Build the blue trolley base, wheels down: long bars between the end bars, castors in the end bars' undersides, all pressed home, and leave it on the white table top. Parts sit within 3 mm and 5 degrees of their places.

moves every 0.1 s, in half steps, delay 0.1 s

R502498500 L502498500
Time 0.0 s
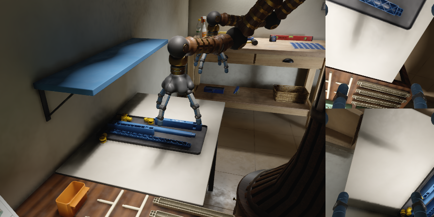C526 R573610624500600500432500426195t500390679i609500679m500609679r391500679e671547659 L515620490500600500568500574195t500610679i610500679m500390679r390500679e591555561

Li503500499r497500499
Li513500495r487500495
Li523500489r477500489
Li529500483r471500483
Li523500484r477500484
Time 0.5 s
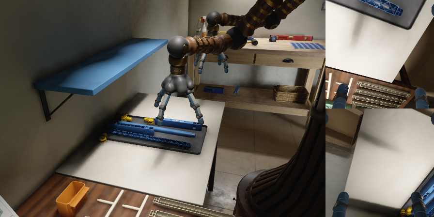C526 R573610624500600500432500426195t500390679i609500679m500609679r391500679e671547659 L515620490500600500568500574195t500610679i627500672m500390679r373500672e590555561

Lr488500490
Li505500495r495500495
Li505500496r495500496
Lr495500496
Ri503500499r497500499 Li503500497
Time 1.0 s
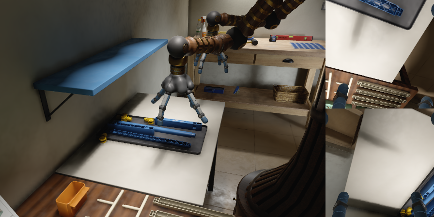C526 R573610624500600500432500426195t500390679i609500679m500609679r391500679e671547659 L515620490500600500568500574195t500610679i643500661m500390679r358500661e590555561

Ri513500494r487500494 Li503500497r497500497
Ri523500489r477500489 Li503500497
Ri526500486r474500486
Ri521500486r479500486 Li505500496
Ri514500489r486500489
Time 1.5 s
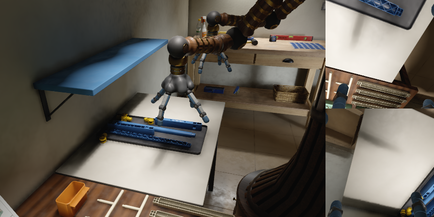C526 R573610624500600500432500426195t500390679i636500666m500609679r364500666e671547659 L515620490500600500568500574195t500610679i643500660m500390679r354500658e590555561

Ri505500495r495500495 Li502500498
Ri505500496r495500496
Ri505500496r495500496
B501501505
Ri504500496r496500496 B505504516
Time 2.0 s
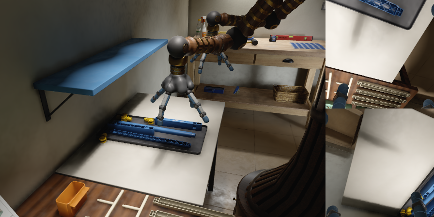C526 R573610624500600500432500426195t500390679i643500660m500609679r357500660e671547659 L515619490500600500568500574195t500610679i646500658m500390679r354500658e590555561

B510507532
B514511546
B517514558
R498500496 L498502496 B519516565
B520517569
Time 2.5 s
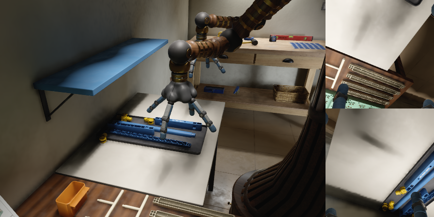C526 R551610605500600500445500417195t500390679i646500657m500609679r354500657e647547656 L515619464500600500555500584195t500610679i646500658m500390679r354500658e580555548

B519517569
B518516565
B515513556
B512510544
B508507530
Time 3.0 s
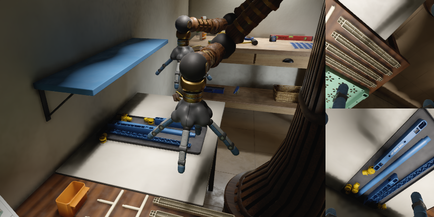C526 R525610569501600500466501406195t500390679i646500657m500609679r354500657e604547642 L523620424501600501534499594195t500610679i646500658m500390679r354500657e566555521

B504503514
hold
hold
hold
hold
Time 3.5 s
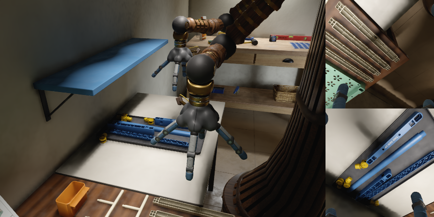C526 R522610564500600500470500405195t500390679i646500657m500609679r354500657e596547637 L526619419500600500530500595195t500610679i646500658m500390679r354500657e564555514

hold
hold
L502498500
L500494500500500502500
L496494498
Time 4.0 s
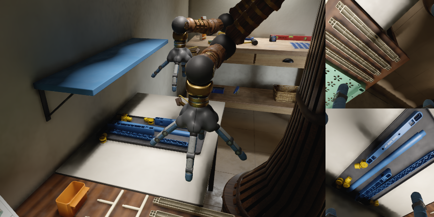C526 R522610563500600500470500405195t500390679i646500657m500609679r354500657e595547637 L525620418500600500530500595195t500610679i646500658m500390679r354500657e564555514

R504498502 L493494493500502504500
L489494489500502504500e496502485
L486494486501500506500e496504483
L482492484501502506500e492502481
L480490482499502508500e490502481
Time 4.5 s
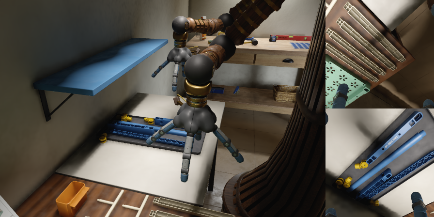C526 R522610564500600500470500405195t500390679i646500657m500609679r354500657e596547637 L521618415496600501531500595195t500610679i646500658m500390679r354500657e563556511

L478488479499502508500e492502479
L477488477501502510500e491502475
L475486475501504510500e491502473
L473486473499504510500e491504471
L473484471499504510500e494504469
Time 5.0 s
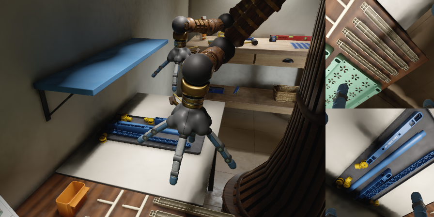C526 R522610564500600500470500405195t500390679i646500657m500609679r354500657e595547637 L514615409489599501534502594195t500610679i646500658m500390679r354500657e560556504

L474484469501504512500e494504465
L474484467501504512500e494504463
L474484467499506512500e494504463
L474482465499506512500e497504461
L474480463501506512500e497504457
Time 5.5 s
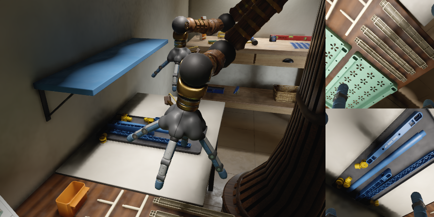C526 R522610564500600500470500405195t500390679i646500657m500609679r354500657e596547637 L505612399480598502538506592195t500610679i646500658m500390679r354500657e559557494

L476482463501506512500e499506456
L478484463500506514500e501506456
L480484463500506514500e503506456
L484484464499508512500e505506454
L488486464499508510500e508508453
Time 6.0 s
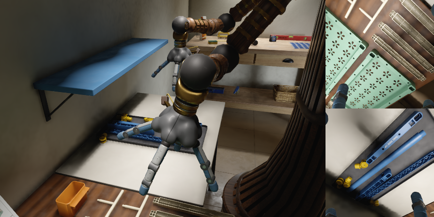C526 R522610564500600500470500405195t500390679i646500657m500609679r354500657e596547637 L498607389470595504542509590195t500610679i646500658m500390679r354500657e558559481

L490488465501508510500e510506451
L492490467503508512500e512506451
L494492467503508512500e514506451
L500494468501508510500e516508452
L502494470501508508500e518506454
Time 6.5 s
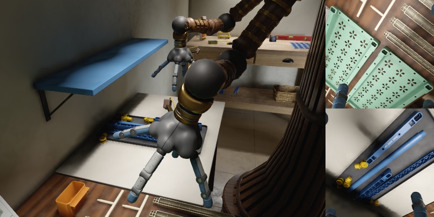C526 R522610564500600500470500405195t500390679i646500657m500609679r354500657e596547637 L495605379463592509549511587195t500610679i646500658m500390679r354500657e561560468

L503496472503510508500e520506454
L507500475503510508500e522506454
L511502477503510508500e525508457
L513504479505510509500e525506459
L515506480505508509500e525506461
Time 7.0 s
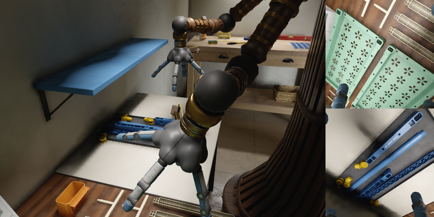C526 R522610564500600500470500405195t500390679i646500657m500609679r354500657e596547637 L496606372458590515556513582195t500610679i646500658m500390679r354500657e567562455

L516506484505508509500e527506463
L518506486505510509500e529506463
L520508488505510509500e528504465
L523512491505508507500e530504467
L525512493507508507500e530506469
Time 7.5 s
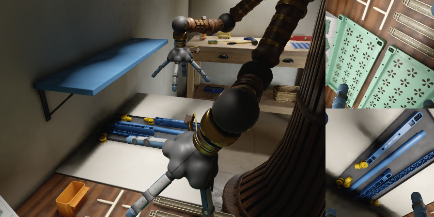C526 R522610564500600500470500405195t500390679i646500657m500609679r354500657e596547637 L500608368454586524563512577195t500610679i646500658m500390679r354500657e575564445

L525514495507508507500e530506471
L527514497507508507500e529504473
L528516499507508507500e529502475
L528516501507506507500e529504479
L528516503509506505500e529504479
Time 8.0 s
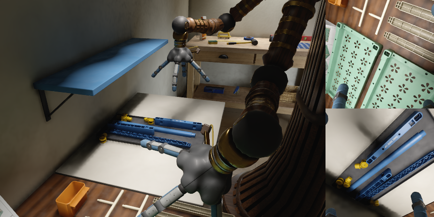C526 R522610564500600500470500405195t500390679i646500657m500609679r354500657e596547637 L506613367451581533568511573195t500610679i646500658m500390679r354500657e584566438

L530516506509506505500e526504481
L530516506509504505500e526504485
L529516508507504505500e526504487
L529516509507504505500e526502487
L527514509509504505500e524502487
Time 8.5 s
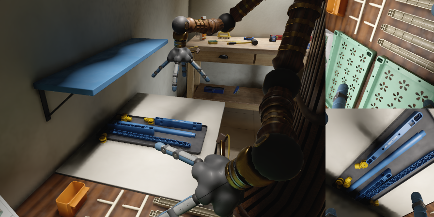C526 R522610564500600500470500405195t500390679i646500657m500609679r354500657e596547637 L513618369450576542571508570195t500610679i646500658m500390679r354500657e592567434

L525512507507504505500e522502488
L525514509507504505500e519502490
L523512511507502505500e519502492
L523510511507502505500e517502494
L521510509507502505500e515502494
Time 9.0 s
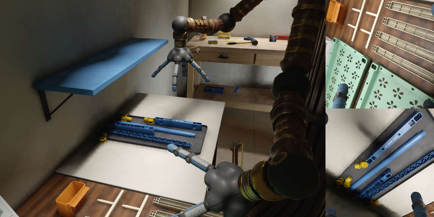C526 R522610564500600500470500405195t500390679i646500657m500609679r354500657e596547637 L519622371448570549572506569195t500610679i646500658m500390679r354500657e599569432

L519508508e513500493
L517506508506500503500e513500495
L515504508506500503500e509500495
L515506508504502502500e507502495
L511504505502502502500e506500497
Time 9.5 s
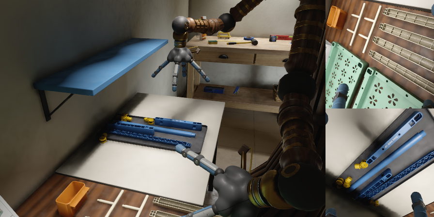C526 R522610564500600500470500405195t500390679i646500657m500609679r354500657e596547637 L523624373446566553573505568195t500610679i646500658m500390679r354500657e603569431

L509502505502500502500e504498496
L507500505e502498496
L508500503502500500500e500500496
hold
hold
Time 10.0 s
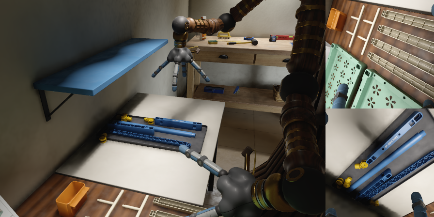C526 R522610564500600500470500405195t500390679i646500657m500609679r354500657e596547637 L525626374446564554573504568195t500610679i646500658m500390679r354500657e605570431

hold
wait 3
L504496504
L505496505
L504496502
hold
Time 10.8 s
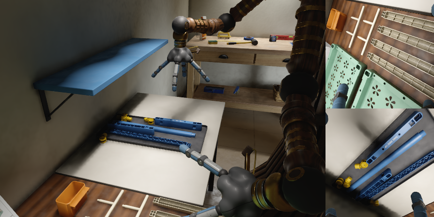C526 R522610564500600500470500405195t500390679i646500657m500609679r354500657e596547637 L525625374446564554573504568195t500610679i646500658m500390679r354500657e605570432

hold
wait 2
L500496502498502502500
L494492503496504502500
L487490505494506501500
L483490506492508501500
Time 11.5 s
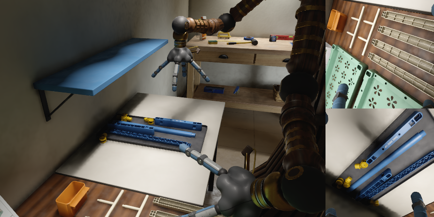C526 R522610564500600500470500405195t500390679i646500657m500609679r354500657e596547637 L525625374446565554574506567195t500610679i646500658m500390679r354500657e605570431

L479488508490510501500e497496494
L475484509488512503500e497494492
L471480511486514502500e493494493
L464478516483516504500e489494493
L457478519483518504500e489494493
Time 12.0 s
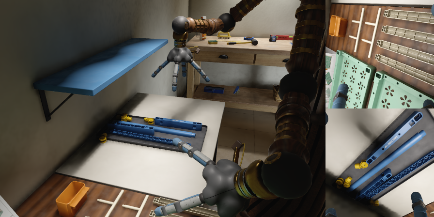C526 R522610564500600500470500405195t500390679i646500657m500609679r354500657e596547637 L518622376451570552581513558195t500610679i646500658m500390679r354500657e604569430

L455476523481520506500e487494492
L453476527479524506500e487494492
L450474534477526505500e487492492
L447472540477526507500e487492492
L444472546477528507500e485492492
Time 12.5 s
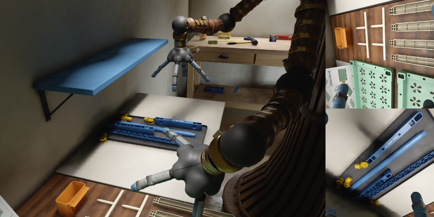C526 R522610564500600500470500405195t500390679i646500657m500609679r354500657e596547637 L504616383459578548590525536195t500610679i646500658m500390679r354500657e601568429

L444474552477532507500e483492492
L443474560475534509500e485492492
L444474568475534511500e487492494
L447474574477536511500e487492494
L450476581477538511500e485492492
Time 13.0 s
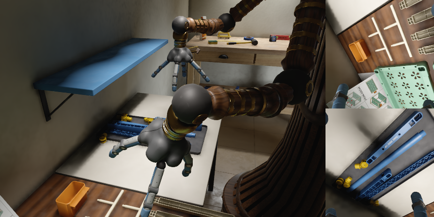C526 R522610564500600500470500405195t500390679i646500657m500609679r354500657e596547637 L488610397467586540593536500195t500610679i646500658m500390679r354500657e598566428

L455480587477540511500e485490492
L459482592477540511500e485490492
L463482592478540512500e485488488
L471482591478540512500e486488486
L477484590478538512500e486486484
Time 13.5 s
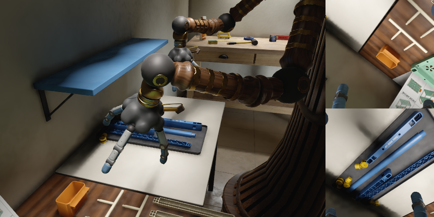C526 R522610564500600500470500405195t500390679i646500657m500609679r354500657e596547637 L475605421472591531581540457195t500610679i646500658m500390679r354500657e594564426

L484488587479538510500e486484480
L490492583479538510500e487480476
L497494576481536510500e487478472
L504498569481534508500e487476472
L513502564481534508500e489476471
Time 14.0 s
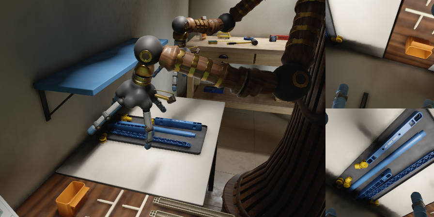C526 R522610564500600500470500405195t500390679i646500657m500609679r354500657e596547637 L471603443473594521555533423195t500610679i646500658m500390679r354500657e592560420

L519506561481532506500e489474471
L525512557483532504500e489476471
L532518556486532502500e491476473
L538522553488530503500e493476473
L545526546488528501500e495476475
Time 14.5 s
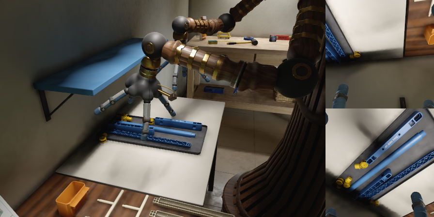C526 R522610564500600500470500405195t500390679i646500657m500609679r354500657e596547637 L475607459473596512527520406195t500610679i646500658m500390679r354500657e591554412

L549528542488528499500e493478477
L550528538490528499500e492478479
L551528532490526497500e494478479
L553528526492522497500e496480481
L554528522492520497500e496482483
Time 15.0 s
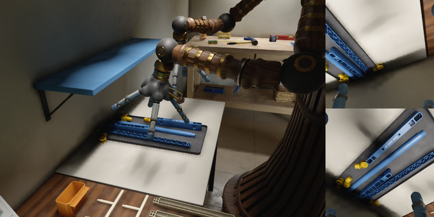C526 R522610564500600500470500405195t500390679i646500657m500609679r354500657e596547637 L488615470476597508501508400195t500610679i646500658m500390679r354500657e591548405

L554528521493520495500e496484485
L550526518495518495500e495486487
L546522516496516496500e497486488
L543518511496514496500e497488490
L539516509496512496500e497490492
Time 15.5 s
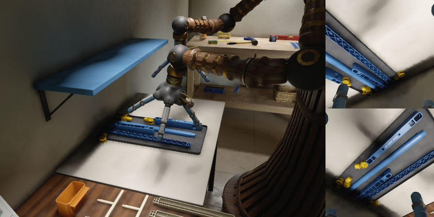C526 R522610564500600500470500405195t500390679i646500657m500609679r354500657e596547637 L501623475480598505483502401195t500610679i646500658m500390679r354500657e592543400

L534514506498510496500e497492494
L526510503498506498500e496492496
L520506504498504498500
L514502504498504498500
L508500503
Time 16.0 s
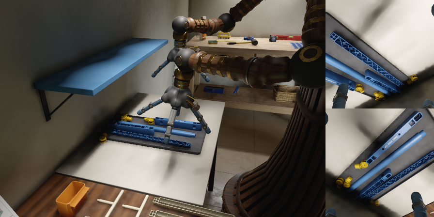C526 R522610564500600500470500405195t500390679i646500657m500609679r354500657e596547637 L509627477483598505476500403195t500610679i646500658m500390679r354500657e592541398

hold
hold
R502502500t500501500 Lt500499500m500501500
R501514494t500506500m500494500 Lt500494500m500506500
R500530486t500512500m500489500 L504498502t500488500m500512500
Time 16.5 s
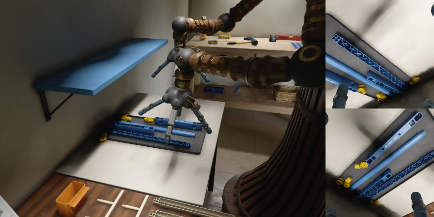C526 R522610563500600500470500405195t500391679i646500657m500609679r354500657e596547637 L510627477484599504475500403195t500609679i646500658m500391679r354500657e592541398

R499554476t500511500m500489500 Lt500489500m500512500
R496574467t500509500m500489500 L504496504t500491500m500511500
R495582461500498502500t500506500m500489500 Lt500494500m500511500
R494578463t500505500m500489500 Lt500495500m500511500
R497560471t500505500m500489500 Lt500495500m500511500
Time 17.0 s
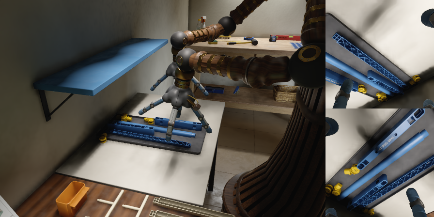C526 R520628555501600500471501404164t500407679i646500657m500591679r354500657e595551629 L510627477484599504475500403163t500593679i646500658m500410679r354500657e592541398

R500540482t500507500m500489500 Lt500493500m500511500
R501518492t500507500m500489500e493498491 Lt500492500m500511500
Rt500508500m500489500 Lt500492500m500511500
Rt500508500m500489500 Lt500492500m500512500
Rt500508500m500489500 Lt500492500m500512500
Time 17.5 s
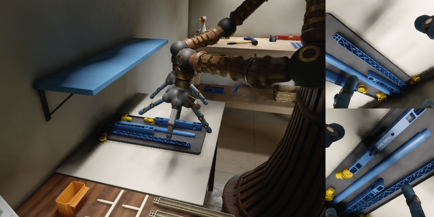C526 R519636552500600500471500404137t500418679i646500657m500574679r354500657e594552624 L510627477484599504475500403136t500582679i646500658m500427679r354500657e592541398

R502498500500498500500t500508500m500488500 Lt500492500m500512500
Rt500508500m500488500 Lt500492500m500512500
Rt500508500m500488500 Lt500492500m500512500
Rt500511500m500487500 L504500498t500489500m500512500
Rt500512500m500487500 Lt500488500m500513500
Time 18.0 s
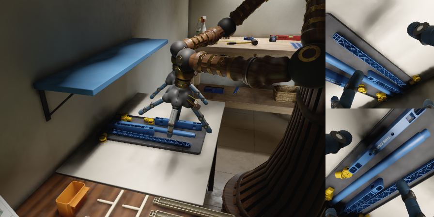C526 R519636551500600500472500404106t500431679i646500657m500557679r354500657e593552624 L510627477484599505475500403104t500569679i646500658m500445679r354500657e592541398

Rt500512500m500487500 L502498500t500488500m500513500
Rt500513500m500487500 Lt500487500m500513500
Rt500513500m500487500 Lt500487500m500513500
Rt500513499m500494499 Lt500487500m500506500
Rt500513499m500493499 Lt500487499m500506499
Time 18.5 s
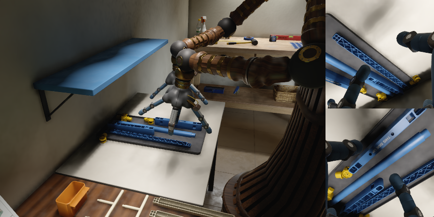C526 R519636551500600500472500404066t500451679i646500657m500537680r354500657e593552624 L510627477484599505475500403065t500548679i646500658m500464679r354500657e592541398

Rt500513500e496504500 Lt500487499e496504500
Rt500508500m500499500 L504496502t500497499m500506498
Rt500504498i498500502m500490496r502500502e496510502 Lt500492496i495500504m500516493r505500504e496510500
Rt500502500i500500501m500499500r500500501e496512502 Lt500497500i500500499m500500501r499500500e496512498
R504498502t500504499i499500501m500495498r501500501e494516503 Lt500498501i501500499m500496502r499500499e494516497
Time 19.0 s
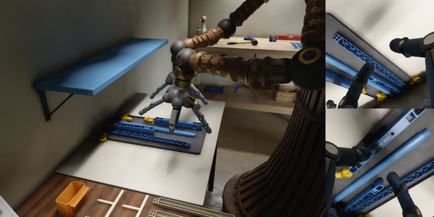C526 R519636551500600500472500404044t500466678i645500658m500529677r355500658e593553624 L510627477483599505475500403038t500534676i643500660m500476675r356500659e592542398

Rt500511496i495500504m500488494r505500504e494516503 Lt500500502e495516495
Rt500501501i500500499m500503502r500500499e492518503 Lt500498499i501500500m500504498r500500501e493518495
Rt500501500i503500497m500499500r497500497e492520503 Lt500491496i495500505m500515493r506500505e493518495
Rt500495503i505500496m500509504r495500496e491522505 Lt500499500i499500501m500502500r501500500e493522495
Ri505500496r495500496e489524505 Lt500497499i498500502m500504498r502500501e491524495
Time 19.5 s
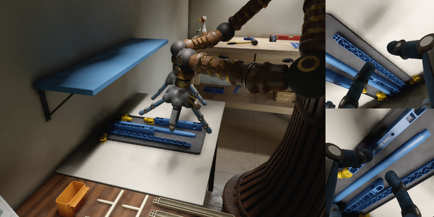C526 R519636551500600500472500404036t500471677i640500663m500527677r360500663e593559626 L510627477483598505475500403030t500528676i644500659m500478674r359500662e591547396

Ri505500496r495500496e489524505 Lt500504503i502500498m500490504r497500497e491524495
R502496500i504500496r496500496e489526505 Li503500497r497500497e491524495
Re490528503 L502496500e491526495
Ri503500497r497500497e488528503 Li504500496r495500496e489528495
Ri504500496r496500496e487528505 Lr494500495e489528495
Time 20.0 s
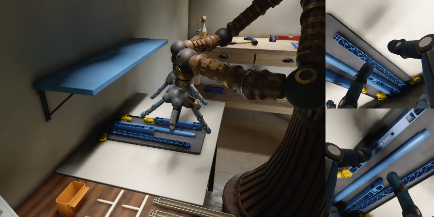C526 R519636551500600500472500404044t500468679i643500661m500532678r357500661e591566628 L510627477483599504475500403042t500532679i643500660m500469678r363500665e590554394

Re487528505 Le486528496
Ri505500496r495500496e488528503 Lr495500496e486528496
Ri503500497r497500497e488526503 Lr495500496e486528496
Ri503500497r497500497e488526503 Lr495500496e486526496
Ri501500499r499500499e488526503 Lr496500496e486526496
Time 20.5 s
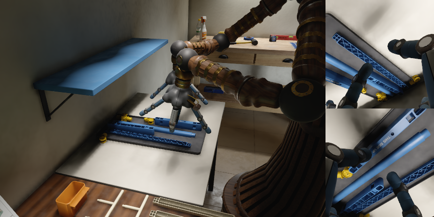C526 R519636551500600500472500404044t500468679i645500658m500532678r355500658e588574630 L510626477483599504475500403043t500532679i643500660m500469678r357500661e587561392

Re486526502 Le486526496
Re486526500 Lr497500497e486526496
Re486526500 Lr497500497e486526498
Re486524500 Le486526498
Re486524500 Le486524498
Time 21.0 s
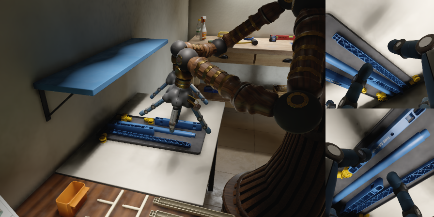C526 R519636551500600500472500404044t500468679i646500657m500532678r354500657e585582631 L510626477483598505475500403043t500532679i643500660m500469678r358500661e585569391

Re486524500 Lr497500497e484524498
Re486524500 L502500502e484524498
R502500502e486524500 Lr497500497e484524498
Re486524498 Lr497500497e484524498
Re486524498 Lr497500497e484524498
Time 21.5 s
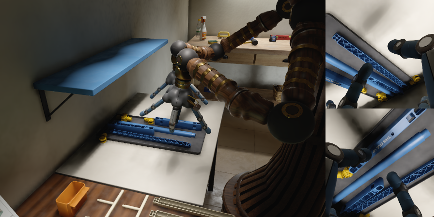C526 R519636552500600500472500404044t500468679i646500657m500532678r354500657e582589631 L510627477483599505475500403043t500532679i643500660m500469678r360500663e581575390

Re486520498 Lr497500497e486520498
Re488516499 Lr497500497e488518501
Re490512499 Le490514501
Re492510499 Le492512501
R502500500e494508497 Le494510499
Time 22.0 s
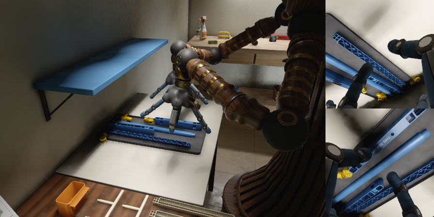C526 R519636552500600500472500404044t500468679i646500657m500532678r354500657e580594631 L510627477483598505475500403043t500532679i643500660m500469678r363500665e578580389

Re494508497 Lr494500495e494508499
hold
L502500502
Lr495500496
Lr495500496
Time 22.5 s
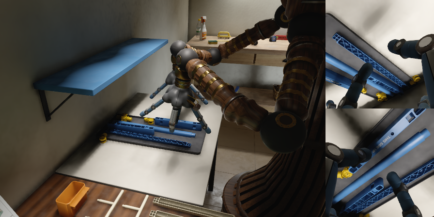C526 R519636551500600500472500404044t500468679i646500657m500532678r354500657e579596631 L510627477484599504475500403043t500532679i643500660m500469678r360500663e577582389

Lr495500496
Lr496500496
hold
R502502502
R502516500e497494508
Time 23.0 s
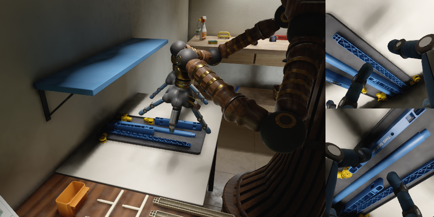C526 R519636551500600500472500404044t500468679i646500657m500532678r354500657e579596631 L510627477484599504475500403043t500532679i643500660m500469678r355500658e577582389

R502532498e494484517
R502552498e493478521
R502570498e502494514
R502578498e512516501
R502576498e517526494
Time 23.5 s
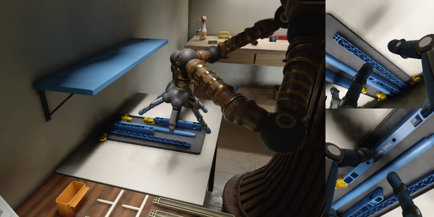C526 R519650551500600501472501404044t500468679i646500657m500532678r354500657e578593635 L510627477483599504475500403043t500532679i643500660m500469678r354500657e577582389

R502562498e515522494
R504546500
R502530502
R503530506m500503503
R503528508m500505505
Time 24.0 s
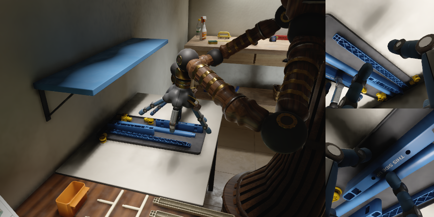C526 R519661549499600498472498404040t500468679i646500657m500528674r354500657e581598634 L511627477483599505475500403043t500532679i643500660m500469678r354500657e577582389

R505526509m499506507
Rm499507508
Rm498509509
R505522509m498510510
R505510509m498511510
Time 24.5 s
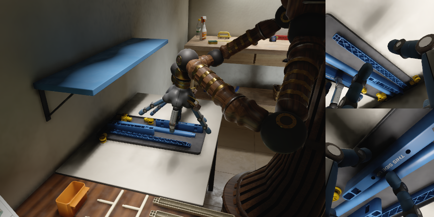C526 R519661549499600497472497404040t500468679i646500657m501527674r354500657e582599634 L510627477483599505475500403043t500532679i643500660m500469678r354500657e577582389

R505496505506502497500m498512510
R507484493506506499500m497512508
R507474477506508499500m497511505
R508486471504508498500m498505501 L504496498
R508506471502508500500m501495496
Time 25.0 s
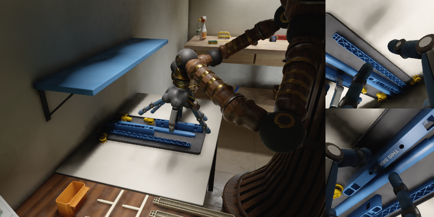C526 R519656547500600499467499405052t500468679i646500657m498539685r354500657e580598633 L510627477484599504475500403043t500532679i643500660m500469678r354500657e577582389

R506526483500506500500m502493495
R505534495500504500500m502494496
R504528500m501497498e500504496
R502518500m500499499
R500508502
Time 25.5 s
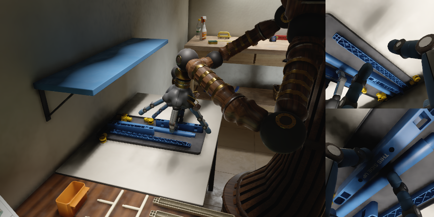C526 R520663543500600500463500407045t500468679i646500657m500532680r354500657e580600628 L510627477483599504475500403043t500532679i643500660m500469678r354500657e577582389

R502502500
hold
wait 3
R504498502
hold
R504498502
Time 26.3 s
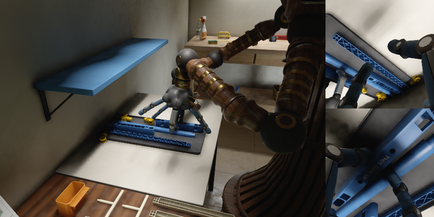C526 R520664543500600500464500407044t500468679i646500657m500532679r354500657e580600629 L510627477484599504475500403043t500532679i643500660m500469678r354500657e577582389

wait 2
Rt500503500m500497500
Rt500509500m500491500
Rt500512500m500487500
Rt500513500m500487500
Rt500506497i498500502m500491496r502500502
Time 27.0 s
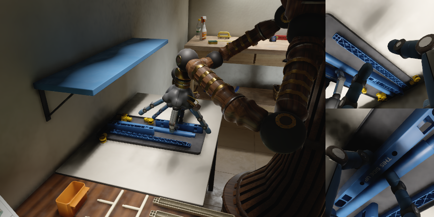C526 R520664544500600500464500407029t500476679i646500657m500525680r354500657e580600629 L510627477484599504475500403043t500532679i643500660m500469678r354500657e577582389

Rt500513492i494500505m500480488r506500505
Rt500520487i493500506m500470480r507500506
Rt500521487i492500506m500471481r508500506
Rt500521487i492500506m500470480r508500506
Rt500521487i492500506r508500506
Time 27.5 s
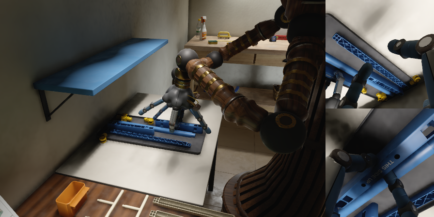C526 R520664543500600500464500407018t500481678i639500663m500519678r360500662e580600629 L510627477484599504475500403043t500532679i643500660m500469678r354500657e577582389

Ri492500506
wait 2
R502480500
R504460500
R507442505500496500500
R513436508500490500500
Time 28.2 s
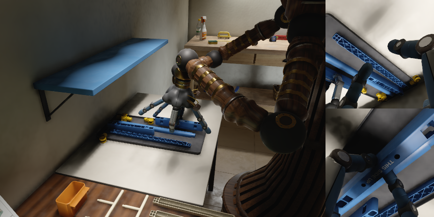C526 R521659544500600500464500407018t500481678i639500664m500519678r360500662e580599629 L510627477484599504475500403043t500532679i643500660m500469678r354500657e577582389

R522446515500482500500e493476523
R533466524500476500500e495466540
R543484531500470498500e500462552
R548496534500464498500e510474550
R550500534500462498500e519490545
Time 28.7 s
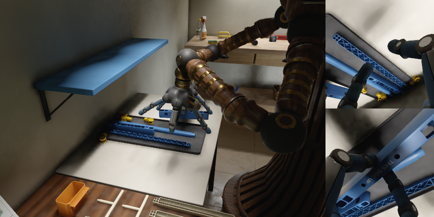C526 R528649549499600500485500401018t500481678i639500664m500519678r360500662e579592638 L510627477484599505475500403043t500532679i643500660m500469678r354500657e577582389

R550500534500462498500e523494543
R550502534500462498500e523492543
R550502534500462500500 L502498504
R550500534500462500500 L494500513
R550500534500462498500 L485502526
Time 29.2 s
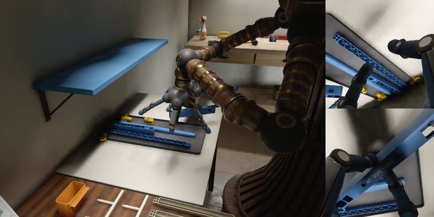C526 R542649558499600500522500402018t500481678i639500664m500519678r360500662e586589651 L510627478483599505475500403043t500532679i643500660m500469678r354500657e577582389

R548500534500462498500 L472506547
R548500534500464498500 L460510564
R548500536500464498500 L455510577
R550502536500462498500 L450510583
R550502534500462500500 L448510584
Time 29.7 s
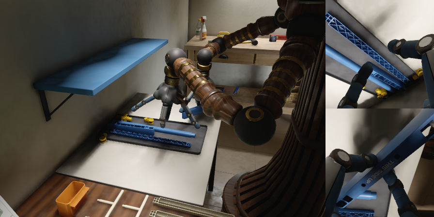C526 R555650568500600499555500417018t500481678i639500664m500519678r360500662e593586663 L500630493484599504475500403043t500532679i643500660m500469678r354500657e563583400

R548502534500462500500 L448512582
R544506537500464498500 L450512583e437494571
R535510540500464498500 L450510585502500504500e439490571
R527518543500462500500 L448510584
R523524545500462500500 L448510582
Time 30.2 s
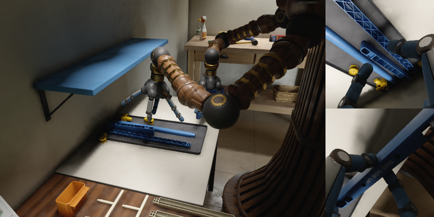C526 R566652578500600499581500442018t500481678i639500664m500519678r360500662e602580674 L485633516484599504475500403043t500532679i643500660m500469678r354500657e544582419

R519524547500466498500e539488531 L451510577
R515522542500468500500e537492527 L458508567
R512518532500476500500e526490519 L470506551
R510512521500484500500 L480502532
L490500515
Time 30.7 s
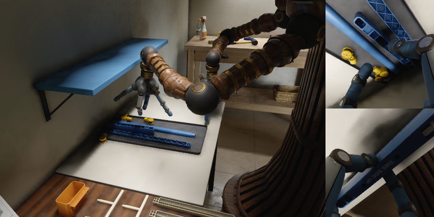C526 R569658589500600499595500468018t500481678i639500664m500519678r360500662e611576683 L473636534484599504475500403043t500532679i643500660m500469678r354500657e533580438

hold
R502498498502500500500
R502498500
hold
hold
R502514498500504500500
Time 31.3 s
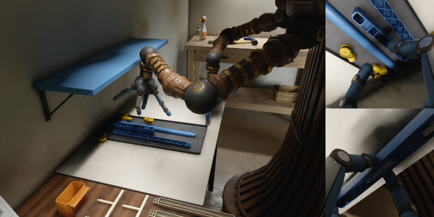C526 R570659589500600500595500470018t500481678i639500664m500519678r360500662e612575683 L472636535483598505475500403043t500532679i643500660m500469678r354500657e532580440

R502528498500506500500
R502530498500506500500
R502522498
R502514498
R502506500
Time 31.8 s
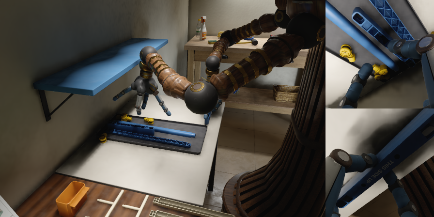C526 R570665589501600500594499466018t500481678i639500664m500519678r360500662e613578682 L472636535483598505475500403043t500532679i643500660m500469678r354500657e532580439

hold
hold
hold
R502502500t500511494i496500503m501484491r504500503
Rt500499500i500500501m500499500r500500501
Rm500501500
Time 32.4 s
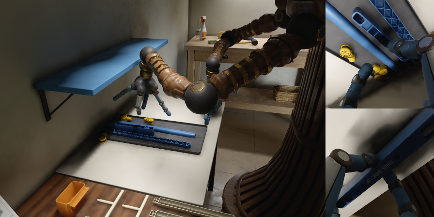C526 R570666589500600499594500466018t500481678i638500664m500519678r359500662e614579682 L472636535483598505475500403043t500532679i643500660m500469678r354500657e532580440

Rt500499500i499500500m500501500
Rt500499499i497500502m500502499r501500501
Rt500498499i499500500m500502499
Rt500490500i504500497m500510500r499500500
Rt500488501i506500495m500511501r498500499
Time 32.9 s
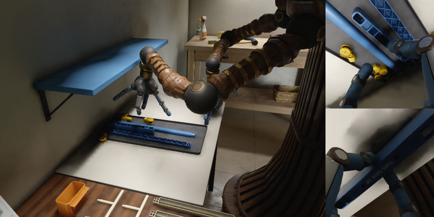C526 R570666589500600500594500466024t500478678i637500665m500522678r357500660e613579682 L472636535483598505475500403043t500532679i643500660m500469678r354500657e532580440

Rt500492501i508500493r498500498
Rr500500499
Rr498500498
Ri505500496
hold
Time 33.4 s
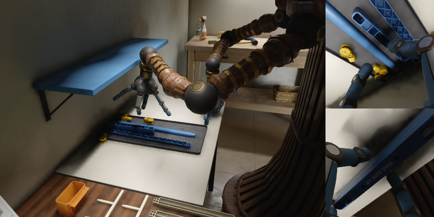C526 R570666589500600500594500466045t500468679i642500661m500532679r356500659e613579682 L472636535483598505475500403043t500532679i643500660m500469678r354500657e532580439

hold
L502514500
L502532500500502500500
L502556500
L502572500
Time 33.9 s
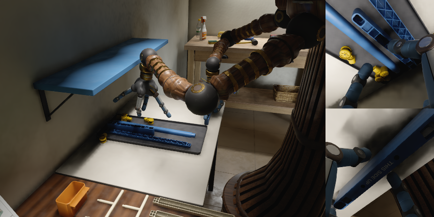C526 R570666589500600500594500466045t500468679i646500657m500532679r354500657e613579682 L472640535483598505474500403043t500532679i643500660m500469678r354500657e533581440

L502578500500502500500e511528509
L502572500
L504558500
L504544500
L502528500
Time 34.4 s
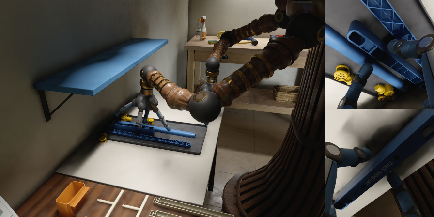C526 R570666589500600500594500466045t500468679i646500657m500532679r354500657e613579682 L472659535484599505473500404043t500532679i643500660m500469678r354500657e536589442

L502518500
hold
hold
L502498498
hold
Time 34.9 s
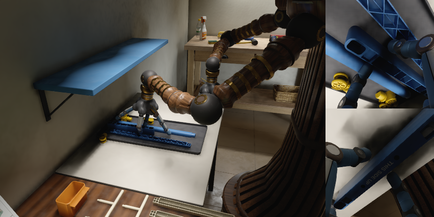C526 R570666589500600500594500466045t500468679i646500657m500532679r354500657e613579682 L472664536483598505473500404043t500532679i643500660m500469678r354500657e537591442

hold
hold
Lt500494500i503500497m500505501
Lt500488500m500510501
Lt500488500m500512500
Lt500496500m500504499
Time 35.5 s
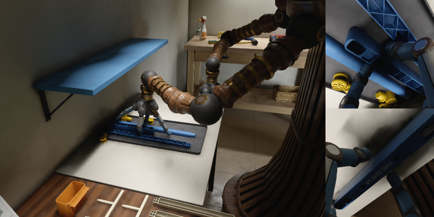C526 R570666589500600500594500466045t500468679i646500657m500532679r354500657e613579682 L472664535483598505473500404029t500523679i642500661m500475680r354500657e537592442

Lt500493496i502500498m500512494r503500503
Lt500485492i499500501m500522488r506500505
Lt500478487i496500503m500531480r508500506
Lt500478487i493500505m500531480r508500506
Li492500506r508500506
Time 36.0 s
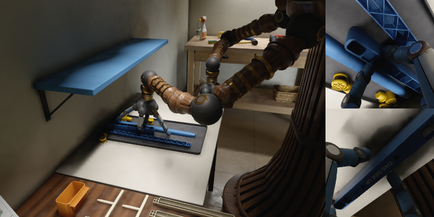C526 R570666589500600500594500466045t500468679i646500657m500532679r354500657e613579682 L472664535483598505473500404017t500518678i639500664m500481678r361500663e537592442

Li492500506r508500505
Li492500505r508500505
Lr508500505
Li496500502r508500505
Li494500503r508500505
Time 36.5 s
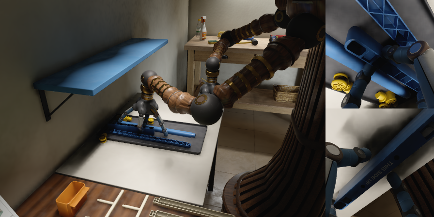C526 R570666589500600500594500466045t500468679i646500657m500532679r354500657e613579682 L472664535483598505473500404017t500518678i627500672m500481678r373500671e537592442

Li494500503r509500504
R502490500 L502490500i494500503r508500504
R502474500 L502474500i495500502
R498454496498504500500 L506456499i495500502
R495438491494510497500 L517444496502500498500
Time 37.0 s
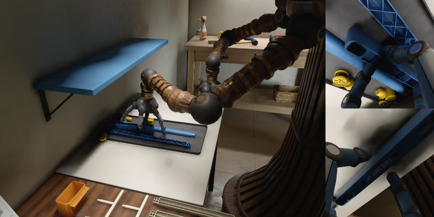C526 R570662589500600500594500466045t500468679i646500657m500532679r354500657e613578683 L472661535483598505473500404017t500518678i619500676m500481678r384500677e537591442

R487436488491520495500t500494500m500506500 L535442494506500497500e503488474
R476440481485530492500 L557452491510500497500e519502462
R469444474479540489500 L578468487513502495500e536520452
R465450472475544489500t500498500 L595482483515502494500e551534446
R465456472473546489500 L603488482517500494500e563542445
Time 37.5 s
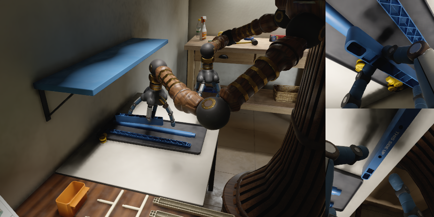C526 R564646584505599485581487443057t500462679i646500657m500538679r354500657e614577683 L487649533486598513472509404017t500518678i616500677m500481678r384500677e541591432

R465456472473548489500 L605488484519500494500e569544448
R463456471473548487500 L605490484519502492500e572542450
R463456471475548487500 L603492484517502492500
R465456472475548489500 L600490486517502492500
R467456470473548489500 L596490487519502492500
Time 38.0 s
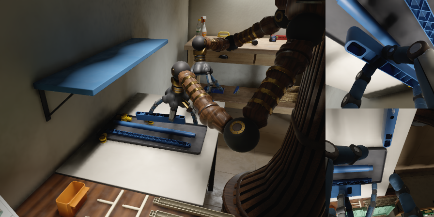C526 R553633575504592460546463419058t500461679i646500657m500538679r354500657e618586681 L514646530490595530473526407017t500518678i616500677m500481678r384500677e561602417

R465456472473548489500 L586490492523502491500
R465456472473546489500 L572488501527502489500
R468464468475546491500 L560488507532502488500
R468474464475546491500 L551486510534502488500
R473492458477540491500e515546472 L545486511531502490500
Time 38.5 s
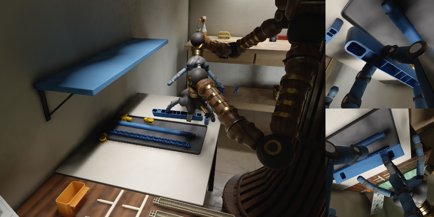C526 R543622566490580440503440420058t500461679i646500657m500538679r354500657e622597676 L535642530498585553475551418017t500518678i616500677m500481678r384500677e586612408

R477514455481536492500 L539486511529502489500
R483528458485528494500 L533488510527502491500e553512492
R488530466490518497500 L523492507519502494500e532498486
R494522479494510499500 L516496504510502497500e512492487
R499510492 Le501494494
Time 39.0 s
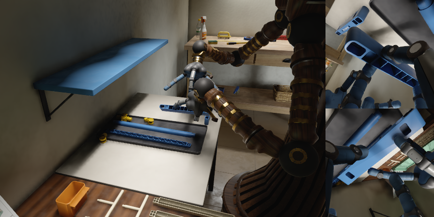C526 R537627555479571433479430432058t500461679i646500657m500538679r354500657e626609667 L543639533504571571478570432017t500518678i616500677m500481678r384500677e603616405

L502498500502500498500
hold
hold
R499510490500502500500
R495524477500502498500
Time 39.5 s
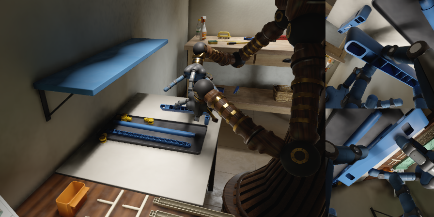C526 R537627554478571433478429433058t500461679i646500657m500538679r354500657e627611666 L544639533505569572478571433017t500518678i616500677m500481678r384500677e603616404

R490534465500500496500
R487540460
R487540460498502498500
R492534467
R497524477
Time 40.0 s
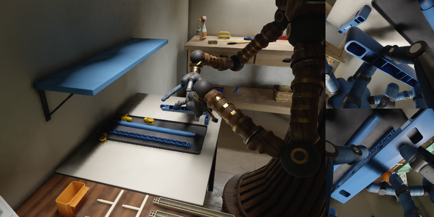C526 R533638544480571433475430433058t500461679i646500657m500538679r354500657e623615659 L544639533505570572478571433017t500518678i616500677m500481678r384500677e603616404

R500512486
R498504496
R500500500
hold
hold
Rt500505500m500494500
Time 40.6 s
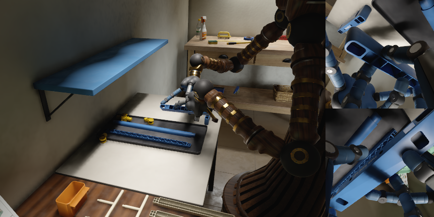C526 R533640541479571433475430433058t500461679i646500657m500538679r354500657e622616656 L544639533505569572478571433017t500518678i616500677m500481678r384500677e603616404

Rt500511500m500488500
Rt500512500m500487500
Rt500503500m500497499
Rt500504497i497500502m500491495r503500503
Rt500512493i494500505m500479489r507500506
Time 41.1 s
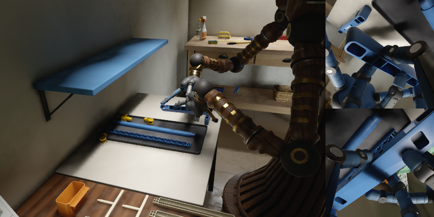C526 R533640541479571433475430433039t500471679i646500657m500529679r354500657e622616656 L544639533505569572478571433017t500518678i616500677m500481678r384500677e603616404

Rt500520489i492500506m500469482r507500506
Rt500520489i492500506m500470482r508500506
Rt500520489i492500506r508500506
Ri492500505r508500506
Ri492500505r508500506 L502500500
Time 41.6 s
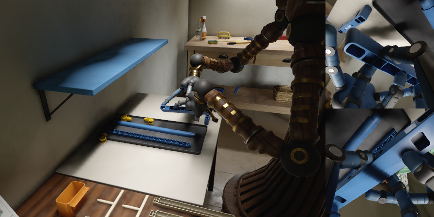C526 R532641541479571433475430433034t500473677i635500666m500526678r361500663e622617656 L544639534505569572478571433017t500518678i616500677m499481678r384500677e603616404

Ri492500505r508500506
Ri492500505r508500505 Li499500501m503531479
Ri492500505r508500505
Ri492500504r508500505
Ri491500504r508500505 Lt500490494m502517491
Lt500499500i501500499m500501500
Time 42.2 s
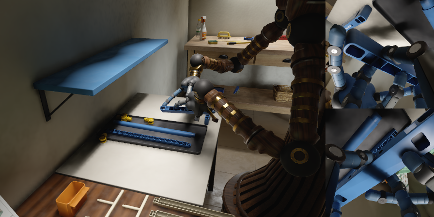C526 R532641541479571433475430433034t500473677i625500672m500526678r366500667e622617656 L544639534505569572478571433017t500517678i616500677m499481678r384500677e603616404

Lt500501500m500499500
Ri494500503r508500505 Lt500502500m500499500
Lt500502500m500499499
Lt500503500m500499499
Ri495500503m501470482r508500505 Lt500509500i512500494m501493499r487500494
Lt500510500i520500489m501490499r483500491
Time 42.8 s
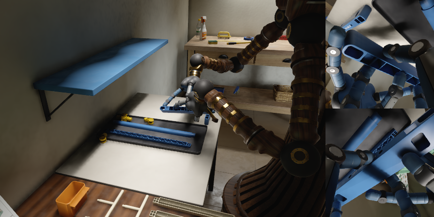C526 R532641541479571433475430433034t500473677i624500672m499526678r368500668e622617656 L544639533505569572478571433026t500521678i617500676m499475679r384500677e603616404

Lt500508501i520500488m501490500r483500490
Rr508500505 Lt500504501i516500489m501496501r486500490
Li510500492m500500501r487500490
Lt500501500i507500494r489500491
Rr508500505
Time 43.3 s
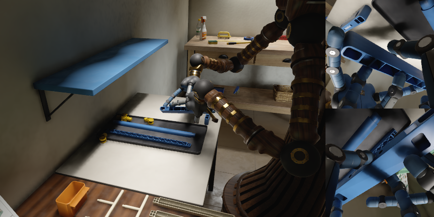C526 R533640542479571433475430433034t500473677i625500672m500526678r370500670e622616656 L544639533505569572478571433044t500531679i643500661m500467679r359500662e603616404

Lm500501500
Li501500499
Rr508500505 L503492494
L502482484
R503494506 L496470467498500502500
R506484517r506500503 L488464448494500501500
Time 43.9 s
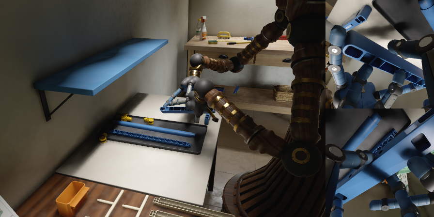C526 R532641542479571433475430433034t500473677i625500672m500526678r372500671e622616656 L544637532505569572478571433044t500531679i646500658m500468679r355500658e604615403

R507480529502506498500 L476468435488500501500
R507482539505514495500 L460482429480498500500
R503490545505520489500r508500504 L446498427474498501500
R497500546506526485500 L438508426470498502500
R495510544508530485500e503494508 L434514426468498502500
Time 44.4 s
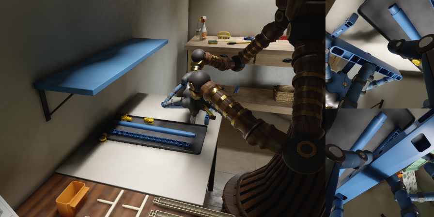C526 R533637550476574437466433434034t500473677i625500672m500526678r373500671e625615660 L535632514504579561479560423044t500531679i646500658m500468679r355500658e597603394

R495512544510532485500r509500505 L434516426466496502500
R495514544510532483500 L434516426466496502500
R495514544510532483500 L434516426466496502500
R493514543510532483500 L437516424466498502500
R493514543510532483500 L437516424466498502500
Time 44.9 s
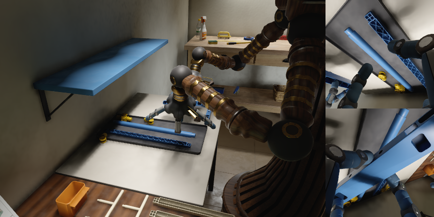C526 R531641562472583451437445444034t500473677i625500672m500526678r374500672e626615661 L516637492502594534481534408044t500532679i646500658m500468679r355500658e582588390

R493514543510532485500 L438516428465496504500
R493514543510532485500 L441514435467496504500e447448508
R493514543510532483500 L452510446473498503500
R491514543510530483500 L467508460480498502500
R491514541510530483500 L481504476488500503500
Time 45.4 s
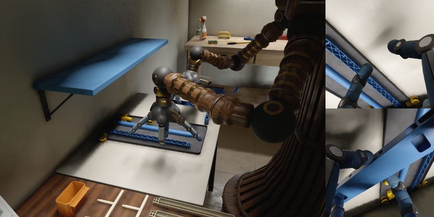C526 R528646575473591468415462463034t500473677i625500672m500526678r375500672e624614660 L499641472500600506483506402044t500532679i646500658m500468679r355500658e569574390

R493514543510532483500 L495500491494500501500
R493512543510532485500e478490497
R493514543510532485500e476488499 L504498502
R491516539510532485500
R492522537510532483500
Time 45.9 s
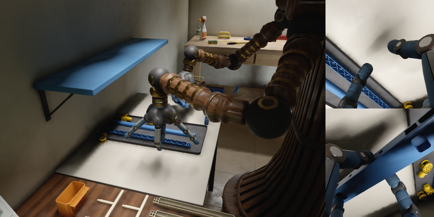C526 R525650587480597483403478488034t500473677i625500672m500526678r375500672e619612659 L496642468500600500483500401044t500532679i646500658m500468679r355500658e567572391

R492528535510532483500
R492532531510532485500
R495532528508532485500
R495530528508530485500
R495526522507524489500
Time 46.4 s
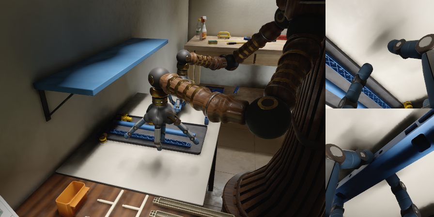C526 R523658596493600495402494518034t500473677i625500672m500526678r375500672e613612655 L496642468500600500483500401044t500532679i646500658m500468679r355500658e567572391

R496520516507516493500
R499510510505510495500
Re492492503
hold
hold
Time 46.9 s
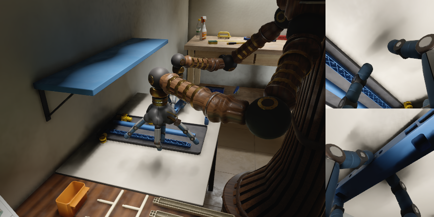C526 R522663600500600501405500532034t500473677i625500672m500526678r375500672e610612653 L496642468500600500483500401044t500532679i646500658m500468679r355500658e567572391

R500514500502498498500
R500528500507498495500
R500530498507498495500
R500522498
R502516500500500500500
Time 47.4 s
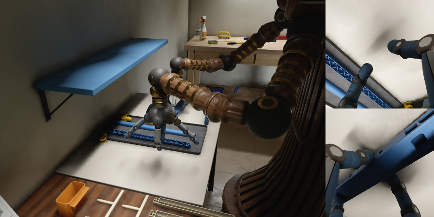C526 R522668600503600505405502530034t500473677i625500672m499526677r374500672e608612651 L496642468500600500483500401044t500532679i646500658m500468679r355500658e567572391

R502512500
R502510502
hold
hold
R504506500
R502498502500500500500
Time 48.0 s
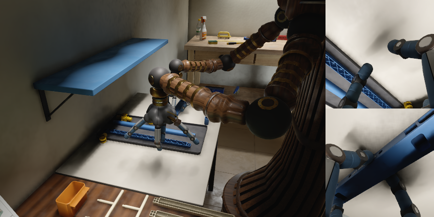C526 R521669600504600508405501531034t500473677i625500672m499526677r374500672e606611650 L497642468500600500483500401044t500532679i646500658m500468679r355500658e567572391

hold
hold
hold
hold
R502498500500500500500
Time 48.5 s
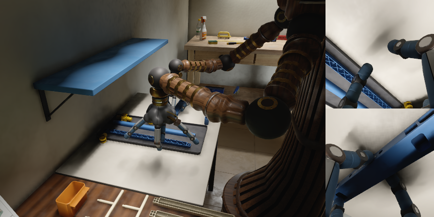C526 R521669600504600509405502531034t500473677i626500671m500526677r375500673e606611650 L496642468500600500483500401044t500532679i646500658m500468679r355500658e567572391

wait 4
Rt500511494i496500502m500483491r504500502
Rt500501499i499500500m500498499r501500500
Rt500499500i500500501m500501500r501500500
Rt500499500i500500501m500501500r501500500
Rt500499500i499500501m500501500r501500501
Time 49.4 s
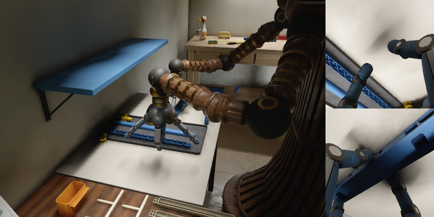C526 R521669600505599509405502531037t500471678i627500671m500528678r375500672e606611650 L496642468500600500483500401044t500532679i646500658m500468679r355500658e567572391

Rt500498500i500500499m500502500r501500501
Rt500491500i505500497m500510500r496500498
Ri510500493r492500495
Rt500495501i515500490r482500487
Rt500499501
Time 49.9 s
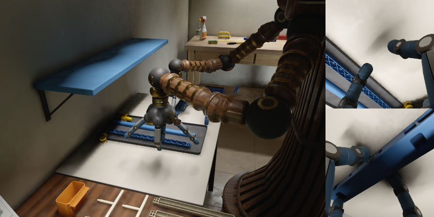C526 R521669600505599509405502531053t500463678i632500668m500535678r372500671e606611650 L496642468500600500483500401044t500532679i646500658m500468679r355500658e567572391

Rt500500501i509500493r488500491
hold
Rt500499500
Ri505501496
Ri505501496
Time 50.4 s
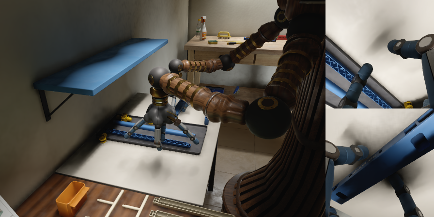C526 R521669600505599509405502531057t500462679i643500660m500538678r354500658e606611650 L496642468500600500483500401044t500532679i646500658m500468679r355500658e567572391

Ri505501496
Ri504500496r500500499
R504492502494500501500i505500495 L502496498
R504482500492500503500i503500497r499500499e507494513 L501490494
R504462500494498501500i499500501r497500497e489470529 L501486490
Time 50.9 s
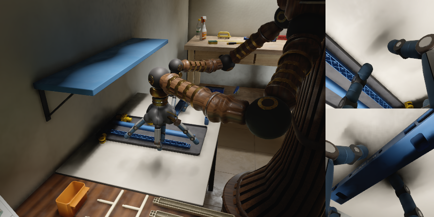C526 R521668600504600507405502530058t500461679i648500655m500538678r357500660e606611650 L496642468500600500483500401044t500532679i646500658m500468679r355500658e567572391

R500440498498496500500i497500503r497500497e467440540 L499486488
R492430483498490500500t500505500m500496501r496500497e449420540 L499490490
R482438462498478500500i498500502e437416523 L500494496
R473454440498466500500t500505500m500496500e432434492
R463470423496458500500t500505500m500494500e430454463
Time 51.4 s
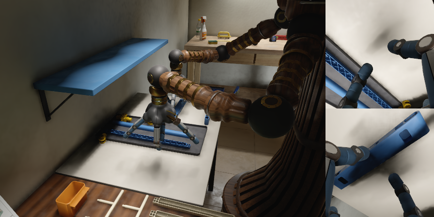C526 R520654596503600505402501522052t500465679i647500657m500536679r356500659e597596659 L496640465500600500483500401044t500532679i646500658m500468679r355500658e568571389

R456480412496452502500t500503499m500495498e429466449
R455484408496450502500t500510496i497500503m500485494r505500504e432468442
R457486406496448502500t500502499i500499500m500497499r500499500e435466438
R457484408496448504500t500507497i498500502m500490496r504500503e439466434
R457484408496450504500t500497502i501500499m500505503r497500498e444468431
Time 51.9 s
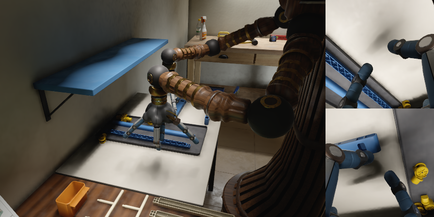C526 R508649572501600503403502476031t500474677i645500659m500524676r357500660e578585645 L496640465500600500483500401044t500532679i646500658m500468679r355500658e568571390

R457484408496450504500t500501500i499500500m500498500r500501500e446468425
R457486408496450504500t500496502i502500498m500507503r497500498e449468421
R457486408496450504500i504500497e453466418
R455484408496450502500i503500497e458464412
R454484410496450504500t500499501i503500497e465476405
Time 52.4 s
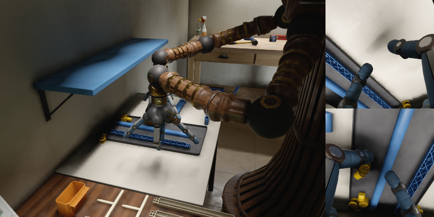C526 R495645546499600500425500434037t500472678i643500660m500528678r354500658e564575625 L496640465500600500483500401044t500532679i646500658m500468679r355500658e568571390

R458486412496452504500e473484402
R461486419496454504500i501500499e477480405
R468488434496462504500e481476419
R477492453498474504500
R487494474500486504500
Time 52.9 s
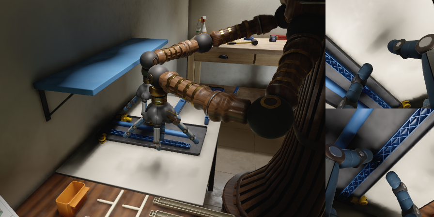C526 R483642522500600496461497408040t500471679i646500657m500530678r354500658e557568600 L496640465500600500483500401044t500532679i646500658m500468679r355500658e568571390

R497496492500494502500
hold
hold
hold
Lt500504501m500496501
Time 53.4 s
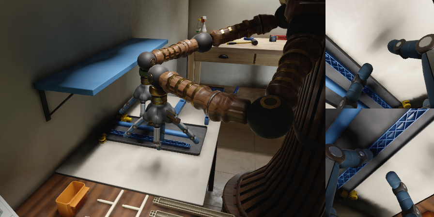C526 R481641519499600496467496406040t500471679i646500657m500530678r354500658e556567596 L496640466500600500483500401044t500532679i646500658m500468679r355500658e567571390

Lt500523506m500478506
Lt500547507m500450506
Lt500555503m500440501
Lt500551495m500444494
Lt500533493
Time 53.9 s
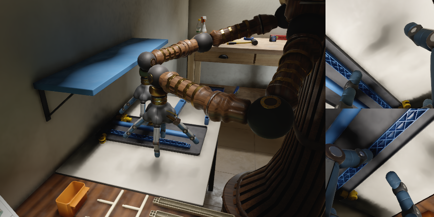C526 R481641519499600496467496406040t500471679i646500657m500530678r354500658e556567596 L496640465500600500483500401132t500576686i646500658m500424686r355500658e568571390

hold
Lt500507497
hold
hold
R502512500t500499500m500501501 L502496502t500490500m500504500
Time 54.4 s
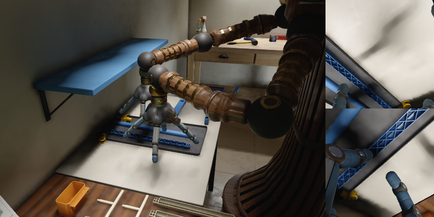C526 R481641519499600496467496406040t500471679i646500657m500530678r354500658e556567596 L496640466500600500483500401195t500610679i646500658m500391679r355500658e568571390

R502532498 Lt500485501m500509500
R502554496502500500500t500499500 Lm500511499
R500570498504500500500 Lt500493500m500510500
R500576498504500500500 Lt500496500m500511500
R500572498504500500500e508518453 Lt500496500m500512500
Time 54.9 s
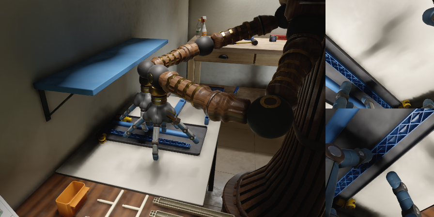C526 R481653518500600498467498406042t500470679i646500657m500531679r354500658e557571591 L496640466500600500483500401173t500595679i646500658m500403679r355500658e567571390

R500558500e507512461 Lt500495500m500511500
R502542500 Lt500493500m500511500
R504528500 Lt500493500m500511500
R504516500 Lt500493500m500511500
R504506502 Lt500493500m500511500
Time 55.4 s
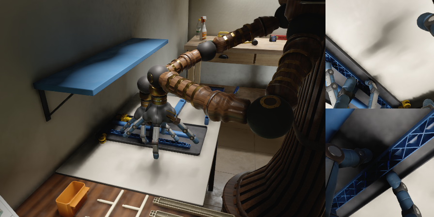C526 R481668517500600499467500406042t500470679i646500657m500531679r354500658e559576584 L496640466500600500483500401147t500586679i646500658m500420679r355500658e567571390

R502500502 Lt500492500m500512500
Lt500492500m500512500
Lt500492500m500512500
Rm500500499 Lt500492500m500512500
Rt500499500 Lt500490500m500512500
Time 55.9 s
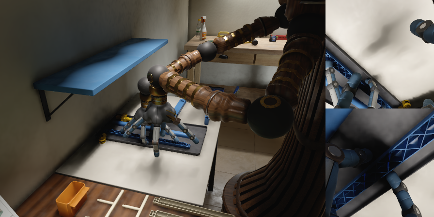C526 R481669517500600499467499406041t500470679i646500657m500530679r354500658e560576584 L496640466500600500483500401117t500574679i646500658m500437679r355500658e567571390

R504500502 Lt500489500m500513500
Rm500501500 L502496502t500488500m500513496
Rt500499501 Lt500487500m500513491
Lt500487499m500511488
Lt500487496m500512488
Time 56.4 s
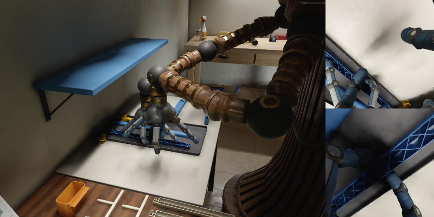C526 R481669517500600500467500406041t500470678i646500657m500531678r354500658e560576584 L496639466500600500483500401079t500557679i646500658m500457675r355500658e567570390

Rt500498501 Lt500487491m500504494
Lt500490491m500504496
Lt500490489m500502498
Lt500491494
Lt500493497i495500504m500510494r505500504
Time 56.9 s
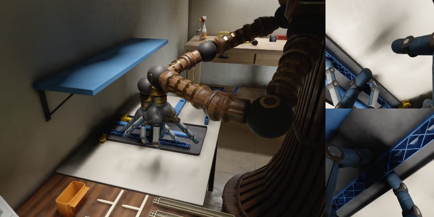C526 R481669517500600500467500406042t500470679i646500657m500531678r354500658e560576584 L496639466500600500483500401049t500537668i646500658m500468663r355500658e567570390

Lt500502500i501500500m500501500r499500500
Lt500501497
Rt500497501 Lt500499498
Rt500505501m500496501 Lt500497498i499500501m500505498r501500501
Rt500511500m500490500 Lt500499500i501500500m500499501r499500500
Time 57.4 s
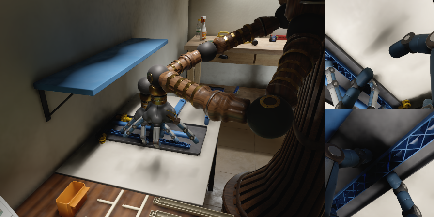C526 R481669517500600500467500406042t500470679i646500657m500531678r354500658e560576584 L496639466500600500483500401043t500532663i645500658m500470662r355500658e567570390

Rt500511500m500488500
Rt500504498i499500501m500494498 Lm500497501
Rt500509494i495500504m500485492r503500503
Rt500518489i492500506m500475484r507500506 Li502500498
Rt500522487i492500506m500470481r508500506
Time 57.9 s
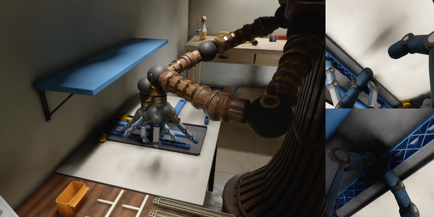C526 R481669517500600500467500406025t500478678i645500659m500523678r354500658e560576584 L496640466500600500483500401042t500531663i644500659m500470663r355500658e567570390

Ri492500506r508500506
Ri492500506m500470481r508500506
hold
Rr508500506
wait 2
R504482502
R505462505498502500500
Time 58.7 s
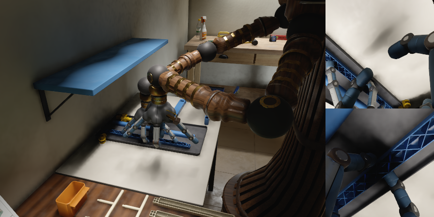C526 R481669517500600500467499406023t500480678i641500661m500522678r359500662e560576584 L496639466500600500483500401042t500531663i644500659m500470663r355500659e567570390

R515442512494504497500
R530430522491508495500
R546430538483514492500e503502595
R561436549477518487500
R572442559474520485500
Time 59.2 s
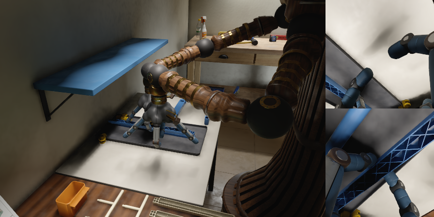C526 R488653523503599490459492409023t500480678i641500661m500522678r359500662e559575601 L496639466500600500483500401042t500531663i644500659m500470663r355500659e567570390

R578446560472520485500 Lt500499500
R578448560472520485500e556546607
R576448559470522484500e563546598
R571448563470522484500
R567450564472520483500
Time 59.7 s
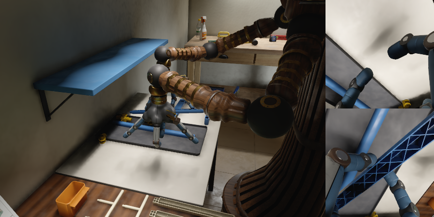C526 R508638538509592463440475424023t500480678i641500661m500522678r359500662e574587634 L496639466500600500483500401041t500530663i644500659m500470663r355500659e567571390

R556454571472520483500
R545456576470520484500
R537456581470522484500e576540551
R531458582472522485500e573534543
R528458584472520485500e571534533
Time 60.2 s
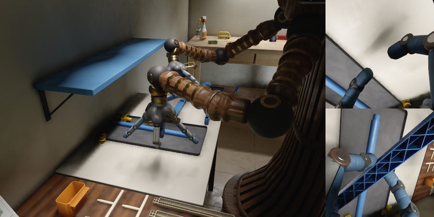C526 R520625557510578438423467446023t500480678i641500661m500522678r359500662e596601652 L496639466500600500483500401041t500530663i644500659m500470663r355500659e567571390

R528460584472520485500e569534526
R528460584472520485500e570532522
R528458584471520487500e569532516
R530458584471520487500e565530510
R528460584469522486500e562528505 L504498502
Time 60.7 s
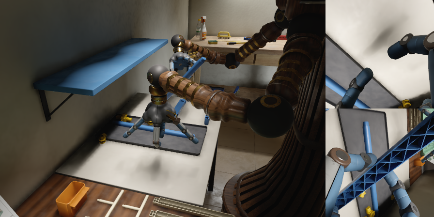C526 R527613579504557418410467472023t500480678i641500661m500522678r359500662e617611659 L496639466500600500483500401041t500530663i644500659m500470663r355500659e567571390

R528460584469522486500 L506500515502504502500
R528460584471520487500 L512502532504510502500
R529462582471520487500 L520504553506518501500
R525466579471520487500 L526508572508524501500
R517474577471520487500e541516495 L530510586510528503500
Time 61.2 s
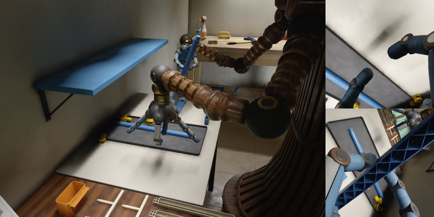C526 R534602602491533406403475500023t500480678i641500661m500522678r359500662e634619659 L498640474499600503473503404041t500530663i644500659m500470663r355500659e566572391

R510486572471520487500e535516494 L533512595510532503500
R502498569471522487500 L533512595510532503500
R496506564473522487500 L531510594512532503500e470518535
R495508560475520489500 L533510595512532503500e469516537
R494508554477518489500 L533512595512532501500e469520543
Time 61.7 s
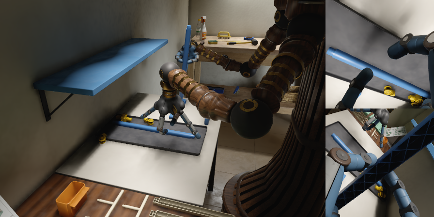C526 R534599621474510404404491525023t500480678i641500661m500522678r359500662e644625655 L506644500499599513446510417041t500530663i644500659m500470663r355500659e559578399

R495506540481514492500 L533512595512532501500e469522545
R499502526487510494500 L531510592512532503500
R501502512 L530510586512530503500
L527508576510526501500
L521506557508520501500
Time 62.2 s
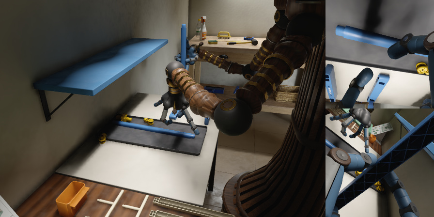C526 R532601629466500406406500534023t500480678i641500661m500522678r359500662e647628652 L515647526502597522423516438041t500530663i644500659m500470663r355500659e551583411

L514504538506512503500
L508502517504506502500
L504500504502502500500
L502498498
hold
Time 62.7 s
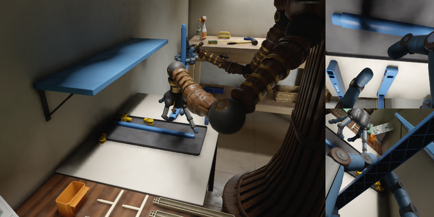C526 R532600629466500406406500534023t500480678i641500661m500522678r359500662e647628652 L517648533503597525418517445041t500530663i644500659m500470663r355500659e548585416

hold
hold
R500498498 L500500498
hold
hold
R502498498 L502498498
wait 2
R502500498
R502504496
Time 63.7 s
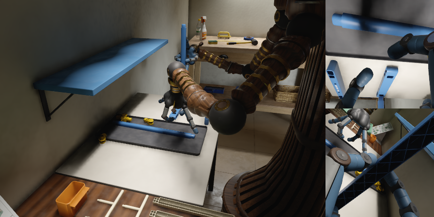C526 R532600629466500406406500534023t500480678i641500661m500522678r359500662e647628652 L517648533503597525418517445041t500530663i644500659m500470663r355500659e548585416

R502506496
R502506498502500502500
R502506498
R502506498
R504506498
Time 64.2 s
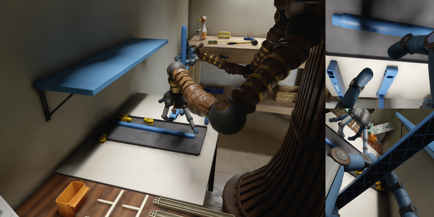C526 R532602628466500406406499534023t500480678i641500661m500522678r359500662e647628651 L517648533503597525418517445041t500530663i644500659m500470663r355500659e548585416

R504506500
R502506500
R502506498
R502504498
hold
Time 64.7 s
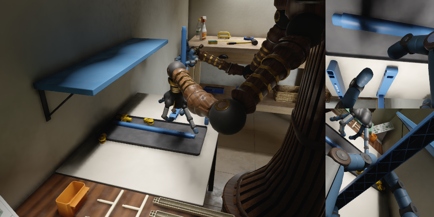C526 R532604628466500406406499534023t500480678i641500661m500522678r359500662e648629650 L517648533503597525418517445041t500530663i644500659m500470663r355500659e548585416

hold
R502500498
R502498498t500515492i495500504m499476486r505500504
Rt500505498i498500501m500492496r502500502
Rt500499500i500501500m500501500r501500500
R504498498i501500500r501500500
Rt500498499i500500501m500501499
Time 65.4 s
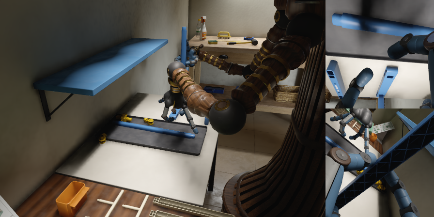C526 R532604628466501406406499534026t500478678i642500661m500524679r359500662e648629650 L517648533503597525418517445041t500530663i644500659m500470663r355500659e548585416

R502498498t500498499i499500501m500501499r501500501
Rt500494500i502500498m500505500r499500500
Rt500492501i502500498m500508501r497500498
Rt500493501i503500497r496500497
Ri502500498r497500497
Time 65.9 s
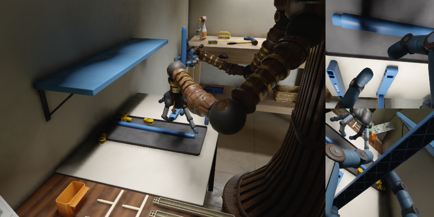C526 R532604628466501406406499534040t500470678i644500660m500530679r358500661e648629650 L517648533503597525418517445041t500530663i644500659m500470663r355500659e548585416

Rt500498500r497500498
hold
Ri501500499
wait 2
L490502503498490500500
L475506509494480499500
L458512515488466497500
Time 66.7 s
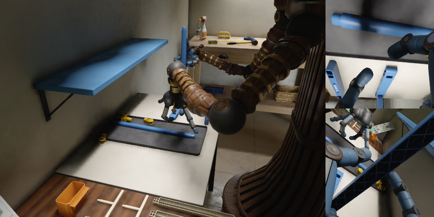C526 R532604628466501406406499534045t500468678i646500657m500533679r354500658e648629650 L516649533503597525420517442041t500530663i644500659m500470663r355500659e548585417

L441516521484454496500
L431520524480446496500e453496575
L426522526480442496500e452492583
L430528526482444498500
L439534521484450498500
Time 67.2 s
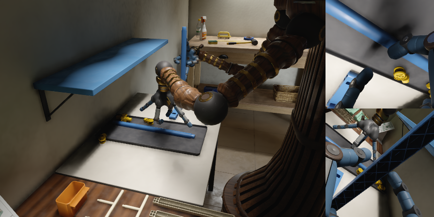C526 R532604628466501406406499534045t500468678i646500657m500533679r354500658e648629650 L499654538500599510453509412041t500530663i644500659m500470663r355500659e537585433

L456542515488464499500
L473548509492478501500
L488548503
L498542500500498502500
L502534498
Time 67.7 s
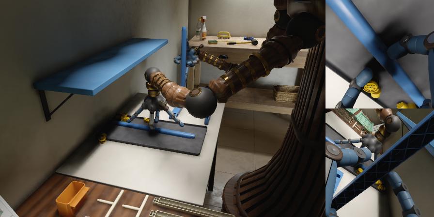C526 R532604628466501406406499534045t500468678i646500657m500533679r354500658e648629650 L488666542501600500481500402041t500530663i644500659m500470663r355500659e534588448

L502526498
L502518498e500502504
L502510498
hold
L502500498
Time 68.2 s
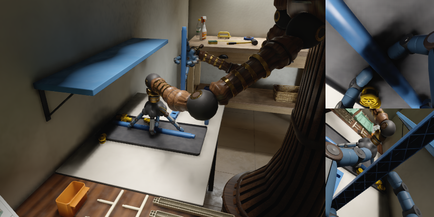C526 R532604628466500406406499534045t500468678i646500657m500533679r354500658e648629650 L488673542500600500482500402041t500530663i644500659m500470663r355500659e535591448

hold
hold
Lt500497500i502500498m500502500
Lt500495500m500505500
Lt500495500
Lt500495500i502500498m500505500
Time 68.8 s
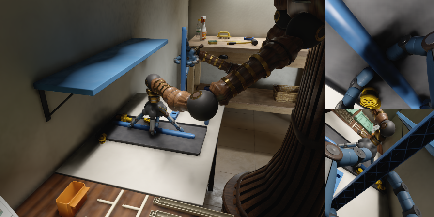C526 R532604628466500406406499534045t500468678i646500657m500533679r354500658e648629650 L488673542500600500481500402034t500527663i644500660m500472663r355500659e535591448

Lt500495500m500505500
Lt500495500m500505500
Lt500500499m500501500
Lt500498498i502500498m500504497r501500500
L500502500t500495496i498500502m500508494r504500503
Lt500493495i494500505m500510493r508500506
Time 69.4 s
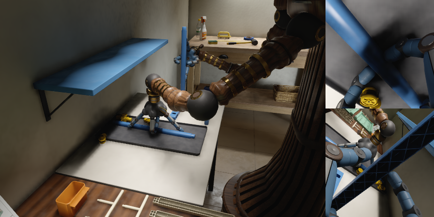C526 R532604628466500406406499534045t500468678i646500657m500533679r354500658e648629650 L488673542500600500481500402027t500523663i643500660m500476663r356500659e535591448

L502500498t500494496i492500507m500509494r507500505
Li491500506r506500505
Li492500506r506500504
L502504498i492500506r505500504
hold
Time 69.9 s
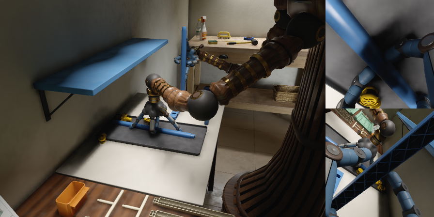C526 R532604628466500406406499534045t500468678i646500657m500533679r354500658e648629650 L488673542500600501481501402025t500522662i637500665m500477662r365500667e535591448

L502502498
hold
hold
L502502498
hold
L502502498
hold
L502500498
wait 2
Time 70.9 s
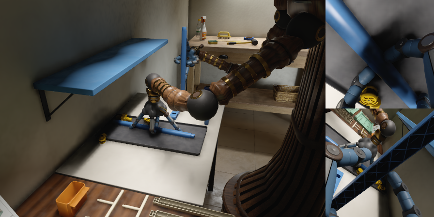C526 R532604628466500406406499534045t500468678i646500657m500533679r354500658e648629650 L488672542500600501481501402025t500522662i635500667m500477662r367500668e535591448

hold
Lt500490494m499515491
Lt500486490m499520485
Lm499521485
Lt500486490r504500503
hold
Li495501503
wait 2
R507498513 L502496498i492501505m499522484
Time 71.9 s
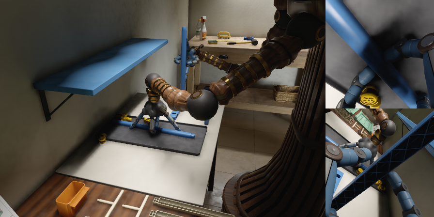C526 R532604628466500406406499534045t500468678i646500657m500533679r354500658e648629650 L488672542500600501481501402025t500521663i634499668m500477662r367500668e535590448

R515498530 L502486498
R527500543 L504468498i492501505
R541502545e518494514 L508450501500498498500i493501504
R557506525e531508496 L518436502503492492500
R568510500e536522470 L530432504506488485500i494501503
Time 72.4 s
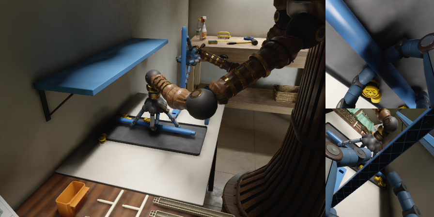C526 R537604637465500406406499534045t500468678i646500657m500533679r354500658e650628652 L489666542501600501482501402025t500522663i627499672m500477662r370500670e534589447

R574514474e537534446 L542434505511484479500
R571516460e532536433 L549438508511480473500i494501503
R557514462e521530442 L555442509511480471500t500485489i494501503
R537508474e511518461 L555442509513478471500
R520504486e504506486 L555442511513478471500
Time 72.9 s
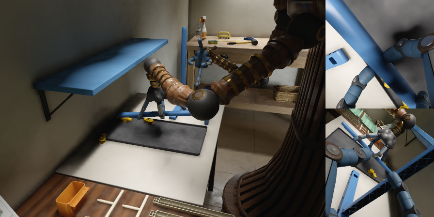C526 R555608632465500406406499535046t500468678i646500657m500533679r354500658e660637637 L501648544519598511499511401025t500522663i622499674m500477662r370500670e535589444

L555442511512478469500i495502502
L551444512512478469500
L543448515513480471500e514520498
L530454520513480471500e510516503
L519456522514478469500e509518509
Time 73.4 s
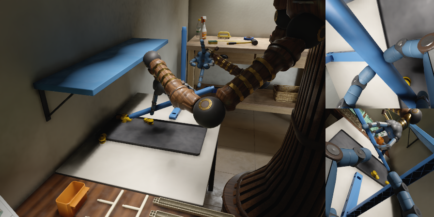C526 R558609630466500406406499534046t500468678i646500657m500533679r354500658e661638635 L515633548539588528524520405025t500522663i619498675m500477662r370500671e540594441

L513458526514478469500
L509460527513478471500
L511462529513480473500
L511462527513480473500
R502498498 L511462527513478471500
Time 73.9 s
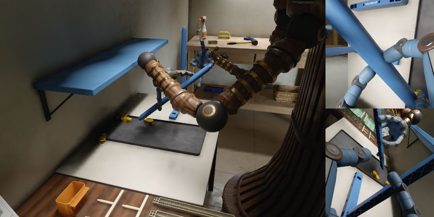C526 R558609630466501406406499534046t500468678i646500657m500533679r354500658e661638635 L519621557553571547548521415025t500522663i619498675m500477662r370500671e543600443

L509460527513478471500
L509460527513478473500e517524506
L511462527513478473500e522526505
L511462527513478471500
L511460527513478471500
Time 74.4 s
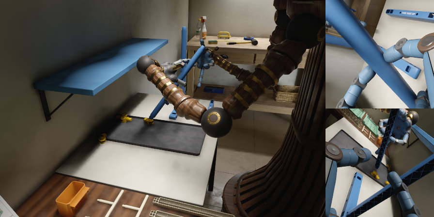C526 R558609630466501406406499534046t500468678i646500657m500533679r354500658e661638635 L521610565557549566569514429025t500522663i619498675m500477662r370500671e548607445

L509464527513478473500
L507468527513478473500
L501478526513478471500i496502502m498521485
L495488528513478471500
L489498529513478473500
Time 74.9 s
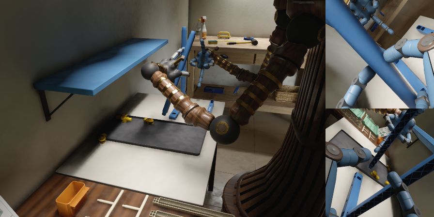C526 R558609630466500406406499534046t500468678i646500657m500533679r354500658e661638635 L522600574551526582585501447025t500522663i619498675m500477662r370500671e557617448

L485506528513478473500
L483510526513478475500e542534519
L485508522513480477500
L490504515508486483500
L493504509505490489500
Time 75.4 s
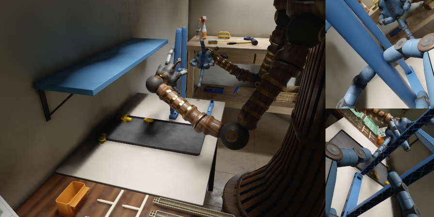C526 R558609630466501406406499534046t500468678i646500657m500533679r354500658e661638635 L518601582538505592592484463025t500522663i618498676m500477663r370500671e569627454

hold
hold
hold
L502498498
L502498500
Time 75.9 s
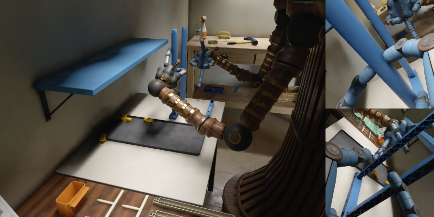C526 R558609630466500406406499534046t500468678i646500657m500533679r354500658e661638635 L516602583534501594592480467025t500522663i618498676m500477663r370500671e572629455

L504500502502500500500
L504504504
L504506504502498500500
L502506502
L502506500502500500500
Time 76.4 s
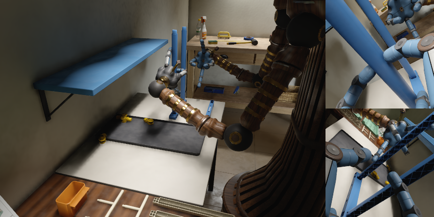C526 R558609630466500406406499534046t500468678i646500657m500533679r354500658e661638635 L517603585533500594593481467025t500522663i618498676m500477663r370500671e572630456

L502506498
L502506498
L502506498
L502506498
L502504498
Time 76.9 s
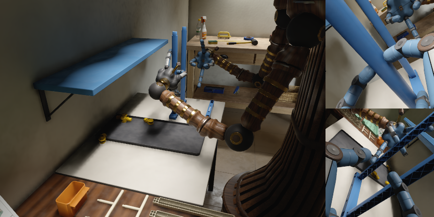C526 R558609630466500406406499534046t500468678i646500657m500533679r354500658e661638635 L517605585534499594592481467025t500522663i618498676m500477662r370500671e573630457

L502502498
hold
Lm497521485
L500498498
hold
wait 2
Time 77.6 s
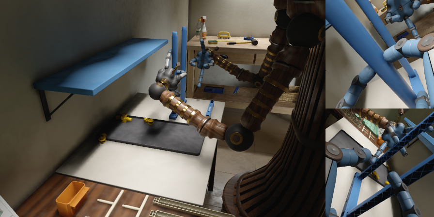C526 R558609630466500406406499534046t500468678i646500657m500533679r354500658e661638635 L516605585534499594592481467025t500522663i618498676m500477663r370500671e574630457

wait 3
Lt500488492i498501501m497516489
Lt500496498i499500500m499506497
Lt500501500i500501500m500499500
Lt500502500i500501500
Lt500502500m500498500
L502500498500500500500t500502500m500497500
Lt500506500i505500498m500494500r497500498
L502498498t500509499i516501491m500492500r492500494
Li517501490r489500491
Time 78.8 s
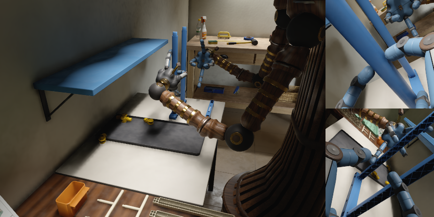C526 R558609630466500406406499534046t500468678i646500657m500533679r354500658e661638635 L517605585534499594592481467033t500526663i619498676m500474663r370500671e574631457

Lt500503500i516501489r490500492
Li513501490r491500493
Li510501492
Li507501495
Li504500497r495500495
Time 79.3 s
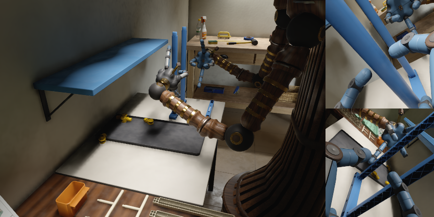C526 R558609630466500406406499534046t500468678i646500657m500533679r354500658e661638635 L517605585534499594592481467045t500533663i642500661m500467663r359500662e574631457

hold
Lr496500496
Li502500498
hold
L502498496
hold
Lr495500496
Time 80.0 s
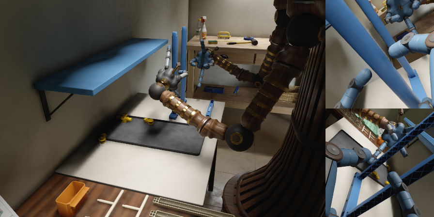C526 R558609630466500406406499534046t500468678i646500657m500533679r354500658e661638635 L517605585534499594592481467045t500533663i643500660m500467663r358500661e574631457

hold
hold
L497498488r499500499
L493498473
L487500456
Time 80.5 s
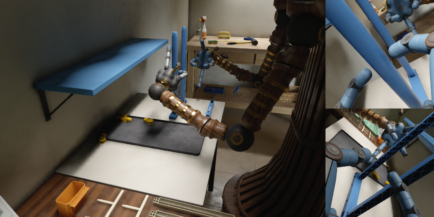C526 R558609630466500406406499534046t500468678i646500657m500533679r354500658e661638635 L516605583533499594592481467045t500533663i644500660m500467663r354500657e574631457

L482500446
L479500439
L481498441e495492475
L485498454
L492498467
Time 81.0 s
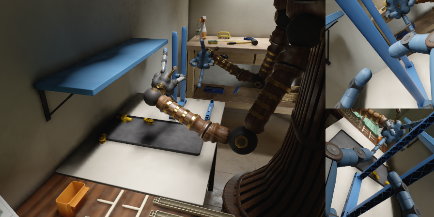C526 R558609630466500406406499534046t500468678i646500657m500533679r354500658e661638635 L511605569533499594593481467045t500533663i644500660m500467663r354500657e576630452

L496500483
hold
hold
hold
Lt500501500
Lt500509507i498500501m500491507r505500505
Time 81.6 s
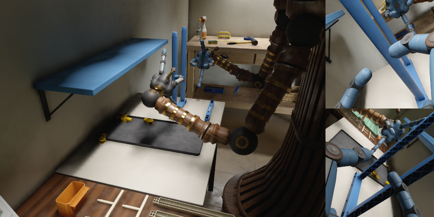C526 R558609630466500406406499534046t500468678i646500657m500533679r354500658e661638635 L510605566534499594592481467045t500533663i644500660m500467663r354500657e575630450

L502498498t500531516i487500509m500467517r517500512
Lt500554517i480500513m500441517r528500518
Lt500562508i478500512m500440508r530500516
Lt500540500r521500510
Lt500523497i493500502m499477497
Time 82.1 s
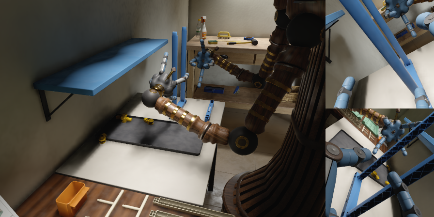C526 R558609630466500406406499534046t500468678i646500657m500533679r354500658e661638635 L510605566534499594592481467170t500596682i618500678m501406682r384500676e575630450

Lt500509498i494500501
Lm500494499
hold
Rm500499500 Lt500496500i497500500m500503500r503500500
R508502503506500499500t500503499i498500502m500495498r502500501 L501498494495500505500t500490500i492500500m500508500r509500500
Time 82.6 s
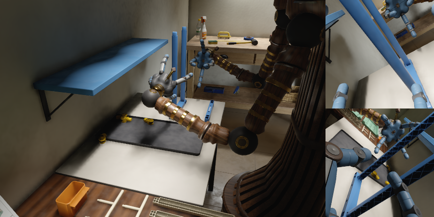C526 R558609630466500406406499534045t500468678i646500657m500533679r354500658e661638635 L510605566534499594592481467195t500610679i609500679m500391679r390500679e575630450

R513506508513500495500t500501501i501500500m500499500r500499500 L499498488491500511500t500488500i489500500m500511500r512500500
R522512515519500492500r499500499e519486530 L496498481484498518500t500491500i489500500m500510500r512500500
R528516519525500491500t500499501e529480542 L495496475479498524500t500493499i490500499m500510499r511500499
R533520524529500489500e531476546 L493496471475498527500t500495499i490500499m500510499r511500499
R535520524534498488500e535474548 L493496471472498529500t500495500i489500500m500510500r512500500
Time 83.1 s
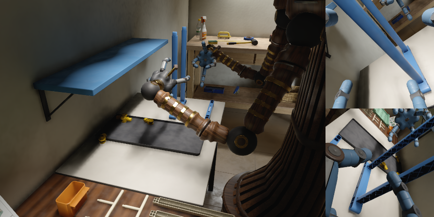C526 R563613634466518408406499534043t500468679i647500657m500531679r354500658e665636640 L509606561531517594595491470168t500594679i593500679m500407679r408500679e572627445

R534518520536498488500e540468555 L494496469472498531500t500494500i488500500m500512500r513500500
R531514512536498488500e544464556 L494496469472498531500t500492500i488500500m500512500r513500501
R525504493534500488500e540464553 L493498471470498531500t500492500i488500500m500511500r513500500
R515494474534500488500e527466547 L495498473470498531500t500491500i488500500m500512500r512500500
R505484454534498488500e519456559 L498496482472498531500t500491500i488500500m500512500r512500500
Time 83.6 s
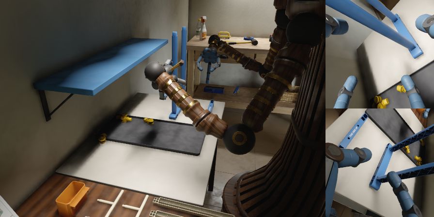C526 R570618637470550419406499533043t500468679i647500657m500531679r354500657e676628653 L506607553519549585595511472140t500583679i575500679m500424679r427500679e566618435

R501478442534498488500e507450563 L499496490472498531500t500491500i488500500m500512500r512500500
R499474437534500488500e492446568 L502498498472498529500t500491500i488500500m500512500r512500500
R500472436533500490500e481432578 L506498503472498529500t500490500i488500500m500512500r512500500
R500474434533498490500e463428578 L507498507472498531500t500488500i488500500m500512500r512500500
R498474433531498490500e436436565 L507498507472498531500t500488500i488500500m500512500r512500500
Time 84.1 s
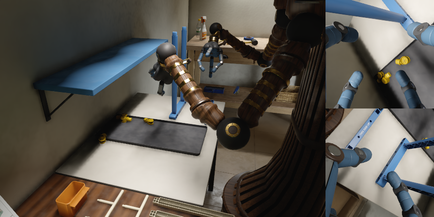C526 R571613622479577440405499532043t500468679i647500657m500531679r354500657e676613671 L505607552500573569590530468106t500568679i557500679m500442679r445500679e558608429

R498474435531500490500 L505498505472498531500t500488500i488500500m500513500r512500500
R498476435531500490500 L505498507472498531500t500488500i488500500m500512500r512500500
R498476435531498490500 L507498507472498529500t500488500i488500500m500513500r512500500
R498476435531498490500 L507500507474498529500t500488500i489500500m500511500r505500500
R499476437531500490500 L507500507474498529500t500488500i494500500m500506500r505500500e455456521
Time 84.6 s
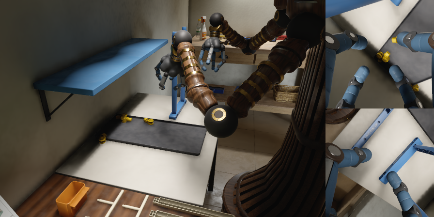C526 R570607605488594467405499531043t500468679i647500657m500531679r354500657e651594686 L505608553476585547580545460068t500548679i539500679m500461679r463500679e547597430

R499478439529500489500 L507500505475496527500t500488500i496500500m500504500e455452525
R499480441527498489500e358408489 L507500505475498527500t500497499i493500498m500507498r508500498
R499482443527498489500e363388484 L507500507475498525500t500499500i499500500m500501500r501500500
R499484454523500493500e389398481 L507500505479498522500t500498499i499500499m500502499r501500499
R500486466515500496500e426428479 L506500503486498516500t500490497i490500496m500510496r509500496
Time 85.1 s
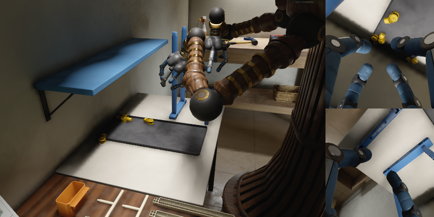C526 R569602591498600495405500530043t500468679i647500657m500531679r354500657e612569685 L506608555454585526568553450050t500538679i532500678m500468679r468500678e536585437

R502492482506500497500e463462488 L504498500493500509500t500498500i502500500m500498500r498500500
R503496494 Lt500499500i499500499m500501499r501500499
L502498500t500502502i506500502m500494502r494500502
Li504500502r496500502
hold
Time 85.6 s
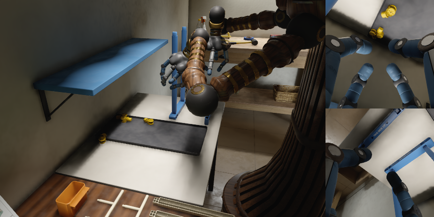C526 R570601588500600500405500531043t500468679i647500657m500531679r354500657e601558682 L506608555449583522565555447045t500534678i531500678m500469678r469500677e533582441

Lm500498501
R502500498 L502500498
R502506498e500508500 L502508500e500508504
R502518498e498520500 L502518500e500520504
R502530500e500534500 L502530500e500532502
R502540500e500542500 L502540498e500540502
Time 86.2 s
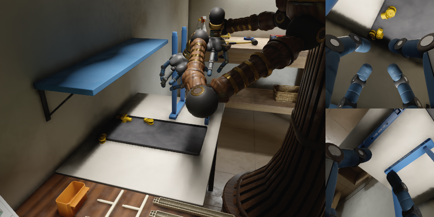C526 R570603587500600500405500531043t500468679i647500657m500531679r354500657e601561682 L506610555449583522565555447048t500534679i534500679m500466679r466500679e533585441

R502550500e502550500 L502550498e502548500
R502554500e502554498 L502554498e504552500
R502550498e502550498 L502550498e502550502
R502544498e500546498 L502542500e500546502
R502540498e498544500 L502540500e500542504
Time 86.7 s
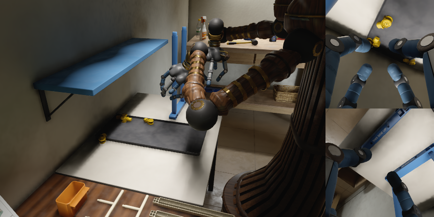C526 R569617588500600500405500531043t500468679i647500657m500531679r354500657e602574682 L506624555449583522565555447048t500534679i534500679m500466679r466500679e533597440

R502542500e500546500 L502544498e500544502
R502542500e500546500 L502544498e500544502
R502544500e500546500 L502542500e500544502
R502544498e500546498 L502542500e500544504
R502542498e500544498 L502542498e500544502
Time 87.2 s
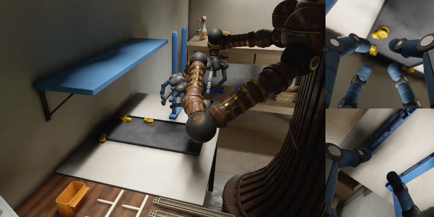C526 R569629588500600500405500531043t500468679i647500657m500531679r354500657e602586682 L506636555449583522565555447048t500534679i534500679m500466679r466500679e533609440

R502542498e500544500 L502542498e500544502
R502542500e500544500 L502542498e500544504
R502540500e498544500 L502538500e498542504
R502530500e496538500 L502530500e495538505
R502520498e496526500 L502520500e498526504
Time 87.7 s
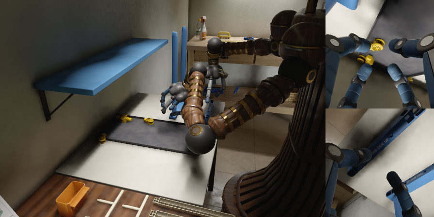C526 R570641588500600500405500531043t500468679i647500657m500531679r354500657e601598682 L506648555449583522565555447048t500534679i534500679m500466679r466500679e533622440

R502508498e498512498 L500508498
hold
hold
L502500500
hold
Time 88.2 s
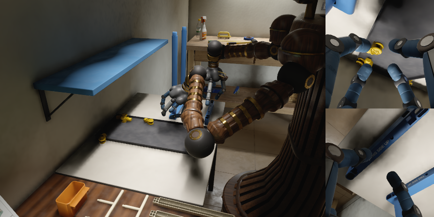C526 R570643588500600500405500531043t500468679i647500657m500531679r354500657e601601682 L506651555449583522565555447048t500534679i534500679m500466679r466500679e533625441

R502502500 Lt500502500i502500500m500498500r498500500
R502512500e505484507 L492498499494506501500t500503500i503500500m500497500r497500500
R502524500e509468513 L478498499489516505500
R502538500e510454517 L460500501483528508500
R502552500e511474511 L445502504479536510500
R502558502500498500500e511506505 L428504510479534510500
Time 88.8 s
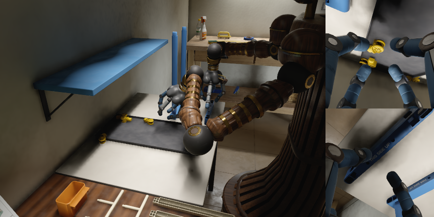C526 R570649588500600500405500531043t500468679i647500657m500531679r354500657e602595685 L501651555449583522556552436053t500537679i536500679m500464679r464500679e531620439

R502558502 L420506515481528508500
R502548502500500502500 L413510522487520505500
R502536500 L412514528494512499500e485482528
R502524498 L418518529496504496500e483486538
R502514498 L428518526495502491500e483488544
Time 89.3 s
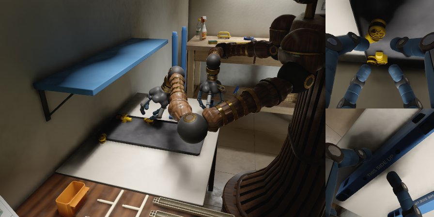C526 R570663588500600500405500530043t500468679i647500657m500531679r354500657e605599685 L478654560450584521537542417053t500537679i536500679m500464679r463500679e526609443

R502506500 L447516520495502491500e485492541
L466512516497500492500e490496533
L483506508e496500520
hold
hold
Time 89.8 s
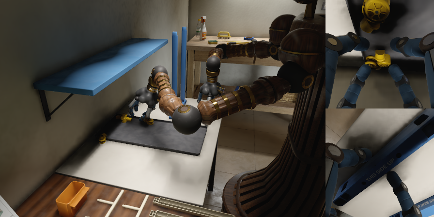C526 R570665588500600500405499530043t500468679i647500657m500531679r354500657e605600685 L465658564457589518539536415053t500537679i536500679m500464679r463500679e522606451

hold
L502500500
hold
hold
L502500502
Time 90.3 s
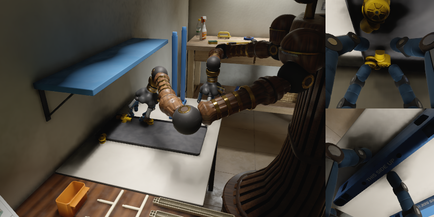C526 R570665588499600500405499530043t500468679i647500657m500531679r354500657e605601685 L465658564457588518539536416053t500537679i536500679m500464679r463500679e522607451

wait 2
L502498498
hold
Rt500506500m500495500
Rt500512500m500489500
Rt500513500m500488500
Rt500504499m500494499
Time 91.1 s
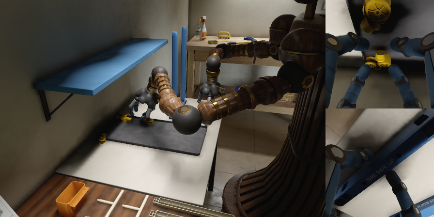C526 R570665588499600500405499530034t500474679i647500657m500527679r354500657e605601685 L465659565457588518539536416053t500537679i536500679m500464679r463500679e522607452

Rt500507496i498500502m500490495r502500502
Rt500514492i495500504m500480488r507500506
Rt500522487i492500507m500471481r508500506
Rt500522487i492500506m500470480r508500506
Ri492500506r508500506
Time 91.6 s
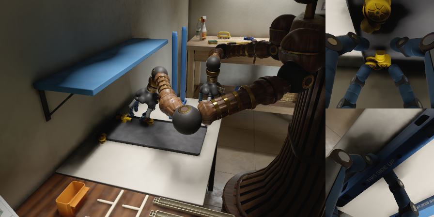C526 R570665588499600500405499530018t500482678i642500661m500520678r360500662e605601685 L465659565457588518539536416053t500537679i536500679m500464679r463500679e522607452

Ri492500506r508500506
Rm500469480
Ri492500506
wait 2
L496502502498500496500t500498499i497500499m500503499r503500499
L487506505495502491500t500495498i492500497m500507497r508500497
L479510508494502485500t500498499i497500499m500503499r503500499
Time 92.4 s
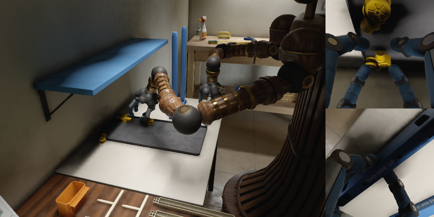C526 R570665588500600500405499530018t500482678i639500663m500519678r362500664e605600685 L465659565458589518540536415053t500536679i536500679m500464679r464500679e522607452

L475514507490502481500t500496499i494500498m500506498r506500498
L473516509489502477500t500493497i490500496m500510496r509500496
L473514509487502474500r509500496
L479514508487502472500t500504502i507500503m500493503r494500503
L487514505489500473500
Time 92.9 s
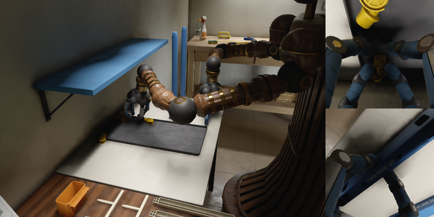C526 R570665588500600500405499530018t500482678i639500663m500519678r362500664e605600685 L458664567477597509543519412032t500528675i524500674m500476674r475500674e519603466

L492514503491500477500
L496512502490500481500e497484560
L500506500494500485500
L500502498495500491500
hold
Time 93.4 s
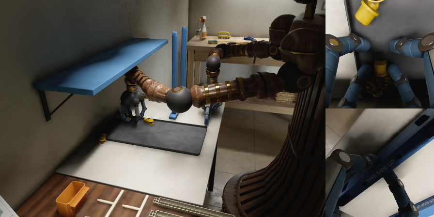C526 R570665588500600500405499530018t500482678i639500663m500519678r362500664e605600685 L456667568498600501545502411049t500534679i534500679m500465679r466500679e517599481

hold
L502498498500500500500
hold
Lt500498500i497500500m500503500r503500500
Lt500495500i495500500m500505500r505500500
Li495500500
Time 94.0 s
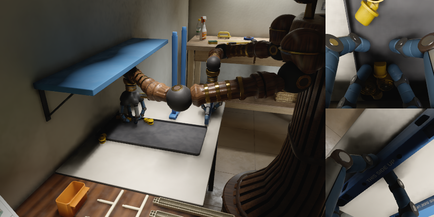C526 R570665588500600500405499530018t500482678i639500663m500519678r362500664e605600685 L456668568500600500545500411049t500534679i534500679m500466679r466500679e517599482

Lt500496500i495500500m500505500r505500500
Lt500496500i495500500m500505500r504500500
Lt500498499i496500498m500504498r504500498
Lt500496498i493500496m500507496r507500496
Lt500496498i493500496m499507496r508499496
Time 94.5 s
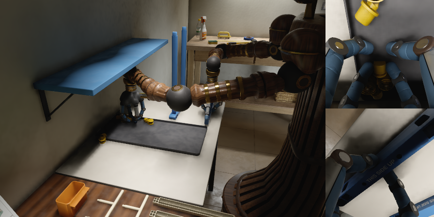C526 R570665588500600500405499530018t500482678i639500663m500519678r362500664e605600685 L456668568500600500545500411035t500527678i527500679m501472679r473501679e517599482

Lm499507497
Lt500498499i497500499r506498498
hold
hold
hold
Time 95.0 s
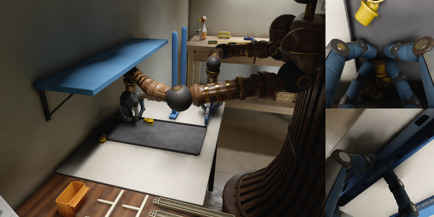C526 R570665588500600500405499530018t500482678i639500663m500519678r362500664e605600685 L456668568500600500545500411028t500523676i520500675m503476677r476503677e517599482

hold
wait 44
L505498493
L508498487500496500500
L512498481500486500500
L517498478500474500500
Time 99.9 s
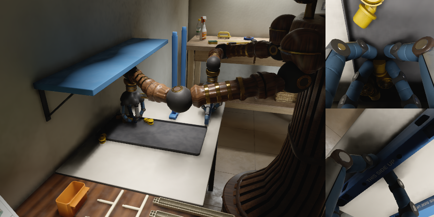C526 R570665588500600500405499530018t500482678i639500663m500519678r362500664e605600685 L457668566500600500547500412028t500523676i519500675m503476677r477503677e517599481

L521498476500456500500
L521498478500440500500e505516476
L521498476500430498500e502512480
L523498477500426498500
Rt500520488m499469479r508500506 L521498478500424500500
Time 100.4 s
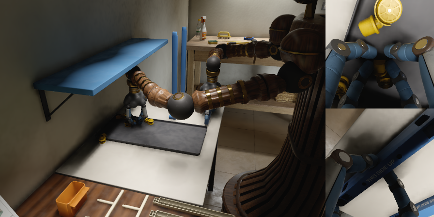C526 R570665588500600500405499530018t500482678i639500663m500519678r362500664e605601685 L462668560500600500585500447027t500523676i519500675m503476677r477503677e518603473

L521498478500424500500
L521498478500428498500e506518483
L520500480500436498500
L514498484500450500500
L511498491500466500500
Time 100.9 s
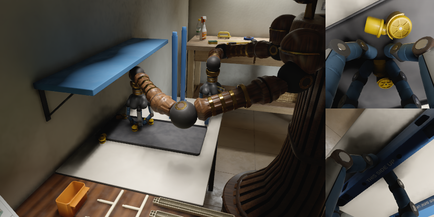C526 R570665588500600500405499530018t500482678i639500663m500519678r362500664e605600685 L468668554500600500599500510027t500523676i519500675m503476677r477503677e520609466

L504498496500484500500
hold
L502498498
hold
hold
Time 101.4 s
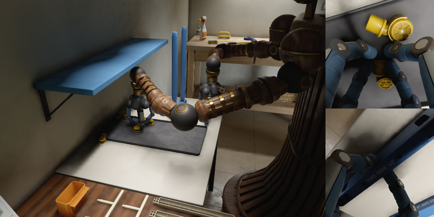C526 R570665588500600500405499530018t500482678i639500663m500519678r362500664e605600685 L468668554500600500598500521027t500523676i519500675m503476677r477503677e521611464

hold
Lt500502501i503500501m497501499r501497499
Lt500507502i510500503m497495501r495497501
Lt500511503i514500504m497491502r490497502
Lt500509502i512500503m498491502r490498502
hold
Lt500502500
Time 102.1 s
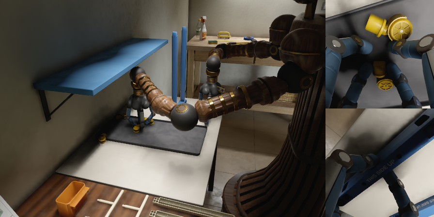C526 R570665588500600500405499530018t500482678i639500663m500519678r362500664e605600685 L468668554500600500598500521045t500533679i531500678m500468678r468500679e521611464

Lr499500500
hold
hold
L502494498502500504500t500499500i499500500m500501500r501500500
L504490498503500510500
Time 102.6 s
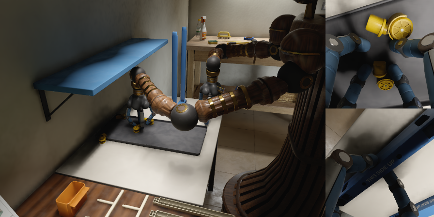C526 R570665588500600500405499530018t500482678i639500663m500519678r362500664e605600685 L468667554500600500598500521050t500535679i534500679m500465679r465500679e521611464

L506486497506500517500
L506480499509500523500
L504476502511504529500e509506459
L499474510510512531500e506498464
L489474521506522531500
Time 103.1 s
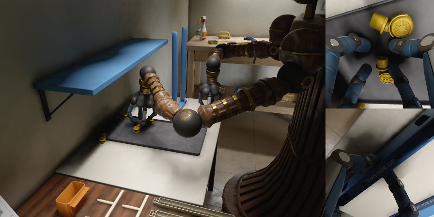C526 R570665588500600500405499530018t500482678i639500663m500519678r362500664e605601685 L468663554479598507596519519048t500534679i534500679m500466679r466500679e523613456

L478476532502530530500
L469480545497538528500
L460482552491546525500
L457488555487548523500e482462536
L457494553486546516500
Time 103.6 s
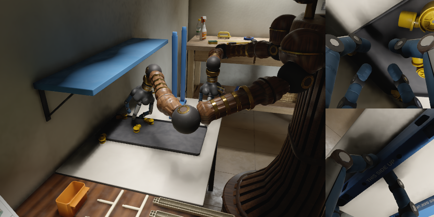C526 R570665588500600500405499530018t500482678i639500663m500519678r362500664e605600685 L459657566459590516589543485048t500534679i534500679m500466679r466500679e522608456

L465496542487536511500
L476498529489526507500
L488498515496514504500
L498496504500504502500
hold
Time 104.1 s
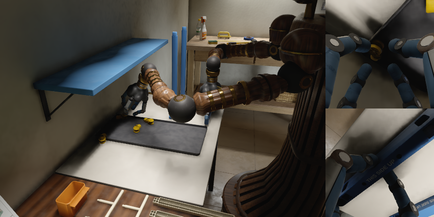C526 R570665588500600501405499530018t500482678i639500663m500519678r362500664e605600685 L452657575457589518579546459048t500534679i534500679m500466679r466500679e518601464

L502498498
hold
L496502502500500496500
L488504503501502490500
L477508505504504484500
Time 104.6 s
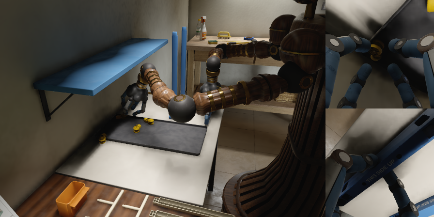C526 R570665588500600500405499530018t500482678i639500663m500519678r362500664e605600685 L451657575459589518580545459048t500534679i534500679m500466679r466500679e518602465

L469514506505506478500
L465518508503506474500
L467516508499504472500
L475516507495502471500
L483514506493502471500
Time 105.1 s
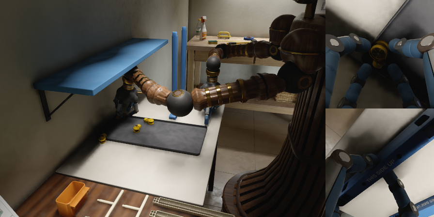C526 R570665588500600501405499530018t500482678i639500663m500519678r362500664e605600685 L443662577482596521586526456048t500534679i534500679m500466679r466500679e518601476

L491512505491502475500
L498510504490500479500
L500510502492498485500
L500504500495500491500
L502500498496500496500
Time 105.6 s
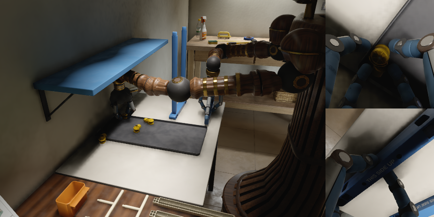C526 R570665588500600501405499530018t500482678i639500663m500519678r362500664e605600685 L441666578503599514589504455048t500534679i534500679m500466679r466500679e518595498

hold
hold
hold
Lt500498500i497500500m500503500r503500500
Lt500495500i495500500m500505500r506500500
Li495500500m500505500
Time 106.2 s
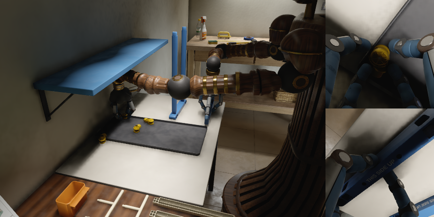C526 R570665588500600500405499530018t500482678i639500663m500519678r362500664e605600685 L441666578504599513589502455047t500533679i533500679m500466679r467500679e519594502

Lt500495500i495500500m500506500r506500500
Lt500495500i495500500m500506500r506500500
Lt500495500i495500500m500506500r506500500
Lt500495500i495500500m500506500r506500500
Lt500498499i497500498m500503498r504500498
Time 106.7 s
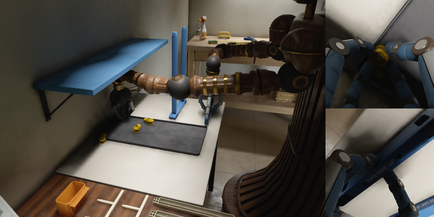C526 R570665588500600500405499530018t500482678i639500663m500519678r362500664e605600685 L441666578504599513589502455032t500526679i526500679m500474680r475500680e519594502

Lt500495497i491500495m500509495r509500495
Lt500491495i486500492m500514492r514500492
Lt500490495i484500492m500516492r516500492
Lr515500492
Li485500493m500515493
hold
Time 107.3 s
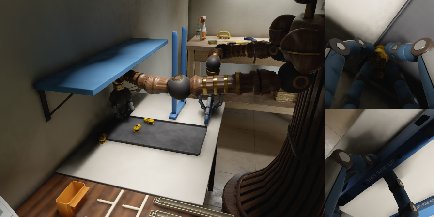C526 R570665588500600500405499530018t500482678i639500663m500519678r362500664e605600685 L441666578504599513589502455029t500524679i525500678m500476679r477500679e519594502

Lm500514493
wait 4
L504498498
hold
hold
hold
L502494496503500506500
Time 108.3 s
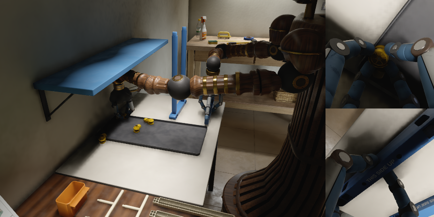C526 R570665588500600500405499530018t500482678i639500663m500519678r362500664e605600685 L441666578504599513589502455029t500524679i525500679m500476679r477500679e519594502

R502496498 L505488495507500513500e490508450
R500484496 L507484493510500519500e491512422
R500470496 L511482491511500525500
R499458490500496502500 L517480490513500528500
R496450479497492506500 L523476489515500530500
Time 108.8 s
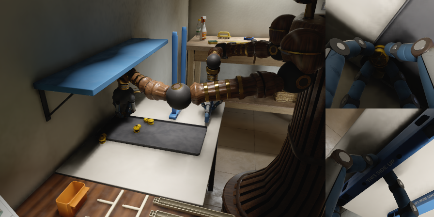C526 R569661588499600500405499530018t500482678i639500663m500519678r362500664e605599685 L442663577487597520587520456029t500524679i525500679m500476679r477500679e517597484

R492454465495484509500 L536474484515500530500
R488464452492478513500 L551474480515500530500
R485474444492474517500e470494480 L566474474515502528500e519528404
R483480438492470519500e470498478 L580474467512502522500e523524410
R481482435490470519500e472504479 L591476462508502515500e525522422
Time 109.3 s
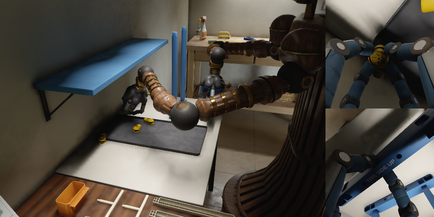C526 R566651576488599493401489511018t500482678i639500663m500519678r362500664e598595682 L454656572461586532577550460029t500524679i525500679m500476679r477500679e521605457

R481482437490470519500 L597482461505504511500m501514493r514499493e526522433
R487488456492480513500 L572490472501504506500
R496494481495492505500 L532496488
hold
hold
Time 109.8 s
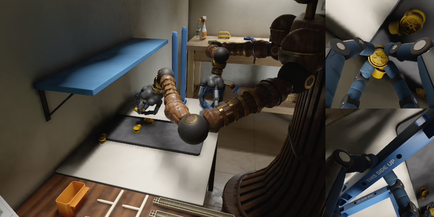C526 R562648564479597484403478494018t500482678i639500663m500519678r362500664e592595677 L471652566455582535572557461029t500524679i525500679m501476679r477500679e526610441

hold
hold
R493492473497488510500 L544494483498508502500
R484486448492474517500 L584490468496516502500e518498452
R479484439490470519500 L584490452496522502500e525496439
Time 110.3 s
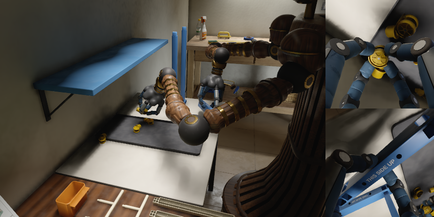C526 R560647561476595480404474489018t500482678i639500663m500519678r362500664e591596676 L477652564456582536570556457029t500524679i525500679m501476679r477500679e527610439

R472488446490470519500 L564492439494526501500e530492431
R463494457489470521500 L531496423492528499500e535484422
R458496465489470521500 L503496410492528499500t500490495m499514493r513501494e542476414
R455496471490470519500 L484496399492528499500e549474413
R453496472490470519500 L476496394494528499500e552476420
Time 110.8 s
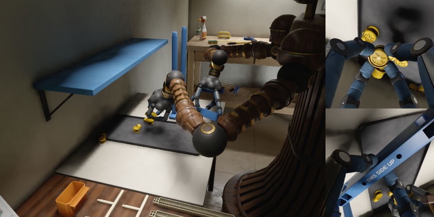C526 R550644547468588464417456466018t500482678i639500663m500519678r362500664e589600673 L487651544464584541557554438029t500524679i525500679m501476679r477500679e537607418

R451498472489470521500 L473496392494528499500e553478426
R451500472487470521500 L472496394496530500500e552480436
R451498474487470521500 L476496398496530502500
R451498474489470521500 L487496402496530502500
R453498472489470521500 L514498417496534502500
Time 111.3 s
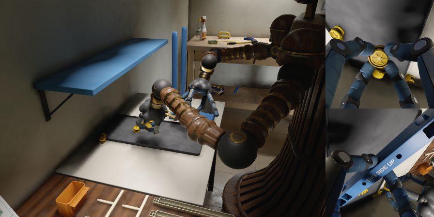C526 R536644538466577446439438450018t500482678i639500663m500519678r362500664e592605674 L481650515476586545537551422029t500524678i525500679m500476679r477501679e552601397

R453498472488470519500 L540502434496538504500
R451498474488472519500m501469479e495508491 L570506452498542504500e551506462
R451498474490472519500 L593506465500544504500e555508464
R455498474490472519500 L602508470500546504500i485501493m501514493r514499493e559514465
R458498477490476517500 L604510472502546504500e558518471
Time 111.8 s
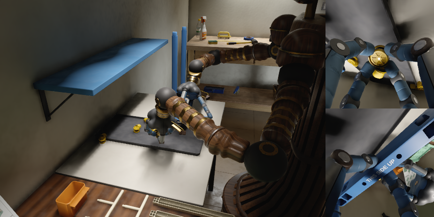C526 R523643529471566431467425442018t500482678i639500663m501519678r362500664e590607671 L497652500491586550503551414029t500524678i525500679m500476679r477501679e568602385

R468498482492482513500 L606508472504546504500e562522473
R479498489495488509500 L606508472504546504500e561522475
R490498497497494506500 L606508472505546505500e563524479
L601508478507546505500e556522485
L590506492507544505500
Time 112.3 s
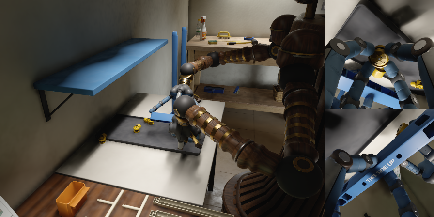C526 R516643525475560424482420443018t500482678i639500663m501519678r362500664e587610668 L526654492508583554465554423029t500524678i525500679m501476679r477500679e587608377

L573504509506538503500
L550500520504528500500
L527498525504518500500
L514498518
hold
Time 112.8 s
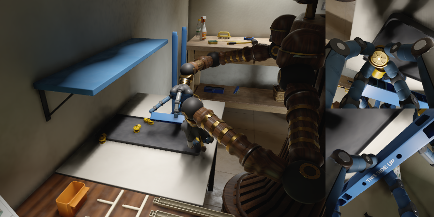C526 R516643526475560424481420443018t500482678i639500663m501519678r362500664e587610668 L541655495521581555444556439029t500524678i525500679m501476679r477500679e592613377

Li485500493r514501493
hold
hold
hold
L502498504
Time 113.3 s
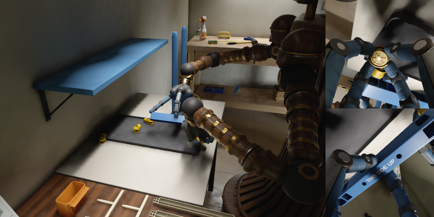C526 R516643525475560424481420443018t500482678i639500663m501519678r362500664e587610668 L541655496521581555445556438029t500524679i525500679m501476679r477500679e592613377

R504498502
L502498504
hold
hold
hold
L502494504500510500500
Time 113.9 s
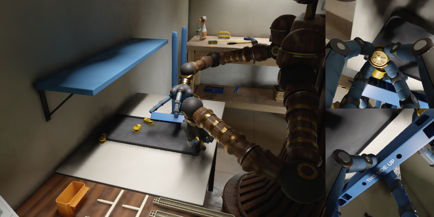C526 R516643526475560424481420443018t500482678i639500663m501519678r362500664e588610668 L541655496521581555445556438029t500524678i525500679m501476679r477500679e591613377

L501490510498518500500
L499488512496518500500e450480514
L501488512498518498500e456482513
L505490513500512500500
Rm500469479 L505494511
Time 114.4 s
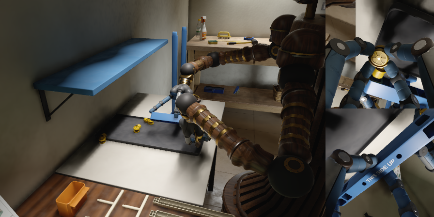C526 R516643526475560424481420443018t500482678i639500663m501519678r362500664e588610668 L541653498529581551437556446029t500524678i525500679m501476679r477500679e583610380

L505496509501494508500
L503496506505488513500
L502494502
L500492498500500500500
L500492498497506494500
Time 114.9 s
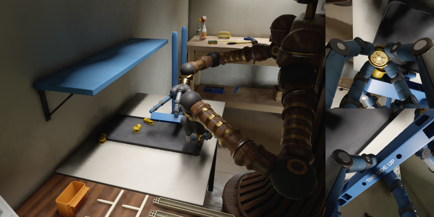C526 R517643526475560424481420443018t500482678i639500663m500519678r362500664e588610668 L541652500522582553436553445029t500524679i525500679m501476679r477500679e585611379

L502494498497510488500
L504496500496510485500
L504498502495510487500
L504502502497508492500
L504504504498504496500t501490495i485500492m502514493r513499494
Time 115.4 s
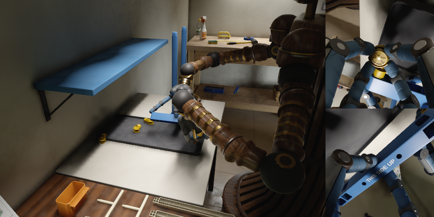C526 R516643526475560424481420443018t500482678i640500663m500519678r362500664e588610668 L541651499534581548437558448029t500524678i525500679m500476679r477501679e578608382

L504502504502498504500
L502500504503492510500e519504490
L502498500504490515500
L502494500505490513500
L502494500502496504500
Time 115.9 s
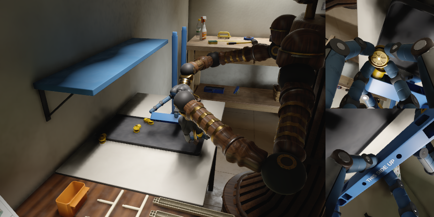C526 R516643526475560424481420443018t500482678i639500663m500519678r362500664e588610668 L541652500529582550436555447029t500524678i525500678m501476679r477500679e581609381

L502496502499504494500
L500496504495510487500
L498496504494512485500
L502496502498502498500
L508498503505490513500e530504487
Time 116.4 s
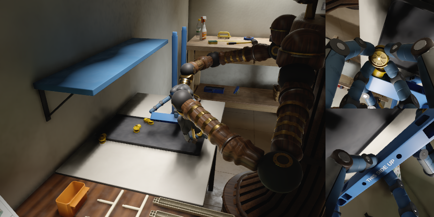C526 R516643526475560424481420443018t500482678i639500663m500519678r362500664e588610668 L541651500535581547437558448029t500524678i525500678m501476679r476500679e576608383

L510496501
L508494503
L501496506500502500500
hold
hold
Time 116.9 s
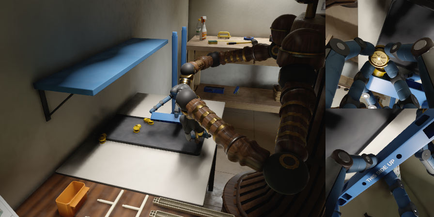C526 R517643526476560424481420443018t500482678i640500663m500519678r362500664e588610668 L542651501529582550436555447029t500524678i525500678m501476679r477500679e580608381

hold
L504498498
L502500498t501492496i489500495m500511495r510500495
Lt500497499i496500499m500504499r503500499
Lt500501500i501500500m500499500r499500500
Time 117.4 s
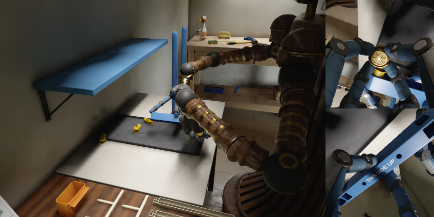C526 R517643526476560424481420443018t500482678i640500663m500519678r362500664e588610668 L542651500529582550436556447029t500524678i525500678m500476679r477500679e580608381

Rt500521487m499470480 Lt500501500i501500500r499500500
Lt500502499i502500499m500498499r498500499
Lt500502499i502500499m500498499r498500499
Lt500505500i505500500m500494500r493500500
hold
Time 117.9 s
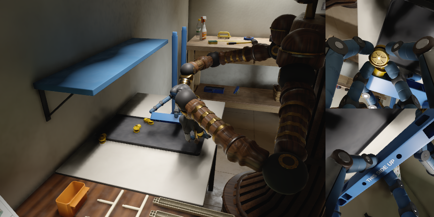C526 R516643526475560424481420443018t500482678i640500663m500519678r362500664e588610668 L541651500529581550436556447034t500527678i527500678m500473679r474500679e580608381

hold
Li501500500
hold
hold
Lr500499500
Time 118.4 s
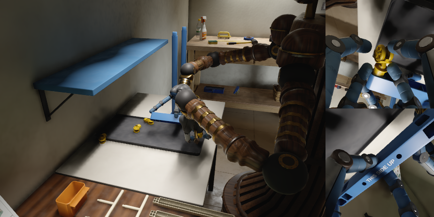C526 R516643526475560424481420443018t500482678i640500663m500519678r362500664e588610668 L541651500529581550436556447044t500531679i532500679m500468679r468501679e580608381

hold
hold
L497488492
L492478481
L484476464500498502500
L476480451500498504500t500502500i502500500m500498500r498500500
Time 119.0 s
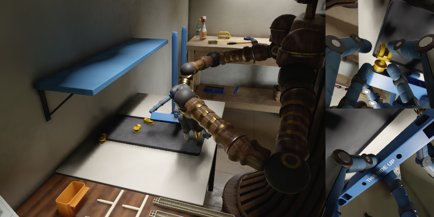C526 R516643526475560424481420443018t500482678i640500663m500519678r362500664e588610668 L540648497529582550436555447044t500531679i531500679m500468679r468500679e581607380

L459492453499496508500e515488490
L444504465499494510500e502490496
L427504487498492514500e479496510
R504500500 L414502510496492518500e458494517
R516500498 L406500525496492520500e445492524
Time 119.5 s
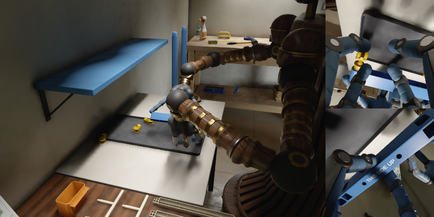C526 R516643526475560424481420443018t500482678i640500663m500519678r362500664e588610668 L524647489519584551434549443047t500533679i533500679m500466679r466500679e583605378

R535498494 L404498529498490520500e442492529
R558498487 L404496531498490520500e446494528
R577498481 L404496531498490520500e446496532
R585498478 L404496531498490520500e448494532
R581500477502498500500 L406498529498490520500e452492531
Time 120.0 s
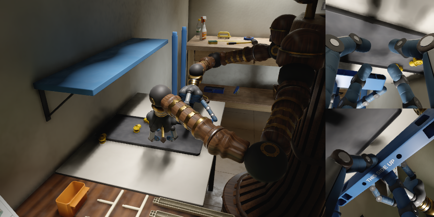C526 R530643522475560424481420443018t500482678i640500663m500519678r362500664e590612670 L496647496501587549432536437047t500533679i533500679m500466679r466500679e568603385

R564500483 L414502528497490522500e460498528
R544500489 L426504526499488526500e473502521
R523498495 L445508522497486528500e489510511
L458510517496484530500e497516508
R504498500 L457512519497486528500e495516509
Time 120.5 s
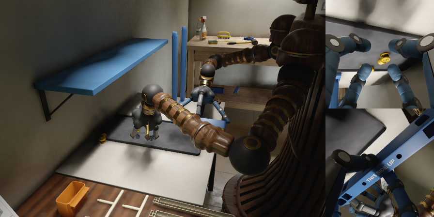C526 R542644519475561425482421442018t500482678i640500663m500519678r362500664e592615670 L475649501478586546433520429047t500533679i533500679m500466679r466500679e559602392

L447512524497488524500e482516520
L430512530498492518500e464514536
L416510532499494512500e450504546
L407510533e441498557
L404512531498496500500e436494567
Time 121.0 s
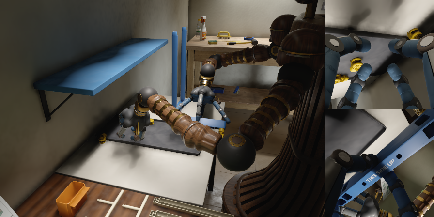C526 R542644519475561425482421442018t500482678i640500663m500519678r362500664e592615670 L455653508461582541436508423047t500533679i533500679m500466679r466500679e552604399

L408514527496496496500e435490573
L418512527497498494500e439486573
L439508521497500494500
L460504513498500496500
L483500506
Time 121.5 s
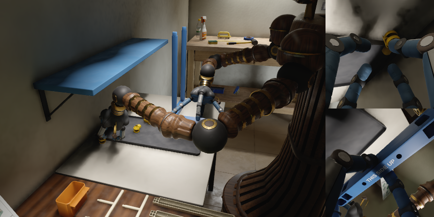C526 R542644519475561425482421442018t500482678i640500663m500519678r362500664e592615670 L433657514466586539437511423047t500533679i533500679m500466679r466500679e536601416

L498498504
hold
hold
L496500504496500500500t500499500i499500500m500502500r502500500
L489504505494504499500m500501500r501500500
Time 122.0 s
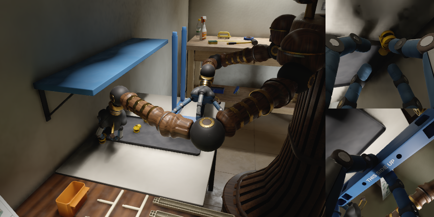C526 R542644519475561425482421442018t500482678i640500663m500519678r362500664e592615670 L431657514466586539438510422047t500533679i533500679m500466679r466500679e535601418

L481510508490506499500
L475514509486508498500
L473516509485508494500
L473516509485508488500
L479516510486506482500
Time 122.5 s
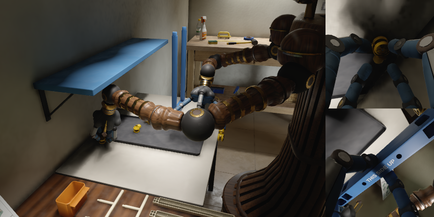C526 R542644519475561425482421442018t500482678i640500663m500519678r362500664e592615670 L425661515472591531433505426046t500533679i533500679m500467679r467500679e529598428

L485514508488502478500
L491512507491500477500
L495508505492500479500
L500506504494500485500
L502502504495500489500
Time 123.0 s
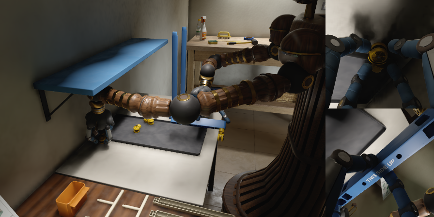C526 R542644519475561425482421442018t500482678i640500663m500519678r362500664e592615670 L422666517492597524433513427046t500533679i533500679m500467679r467500679e520594449

L502500502
hold
hold
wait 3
L504496500
hold
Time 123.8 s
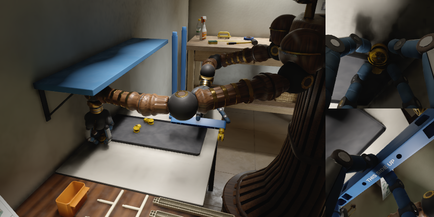C526 R542644519475561425482421442018t500482678i640500663m500519678r362500664e592615670 L422666517496597523433514427046t500533679i533500679m500467679r467500679e519593454

hold
hold
L504498500
L506500499t500497500i498500500m500503500r504500500
Lt500495500i495500500m500506500r506500500
Lt500495500r506500500
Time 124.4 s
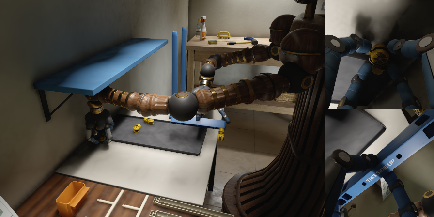C526 R542644519475561425482421442018t500482678i640500663m500519678r362500664e592615670 L422667517496597523433514427043t500531679i532500679m500469679r469500679e519593453

Lt500495500i495500500m500506500r506500500
Lt500495500i495500500m500506499r506500499
Lt500495500i495500500m500507499r506500499
L502498500t500500499i498500500m500502499r501500499
Lt500496498i494500497m500508497r507500497
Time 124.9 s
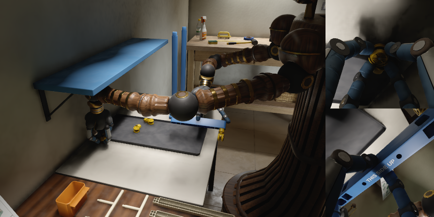C526 R542644519475561425482421442018t500482678i640500663m500519678r362500664e592615670 L422666517496597523433514427031t500525680i526500680m500474680r475500680e519593453

Lt500492496i489500494m500513493r512501494
Lt500489495i485500492m500517491r516501492
hold
Lt500494497i490500495m500512494r510500495
hold
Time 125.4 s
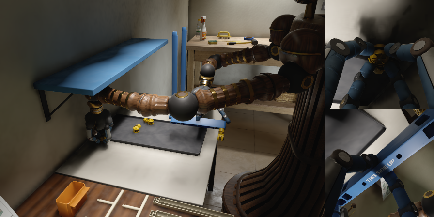C526 R542644519475561425482421442018t500482678i640500663m500519678r362500664e592615670 L422666517496597523433514427029t500524678i525500678m500475679r476500679e519593453

hold
L504494500
L502492500
L502488498502500504500e500494496
L506484499503500508500e505494476
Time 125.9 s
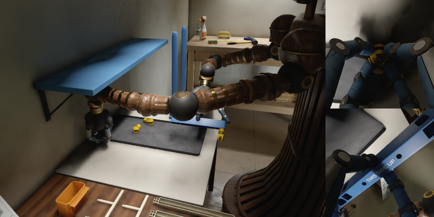C526 R542644519475561425482421442018t500482678i640500663m500519678r362500664e592615670 L422666517495597523433514427030t500524678i525500678m500475679r476500679e519593453

L509482495504500517500
L509484493505500523500
L509486493507500525500
L509488495507500523500
L508490497506500519500m500511495
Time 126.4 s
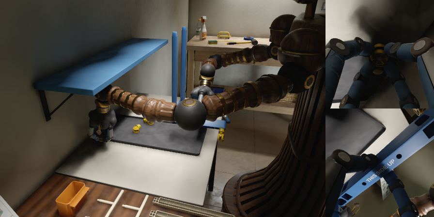C526 R542644519475561425482421442018t500482678i640500663m500519678r362500664e592615670 L423662515478594527432504427029t500524679i525500678m500475679r476500679e524594438

L506492499505500513500
L504496500503500506500
hold
hold
hold
L510492499501500506500
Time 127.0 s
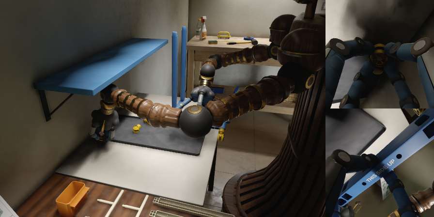C526 R542644519475561425482421442018t500482678i640500663m500519678r362500664e592615670 L423661515470591529432501427029t500524679i525500678m500475679r476500679e527596430

L520488498503500512500
L537484496504500519500e530508447
L549478494507500525500e540514434
L566476490507500525500e553520424
L580478485507502523500e559524424
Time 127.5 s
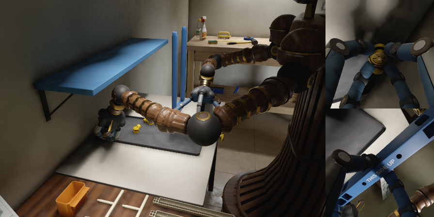C526 R542644519475561424482421442018t500482678i640500663m500519678r362500664e592615670 L429658514458585532432494427029t500524679i525500678m501475679r476500679e534598418

R502498502500502502500 L591478481506502517500t500492496i488500494m500513494r512501494
L598480475505502511500t500491495i486500493m500515493r514501493
R504498500500500500500 L602484474505502505500t500490495
L600488472506502497500
L592490471507504489500e554500454
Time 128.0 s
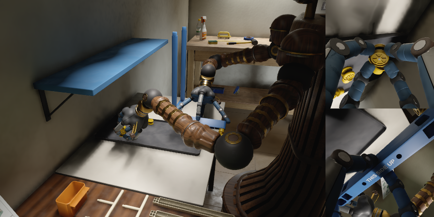C526 R542644519475561425482420442018t500482678i640500663m500519678r362500664e592615670 L454652508446576537433488427029t500524678i525500678m500475679r476500679e553604398

L580490473508506483500e545488459
L561492479511506477500
L544494485513508471500
L533494490514510467500
L531496492514510465500
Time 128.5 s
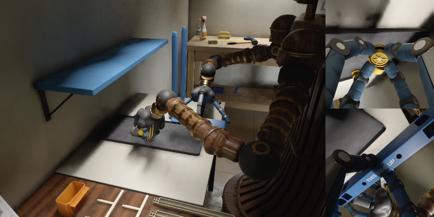C526 R542643519475561425482421442018t500482678i640500663m500519678r362500664e592615670 L474651502460579546429505429029t500524678i525500678m500475679r476500679e565604388

L543500495514510463500
L557504497514510463500
L569508498514510463500e510516499
L577510499512510463500
L579512499510510463500
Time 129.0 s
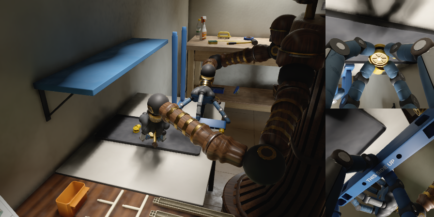C526 R542644519475561425482421442018t500482678i640500663m500519678r362500664e592615670 L488652501490580559431537438029t500524678i525500678m500475679r476500679e569606386

L576512503510510463500
L565508514508510467500e493518511
L553504524506508470500e482510514
L539500531505506478500e478508518
L523498529503504488500t500492496i488499494m500513494r512500494
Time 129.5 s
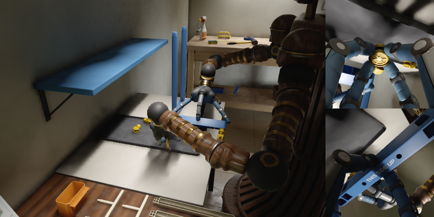C526 R542644519475561425482421442018t500482678i640500663m500519678r362500664e592615670 L507654504519573565442562447029t500524678i525500678m500475679r476500679e571611387

L510498517t500494497i490499495m500510495r510500496
L503498506500502498500
Lt500493497i490500495
Lr510501495
L504498500500498502500
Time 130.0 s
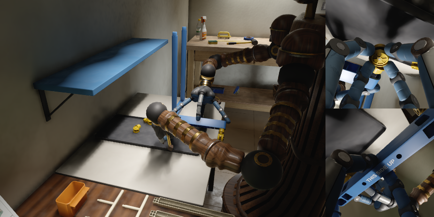C526 R542644519475561425482421442018t500482678i640500663m500519678r362500664e592615670 L510654508524571566444566449029t500524678i525500678m500475679r476499679e568612389

L506496503503494506500
L508496503506490515500
L510498503508486521500
L512496503509484523500
L512496503510484521500e554524482
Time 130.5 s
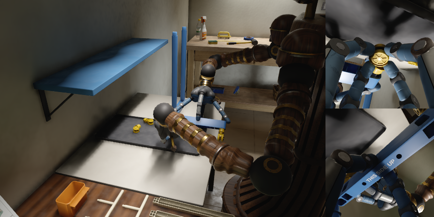C526 R542644519475561425482421442018t500482678i640500663m500519678r362500664e592615670 L511654508513570570442562448029t500524679i525500678m500475679r476500679e576616386

L509496505508486517500e544518487
L507496507e521512496
L505496509502496504500
L505498509503494508500
L503496506505490513500
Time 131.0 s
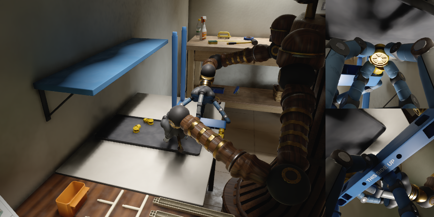C526 R542644519475561425482421442018t500482678i640500663m500519678r362500664e592615670 L512653510497567574440558445029t500525679i525500678m501475679r476500679e586621383

L504494502
L502492500500500500500
L500492500497506494500t500491495i488500494m499511495r512501494
L500494498495510489500t500490495i487500494m499513494r514501493
L502496498496512485500i488500495m499511495r512502494
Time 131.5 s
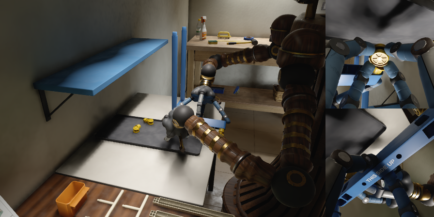C526 R542643519474561425482421442018t500482678i639500663m500519678r362500664e592615670 L512652510493566575439556444029t500525679i525500678m501476679r476500679e588622382

L504496500495510487500t500493497i491500496m499510496r510502496
L504498502497508492500
L504502504498504496500r510501495
L503504506502496504500m500510495
Rm501470481 L503504506503492510500
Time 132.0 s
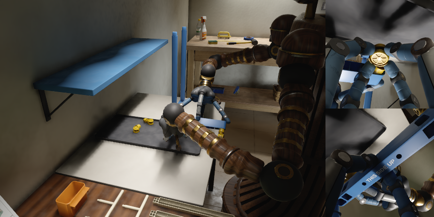C526 R542644519475561425482421442018t500482678i639500663m500519678r362500664e592615670 L513652510505569573440560447029t500524679i525500678m500475679r476501679e581618384

L502500502505490513500e527512493
R502498500 L502496500505490513500t500492496i489500495r511500495
L502494500502496504500t500490495i488499494m500511494r512500494
L502494502497504494500t500492496i490499495m499509496r510501495
L498494504494512485500m499510495r511501495
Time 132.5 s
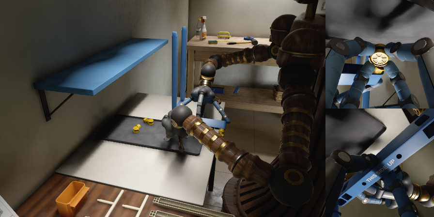C526 R542643519474561425482421442018t500482678i639500663m500519678r362500664e592615670 L512652510495566575439557445029t500525679i525501678m501476679r476500679e587621383

L496494504492518479500t500492496i490500495
L494494501493520477500t500491495i488500494m500512494r512501494
L494496501493520477500t500490495i487500494m500513494r514501493
L494494503493518477500t500489495i486500493m500514493
L496494504492514481500e442472527
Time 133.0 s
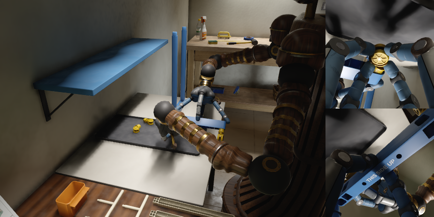C526 R542644519474561425482421442018t500482678i639500663m500519678r362500664e592615670 L512652510519569569442565450029t500524678i525500678m500476679r476500679e571614388

L502496504498502498500
L509496505505490513500t500491495i488500494m500511494r512501494
L510494503t500492496i490500495m499510495r510501495
L505494505t500491495i488499494m499511495r512501494
L501496506t500489495i487499494m500512495r513500494
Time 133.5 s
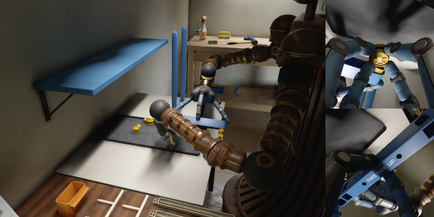C526 R542643519474561425482421442018t500482678i639500663m500519678r362500664e592615670 L512651511521570569443566451029t500525679i525501678m500476678r476500679e569613388

Li486499493m500513494r514500493
hold
hold
L502500500
L500502496
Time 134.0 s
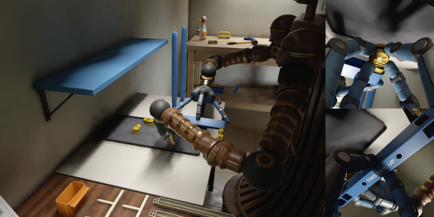C526 R542643519473561425482421442018t500482678i639500663m500519678r362500664e592615670 L512651511521570569443566451029t500525679i525501678m501476679r477500679e569613388

L501504494
L500504496t500490495i488500494m499511495r512501494
Lt500492496i490500496m499509496r510502496
L500498498498500500500
hold
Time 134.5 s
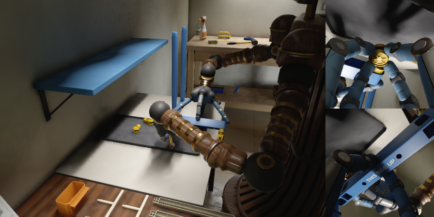C526 R542644519475561425482421442018t500482678i639500663m500519678r362500665e592615670 L511652510521569569443566451029t500524679i525500678m500475679r476500679e570614388

L502498500
Lt500491495i488500494m500512494r512502494
L502498502t500492496i489500495m500510495r511502495
Rm500470480 L504496504t500494497i492500496m500507496r507501496
Lt500498499i497500499m500502499r502500499
Lt500501500i501500500m500499500r499500500
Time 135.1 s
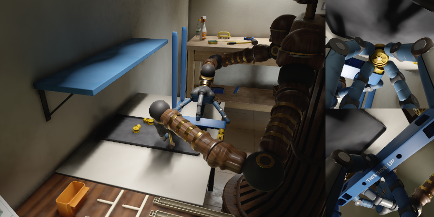C526 R542644519475561425482421442018t500482678i639500663m500519678r362500664e592615670 L511652510522570568444566450030t500524678i525501678m501475679r476500679e569613388

Lt500501500i501500500m500499500r499500500
Lt500502500i502500500m500498500r498500500
Lt500502500i502500500m500498500r498500500
Lt500505500i506500500m500494500r493500500
Li505500500m500495500r494500500
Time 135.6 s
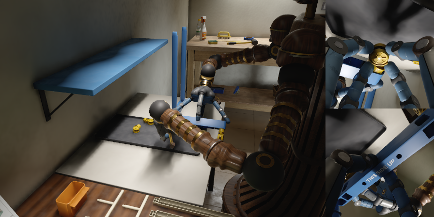C526 R542644519475561425482421442018t500482678i639500663m500519678r362500665e592615670 L511652510522570568444566450036t500528679i528501679m501472679r473500679e569613388

Li502500500
Lm499497500
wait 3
Lm499497501
hold
hold
L499488492e498490498
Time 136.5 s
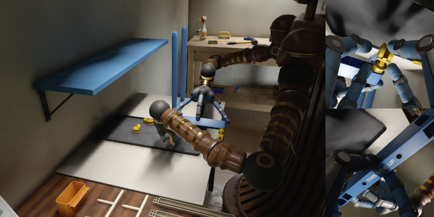C526 R542644519474561425482421442018t500482678i639500663m500519678r362500664e592615670 L511652510522570568443566450043t500531679i531501679m500469678r468500679e569613388

L494478481m499497502e501484494
L488472462m500499501e507484489
L484470446t500503500i503499500m501498500r498500500e512482485
L478470431t500505500i505499500m501497499r495500500e516482484
L475474421500502500500e516484486
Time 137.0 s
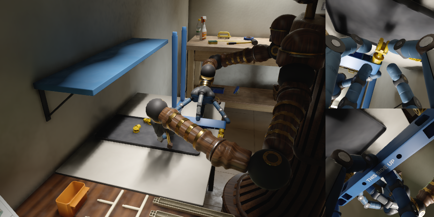C526 R542644519475561425482421442018t500482678i639500663m500519678r362500665e592615670 L508646500521570568443566450047t500533679i532500679m500466679r467500679e572609385

L477482423i503500500e516486486
L480488431t500501500e511490489
L484490448e505492495
L490492467e502492496
L498496486e498496500
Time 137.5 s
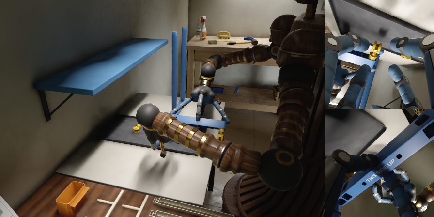C526 R542644519475561425482421442018t500482678i639500663m500519678r362500665e592615670 L502642482522570568443566451054t500537679i536500679m500463679r463500679e576606382

hold
hold
hold
B497498500
B488493500
B475486499
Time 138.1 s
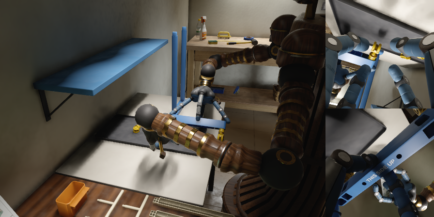C526 R542644519475561425482421442018t500482678i639500663m500519678r362500665e592615670 L502642481522570568443566451054t500537679i536500679m500463679r463500679e577605381

B463480499
B454475499
B449473499
B449472499
B453474499
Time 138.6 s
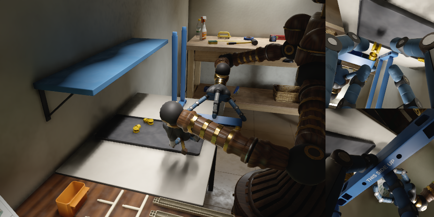C526 R566643524474561425482421442018t500482678i639500663m500519678r362500665e616615675 L525641486522570568443566451054t500537679i536500679m500463679r463500679e600605386

B460478499
L498500502 B470483499
B482490499
hold
hold
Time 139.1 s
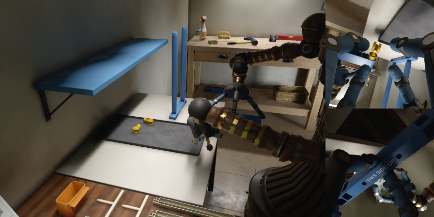C526 R588643529474561425482421442018t500482678i639500663m500519678r362500665e638615679 L547641491522570568443566451054t500537679i536500679m500463679r463500679e620605391

hold
hold
hold
hold
hold
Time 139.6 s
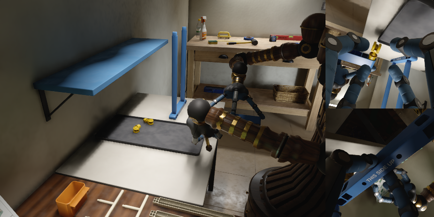C526 R587644528474561425482421442018t500482678i639500663m500519678r362500665e638615679 L546642491523570568443566451054t500537679i536500679m500463679r463500679e620605391

hold
hold
Rm500469479
R502494502500502502500
R497486506498506504500
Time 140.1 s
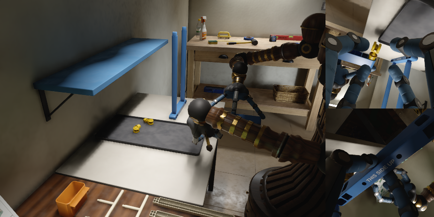C526 R587644529474561425482421442018t500482678i639500663m500519678r362500665e638615679 L546642491523570568443566451054t500537679i536500679m500463679r463500679e620605391

R491476511497512506500
R482462518495520509500
R477450521495528511500
R473444525494532513500
R471440527492534515500 L502498502500498502500
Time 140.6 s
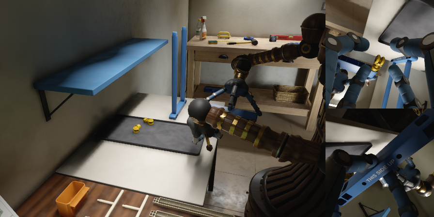C526 R583636532459557428479418447018t500482678i639500663m500519678r362500665e641620680 L546642491523570568443566451054t500537679i536500679m500463679r463500679e620605391

R469440526492534515500 L497498510502496504500
R469440526492534517500 L490496519505490509500
R469438526492534517500e489526473 L482494530509484513500
R471438525492534515500e478518467 L477494540512480518500
R469440525492536515500e472514462 L472492545514476520500
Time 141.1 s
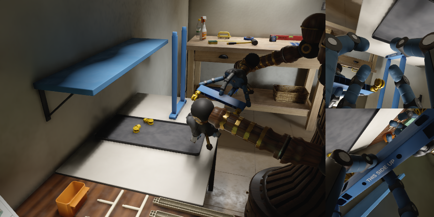C526 R572619540432544442476411461018t500482678i639500663m500519678r362500665e641628674 L544641495514569571442564449054t500537679i536500679m500463679r463500679e623608391

R469440525492536517500 L470492549516474522500
R469440525494534517500 L470492549516472522500
R469440525494534515500 L470494549516472522500e523546509
R467438524492534515500 L470494551515472524500e519544512
R469436526492534517500 L470494551515472524500e516548516
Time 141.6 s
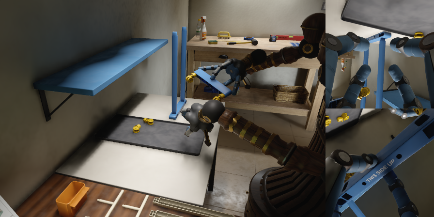C526 R563603547412531465478406474018t500482678i639500663m500519678r362500665e632630663 L534640508484558580443560444054t500537679i536500679m500463679r463500679e629619392

R472432531494532515500 L470494551516472522500e514552520
R477426538494530513500 L470494551516472522500e511554525
R482416546494528513500 L470494551515474524500
R486410551496526514500e467450488 L472492553515474524500
R488408553497524512500e468442494 L477488556516472522500
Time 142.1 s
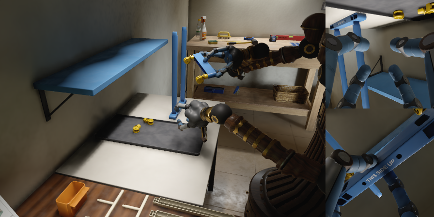C526 R554583558402517490484402486018t500482678i639500663m500519678r362500665e622623655 L523638521454541579445557438054t500537679i536500679m500463679r463500679e632633398

R490410553495522511500e472444495 L485482559516472522500e509598576
R490414553495522509500e476448495 L496470564514474522500e506592581
R490414551497522510500e478446495 L506458567514476522500e505588591
R490416551497522512500e482446498 L516450568514476520500e504584599
R490420551497522512500e486450502 L524442573514474520500e498576602
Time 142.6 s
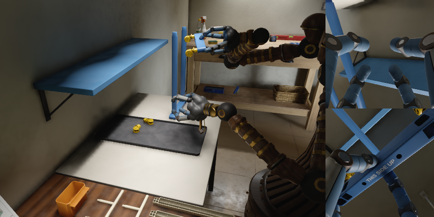C526 R550559573401509510491401493018t500482678i639500663m500519678r362500665e614607653 L519631537430519569449555433054t500537679i536500679m500463679r463500679e633656417

R485428559497520510500e495458509 L527438576514474520500e489566607
R478438566495520509500e502470516 L529436578514474520500e485556611
R470458567495518509500e509486523 L527440576514476520500e483546609
R464480564497514508500e517500528 L524444569512478520500e485540607
R461494560499512506500 L523450563512480518500e479526596
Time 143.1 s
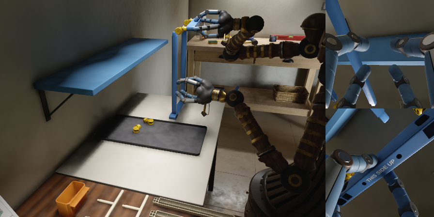C526 R544541590404502529498400498018t500482678i639500663m500519678r362500665e613597656 L524614556415498553455555429054t500537679i536500679m500463679r463500679e629671444

R454504551499508506500 L523452561512480518500e461506576
R449512540500506504500 L523452559510480517500e444490564
R454516529 L520458551509484513500e453490559
R464516516500500502500 L516468538509488511500e474496553
R481510506 L510482521505492507500e490502533
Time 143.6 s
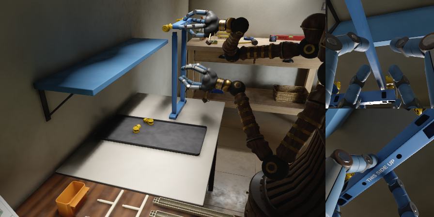C526 R531543603407499536501400499018t500482678i639500663m500519678r362500665e617600662 L529601572409482537460555427054t500537679i536500679m500463679r463500679e618673464

R496502502 L505492507
hold
hold
hold
hold
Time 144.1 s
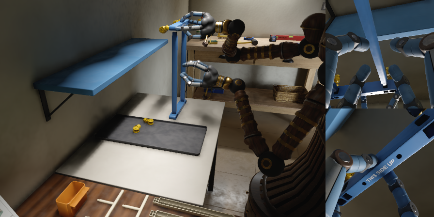C526 R528545604407498536502400499018t500482678i639500663m500519678r362500665e618601662 L530599574408479533461555427054t500537679i536500679m500463679r463500679e617673468

hold
L500500498
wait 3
R500502498
R498508498502502502500
R498510498
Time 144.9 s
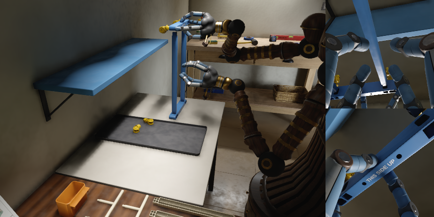C526 R528545604407498536502400499018t500482678i639500663m500519678r362500665e618602662 L530599574408479533461555427054t500537679i536500679m500463679r463500679e617673468

R500510496
R502508498500500502500
R502506498
R502502500
R502502500
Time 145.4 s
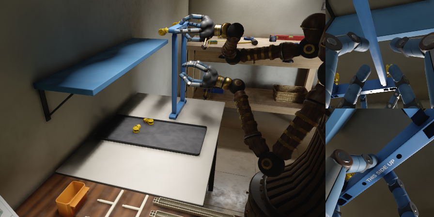C526 R527548603407497537503400499018t500482678i639500663m500519678r362500665e618604662 L530599574408479533461555427054t500537679i536500679m500463679r463500679e617673468

hold
hold
hold
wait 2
R504496498
hold
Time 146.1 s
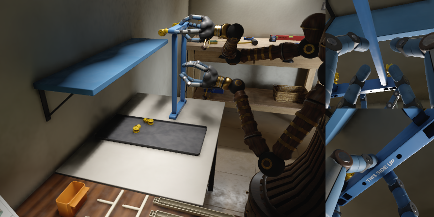C526 R527548603407497537503400499018t500482678i639500663m500519678r362500665e619604662 L530599574408479533461555427054t500537679i536500679m500463679r463500679e617673468

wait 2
R502500500
R502504500
R502508500
R504508500
R502510498t500520488m500468478
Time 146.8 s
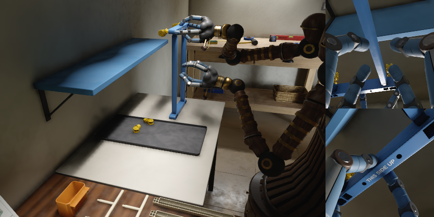C526 R527549603407497537503400499018t500482678i639501663m500519678r362500665e619605662 L530599574408479533461555427054t500537679i536500679m500463679r463500679e617673468

R500514498
R500516500
R500520500
R500524500500500498500t500517489
R498526500t500518488m500466478
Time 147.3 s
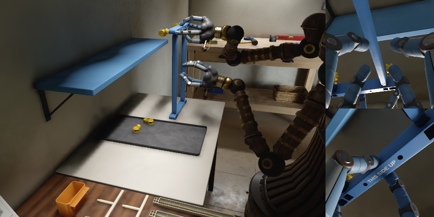C526 R527550603407495537505400499018t500485677i639502663m500522679r362502665e620607662 L530599574408478533461555427054t500537679i536500679m500463679r463500679e617673468

R498526500
R498528500i492498506r508498506e505510505
R498528500e507510507
R498528500t500512491m500461475r508498505
R498528500m500460475r507498505
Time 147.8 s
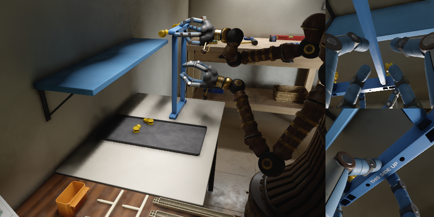C526 R527552603407494537506400499018t500490674i638502664m500527681r364502666e620608663 L530599574408479533461555427054t500537679i536500679m500463679r463500679e617673468

R498528500
R498528500t500511492r508498505
R500528500r506498504
R500528500
R498528500r508498505
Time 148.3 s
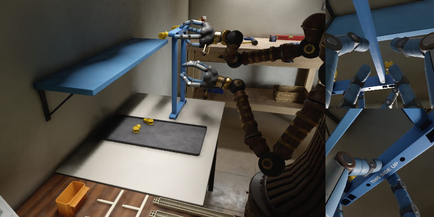C526 R527555603407494537506400499018t500491673i638503664m500528682r366502667e621610663 L530599574408479533461555427054t500537679i536500679m500463679r463500679e617673468

R498530502500500496500
R498530502m500459474
R498530502r508498505
R498530500r508498505
R498528500
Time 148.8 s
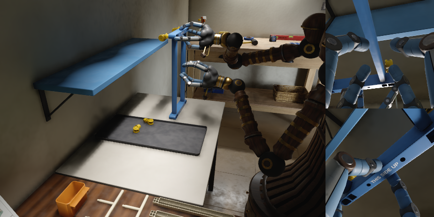C526 R527558603407494537506400499018t500492673i639503664m500529682r367502668e622613663 L530599574408479533461555427054t500537679i536500679m500463679r463500679e617673468

Rr508498505
Rt500509494r508498505
R498522502
Rr508498505
R500518502 L498506504500500498500
R500514500500500498500r508498505 L493516509503502490500
R500508500e502498504 L484532514506502481500
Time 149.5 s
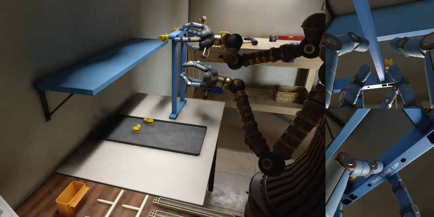C526 R528558603407494537506400499017t500493672i639503664m500530682r368502669e623613663 L529600574408479533461556427054t500537679i536500679m500463679r463500679e617673468

R502502500500500498500 L475548521509502473500
R502500500500500500500r508499505 L471550525511502471500
Rt500510493 L469540525509502477500
Rt500511492m500460475 L467526520506502485500
L468512514503500492500e471480505
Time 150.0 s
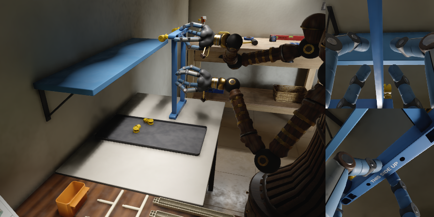C526 R527558603407493537507400498017t500491673i639501664m500528682r368501669e622612663 L522612580406496534473569433054t500537679i536500679m500463679r463500679e614672474

L475504509500500496500e474482501
L483500506
L491498505
hold
hold
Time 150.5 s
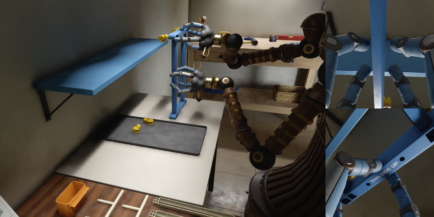C526 R527558603407493537507400498017t500491673i639501664m500528682r368500669e622612663 L515613583406500534476571434054t500537679i536500679m500463679r463500679e609669475

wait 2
Lt500497500i497500500m500503500r503500500
Lt500491500i492500500m500508500r509500500
Lt500488500i488500500m500512500r513500500
Lt500488500i488500500m500512500r513500500
Lt500489500i487500500m500513500r513500500
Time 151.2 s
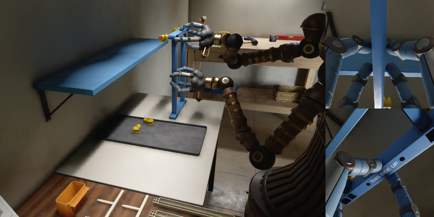C526 R527558603407493537507400498017t500491673i639501664m500528682r368500669e622612663 L515613583406500534476571434035t500526679i528500679m500472679r472500680e609669475

Lt500497498i495500497m500505497r505500497
Rt500512492m500461476 Lt500492494i487501491m499513491r513500491
Lt500487489i479502485m498521485r520499485
Lt500484490i476502485m498523485r523499485
Lt500483490i475503485m497524485r523497485
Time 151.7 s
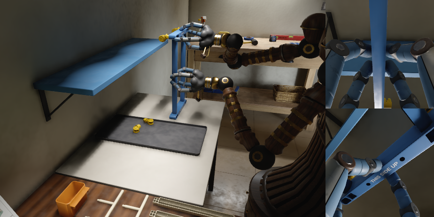C526 R528558603407493537507400498017t500491673i639501664m500528682r369500669e622612663 L515613583406500534476571434025t500522677i522498677m502477677r479502677e609669475

Rt500512491r508500505 Lt500482490i474504484m496525485r524496485
Li475505484
Li475506484r523495485
Li475507485
hold
R502498500500500500500
Li475508484m494524485r523493485
hold
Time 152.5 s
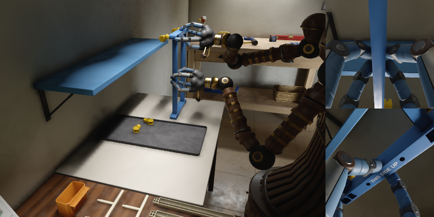C526 R528558603407493536507400499017t500491673i639500664m500527682r370500670e623613664 L515613583406500535475571434022t500521676i521497676m503479676r481502676e609669475

Rt500514491m499463477r507500504
R502498500500500500500 Li475509485r522492486
hold
Lt501483490i475510485m493524486
R502498498r508500505
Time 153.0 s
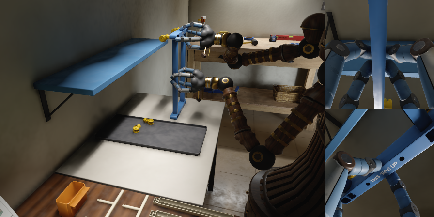C526 R528558603407493535507400499017t500491673i639500664m500527682r370500670e623613664 L515613583406500535475571434022t500520676i521497676m503479676r481502676e609669474

Rt500513491i495500504m500465479r506500503 Li475511484m492524485r522491486
Rt500507496i497500503m500482492r504500502
Rt500499500i499500500m499500500r499500500
Ri501500499m500501500r499500500
Rt500499499m500501499 Lt501483489i475512484r522490486
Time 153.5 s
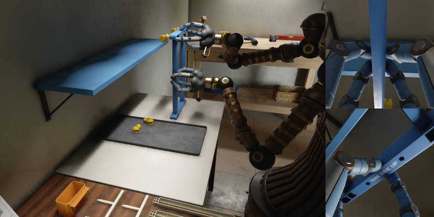C526 R528558603406493535507400499020t500489674i639500664m500529683r370500670e623613664 L515613583406500535475571434022t500521676i521498676m503479676r481502676e609669475

Rt500498499i501500499m501501499
Rt500497500i502500499m500503499
Rt500487503i506500494m500506498r493500495 Lt501483490i475514484m491524485r522489486
Rt500484505i505500495m500505498r491500493
Rt500486504i505500495m500502498r491500493
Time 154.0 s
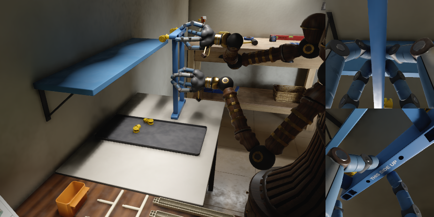C526 R528558603407493535507400499034t500480675i641500661m500533680r367500668e623613664 L515613583406500534476571434022t500520676i521498676m502479676r481502676e609669475

Rt500492502m500499499r490500492
Rt500495501r492500493 Lt501483490i475515484m490524485r522488486
Ri501500499
hold
Ri501500500 Lt501483490i475516483r522487486
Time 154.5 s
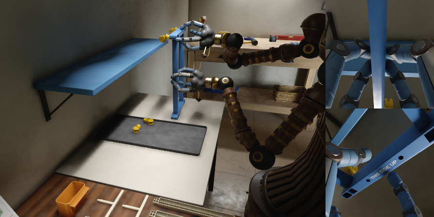C526 R528558603407493535507400499046t500468678i645500658m500533679r358500661e623613664 L515613583406500534476571434022t500520676i521498676m502479676r481502676e609669475

Rr497500497 Lt501483490
Rr497500497 Lt501483490r522486486
Rr497500497 Lt501483490m489524485
R513502495500502500500r494500494 Lt501483490i475517483
R525506491r493500494 Lt501483490
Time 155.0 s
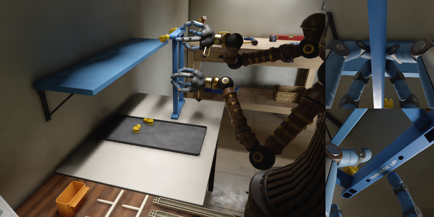C526 R528558603407493536507400499046t500467678i646500658m500533679r361500664e623613664 L515613583406500534476571434022t500520676i521498676m502479676r481502676e609669475

R543510491504502498500 Lt501483490r522485486
R561512499511502495500m500499500e514502518 Lt501483490i475518483
R564520524519500492500t500504501m500495500e537498547 Lt502483490
R558528551530500487500m500495500e562498574 Lt502483490m488524485
R552536573540500485500t500501500m500498499e584494591 Lt502483490r521484486
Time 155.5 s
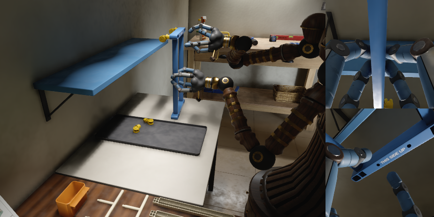C526 R541562605407493535503401487042t500469679i646500658m500531679r354500658e627613668 L515613583406500534476571434022t500520676i521498676m502479676r481501676e609669475

R545540580547500481500t500506497i498500501m500491496r501500501e601484603 Lt502483490
R532552570551498478500t500502500i500500499m500499500r500500499e602476593 Lt502483489
R520564553555498476500i501500499e592468577 Lt502483489
R506580531559498475500r498500498e568456556 Lt502483489m488524484r521483486
R497590512564498473500t500499500r497500497e541444541 Lt502483490
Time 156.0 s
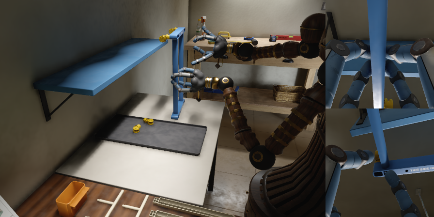C526 R550577623405494531486419442035t500473679i646500657m500527678r358500661e651608692 L515613583406500534476571434021t500520676i521498676m502479676r481501676e609669475

R492596501568498472500r497500497e517434526 Lt502483490m487524484
R490598499570498472500r495500496e500434514 Lt502484490m487525484
R490594499566498472500r497500497e487436505 Lt502484490
R490590499562498473500e476440495 Lt502484490
R492572497549498478500r496500496e475454491 Lt502484490
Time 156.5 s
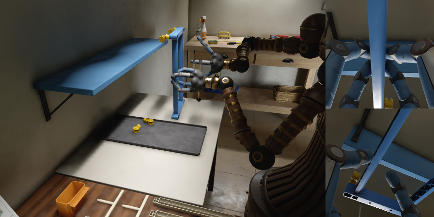C526 R547604624404498527474475407036t500472679i646500657m500528679r358500661e656591699 L515613583406500534476571434021t500520675i521498676m502479676r481501676e609669475

R494550497534500484500r497500497e477474489 Lt502484490
R498526498519500490500r497500497e485484492 Lt502484490
R500508498r497500497 Lt502484490m486525484
R502500498500500498500r497500497 Lt502484490
Rr497500497 Lt502484490
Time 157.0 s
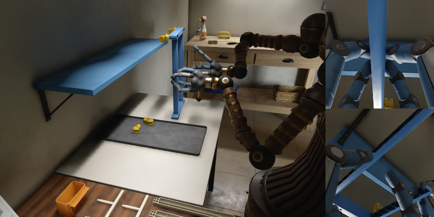C526 R546614624404502527473500404036t500472679i646500657m500528679r360500663e651584697 L515613583406500534476571434021t500520675i521498676m502479676r481501676e609669475

Rr494500495 Lt502484490
Lt502484490
Rr492500493 Lt502484490
R500500496r497500497 Lt502484490
Lt502484490m485525483
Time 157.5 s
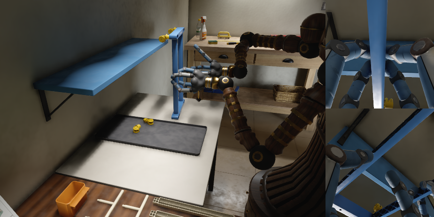C526 R546614623404502527473500404036t500472679i646500657m500528679r354500658e651584697 L515613583406500534476571434021t500520675i521498676m502479676r481501676e609669475

Lt502484490
Lt502484490
Lt502484490
R498498500 Lt502484490
R486496502500498500500 Lt502484490
R471496507500496500500 Lt502484490
R456496511500496500500 Lt502484490
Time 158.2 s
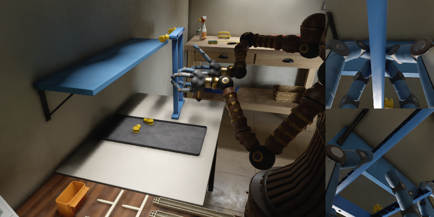C526 R544614624403502526474500403036t500472679i646500657m500528679r354500658e651584697 L515613583406500534476571434022t500520675i521498676m502478676r481501676e609669475

R450494514500496500500e494484497 Lt502484490
R456494513500496498500 Lt502484490m484525483
R465496508 Lt503484490
R477498503 Lt503484490
R486500500 Lt503484490
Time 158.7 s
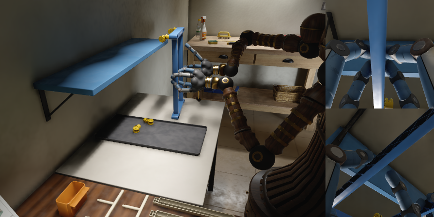C526 R532613627403503523477500403036t500472679i646500657m500528679r354500658e650581697 L515613583406500534476571434022t500520675i521498676m502478676r481501676e609669475

R494498499 Lt503484490
Lt503484490
Lt503484490
Lt503484490
Rt500503500m500497500 Lt503484490
Rt500509500m500491500 Lt503484490m483526483
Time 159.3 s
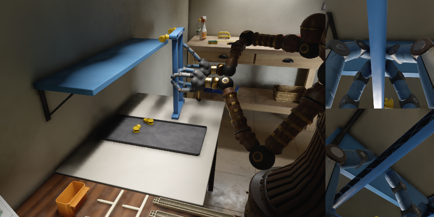C526 R530613627403503523477500403036t500472679i646500657m500528679r354500658e650581696 L515613583406500534476571434022t500520675i521498676m502478676r481501676e609669475

Rt500512500m500488500 Lt503484490
Rt500512500m500488500 Lt503484490
Rt500506497i498500502m500490495r502500502 Lt503484490m483526482
Rt500513491i494500505m500479486r507500506 Lt503484490
Rt500520486i493500506m500470479r508500506 Lt503484490
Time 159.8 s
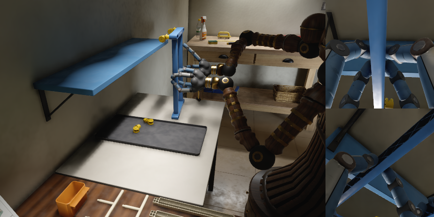C526 R530613627403503523477500403016t500483680i646500658m500518680r354500658e650581696 L515613583406500534476571434022t500520675i521498676m501478676r481501676e609669475

Ri492500506m500471480r508500506 Lt503484490
Rt500520487m500470479 Lt503484490
Rt500521486i492500506m500469478r508500506 Lt503484490
Lt503484490
Lt503484490
Lt503484490
Lt503484490
Lt503484490
L500498496t503484490
Lt503484490
Lt503484490
L500498496t503484490
Lt503484490
Lt503484490
R504494498 L502494496t503484490
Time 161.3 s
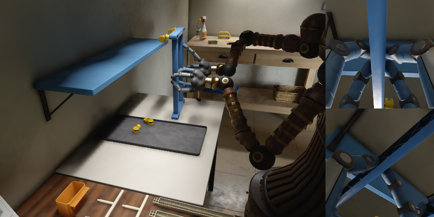C526 R530613627403503523477500403014t500484678i643500660m500517678r357500659e650581696 L515613583406500535476571434022t500520675i521498676m501478676r481501676e609669474

R506490499 L504488496500500500500t503484490
R515482494498502496500 L511482493498502496500t503484490
R530478487495504489500e496476498 L522480488497504490500t503484490
R547480481494508481500e494466497 L536482482494506481500t503484490e486490496
R561484475493510475500e491468495 L547488477493508475500t503484490e473476491
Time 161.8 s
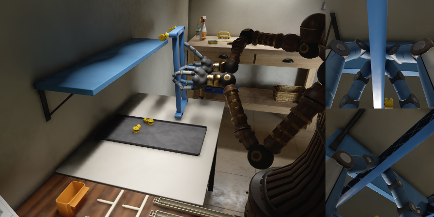C526 R534610626404509525475500403014t500484678i643500660m500517678r357501659e650578697 L519611582407506537478571433022t500520675i521498676m502478676r481501676e607667474

R568492474491510471500e491474493 L551496476491508471500t503484490e475480489
R563500475490508469500e491478493 L551504478490506467500t503484490e464472500
R555508480490506467500 L549512482488504466500t503484490e461468507
R546514485490504467500 L544516483488502466500t503484490e462470514
R536520488488502466500 L536522486488500466500t503484490e465472520
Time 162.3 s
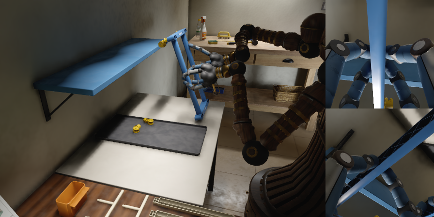C526 R551612620412538529469500405014t500484678i643500660m500517678r357501659e648570695 L532613577416535541494569428022t500520675i521498676m501478676r481501676e600661473

R525524493488502466500 L525528489488500466500t503484490
R510530497490502467500 L511534495488500464500t503484490
R494534501488500466500 L496538500488498464500t504484490
R477538507488500466500 L481542504488498466500t504484490
R466542512488500466500 L469544508488500466500t504484490
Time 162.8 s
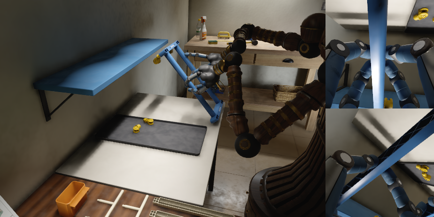C526 R554621619429567524468500405014t500484678i643501660m500517678r357501660e648569695 L536624575432564536514560421022t500520675i521498676m502478676r481501676e592655479

R452544516488500466500 L456546513488500466500t504484490
R439546521488500466500e470514480 L446548516488498466500t504484490
R431548522490498469500 L437548519488498466500t504484490
R426548526489498471500 L431548520490498469500t504484490
R422548527489500473500 L427548522491498471500t504484490m483526481
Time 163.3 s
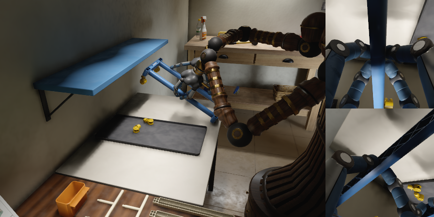C526 R540635623454588515468500405014t500484678i643501660m500517678r357500660e642572691 L523638580456586527531543415022t500520675i521498676m502478676r481501676e584646486

R418544527491500473500 L425546523491498475500t504484490
R418544527493498477500e438520444 L423544523491498477500t504484490
R420544529492498479500e437520438 L423544521492498479500t504484490
R422544527494500481500e436528430 L429544522494498479500t504484490
R428548526496500483500e437526424 L435546520494498481500t504484490
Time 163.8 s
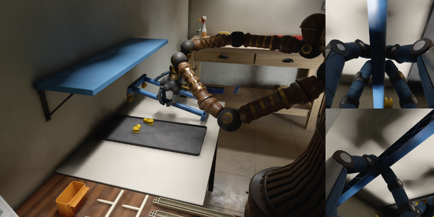C526 R518648630478597506469499405014t500484678i643501660m500517678r357500660e627578678 L503652586480596519541526413022t500520675i521498676m502479676r481501676e575633497

R445546520496500485500 L448544514496498485500t504484490r521484487
R464534514497500490500 L467534510497498492500t504484490
R481520510 L481516506498500498500t504484490
L494504501t504484490
R502500502502500502500 Lt504484490
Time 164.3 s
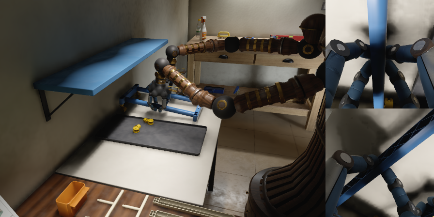C526 R507658633490599503470499405014t500484678i643501660m500517678r357500660e615583663 L492662589491598516544518412021t500520675i521498676m502479676r481501676e571622508

L502498498500498502500t504484490
Lt504484490
R502500502 L500500498t504484490
R502502502 L502502498t504484490
R502504502 L502504498t504484490
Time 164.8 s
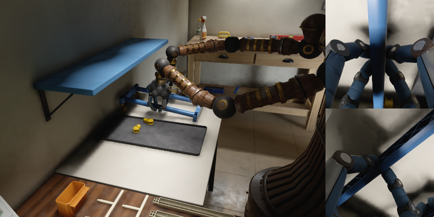C526 R507658633489599503470499405014t500484678i643501660m500517678r357500660e615584663 L492662589490598516544518412022t500520675i521498676m502479676r481501676e571622508

R502506500 L500506498t504484490
R502506500 L500506498t504484490
R502508500 L502506498t504484490
R504508502 L502508498t504484490m483526482
R502498500500500500500 L502500498500500500500t504484490
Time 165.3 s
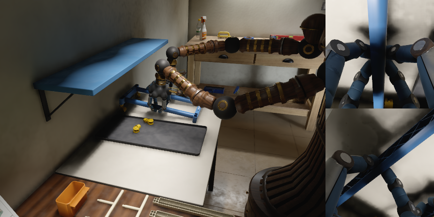C526 R507660633489599503470499405014t500484678i643501660m500517678r357501659e615585663 L492663589490598516544519412021t500520675i521498676m502479676r481501676e572623508

Lt504484490
Lt504484490
Lt504484490
Lt504484490
Lt504484490
Rt500519488i495499504m500469479r505500504 Lt503485491i475515484m486526483r521486487
Rt500509495i497500503m500484491r503500503 Lt502493496i488504493m496513493r510496495
Rt500499500i499500500m500500501r501500500 Lt500501500i499500500m500501500r500500501
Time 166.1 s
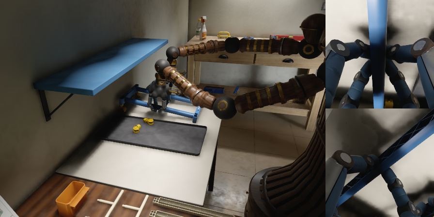C526 R507659633489599503470499405014t500484678i643501660m500517678r357501660e615585663 L492663589490598516544519412021t500520675i521498676m502479676r481501676e572623508

Ri499500500m500501500r501500500 Li501500500m500499500r499500500
Rt500499499m500501499 L502500498t500501500i501501500m499499500r498499500
R502502500t500499500m500502499 Lt500502500i502502500m498498500r498499500
Rt500497500i498500502m500503499r502500502 Lt500503500i503502500m498497500r496499500
Rt500491501i498500502m500510500r498499499 Lt500512501i511503501m497489501r487499501
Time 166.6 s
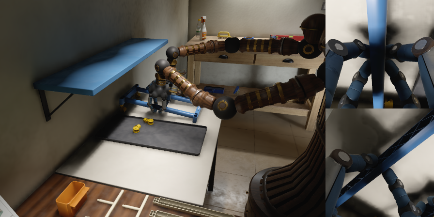C526 R507660634489599503470499405019t500482678i643501659m500520679r356501658e615585663 L492664589490598516544519412026t500522676i523497676m503476676r479502676e572623508

Rt500489500i498499502m500511500 Lt500512502i514503502m497486502r487499502
Rt500492500i499499501m500508500 Lt500509502i511502502r489499502
Rt500496500i500499501 Lt500504502i505501502m500495502
Ri500499501 Li501500501m500500501
Ri502499498r500499501 Lt500501501
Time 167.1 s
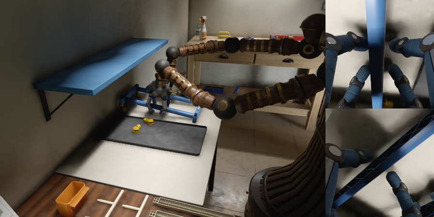C526 R507660634489599503469500405041t500470678i644501659m500531678r354500657e615585663 L492664589490598516544518412053t500535678i537500678m500462678r465500678e572623508

Ri502499498 Lm500501500
Ri499499501r501499502
Ri498499502
Ri499499500r500501500 Lr499500501
Ri501500499r499500499
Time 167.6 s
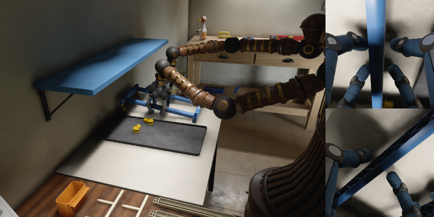C526 R507660634489599503469500405041t500470678i644500660m500531678r354499658e615585662 L492664589490598516544519412053t500536679i537500679m500463679r464500678e572623508

R504492498t500498500i500500499m500501500r500501500 L504492496
R510476497i499500500 L509478493
R521460494502496500500i501500499 L518462488
R539446495502486500500i509500492 L533448480
R559446493502472498500i510500491e528472540 L550448470
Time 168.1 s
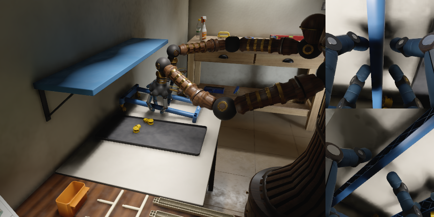C526 R509655633489599503471500404044t500468679i639499664m500532678r355500658e617583665 L494659588490598516544519412053t500536679i537500679m500463679r463500679e571623506

R579460497504454496500i505500496r499500499 L565458461e506526463
R593476499506438497500i501500499 L574474454e505522442
R603486500506428497500 L576484453e499508423
R607494501507424495500 L567494458e495500425
R607494501509424495500 L550498468e495492443
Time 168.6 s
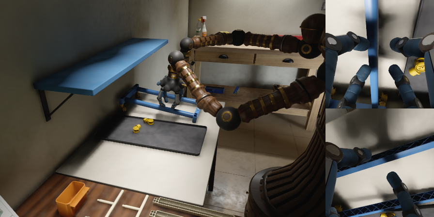C526 R531646633488599504517506402044t500468678i645500658m500532678r355500659e631576682 L511650578489598516544519412053t500536679i537500679m500463679r463500679e573630491

R607496501509424495500 L533500480e494488465
R609494501507424493500
R607496501507426493500 L504500496
R599496500507430495500
R585496500507440495500
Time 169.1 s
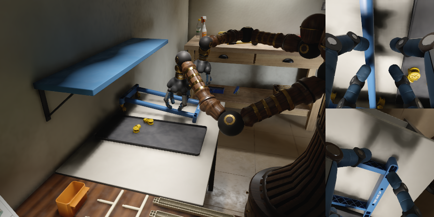C526 R559645634488599504577511438044t500468678i645500659m500532678r355500659e649574696 L518650573490598516544519412053t500536679i537500679m500463679r463500679e572629482

R563496499504456496500
R538496499502472496500
R516498498
hold
hold
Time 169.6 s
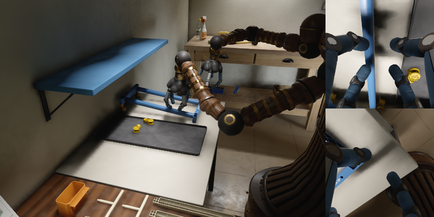C526 R574644634489599504594512469044t500468678i645500659m500532678r355500659e659574701 L518650573490598516544518412053t500536679i537500679m500463679r463500679e572629482

hold
B500503500
B502513500
B504527500
B506541500
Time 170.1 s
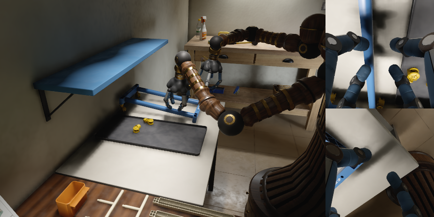C526 R573645633489599503594511469044t500468678i645500659m500532678r355500659e657574699 L518649572490598515544518412053t500536679i537500679m500463679r463500679e571629480

B507552501
B508557501
B508557500
B507552500
B506543500
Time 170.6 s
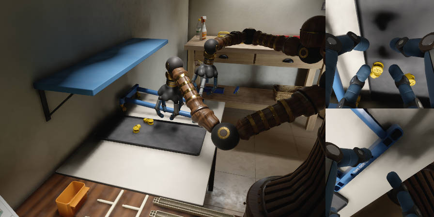C526 R560644606490599504595511469044t500468678i645500659m500532678r355500659e645574674 L505650545490598516544519412053t500536679i537500679m500463679r463500679e559629455

B505531500
B503517500
hold
hold
hold
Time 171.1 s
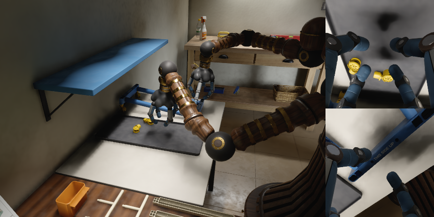C526 R554644593490599504595511469044t500468678i645500659m500532678r355500659e639574661 L499650532490598516544519412053t500536679i537500679m500463679r463500679e553629442

hold
hold
hold
hold
hold
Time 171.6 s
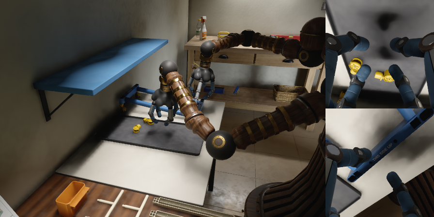C526 R554644594490599503595511469044t500468678i645500659m500532678r355500659e639574662 L499650533490598516544518412053t500536679i537500679m500463679r463500679e553629442

hold
R502516498 L504498504504502504500t500499499i499500499m500502499r502500499e499498494
R504536496 L505500511507506511500t500495498i493500497m500508497r508500497e500498484
R504554496500502502500 L504502519510510517500t500498500i498500500m500502500r503500500e503502474
R504562496 L507502525514514522500t500497499i496500499m500504499r505500498e509514473
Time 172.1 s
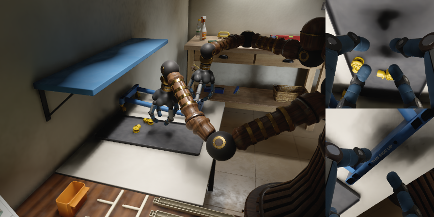C526 R554648594490599503594511469044t500468678i645500659m500532678r355500659e639576662 L499650535487597518541522412049t500535678i535500678m500466678r465500678e553629440

R502560498 L509502529517516528500t500492497i488500496m500511496r512500495
R498550500 L506504533517516530500t500500501i500500501m500501500r501500500
R498536498 L492506535515516528500t500497499i495500498m500505498r505500498
R500520498 L480510532509512523500t500505502i507500503m500493503r492500504
R500510500 L486506518507506513500
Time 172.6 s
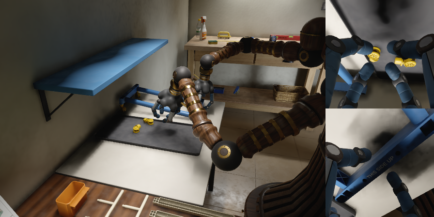C526 R554663594489599503594511468044t500468678i645500659m500532678r355500659e639585661 L499651544467588533521541411038t500530678i529500677m500472676r473500676e557635434

L497502506
R502498498
hold
Rt500502500m500498500
Rt500508500m500493500
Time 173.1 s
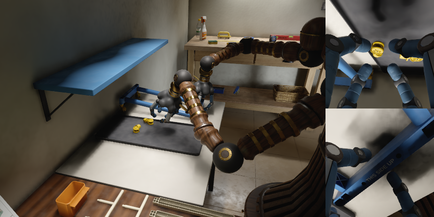C526 R554665594489599503594512468044t500468678i645500659m500532678r355500659e639586661 L496652547463586537516545412047t500534678i534500679m500467678r467500679e558637434

Rt500511500m500489500
Rt500511500m500489500
Rt500505500m500495500
Rt500506497i500501500m500491496r500499500
Rt500513492i497500503m500480488r503500503
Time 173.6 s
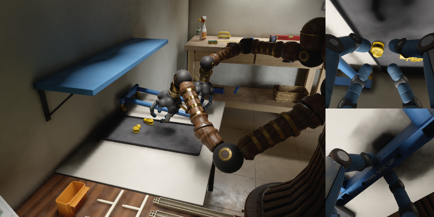C526 R554665594489599503594512468022t500480679i645500659m500521679r355500659e639586661 L496652547463586537516545412047t500534679i534500679m500467678r467500679e558637434

Rt500520487i493500506m500470480r507500506
Rt500520488i490500508m500470480r510500508
Ri491500507r509500507
Ri491500506r509500507
hold
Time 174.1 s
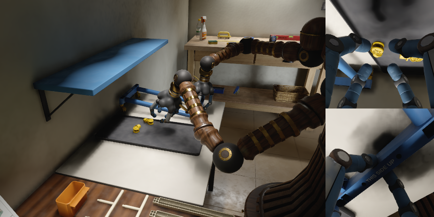C526 R554665594489599503594512468018t500482677i639500664m500519677r361500663e639586661 L496652547463586537516545412047t500534679i534500679m500467678r467500679e558637434

Rr509500507
hold
hold
R500484498500500498500 L478512516498504500500
R498468500499500494500 L456522531494506499500
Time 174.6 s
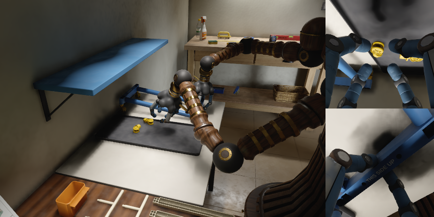C526 R554664594489599503594512468018t500482677i639500663m500519677r362500664e639586661 L496652547464586537516544412047t500534679i534500679m500467678r467500679e558637434

R494450501497500490500 L458520531494504497500
R492436501496500485500r509500507e471464487 L471514523494500497500
R490422503496500481500e466452484 L487504511
R486416502494500479500e462454479 L498498502500500500500e499498508
R482414502494500479500e459460475 L500498498500500500500e496494502
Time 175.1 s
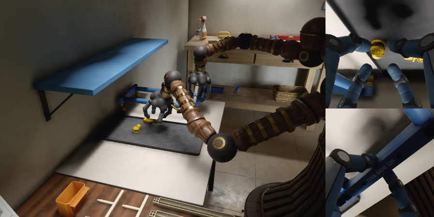C526 R552648595501600499595498468018t500482677i639500663m500519677r361500664e635578659 L488657553466588533515540409047t500534679i534500679m500467678r467500679e554632442

R479416506494500481500e459460473
R479424506494500481500
R481432506496500483500
R485450504497500488500e465474474
R490466503499500492500e474470479
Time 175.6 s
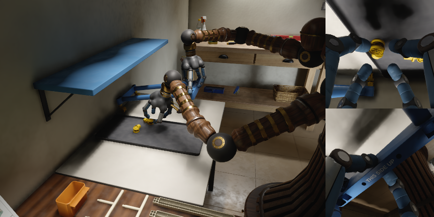C526 R547628596518598493593480469018t500482677i639499663m500519677r361500664e626568653 L487657553467588533515539409047t500534679i534500679m500467678r467500679e554631442

R496482500e484480486
Re493492493 L502498498
hold
R502498500
hold
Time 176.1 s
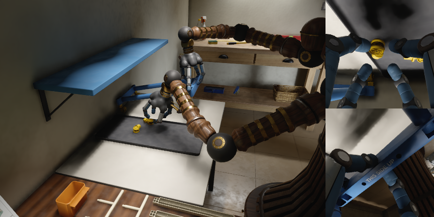C526 R546625596521597492593478469018t500482677i639499663m500519677r361500664e623563651 L488657553467588533515540409047t500534679i534500679m500467678r467500679e554631442

hold
L498502502498500498500i499500500r502500500
L493506507495498493500m500501500r502500499
L486512514489498489500t500494498i491500497m500509497r510500496
L480516520486498484500t500498500i498500500m500501500r502500500
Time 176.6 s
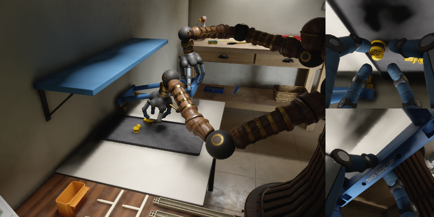C526 R546625596521598492593478469018t500482677i639499663m500519677r361500664e624563651 L486658555470590530517536408046t500533678i533500679m500467678r468500678e553629444

L479516522482498480500t500497499i496500498m500504498r504500498
L482516520479498477500t500490496i486500494m500514494r514500494
L486516516478498479500t500501501i501500501m500499501r499500501
L491514511478498479500t500496499i493500498m500506498r507500498
L495512505480500482500t500505503i508500504m500492504r491500504
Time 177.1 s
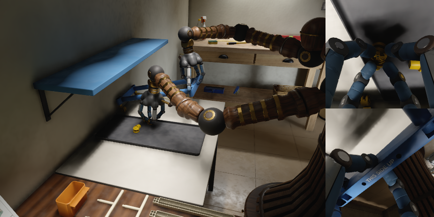C526 R546625596521598492593478469018t500482677i639499663m500519677r361500664e624563651 L481664560488599512523515404031t500527677i524500676m500476675r477500676e548616464

L498512502484500486500m500493504
L500516498487500490500m500490506r491500504
L501518494491500493500m500488507r496500502
R498498498 Lm500486507
Lm501485508
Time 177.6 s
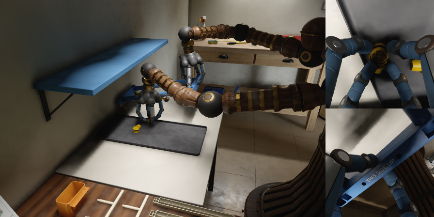C526 R546625596521598492593478469018t500482677i639499663m500519677r361500664e623563651 L481664561500600502524502403032t500530679i529500678m500478674r470500679e549605480

L503520494m501483509
Lm500482509
Lm500482509
Lt500502500i502500500m500497500r499500499
L502492496m500501499
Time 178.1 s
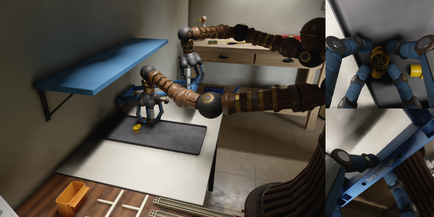C526 R546625596521597492593478469018t500482677i639499663m500519677r361500664e623563651 L481667560500600501524501403049t500530679i530500679m500462683r470500679e549606480

L502490496m500504498r499500500
L502488498m500505497
L502486498
L502484498502500500500m500503498
L500484498
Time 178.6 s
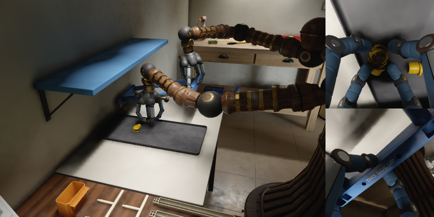C526 R546625597521598492593478469018t500482677i639499663m500519677r361500664e624563651 L481664560500600501524501403045t500532679i531500679m500467679r469500679e549605480

L500486498502500500500m500501500
L502488498
Rt500520487m499472481 L502490498
hold
hold
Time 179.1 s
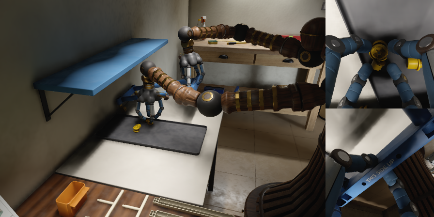C526 R546625596521598492593478469018t500482677i639499663m500519677r361500664e624563651 L481661561500600502524502403044t500532679i531500679m500468679r469500679e549604480

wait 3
L504498496
hold
L502498496
hold
hold
L502500496t500498500i498500500m500502500r502500500
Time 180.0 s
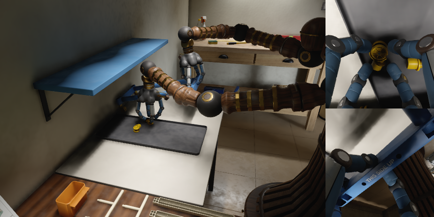C526 R546625596521598492593478469018t500482677i639499663m500519677r361500664e624563651 L481661560500600502524502403044t500532679i531500679m500468679r469500679e548604479

L502504496t500497499i496500499m500504499r505500498
L502510496500498500500t500498500i499500500m500502500r501500500
L500514496t500497499i496500498m500505498r505500498
L500516496498498500500t500500501i501500501m500499501r499500501
L502514496i501500501
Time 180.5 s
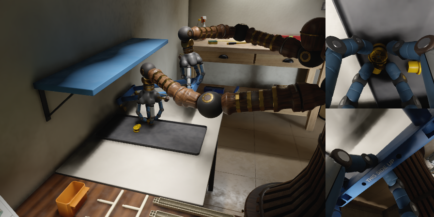C526 R546625596521598492593478469018t500482677i639499663m500519677r361500664e624563651 L481664560500600501525501403037t500529678i528500678m500472678r473500678e549605479

L502510498m500498501
L502506498
hold
hold
hold
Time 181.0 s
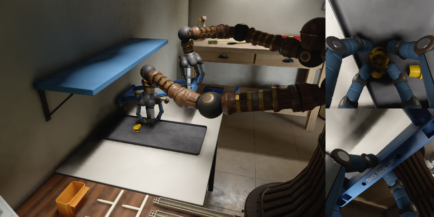C526 R546625596521598492593478469018t500482677i639499663m500519677r361500664e624563651 L481667560500600501526501403039t500530679i530500679m500470679r471500679e549606480

Lt500494500i495500500m500505500r505500500
hold
Lt500494500i495500500m500505500r506500500
Lt500496500i495500500m500501500r506500500
Lt500496498i496500498m500505498r504500498
Lt500493496i491500495m500511495r509500495
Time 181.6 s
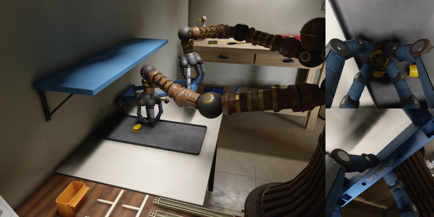C526 R546625596521598492593478469018t500482677i639499663m500519677r361500664e623563651 L481667560500600501526501403031t500524680i526500680m500473680r475500680e549606480

Lt500490494i485500492m500517492r514499492
Li485500492m500517491r515499492
hold
hold
Li488499494r512498494
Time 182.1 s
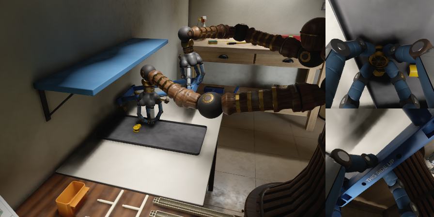C526 R546625596521598492593478469018t500482677i639499663m500519677r361500664e623563651 L481667560500600501526501403025t500521678i523500678m501476678r478501678e549606480

hold
hold
hold
L502496496504500504500e500502486
L503490494509500511500
L505484491516500516500
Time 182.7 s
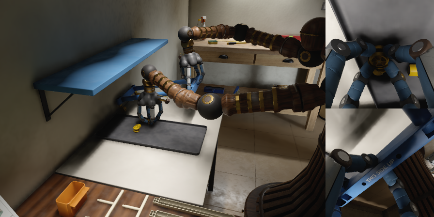C526 R546625597521597492593478469018t500482677i639499663m500519677r361500664e623563651 L481666560497600502526503403025t500521678i523500678m501476678r478501678e549606478

L509482491522500521500m498515493r513497494
L516478484525500523500
L523474479527500525500
L532470468529500526500
L541468459527500525500e532572399
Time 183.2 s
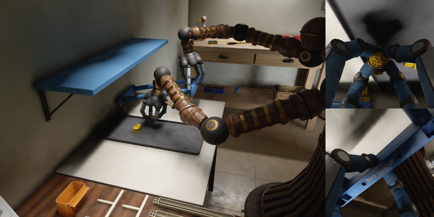C526 R546625596521597492593478469018t500482677i639499663m500519677r361500664e624563651 L484660557475594523522529407025t500521678i523500677m501476678r478501678e550621455

R500494498 L554466452525498525500e540572404
R498490500500502498500 L564466451523494527500e550574417
R496484500500502496500e484488486 L570472456519488528500i488498494m497515492r513496493e556572436
R494482501500500496500e484478484 L569480464515482528500e556566456
R496484502500500496500e486476484 L564488469513480528500
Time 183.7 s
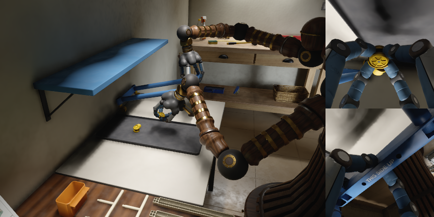C526 R545623596523597492592476469018t500482677i639499663m500519677r361500664e622562650 L499651546450577539517553417025t500521678i522500677m501476678r478500678e562642431

R496488500e489478487 L555492474511478527500
Re493486491 L551494476511476527500
R500496500 L549496476513476530500
L547496475515478530500
L547496475515478530500
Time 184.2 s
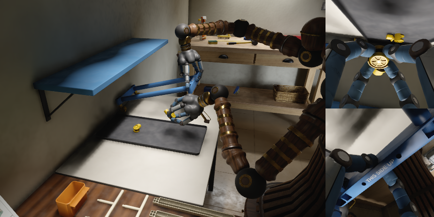C526 R544621597524597491592474469018t500482677i639499663m500519677r361500664e621557648 L513648538424555535516568428025t500521678i522500677m501476678r478500678e579659425

R502498498 L547496475514478532500
L549496478514478532500e571544492
L552498490515480530500t500494497m496515492e558536501
L553502508515482528500e550532516
L560504537513486526500e541532543
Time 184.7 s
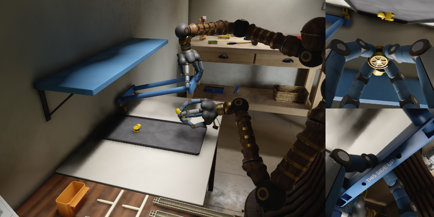C526 R544621597524597491592474469018t500482677i639499663m500519677r361500664e621557648 L526645533407526525507581442025t500521678i522500677m500476678r477500678e599673423

L563506560509488523500
L556506573506490517500
L547504578507494511500e552530591
L538502571505498507500e572532585
L529502558502500504500e562524570
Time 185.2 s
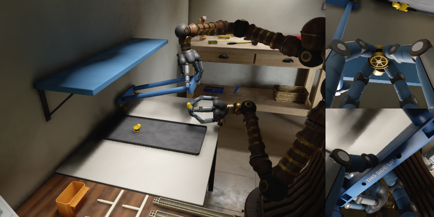C526 R544621597524597491592474469018t500482677i639499663m500519677r361500664e621557648 L540646551402509517499586449025t500521678i522499677m500476678r477500678e610681442

L522502551i489499495r514495493e526508553
L518500549
L518500552
L519500561
L524498567
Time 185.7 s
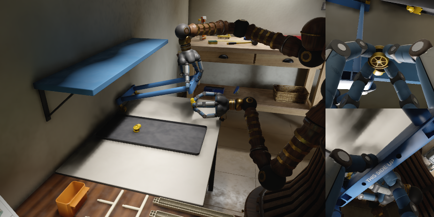C526 R544621597524597492592474469018t500482677i639499663m500519677r361500664e621557648 L545646566402508517498586449025t500521678i522499678m500476678r477500678e615683457

L528496572
L529496580e455462577
L532496588e458456586
L533498595e471454593
L536498601e484452599
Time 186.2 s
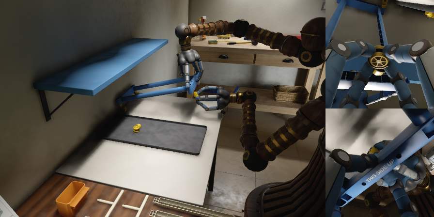C526 R544621597524597491592474469018t500482677i639499663m500519677r361500664e621557648 L553646589402508517498586449025t500521678i522499678m500476678r477500678e603673477

L536496603e494450600
L534494601e503448597
L529490594t500495498m496516492e508448590
L520486583
L511486562
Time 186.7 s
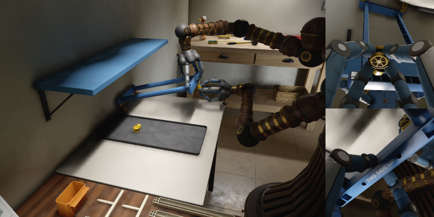C526 R544621597524597491592474469018t500482677i639499663m500519677r361500664e621557648 L561645617402507516498586449025t500521678i522499678m500476678r477500678e602659504

L503486539
L500492516
hold
hold
hold
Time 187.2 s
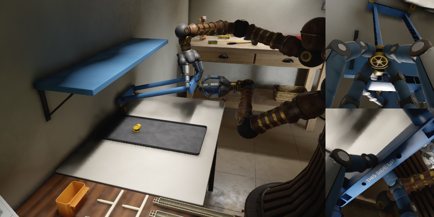C526 R544621597524597491592474469018t500482677i639499663m500519677r361500664e621557648 L562643624402508517498586449025t500521678i522499678m500476678r477500678e604653513

Li490499495r515495492
hold
L498496498
hold
hold
hold
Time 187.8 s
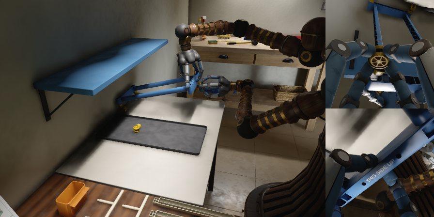C526 R544621597524597491592474469018t500482677i639499663m500519677r361500664e621557648 L561643624402508518498586449025t500521678i522499678m500476678r477500678e603653513

L502494500498494500500
L502490500498490500500
L504486502498490500500
L502488500498490500500
L498486500m495516491r515494492
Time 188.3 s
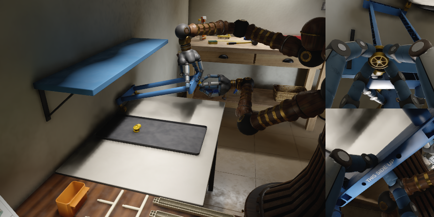C526 R544621597524597491592474469018t500482677i639499663m500519677r361500664e621557648 L562641625401508511501585448025t500521678i522499678m500476678r477500678e605651517

L496488500500496500500
L496492498498490502500
L498494498496484502500
L504494496
L507494495500500500500e508506499
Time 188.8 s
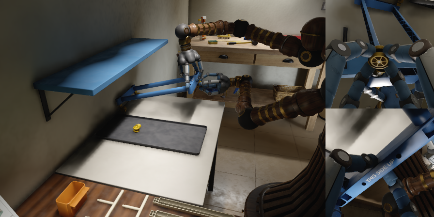C526 R544621597524597492592474469018t500482677i639499663m500519677r361500664e621556648 L561639625400508501506584446025t500521678i522499678m500476678r477500678e607646522

L507496495502510498500e504522482
L506496497504516498500
L506496499506518499500
L504498500506516501500
L500498502504512500500
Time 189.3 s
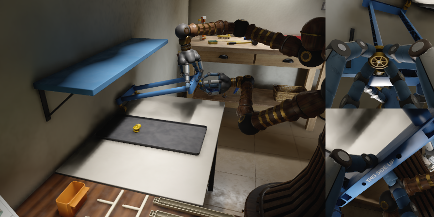C526 R544621597524597492592474469018t500482677i639500663m500519677r361500664e621556648 L562639625401509513501586449025t500521678i522499678m500476678r477500678e606651517

L498500500
L496500500498496502500
L494500497496486502500
L498496498496482502500
L502496496496484502500t500497498i493500496m497514493r512495493
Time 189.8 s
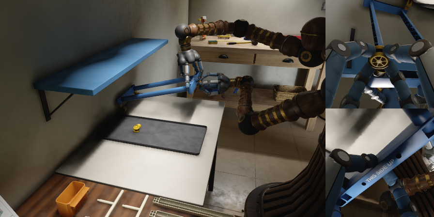C526 R544621597524597492592474469018t500482677i639499663m500519677r361500664e621556648 L561639625401509510502585448025t500521678i522499678m499476678r477500678e606651517

L504494496500496500500
L502494496502508498500i493500497r513495493
L501494494504518498500m497515492r514495493
L501496492504518498500
L500496496502502500500t500496498i492499496m497516491
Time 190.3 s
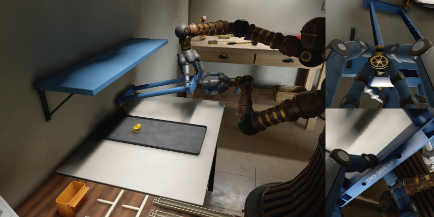C526 R544621597524597491592474469018t500482677i639499663m500519677r361500664e621556648 L561638625401509514501586449026t500521678i522500678m500476678r477500678e606651517

L502496502496486504500r515495492
L502492504496486504500t500495498i491499496m496516492
L502492500500496500500
hold
hold
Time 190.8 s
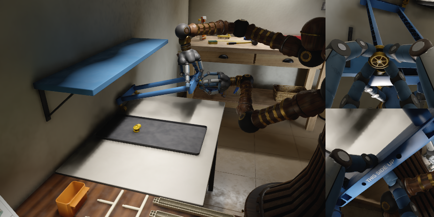C526 R544621597524597492592474469018t500482677i639499663m500519677r361500664e621556648 L561638625401509509503585448025t500522678i522500678m500476678r477500678e607649520

R502500496500500500500
R502500498
hold
hold
L500496496
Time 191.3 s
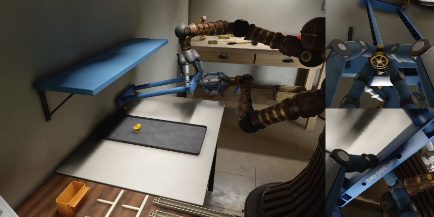C526 R544621597525597492592474469018t500482677i639500663m500519677r361500664e621556648 L561638625401509509503585448025t500522678i522500678m500477678r477501678e607649519

hold
L502498498
L502500498t500496499i493499497m498511495r511496495
Lt500499499i498500499m499503498r503499498
Lt500501500i501500500m500499500r499500500
Lt500502500i502500500m500499500r499500500
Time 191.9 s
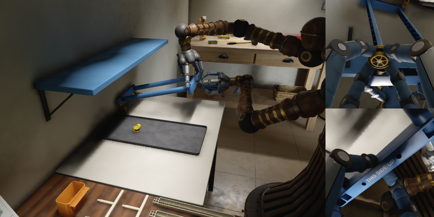C526 R544621597524597492592474469018t500482677i639500663m500519677r361500664e621556648 L561638625401509509503585448027t500522678i523500678m500476678r476501678e607650519

Lt500502500i502500500m500498500r498499500
Rm499472482 Lt500502500i502500500m500498500r498499500
Lt500507500i506500500m500493500r493499500
Lt500509500i507500501r492499501
Lt500506500i505500501m500496501r491498501
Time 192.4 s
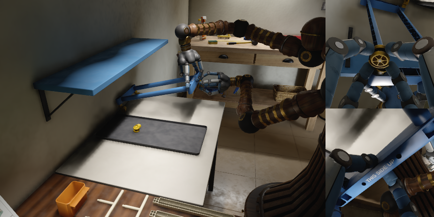C526 R544621597524597492592474469018t500482677i639500663m500519677r361500664e621556648 L561638625401509509503585448037t500528679i527500678m500471678r473501678e607650519

L500498496t500502500r492498501
Li501500500r494498501
Lr496498501
Lr502500500
Lr504501500
hold
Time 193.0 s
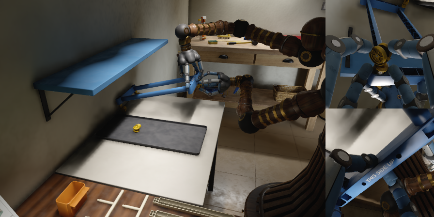C526 R544621597524597491592474469018t500482677i639500663m500519677r361500664e621557648 L561638625401509509503585448044t500532679i531500679m500468679r464499679e607650519

Lr504500500
hold
L504498496
L517496494r503500499
L528496487
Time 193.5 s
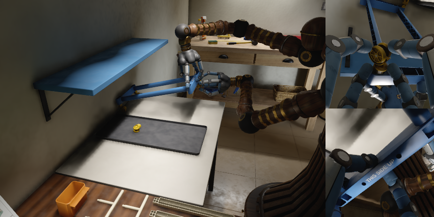C526 R544621597524597491592474469018t500482677i639500663m500519677r361500664e621557648 L561638625401509509503585448044t500532679i531500679m500468679r468500679e607650519

L530496469r501500499e514526482
L520496448t500502500i503500500m500498500r497500500e521546462
L501498426e513558441
L483500407t500501500e515566423
L472502398e514566413
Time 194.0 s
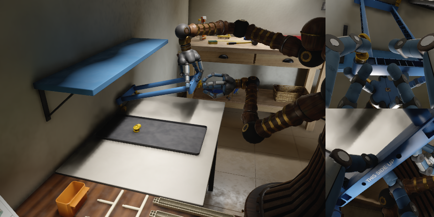C526 R544621597524597491592474469018t500482677i639500663m500519677r361500664e621557648 L565637612401509509503585448047t500534679i534500678m500467679r467500679e610659511

L468502396
L466502395
L466500393
L466500393
L466502395
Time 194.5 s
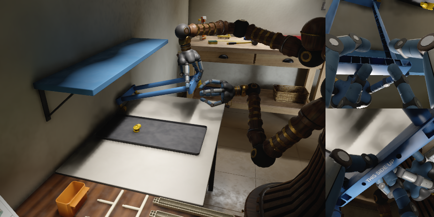C526 R544621597524597491592474469018t500482677i639500663m500519677r361500664e621557648 L557638584401509510503585448047t500534679i534500679m500467679r466500679e615675486

L466502395
L468502396
L468502396
L466502399498500502500
L464502409490502497500
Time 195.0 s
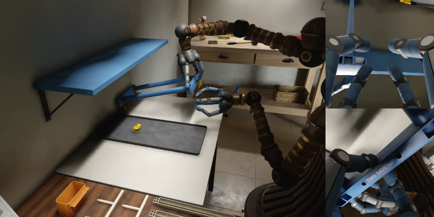C526 R544621597524597491592474469018t500482677i639500663m500519677r361500664e621557648 L547639556401509509503585447047t500534679i534500679m500466679r466500679e633686464

L461500421479504493500
L455500436467508488500
L452500448457510485500
L451498456452514482500
L450498460450518480500
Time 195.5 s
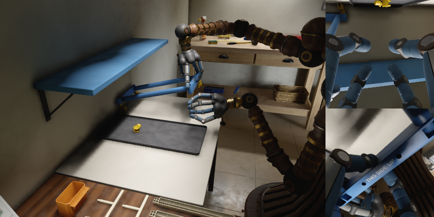C526 R544621597524597491592474469018t500482677i639500663m500519677r361500664e621557648 L535640538403523512506566425047t500534679i534500679m500467679r466500679e643689457

L445500467450522480500
L441504475452524480500e403480501
L433508484452526480500e392474497
L429510492452528482500e388466497
L426512499456532483500
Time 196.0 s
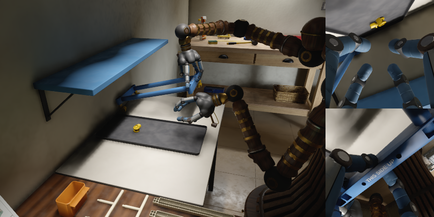C526 R544621597524597491592474469018t500482677i639500663m500519677r361500664e621557648 L519642531413547517495524403047t500534679i534500679m500467679r466500679e622684457

R502496498 L423514501458534481500
L421514501458536481500
L421512501460538483500
L423512501462540483500e400438480
L423514503464540484500e402432478
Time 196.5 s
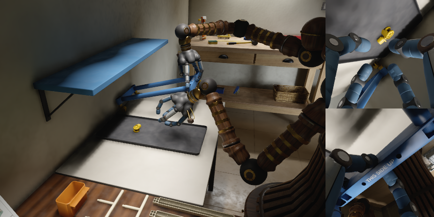C526 R544621597524597491592474469018t500482677i639500663m500519677r361500664e621557648 L498648532429567520463488408047t500534679i534500679m500466679r466500679e593672455

L423516507468542484500
L424518511470540482500
L425520517476534481500
L433522522482524482500
L449520520488514484500
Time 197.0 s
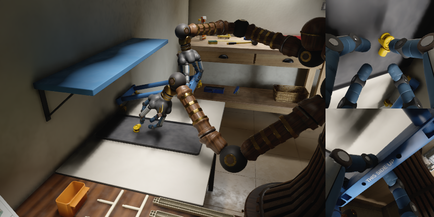C526 R544621597524597491592474469018t500482677i639500663m500519677r361500664e622557648 L477654536449584520431474433047t500534679i534500679m500466679r466500679e570653453

L466514514493506489500
L485506506
hold
L502498498502498500500
hold
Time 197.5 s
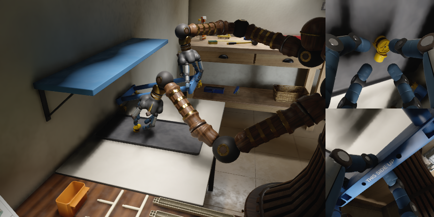C526 R544621597524597491592474469018t500482677i639500663m500519677r361500664e622557648 L471656538456588518426476437047t500534679i534500679m500466679r466500679e563644457

L500500500
L500502500500500500500
L496502502498500496500
L489506505497500492500
L479510508494500485500
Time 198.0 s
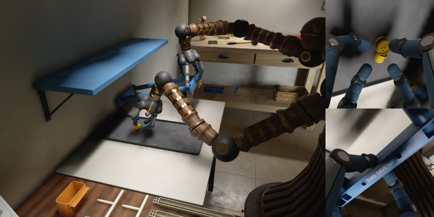C526 R544621597524597491592474469018t500482677i639500663m500519677r361500664e622557648 L470657538458589517426477437047t500534679i534500679m500466679r466500679e562643458

L475516509490500479500
L473516511491500475500
L477518509489500473500
L481516506489500473500
L487512505489500475500
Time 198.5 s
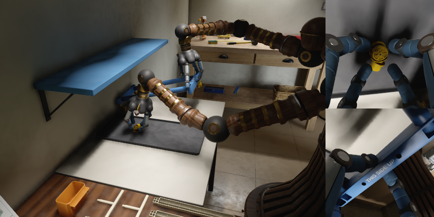C526 R544621597524597491592474469018t500482677i639500663m500519677r361500664e622557648 L464663541480598508422489438047t500534679i534500679m500466679r466500679e554627468

L494512503491500477500
L498510500492500481500
L498506498493500487500
L500502496497500492500
hold
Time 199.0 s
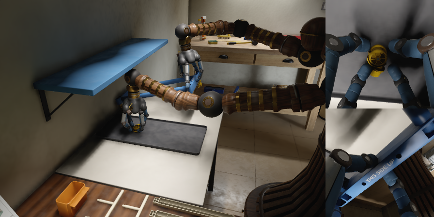C526 R544621597524597491592474469018t500482677i639500663m500519677r361500664e622557648 L462666542499600501421500439047t500534679i534500679m500466679r466500679e550606483

hold
hold
hold
hold
L506498497
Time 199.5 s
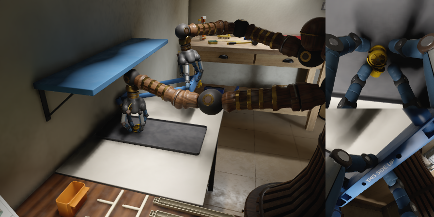C526 R544621597524597491592474469018t500482677i639500663m500519677r361500664e622557648 L462666542500600501421500439047t500534679i534500679m500466679r466500679e550604484

L508498497
hold
hold
hold
L505496495
Lt500498500i498500500m500503500r503500500
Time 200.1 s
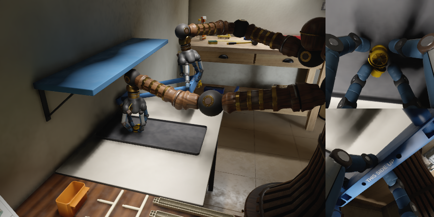C526 R544621597524597491592474469018t500482677i639500663m500519677r361500664e622557648 L463666542500600501421500439047t500534679i534500679m500466679r466500679e550605484

L505496495t500496500i496500500m500505500r505500500
Lt500496500i496500500m500505500r505500500
Lt500496500i496500500m500505500r505500500
Lt500496500i496500500m500505500r505500500
Lt500496500i496500500m500505500r505500500
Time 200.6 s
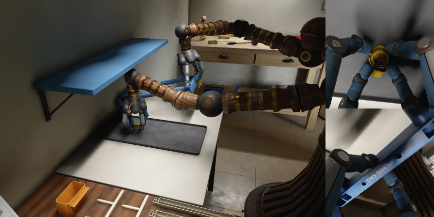C526 R544621597524597491592474469018t500482677i639500663m500519677r361500664e622557648 L463666541500600501421500439037t500528679i530500679m500472679r472500679e550606483

Lt500496500i495500500m500506500r506500500
Lt500498500i495500500m500501499r506500499
Lt500501500i498500500r501500499
Lt500496498i495500497m500508496r507500496
Lt500492496i489500494m500514494r512500494
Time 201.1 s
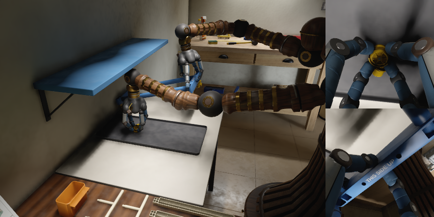C526 R544621597524597491592474469018t500482677i639500663m500519677r361500664e622557648 L463666541500600501421500439032t500527679i526500680m500474679r475500679e550606483

Lt500489494i485500492m500517492r516500492
Lt500489495m500515493
hold
hold
hold
L502494496501500506500
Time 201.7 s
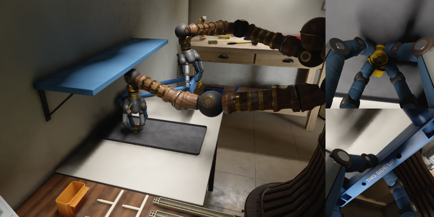C526 R544621597524597491592474469018t500482677i639500663m500519677r361500664e622557648 L463666541500600501421500439029t500525678i525500678m500476679r477500679e550606483

L504490496505500513500
L507488495508500517500
L509484493510500521500
L515482492511500525500
L521482490513500528500
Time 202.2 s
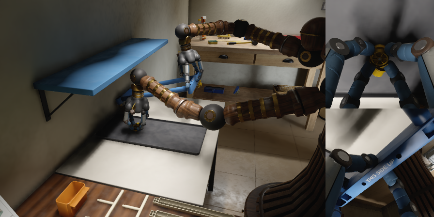C526 R544621597524597491592474469018t500482677i639500663m500519677r361500664e622557648 L463664541487599505421493439029t500525678i525500678m500476679r477500679e552619474

L530478487513500530500
L538474484513500530500
L549472480513500530500
L563470475515494528500
L574468472519486526500
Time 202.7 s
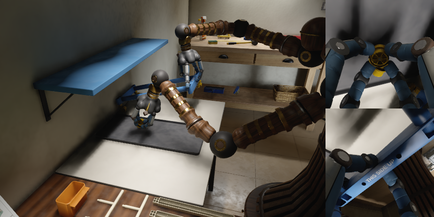C526 R544621597524597491592474469018t500482677i639500663m500519677r361500664e622557648 L471657538459590516426478437029t500525678i525500678m500476679r477500679e562642458

L582474473524474521500
L585480478528464515500
L588484486535456512500
L588488490537454510500
L588490492539454509500
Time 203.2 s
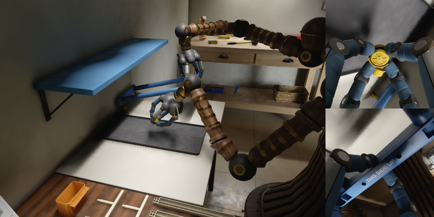C526 R544621597524597491592474469018t500482677i639500663m500519677r361500664e622557648 L492649532437575523450484415029t500525678i525500678m500476679r477500679e582665452

L587492494543456509500
L587492496545456511500
L587490498545458511500
L587492500547462510500
L580494505549464510500
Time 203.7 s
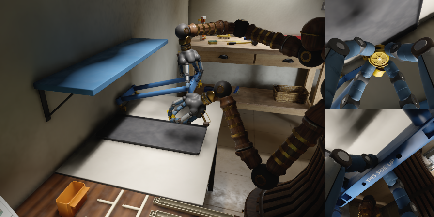C526 R544621597524597491592474469018t500482677i639500663m500519677r361500664e621557648 L515646531422558521489520403029t500525678i525500678m500476679r477500679e609680456

L569498516551464512500
L559502527551466512500
L550504538553470512500
L543504545553474514500
L542506553549478514500
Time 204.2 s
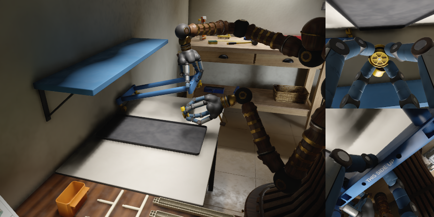C526 R544621597524597491592474469018t500482677i639500663m500519677r361500664e621557648 L533645536410540518513564424029t500525678i525500678m500476679r477500679e634687458

L541504561543484511500
L540502573529490508500
L535496581518494504500
L528492584e418478545
L519486577
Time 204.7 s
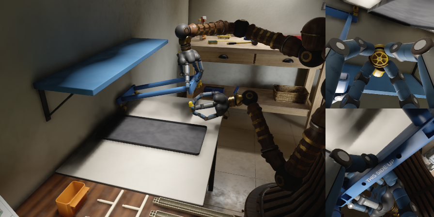C526 R544621597524597491592474469018t500482677i639500663m500519677r361500664e621557648 L543645555405526516515586452029t500525678i525500678m500476679r477500679e633687462

L509484557
L504486537
L502492514
Rt500521487m499473483
L500498496
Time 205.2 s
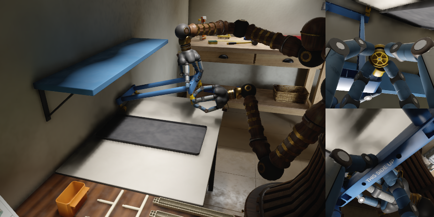C526 R544621597524597491592474469018t500482677i639500663m500519677r361500664e621557648 L545642569405526516515586452029t500525678i525500678m500476679r477500679e619681472

hold
hold
hold
L498500498t500490495m499514494
hold
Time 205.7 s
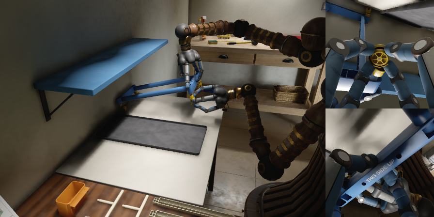C526 R544621597524597491592474469018t500482677i639500663m500519677r361500664e621557648 L545642569405526516515586452029t500525678i525500678m500476679r477500679e619682472

hold
hold
L500494498500502502500
L500490498500504502500
L500490496500504502500
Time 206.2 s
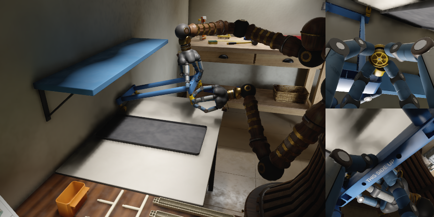C526 R544621597524597491592474469018t500482677i639500663m500519677r361500664e621557648 L545642569405526516515586452029t500524678i525500678m500476679r477500679e619682471

L500490498500504504500
L500490500
L496488500
L496490500498492502500
L498494498496484502500
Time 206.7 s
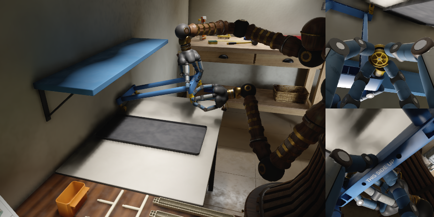C526 R544621597524597491592474469018t500482677i639500663m500519677r361500664e621557648 L544639569405524519512586451028t500524678i525500678m500476679r477500679e619682471

L500496496
L503494494500500500500
L505494495502508498500
L506496497504514498500
L504498498506518499500i486501493m500515493
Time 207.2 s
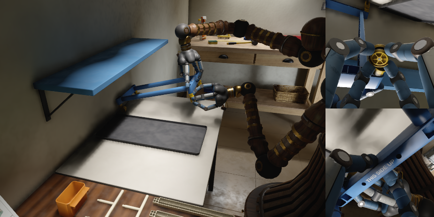C526 R544621597524597491592474469018t500482677i639500664m500519677r361500664e621557648 L544639569404524515514586450028t500524678i525500678m500476679r477501679e617681473

L502498498506516499500
L500498500504512500500
L498500500
L496500500498496500500
L494500497496486502500m502515492r514498493
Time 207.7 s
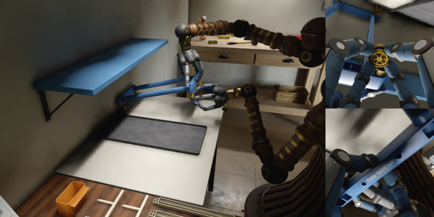C526 R544621597524597491592474469018t500482677i639500664m500519677r361500664e621557648 L544639570407524527508587452028t500524678i525500678m499476679r477501679e622683468

L498498498496482502500
L502496498496484502500
L502494496500496500500
L502494496502508498500
L501494492506518499500
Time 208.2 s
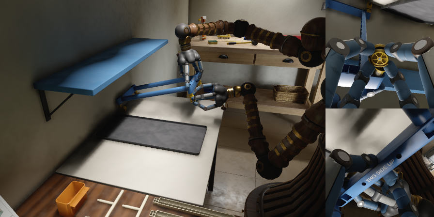C526 R544621597524597491592474469018t500482677i639500664m500519677r361500664e621557648 L544639569404524517513586451028t500525678i525501678m501477679r477500679e618681472

L501496490508526499500
L501498488508532497500
L501498488508532497500
L501496490508530499500
L501496492506524499500
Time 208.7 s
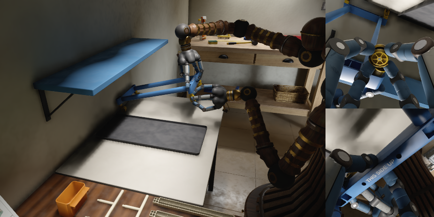C526 R544621597524597491592474469018t500482677i639500664m500519677r361500664e621557648 L544638568412524540504589454028t500525678i525501678m501477679r477500679e630686462

L500496498502504500500
L502496502498484504500
L502494502i485500493m499514493r514500493
L502492500
L500492498500500500500
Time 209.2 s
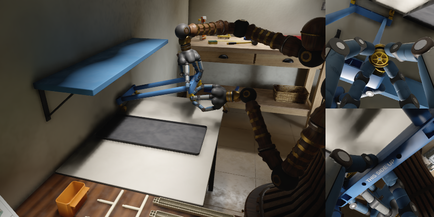C526 R544621597524597491592474469018t500482677i639500664m500519677r361500664e621557648 L544637568413523543502589455028t500525678i525501678m500477679r477500679e631686461

hold
hold
L502496498
hold
hold
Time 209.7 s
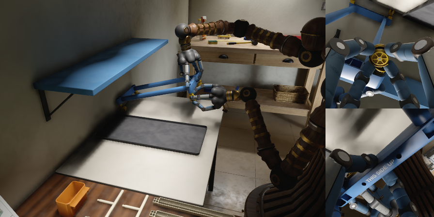C526 R544621597524597491592474469018t500482677i639500664m500519677r361500664e621557648 L544637568413524543502589455028t500525678i525501678m500477679r477501679e630686461

L502498498
L502500496t500492496i489500495m500511495r510500495
Lt500497499i496500499m500504499r504500499
Lt500501500i501500500m500499500r499500500
Lt500501500i501500500m500499500r499500500
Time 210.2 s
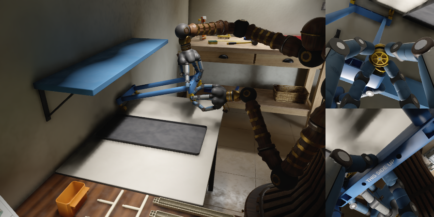C526 R544621597524597491592474469018t500482677i639500664m500519677r361500664e621557648 L544637568413524543502589455030t500526679i526501679m500476680r476501679e631686461

Lt500501499i502500499m500498499r498500499
Lt500502499i502500499m500497499r498500499
L500500498t500504500i505500500m500493500r493500500
Lt500505500i505499500r492499500
Lt500503500i502499500m499493500r493499500
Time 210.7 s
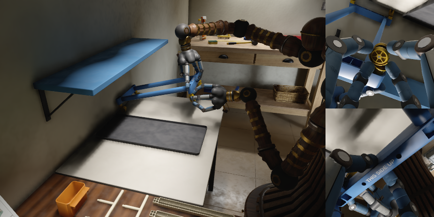C526 R544621597524597491592474469018t500482677i639500664m500519677r361500664e621557648 L544637568413524543502589455038t500531679i530501678m501473678r472501678e631686461

Lt500501500m499493501r498499500
Lt500499500
Lm499493502
hold
Li500500501m499493503
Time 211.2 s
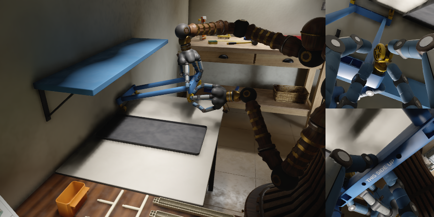C526 R544621597524597491592474469018t500482677i639500664m500519677r361500664e621557648 L544637568413523543502589455042t500532679i531500678m501470677r468500678e631687461

hold
Lm498493503
Lm498493503
L502496498
L513494489
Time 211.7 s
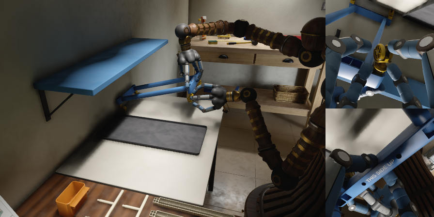C526 R544621597524597491592474469018t500482677i639500664m500519677r361500664e621557648 L544637568413523543502589455043t500532679i532500679m500469678r468500678e631687461

L523490479m498493503
Rm500472483 L525488457
L520490436t500498500i496500499m501504499r502500500
L504494416t500492500i491500499m501513498r508500500
L485498404500500500500t500489500i488500500m501517498r511500500
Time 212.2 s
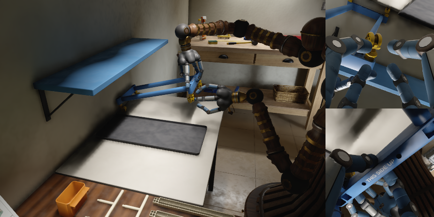C526 R544621597524597491592474469018t500482677i639500664m500519678r361500664e621557648 L549635557413524543502589455046t500530679i530500679m499465680r469500679e641688458

L467502403498500500500t500488500i488500500m501515499r512500500
L454504412496500498500t500489500i489500500m501513499r512500500
L437508424493500495500t500495500i494500500m500506500r505500500
R502500498 L423512436489502495500t500496500i496500500m500505500r506500500
R509506495502500502500 L412516447487504494500t500497498i495500497m500505497r505500497
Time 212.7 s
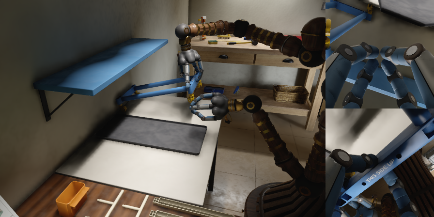C526 R544621597524597491592474469018t500482677i639500664m500519678r361500664e621557648 L537637534414528543504587451012t500515679i515500679m500484679r483500679e654689453

R517512492502500504500 L407516455485504492500t500499500i499500500m500502500r503500500
R527522489503500506500 L409512473485504492500
R536532486505500509500e528510521 L412506494485504492500i501500501e380482492
R542540485505498511500e533510524 L417498522483506492500e364470494
R544542485505498513500e535516526 L420492545483506490500
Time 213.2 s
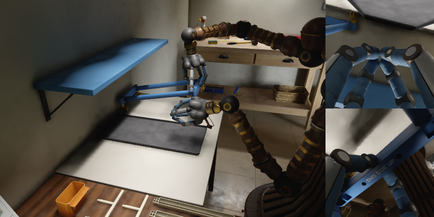C526 R551628595519598494593480468018t500482677i639500664m500519678r361500664e626559652 L512641528418540542507579439008t500514679i514500679m500486679r486500679e630687452

R546544483505500513500e533518524 L424486565485508490500
R546544483503500510500e532518522 L425484572483508490500
R544538485503498510500e530516520 L427482576483508492500
R540532487503498508500e526516517 L430482578485508492500
R536526488503500508500e521514513 L438486581487508492500
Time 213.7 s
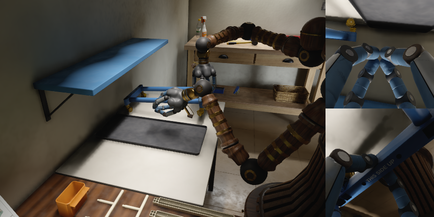C526 R562640591507600497595492469018t500482677i639500664m500519678r361500664e636562659 L490638546425553540509567427008t500514679i514500679m500486679r486500679e594672456

R534524488503500506500e517510510 L447490586489508493500
R534522488503498506500e517510510 L461494594491506493500
R533520490503498506500e515510508 L472496601491506495500
R531518492503500506500e515508508 L477498606493506495500
R527518491503500506500e513510508 L477500606493506495500
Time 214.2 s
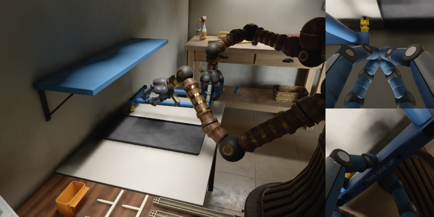C526 R571648589501600499595499469018t500482677i639500664m500519678r361500664e643565663 L477637571432562538509558419008t500514679i514500679m500486679r486500679e573653470

R521514490e507506505 L477500606494506497500
R515508494502500502500 L481502607494506497500
L486504605496504498500
L489504605496504498500
R502496496 L494508600
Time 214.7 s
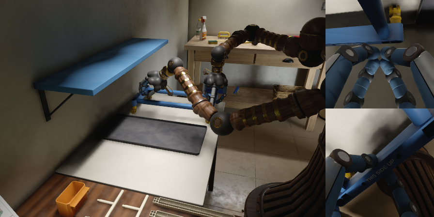C526 R574651588498600500595502469018t500482677i639500664m500519678r361500664e646566664 L471638600436568536508552415008t500514679i514500679m500486679r486500679e565633490

L499508591
L502508569
L505504547
L505504523
hold
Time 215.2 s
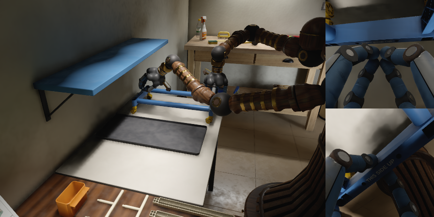C526 R575651588498600500595502469018t500482677i639500664m500519678r361500664e645566664 L469640619436568536507552415008t500514679i514500679m500486679r486500679e567618507

L502500498
hold
L500498500
L484498512
L469498521500502500500
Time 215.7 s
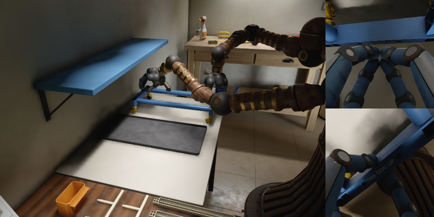C526 R575651588498600500595502469018t500482677i639500664m500519678r361500664e645566664 L469641620436568536507552415008t500514679i514500679m500486679r486500679e568618508

L478506516
R500498498 L494516503
R498500498 L500518496
R498502498504500500500 L502512496
R500504498 L502510498
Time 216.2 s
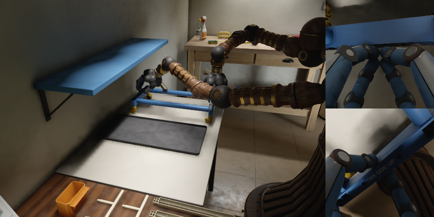C526 R574651588498600500595502469018t500482677i639500664m500519678r361500664e645567664 L464644623437568537506552415008t500514679i514500679m500486679r486500679e568612513

R502506498 L502510498m500500499
R502510498 L502514496
R500514498 L502518496i501501500
R500516498 L500522498
R500520500 L500526498t500504502i502503501
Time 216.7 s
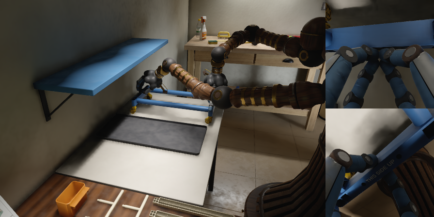C526 R574652588497600500595503469017t500482677i639500664m500519678r361499664e645567664 L464645624436567537506552415005t500511677i512497678m500485679r486499679e569612513

R502524500t500519488m500471480 L502528498t500505503i503504502
R502526500 L500532496t500507504i504505502
R500528498 L500538496t500508505i505507503
R500528498 L500542496t500510506
R502528498 L500544496t500512506i506508503
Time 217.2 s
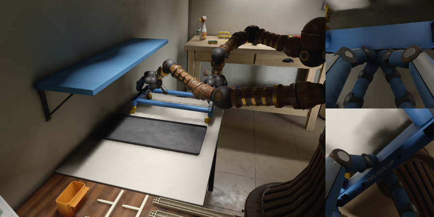C526 R574653588497600501595503469017t500482677i639500663m500519677r361499664e644568664 L464647624436567538505553415004t500508676i511495677m499484679r486498679e569613513

R502526500 L500544496t500513507i507509504
R502526500 L500546496t500514507i508510504
R502526498 L500544496t500515507i508511504
R502526498 L501540494t500516508i509512505
L499538494t500517508
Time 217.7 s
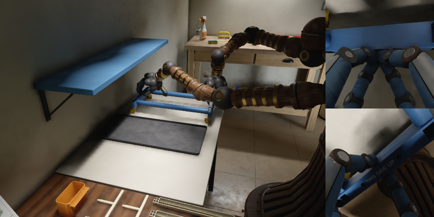C526 R574655588497600501595503469017t500482677i639500663m500519676r360499663e644570664 L465649624436566538505553416005t500508676i511496677m499484679r486499679e570614513

Lt500518509i510513505
Lt500519509i511514505
Lt500520509i511515505
Lt500521509i512515505
Lt500522509i513516505
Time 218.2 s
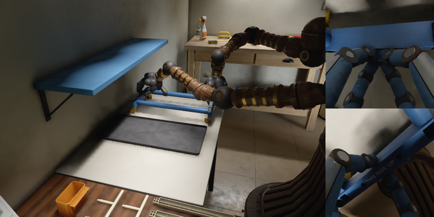C526 R574655588497600501595503469017t500482677i639500663m500519676r360499663e644570664 L465649624436566538505553416005t500509677i511497678m499484679r486499679e570613513

Lt500522509
Lt500522509i514515505
Lt500523510
Li515515506
R502522500 L499540494t500524510
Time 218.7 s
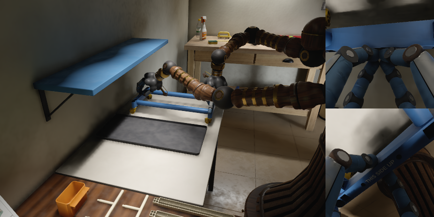C526 R574655588497600501595503469017t500482677i639500663m500519676r360499663e644570664 L464649624436566538505553416006t500511677i511499677m499485679r486500679e570613513

R502512500 L500516496498500498500i516516506
R500500498502500500500 L500490498500500500500i517516506
R500498498e502492502 L498482496500500500500m500501500
Rt500516491i494501504m500476486r508500506e498490500 L502482496t500516505i515509504m500498500r498500500
Rt500506497i498501502m500491496r503499502 L505488495t500517502i517504502m500493500r492500499
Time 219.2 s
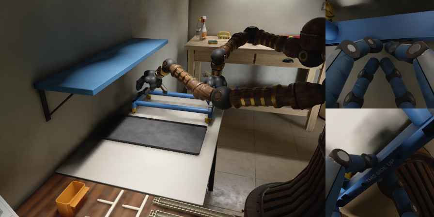C526 R573655588496600501595504469017t500482677i639499663m500519677r361500664e645569664 L464645625435566538505553416022t500527684i521513681m500486679r486500679e569613513

Rt500499500i500501500m499500500r500499500 Lt500518501i518500500m500490500r489500500
Rm500501500 Lt500511499i514497499r491500500
Rt500499499m500501499r501499501 Lt500502497i509495499
Rt500498499m500502499r501500501 Lt500497497i497491499
Rt500494500i501500500m500505500r501500500 Lt500494497i495489498r500500499
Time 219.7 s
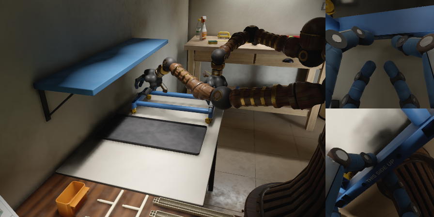C526 R574655588496600501595504469022t500479677i640499663m500521677r359500662e644568664 L464644624435566538505553415043t500539682i538511680m500476679r476500679e569613512

Rt500487501i503501497m500513501r498500498 Lt500487496i488491496m500506497r506500497
Ri505501496r496500496 Lt500484494i486495494m500510495r510500495
R502500498500500500500i505501495m500508501r494500495 Lt500486495i486498495m500511495r511500495
Rt500497501i503500497r493500494 Lt500499501i501499502m500494503r495500503
Rm500501501r494500495 Li503500504m500491504
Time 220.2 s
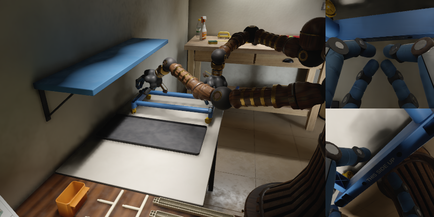C526 R574655588496600501595504469048t500466678i645500659m500534678r359500662e645568664 L464644624436566538505553416015t500520676i521500675m500485674r485500674e569613512

Lt500503501i504500502m500495502r495500502
Ri501500499 Lt500501501i500500501m500496501r496500501
Ri504500497 Lm500498501
Ri505500496
Ri507500494
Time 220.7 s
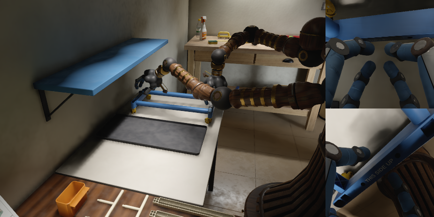C526 R574655588497600501595504469050t500465679i641500662m500535679r354500658e645568664 L464644624436566538505553416029t500525679i525500679m500476679r476500678e569613512

R502498496t500498500i504500496m500502500 Lt500503500i502500500m500497500r497500500
R502484496t500493500m500508500 L505492489t500508500i507500500m500492500r492500500
R502466496t500488500i501500499m500513500 L513484479t500513500i513500500m500487500r487500500
R509442495i504500497 L517478460500500498500t500516500i517500500m500483500r483500501
R515422494m500506500e512458499 L519474442498500498500t500512500r486500501
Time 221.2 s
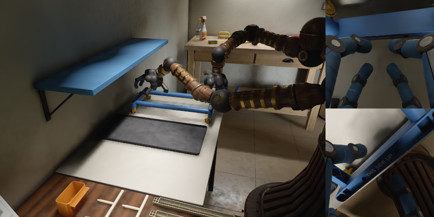C526 R574650588496600501595504469068t500456679i643500660m500543679r354500658e645566664 L466642622436566538505553416049t500535679i534500679m500466679r466500678e568616510

R521414490i502500498e516450500 L518480420496500496500m500492500
R523416489e514454498 L517484405496500496500
R521432492 L514488399497500494500e486544432
R515454494 L514490399497500494500i501500500e488538434
R509476495 L514490399497500494500
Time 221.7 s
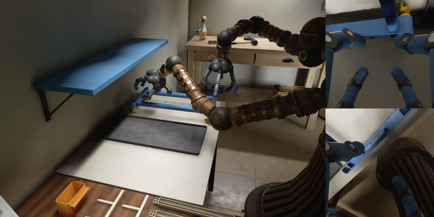C526 R579629586496600501595504469075t500453679i647500657m500547679r354500658e650554664 L471637598438570537507551414069t500544679i544500679m500456679r455500679e565629493

L514490401497500494500
L513490407497498494500
L512490415495498495500
L510492433496500496500
L507494455
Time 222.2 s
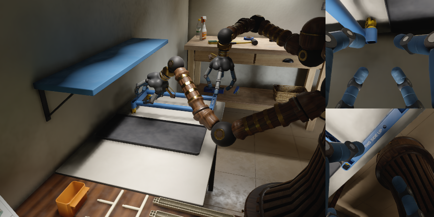C526 R580627586496600501595504469075t500453679i646500657m500547679r354500658e651552664 L474635574441573534509549413069t500544679i545500679m500456679r455500679e565639478

L503496476498500498500
L501498490
hold
hold
hold
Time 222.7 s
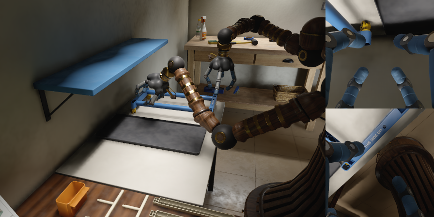C526 R580627586497600501595504469075t500453679i646500657m500547679r354500658e651552664 L475635570442574534510548413069t500544679i545500679m500456679r455500679e565641475

hold
hold
hold
hold
hold
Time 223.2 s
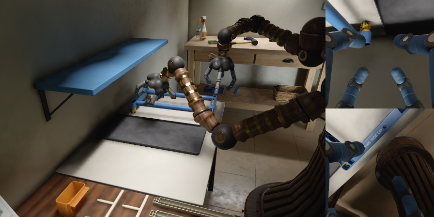C526 R580627586497600501595504469075t500453679i646500657m500547679r354500658e650552664 L475635570442574534510548413069t500544679i545500679m500456679r455500679e565641475

done
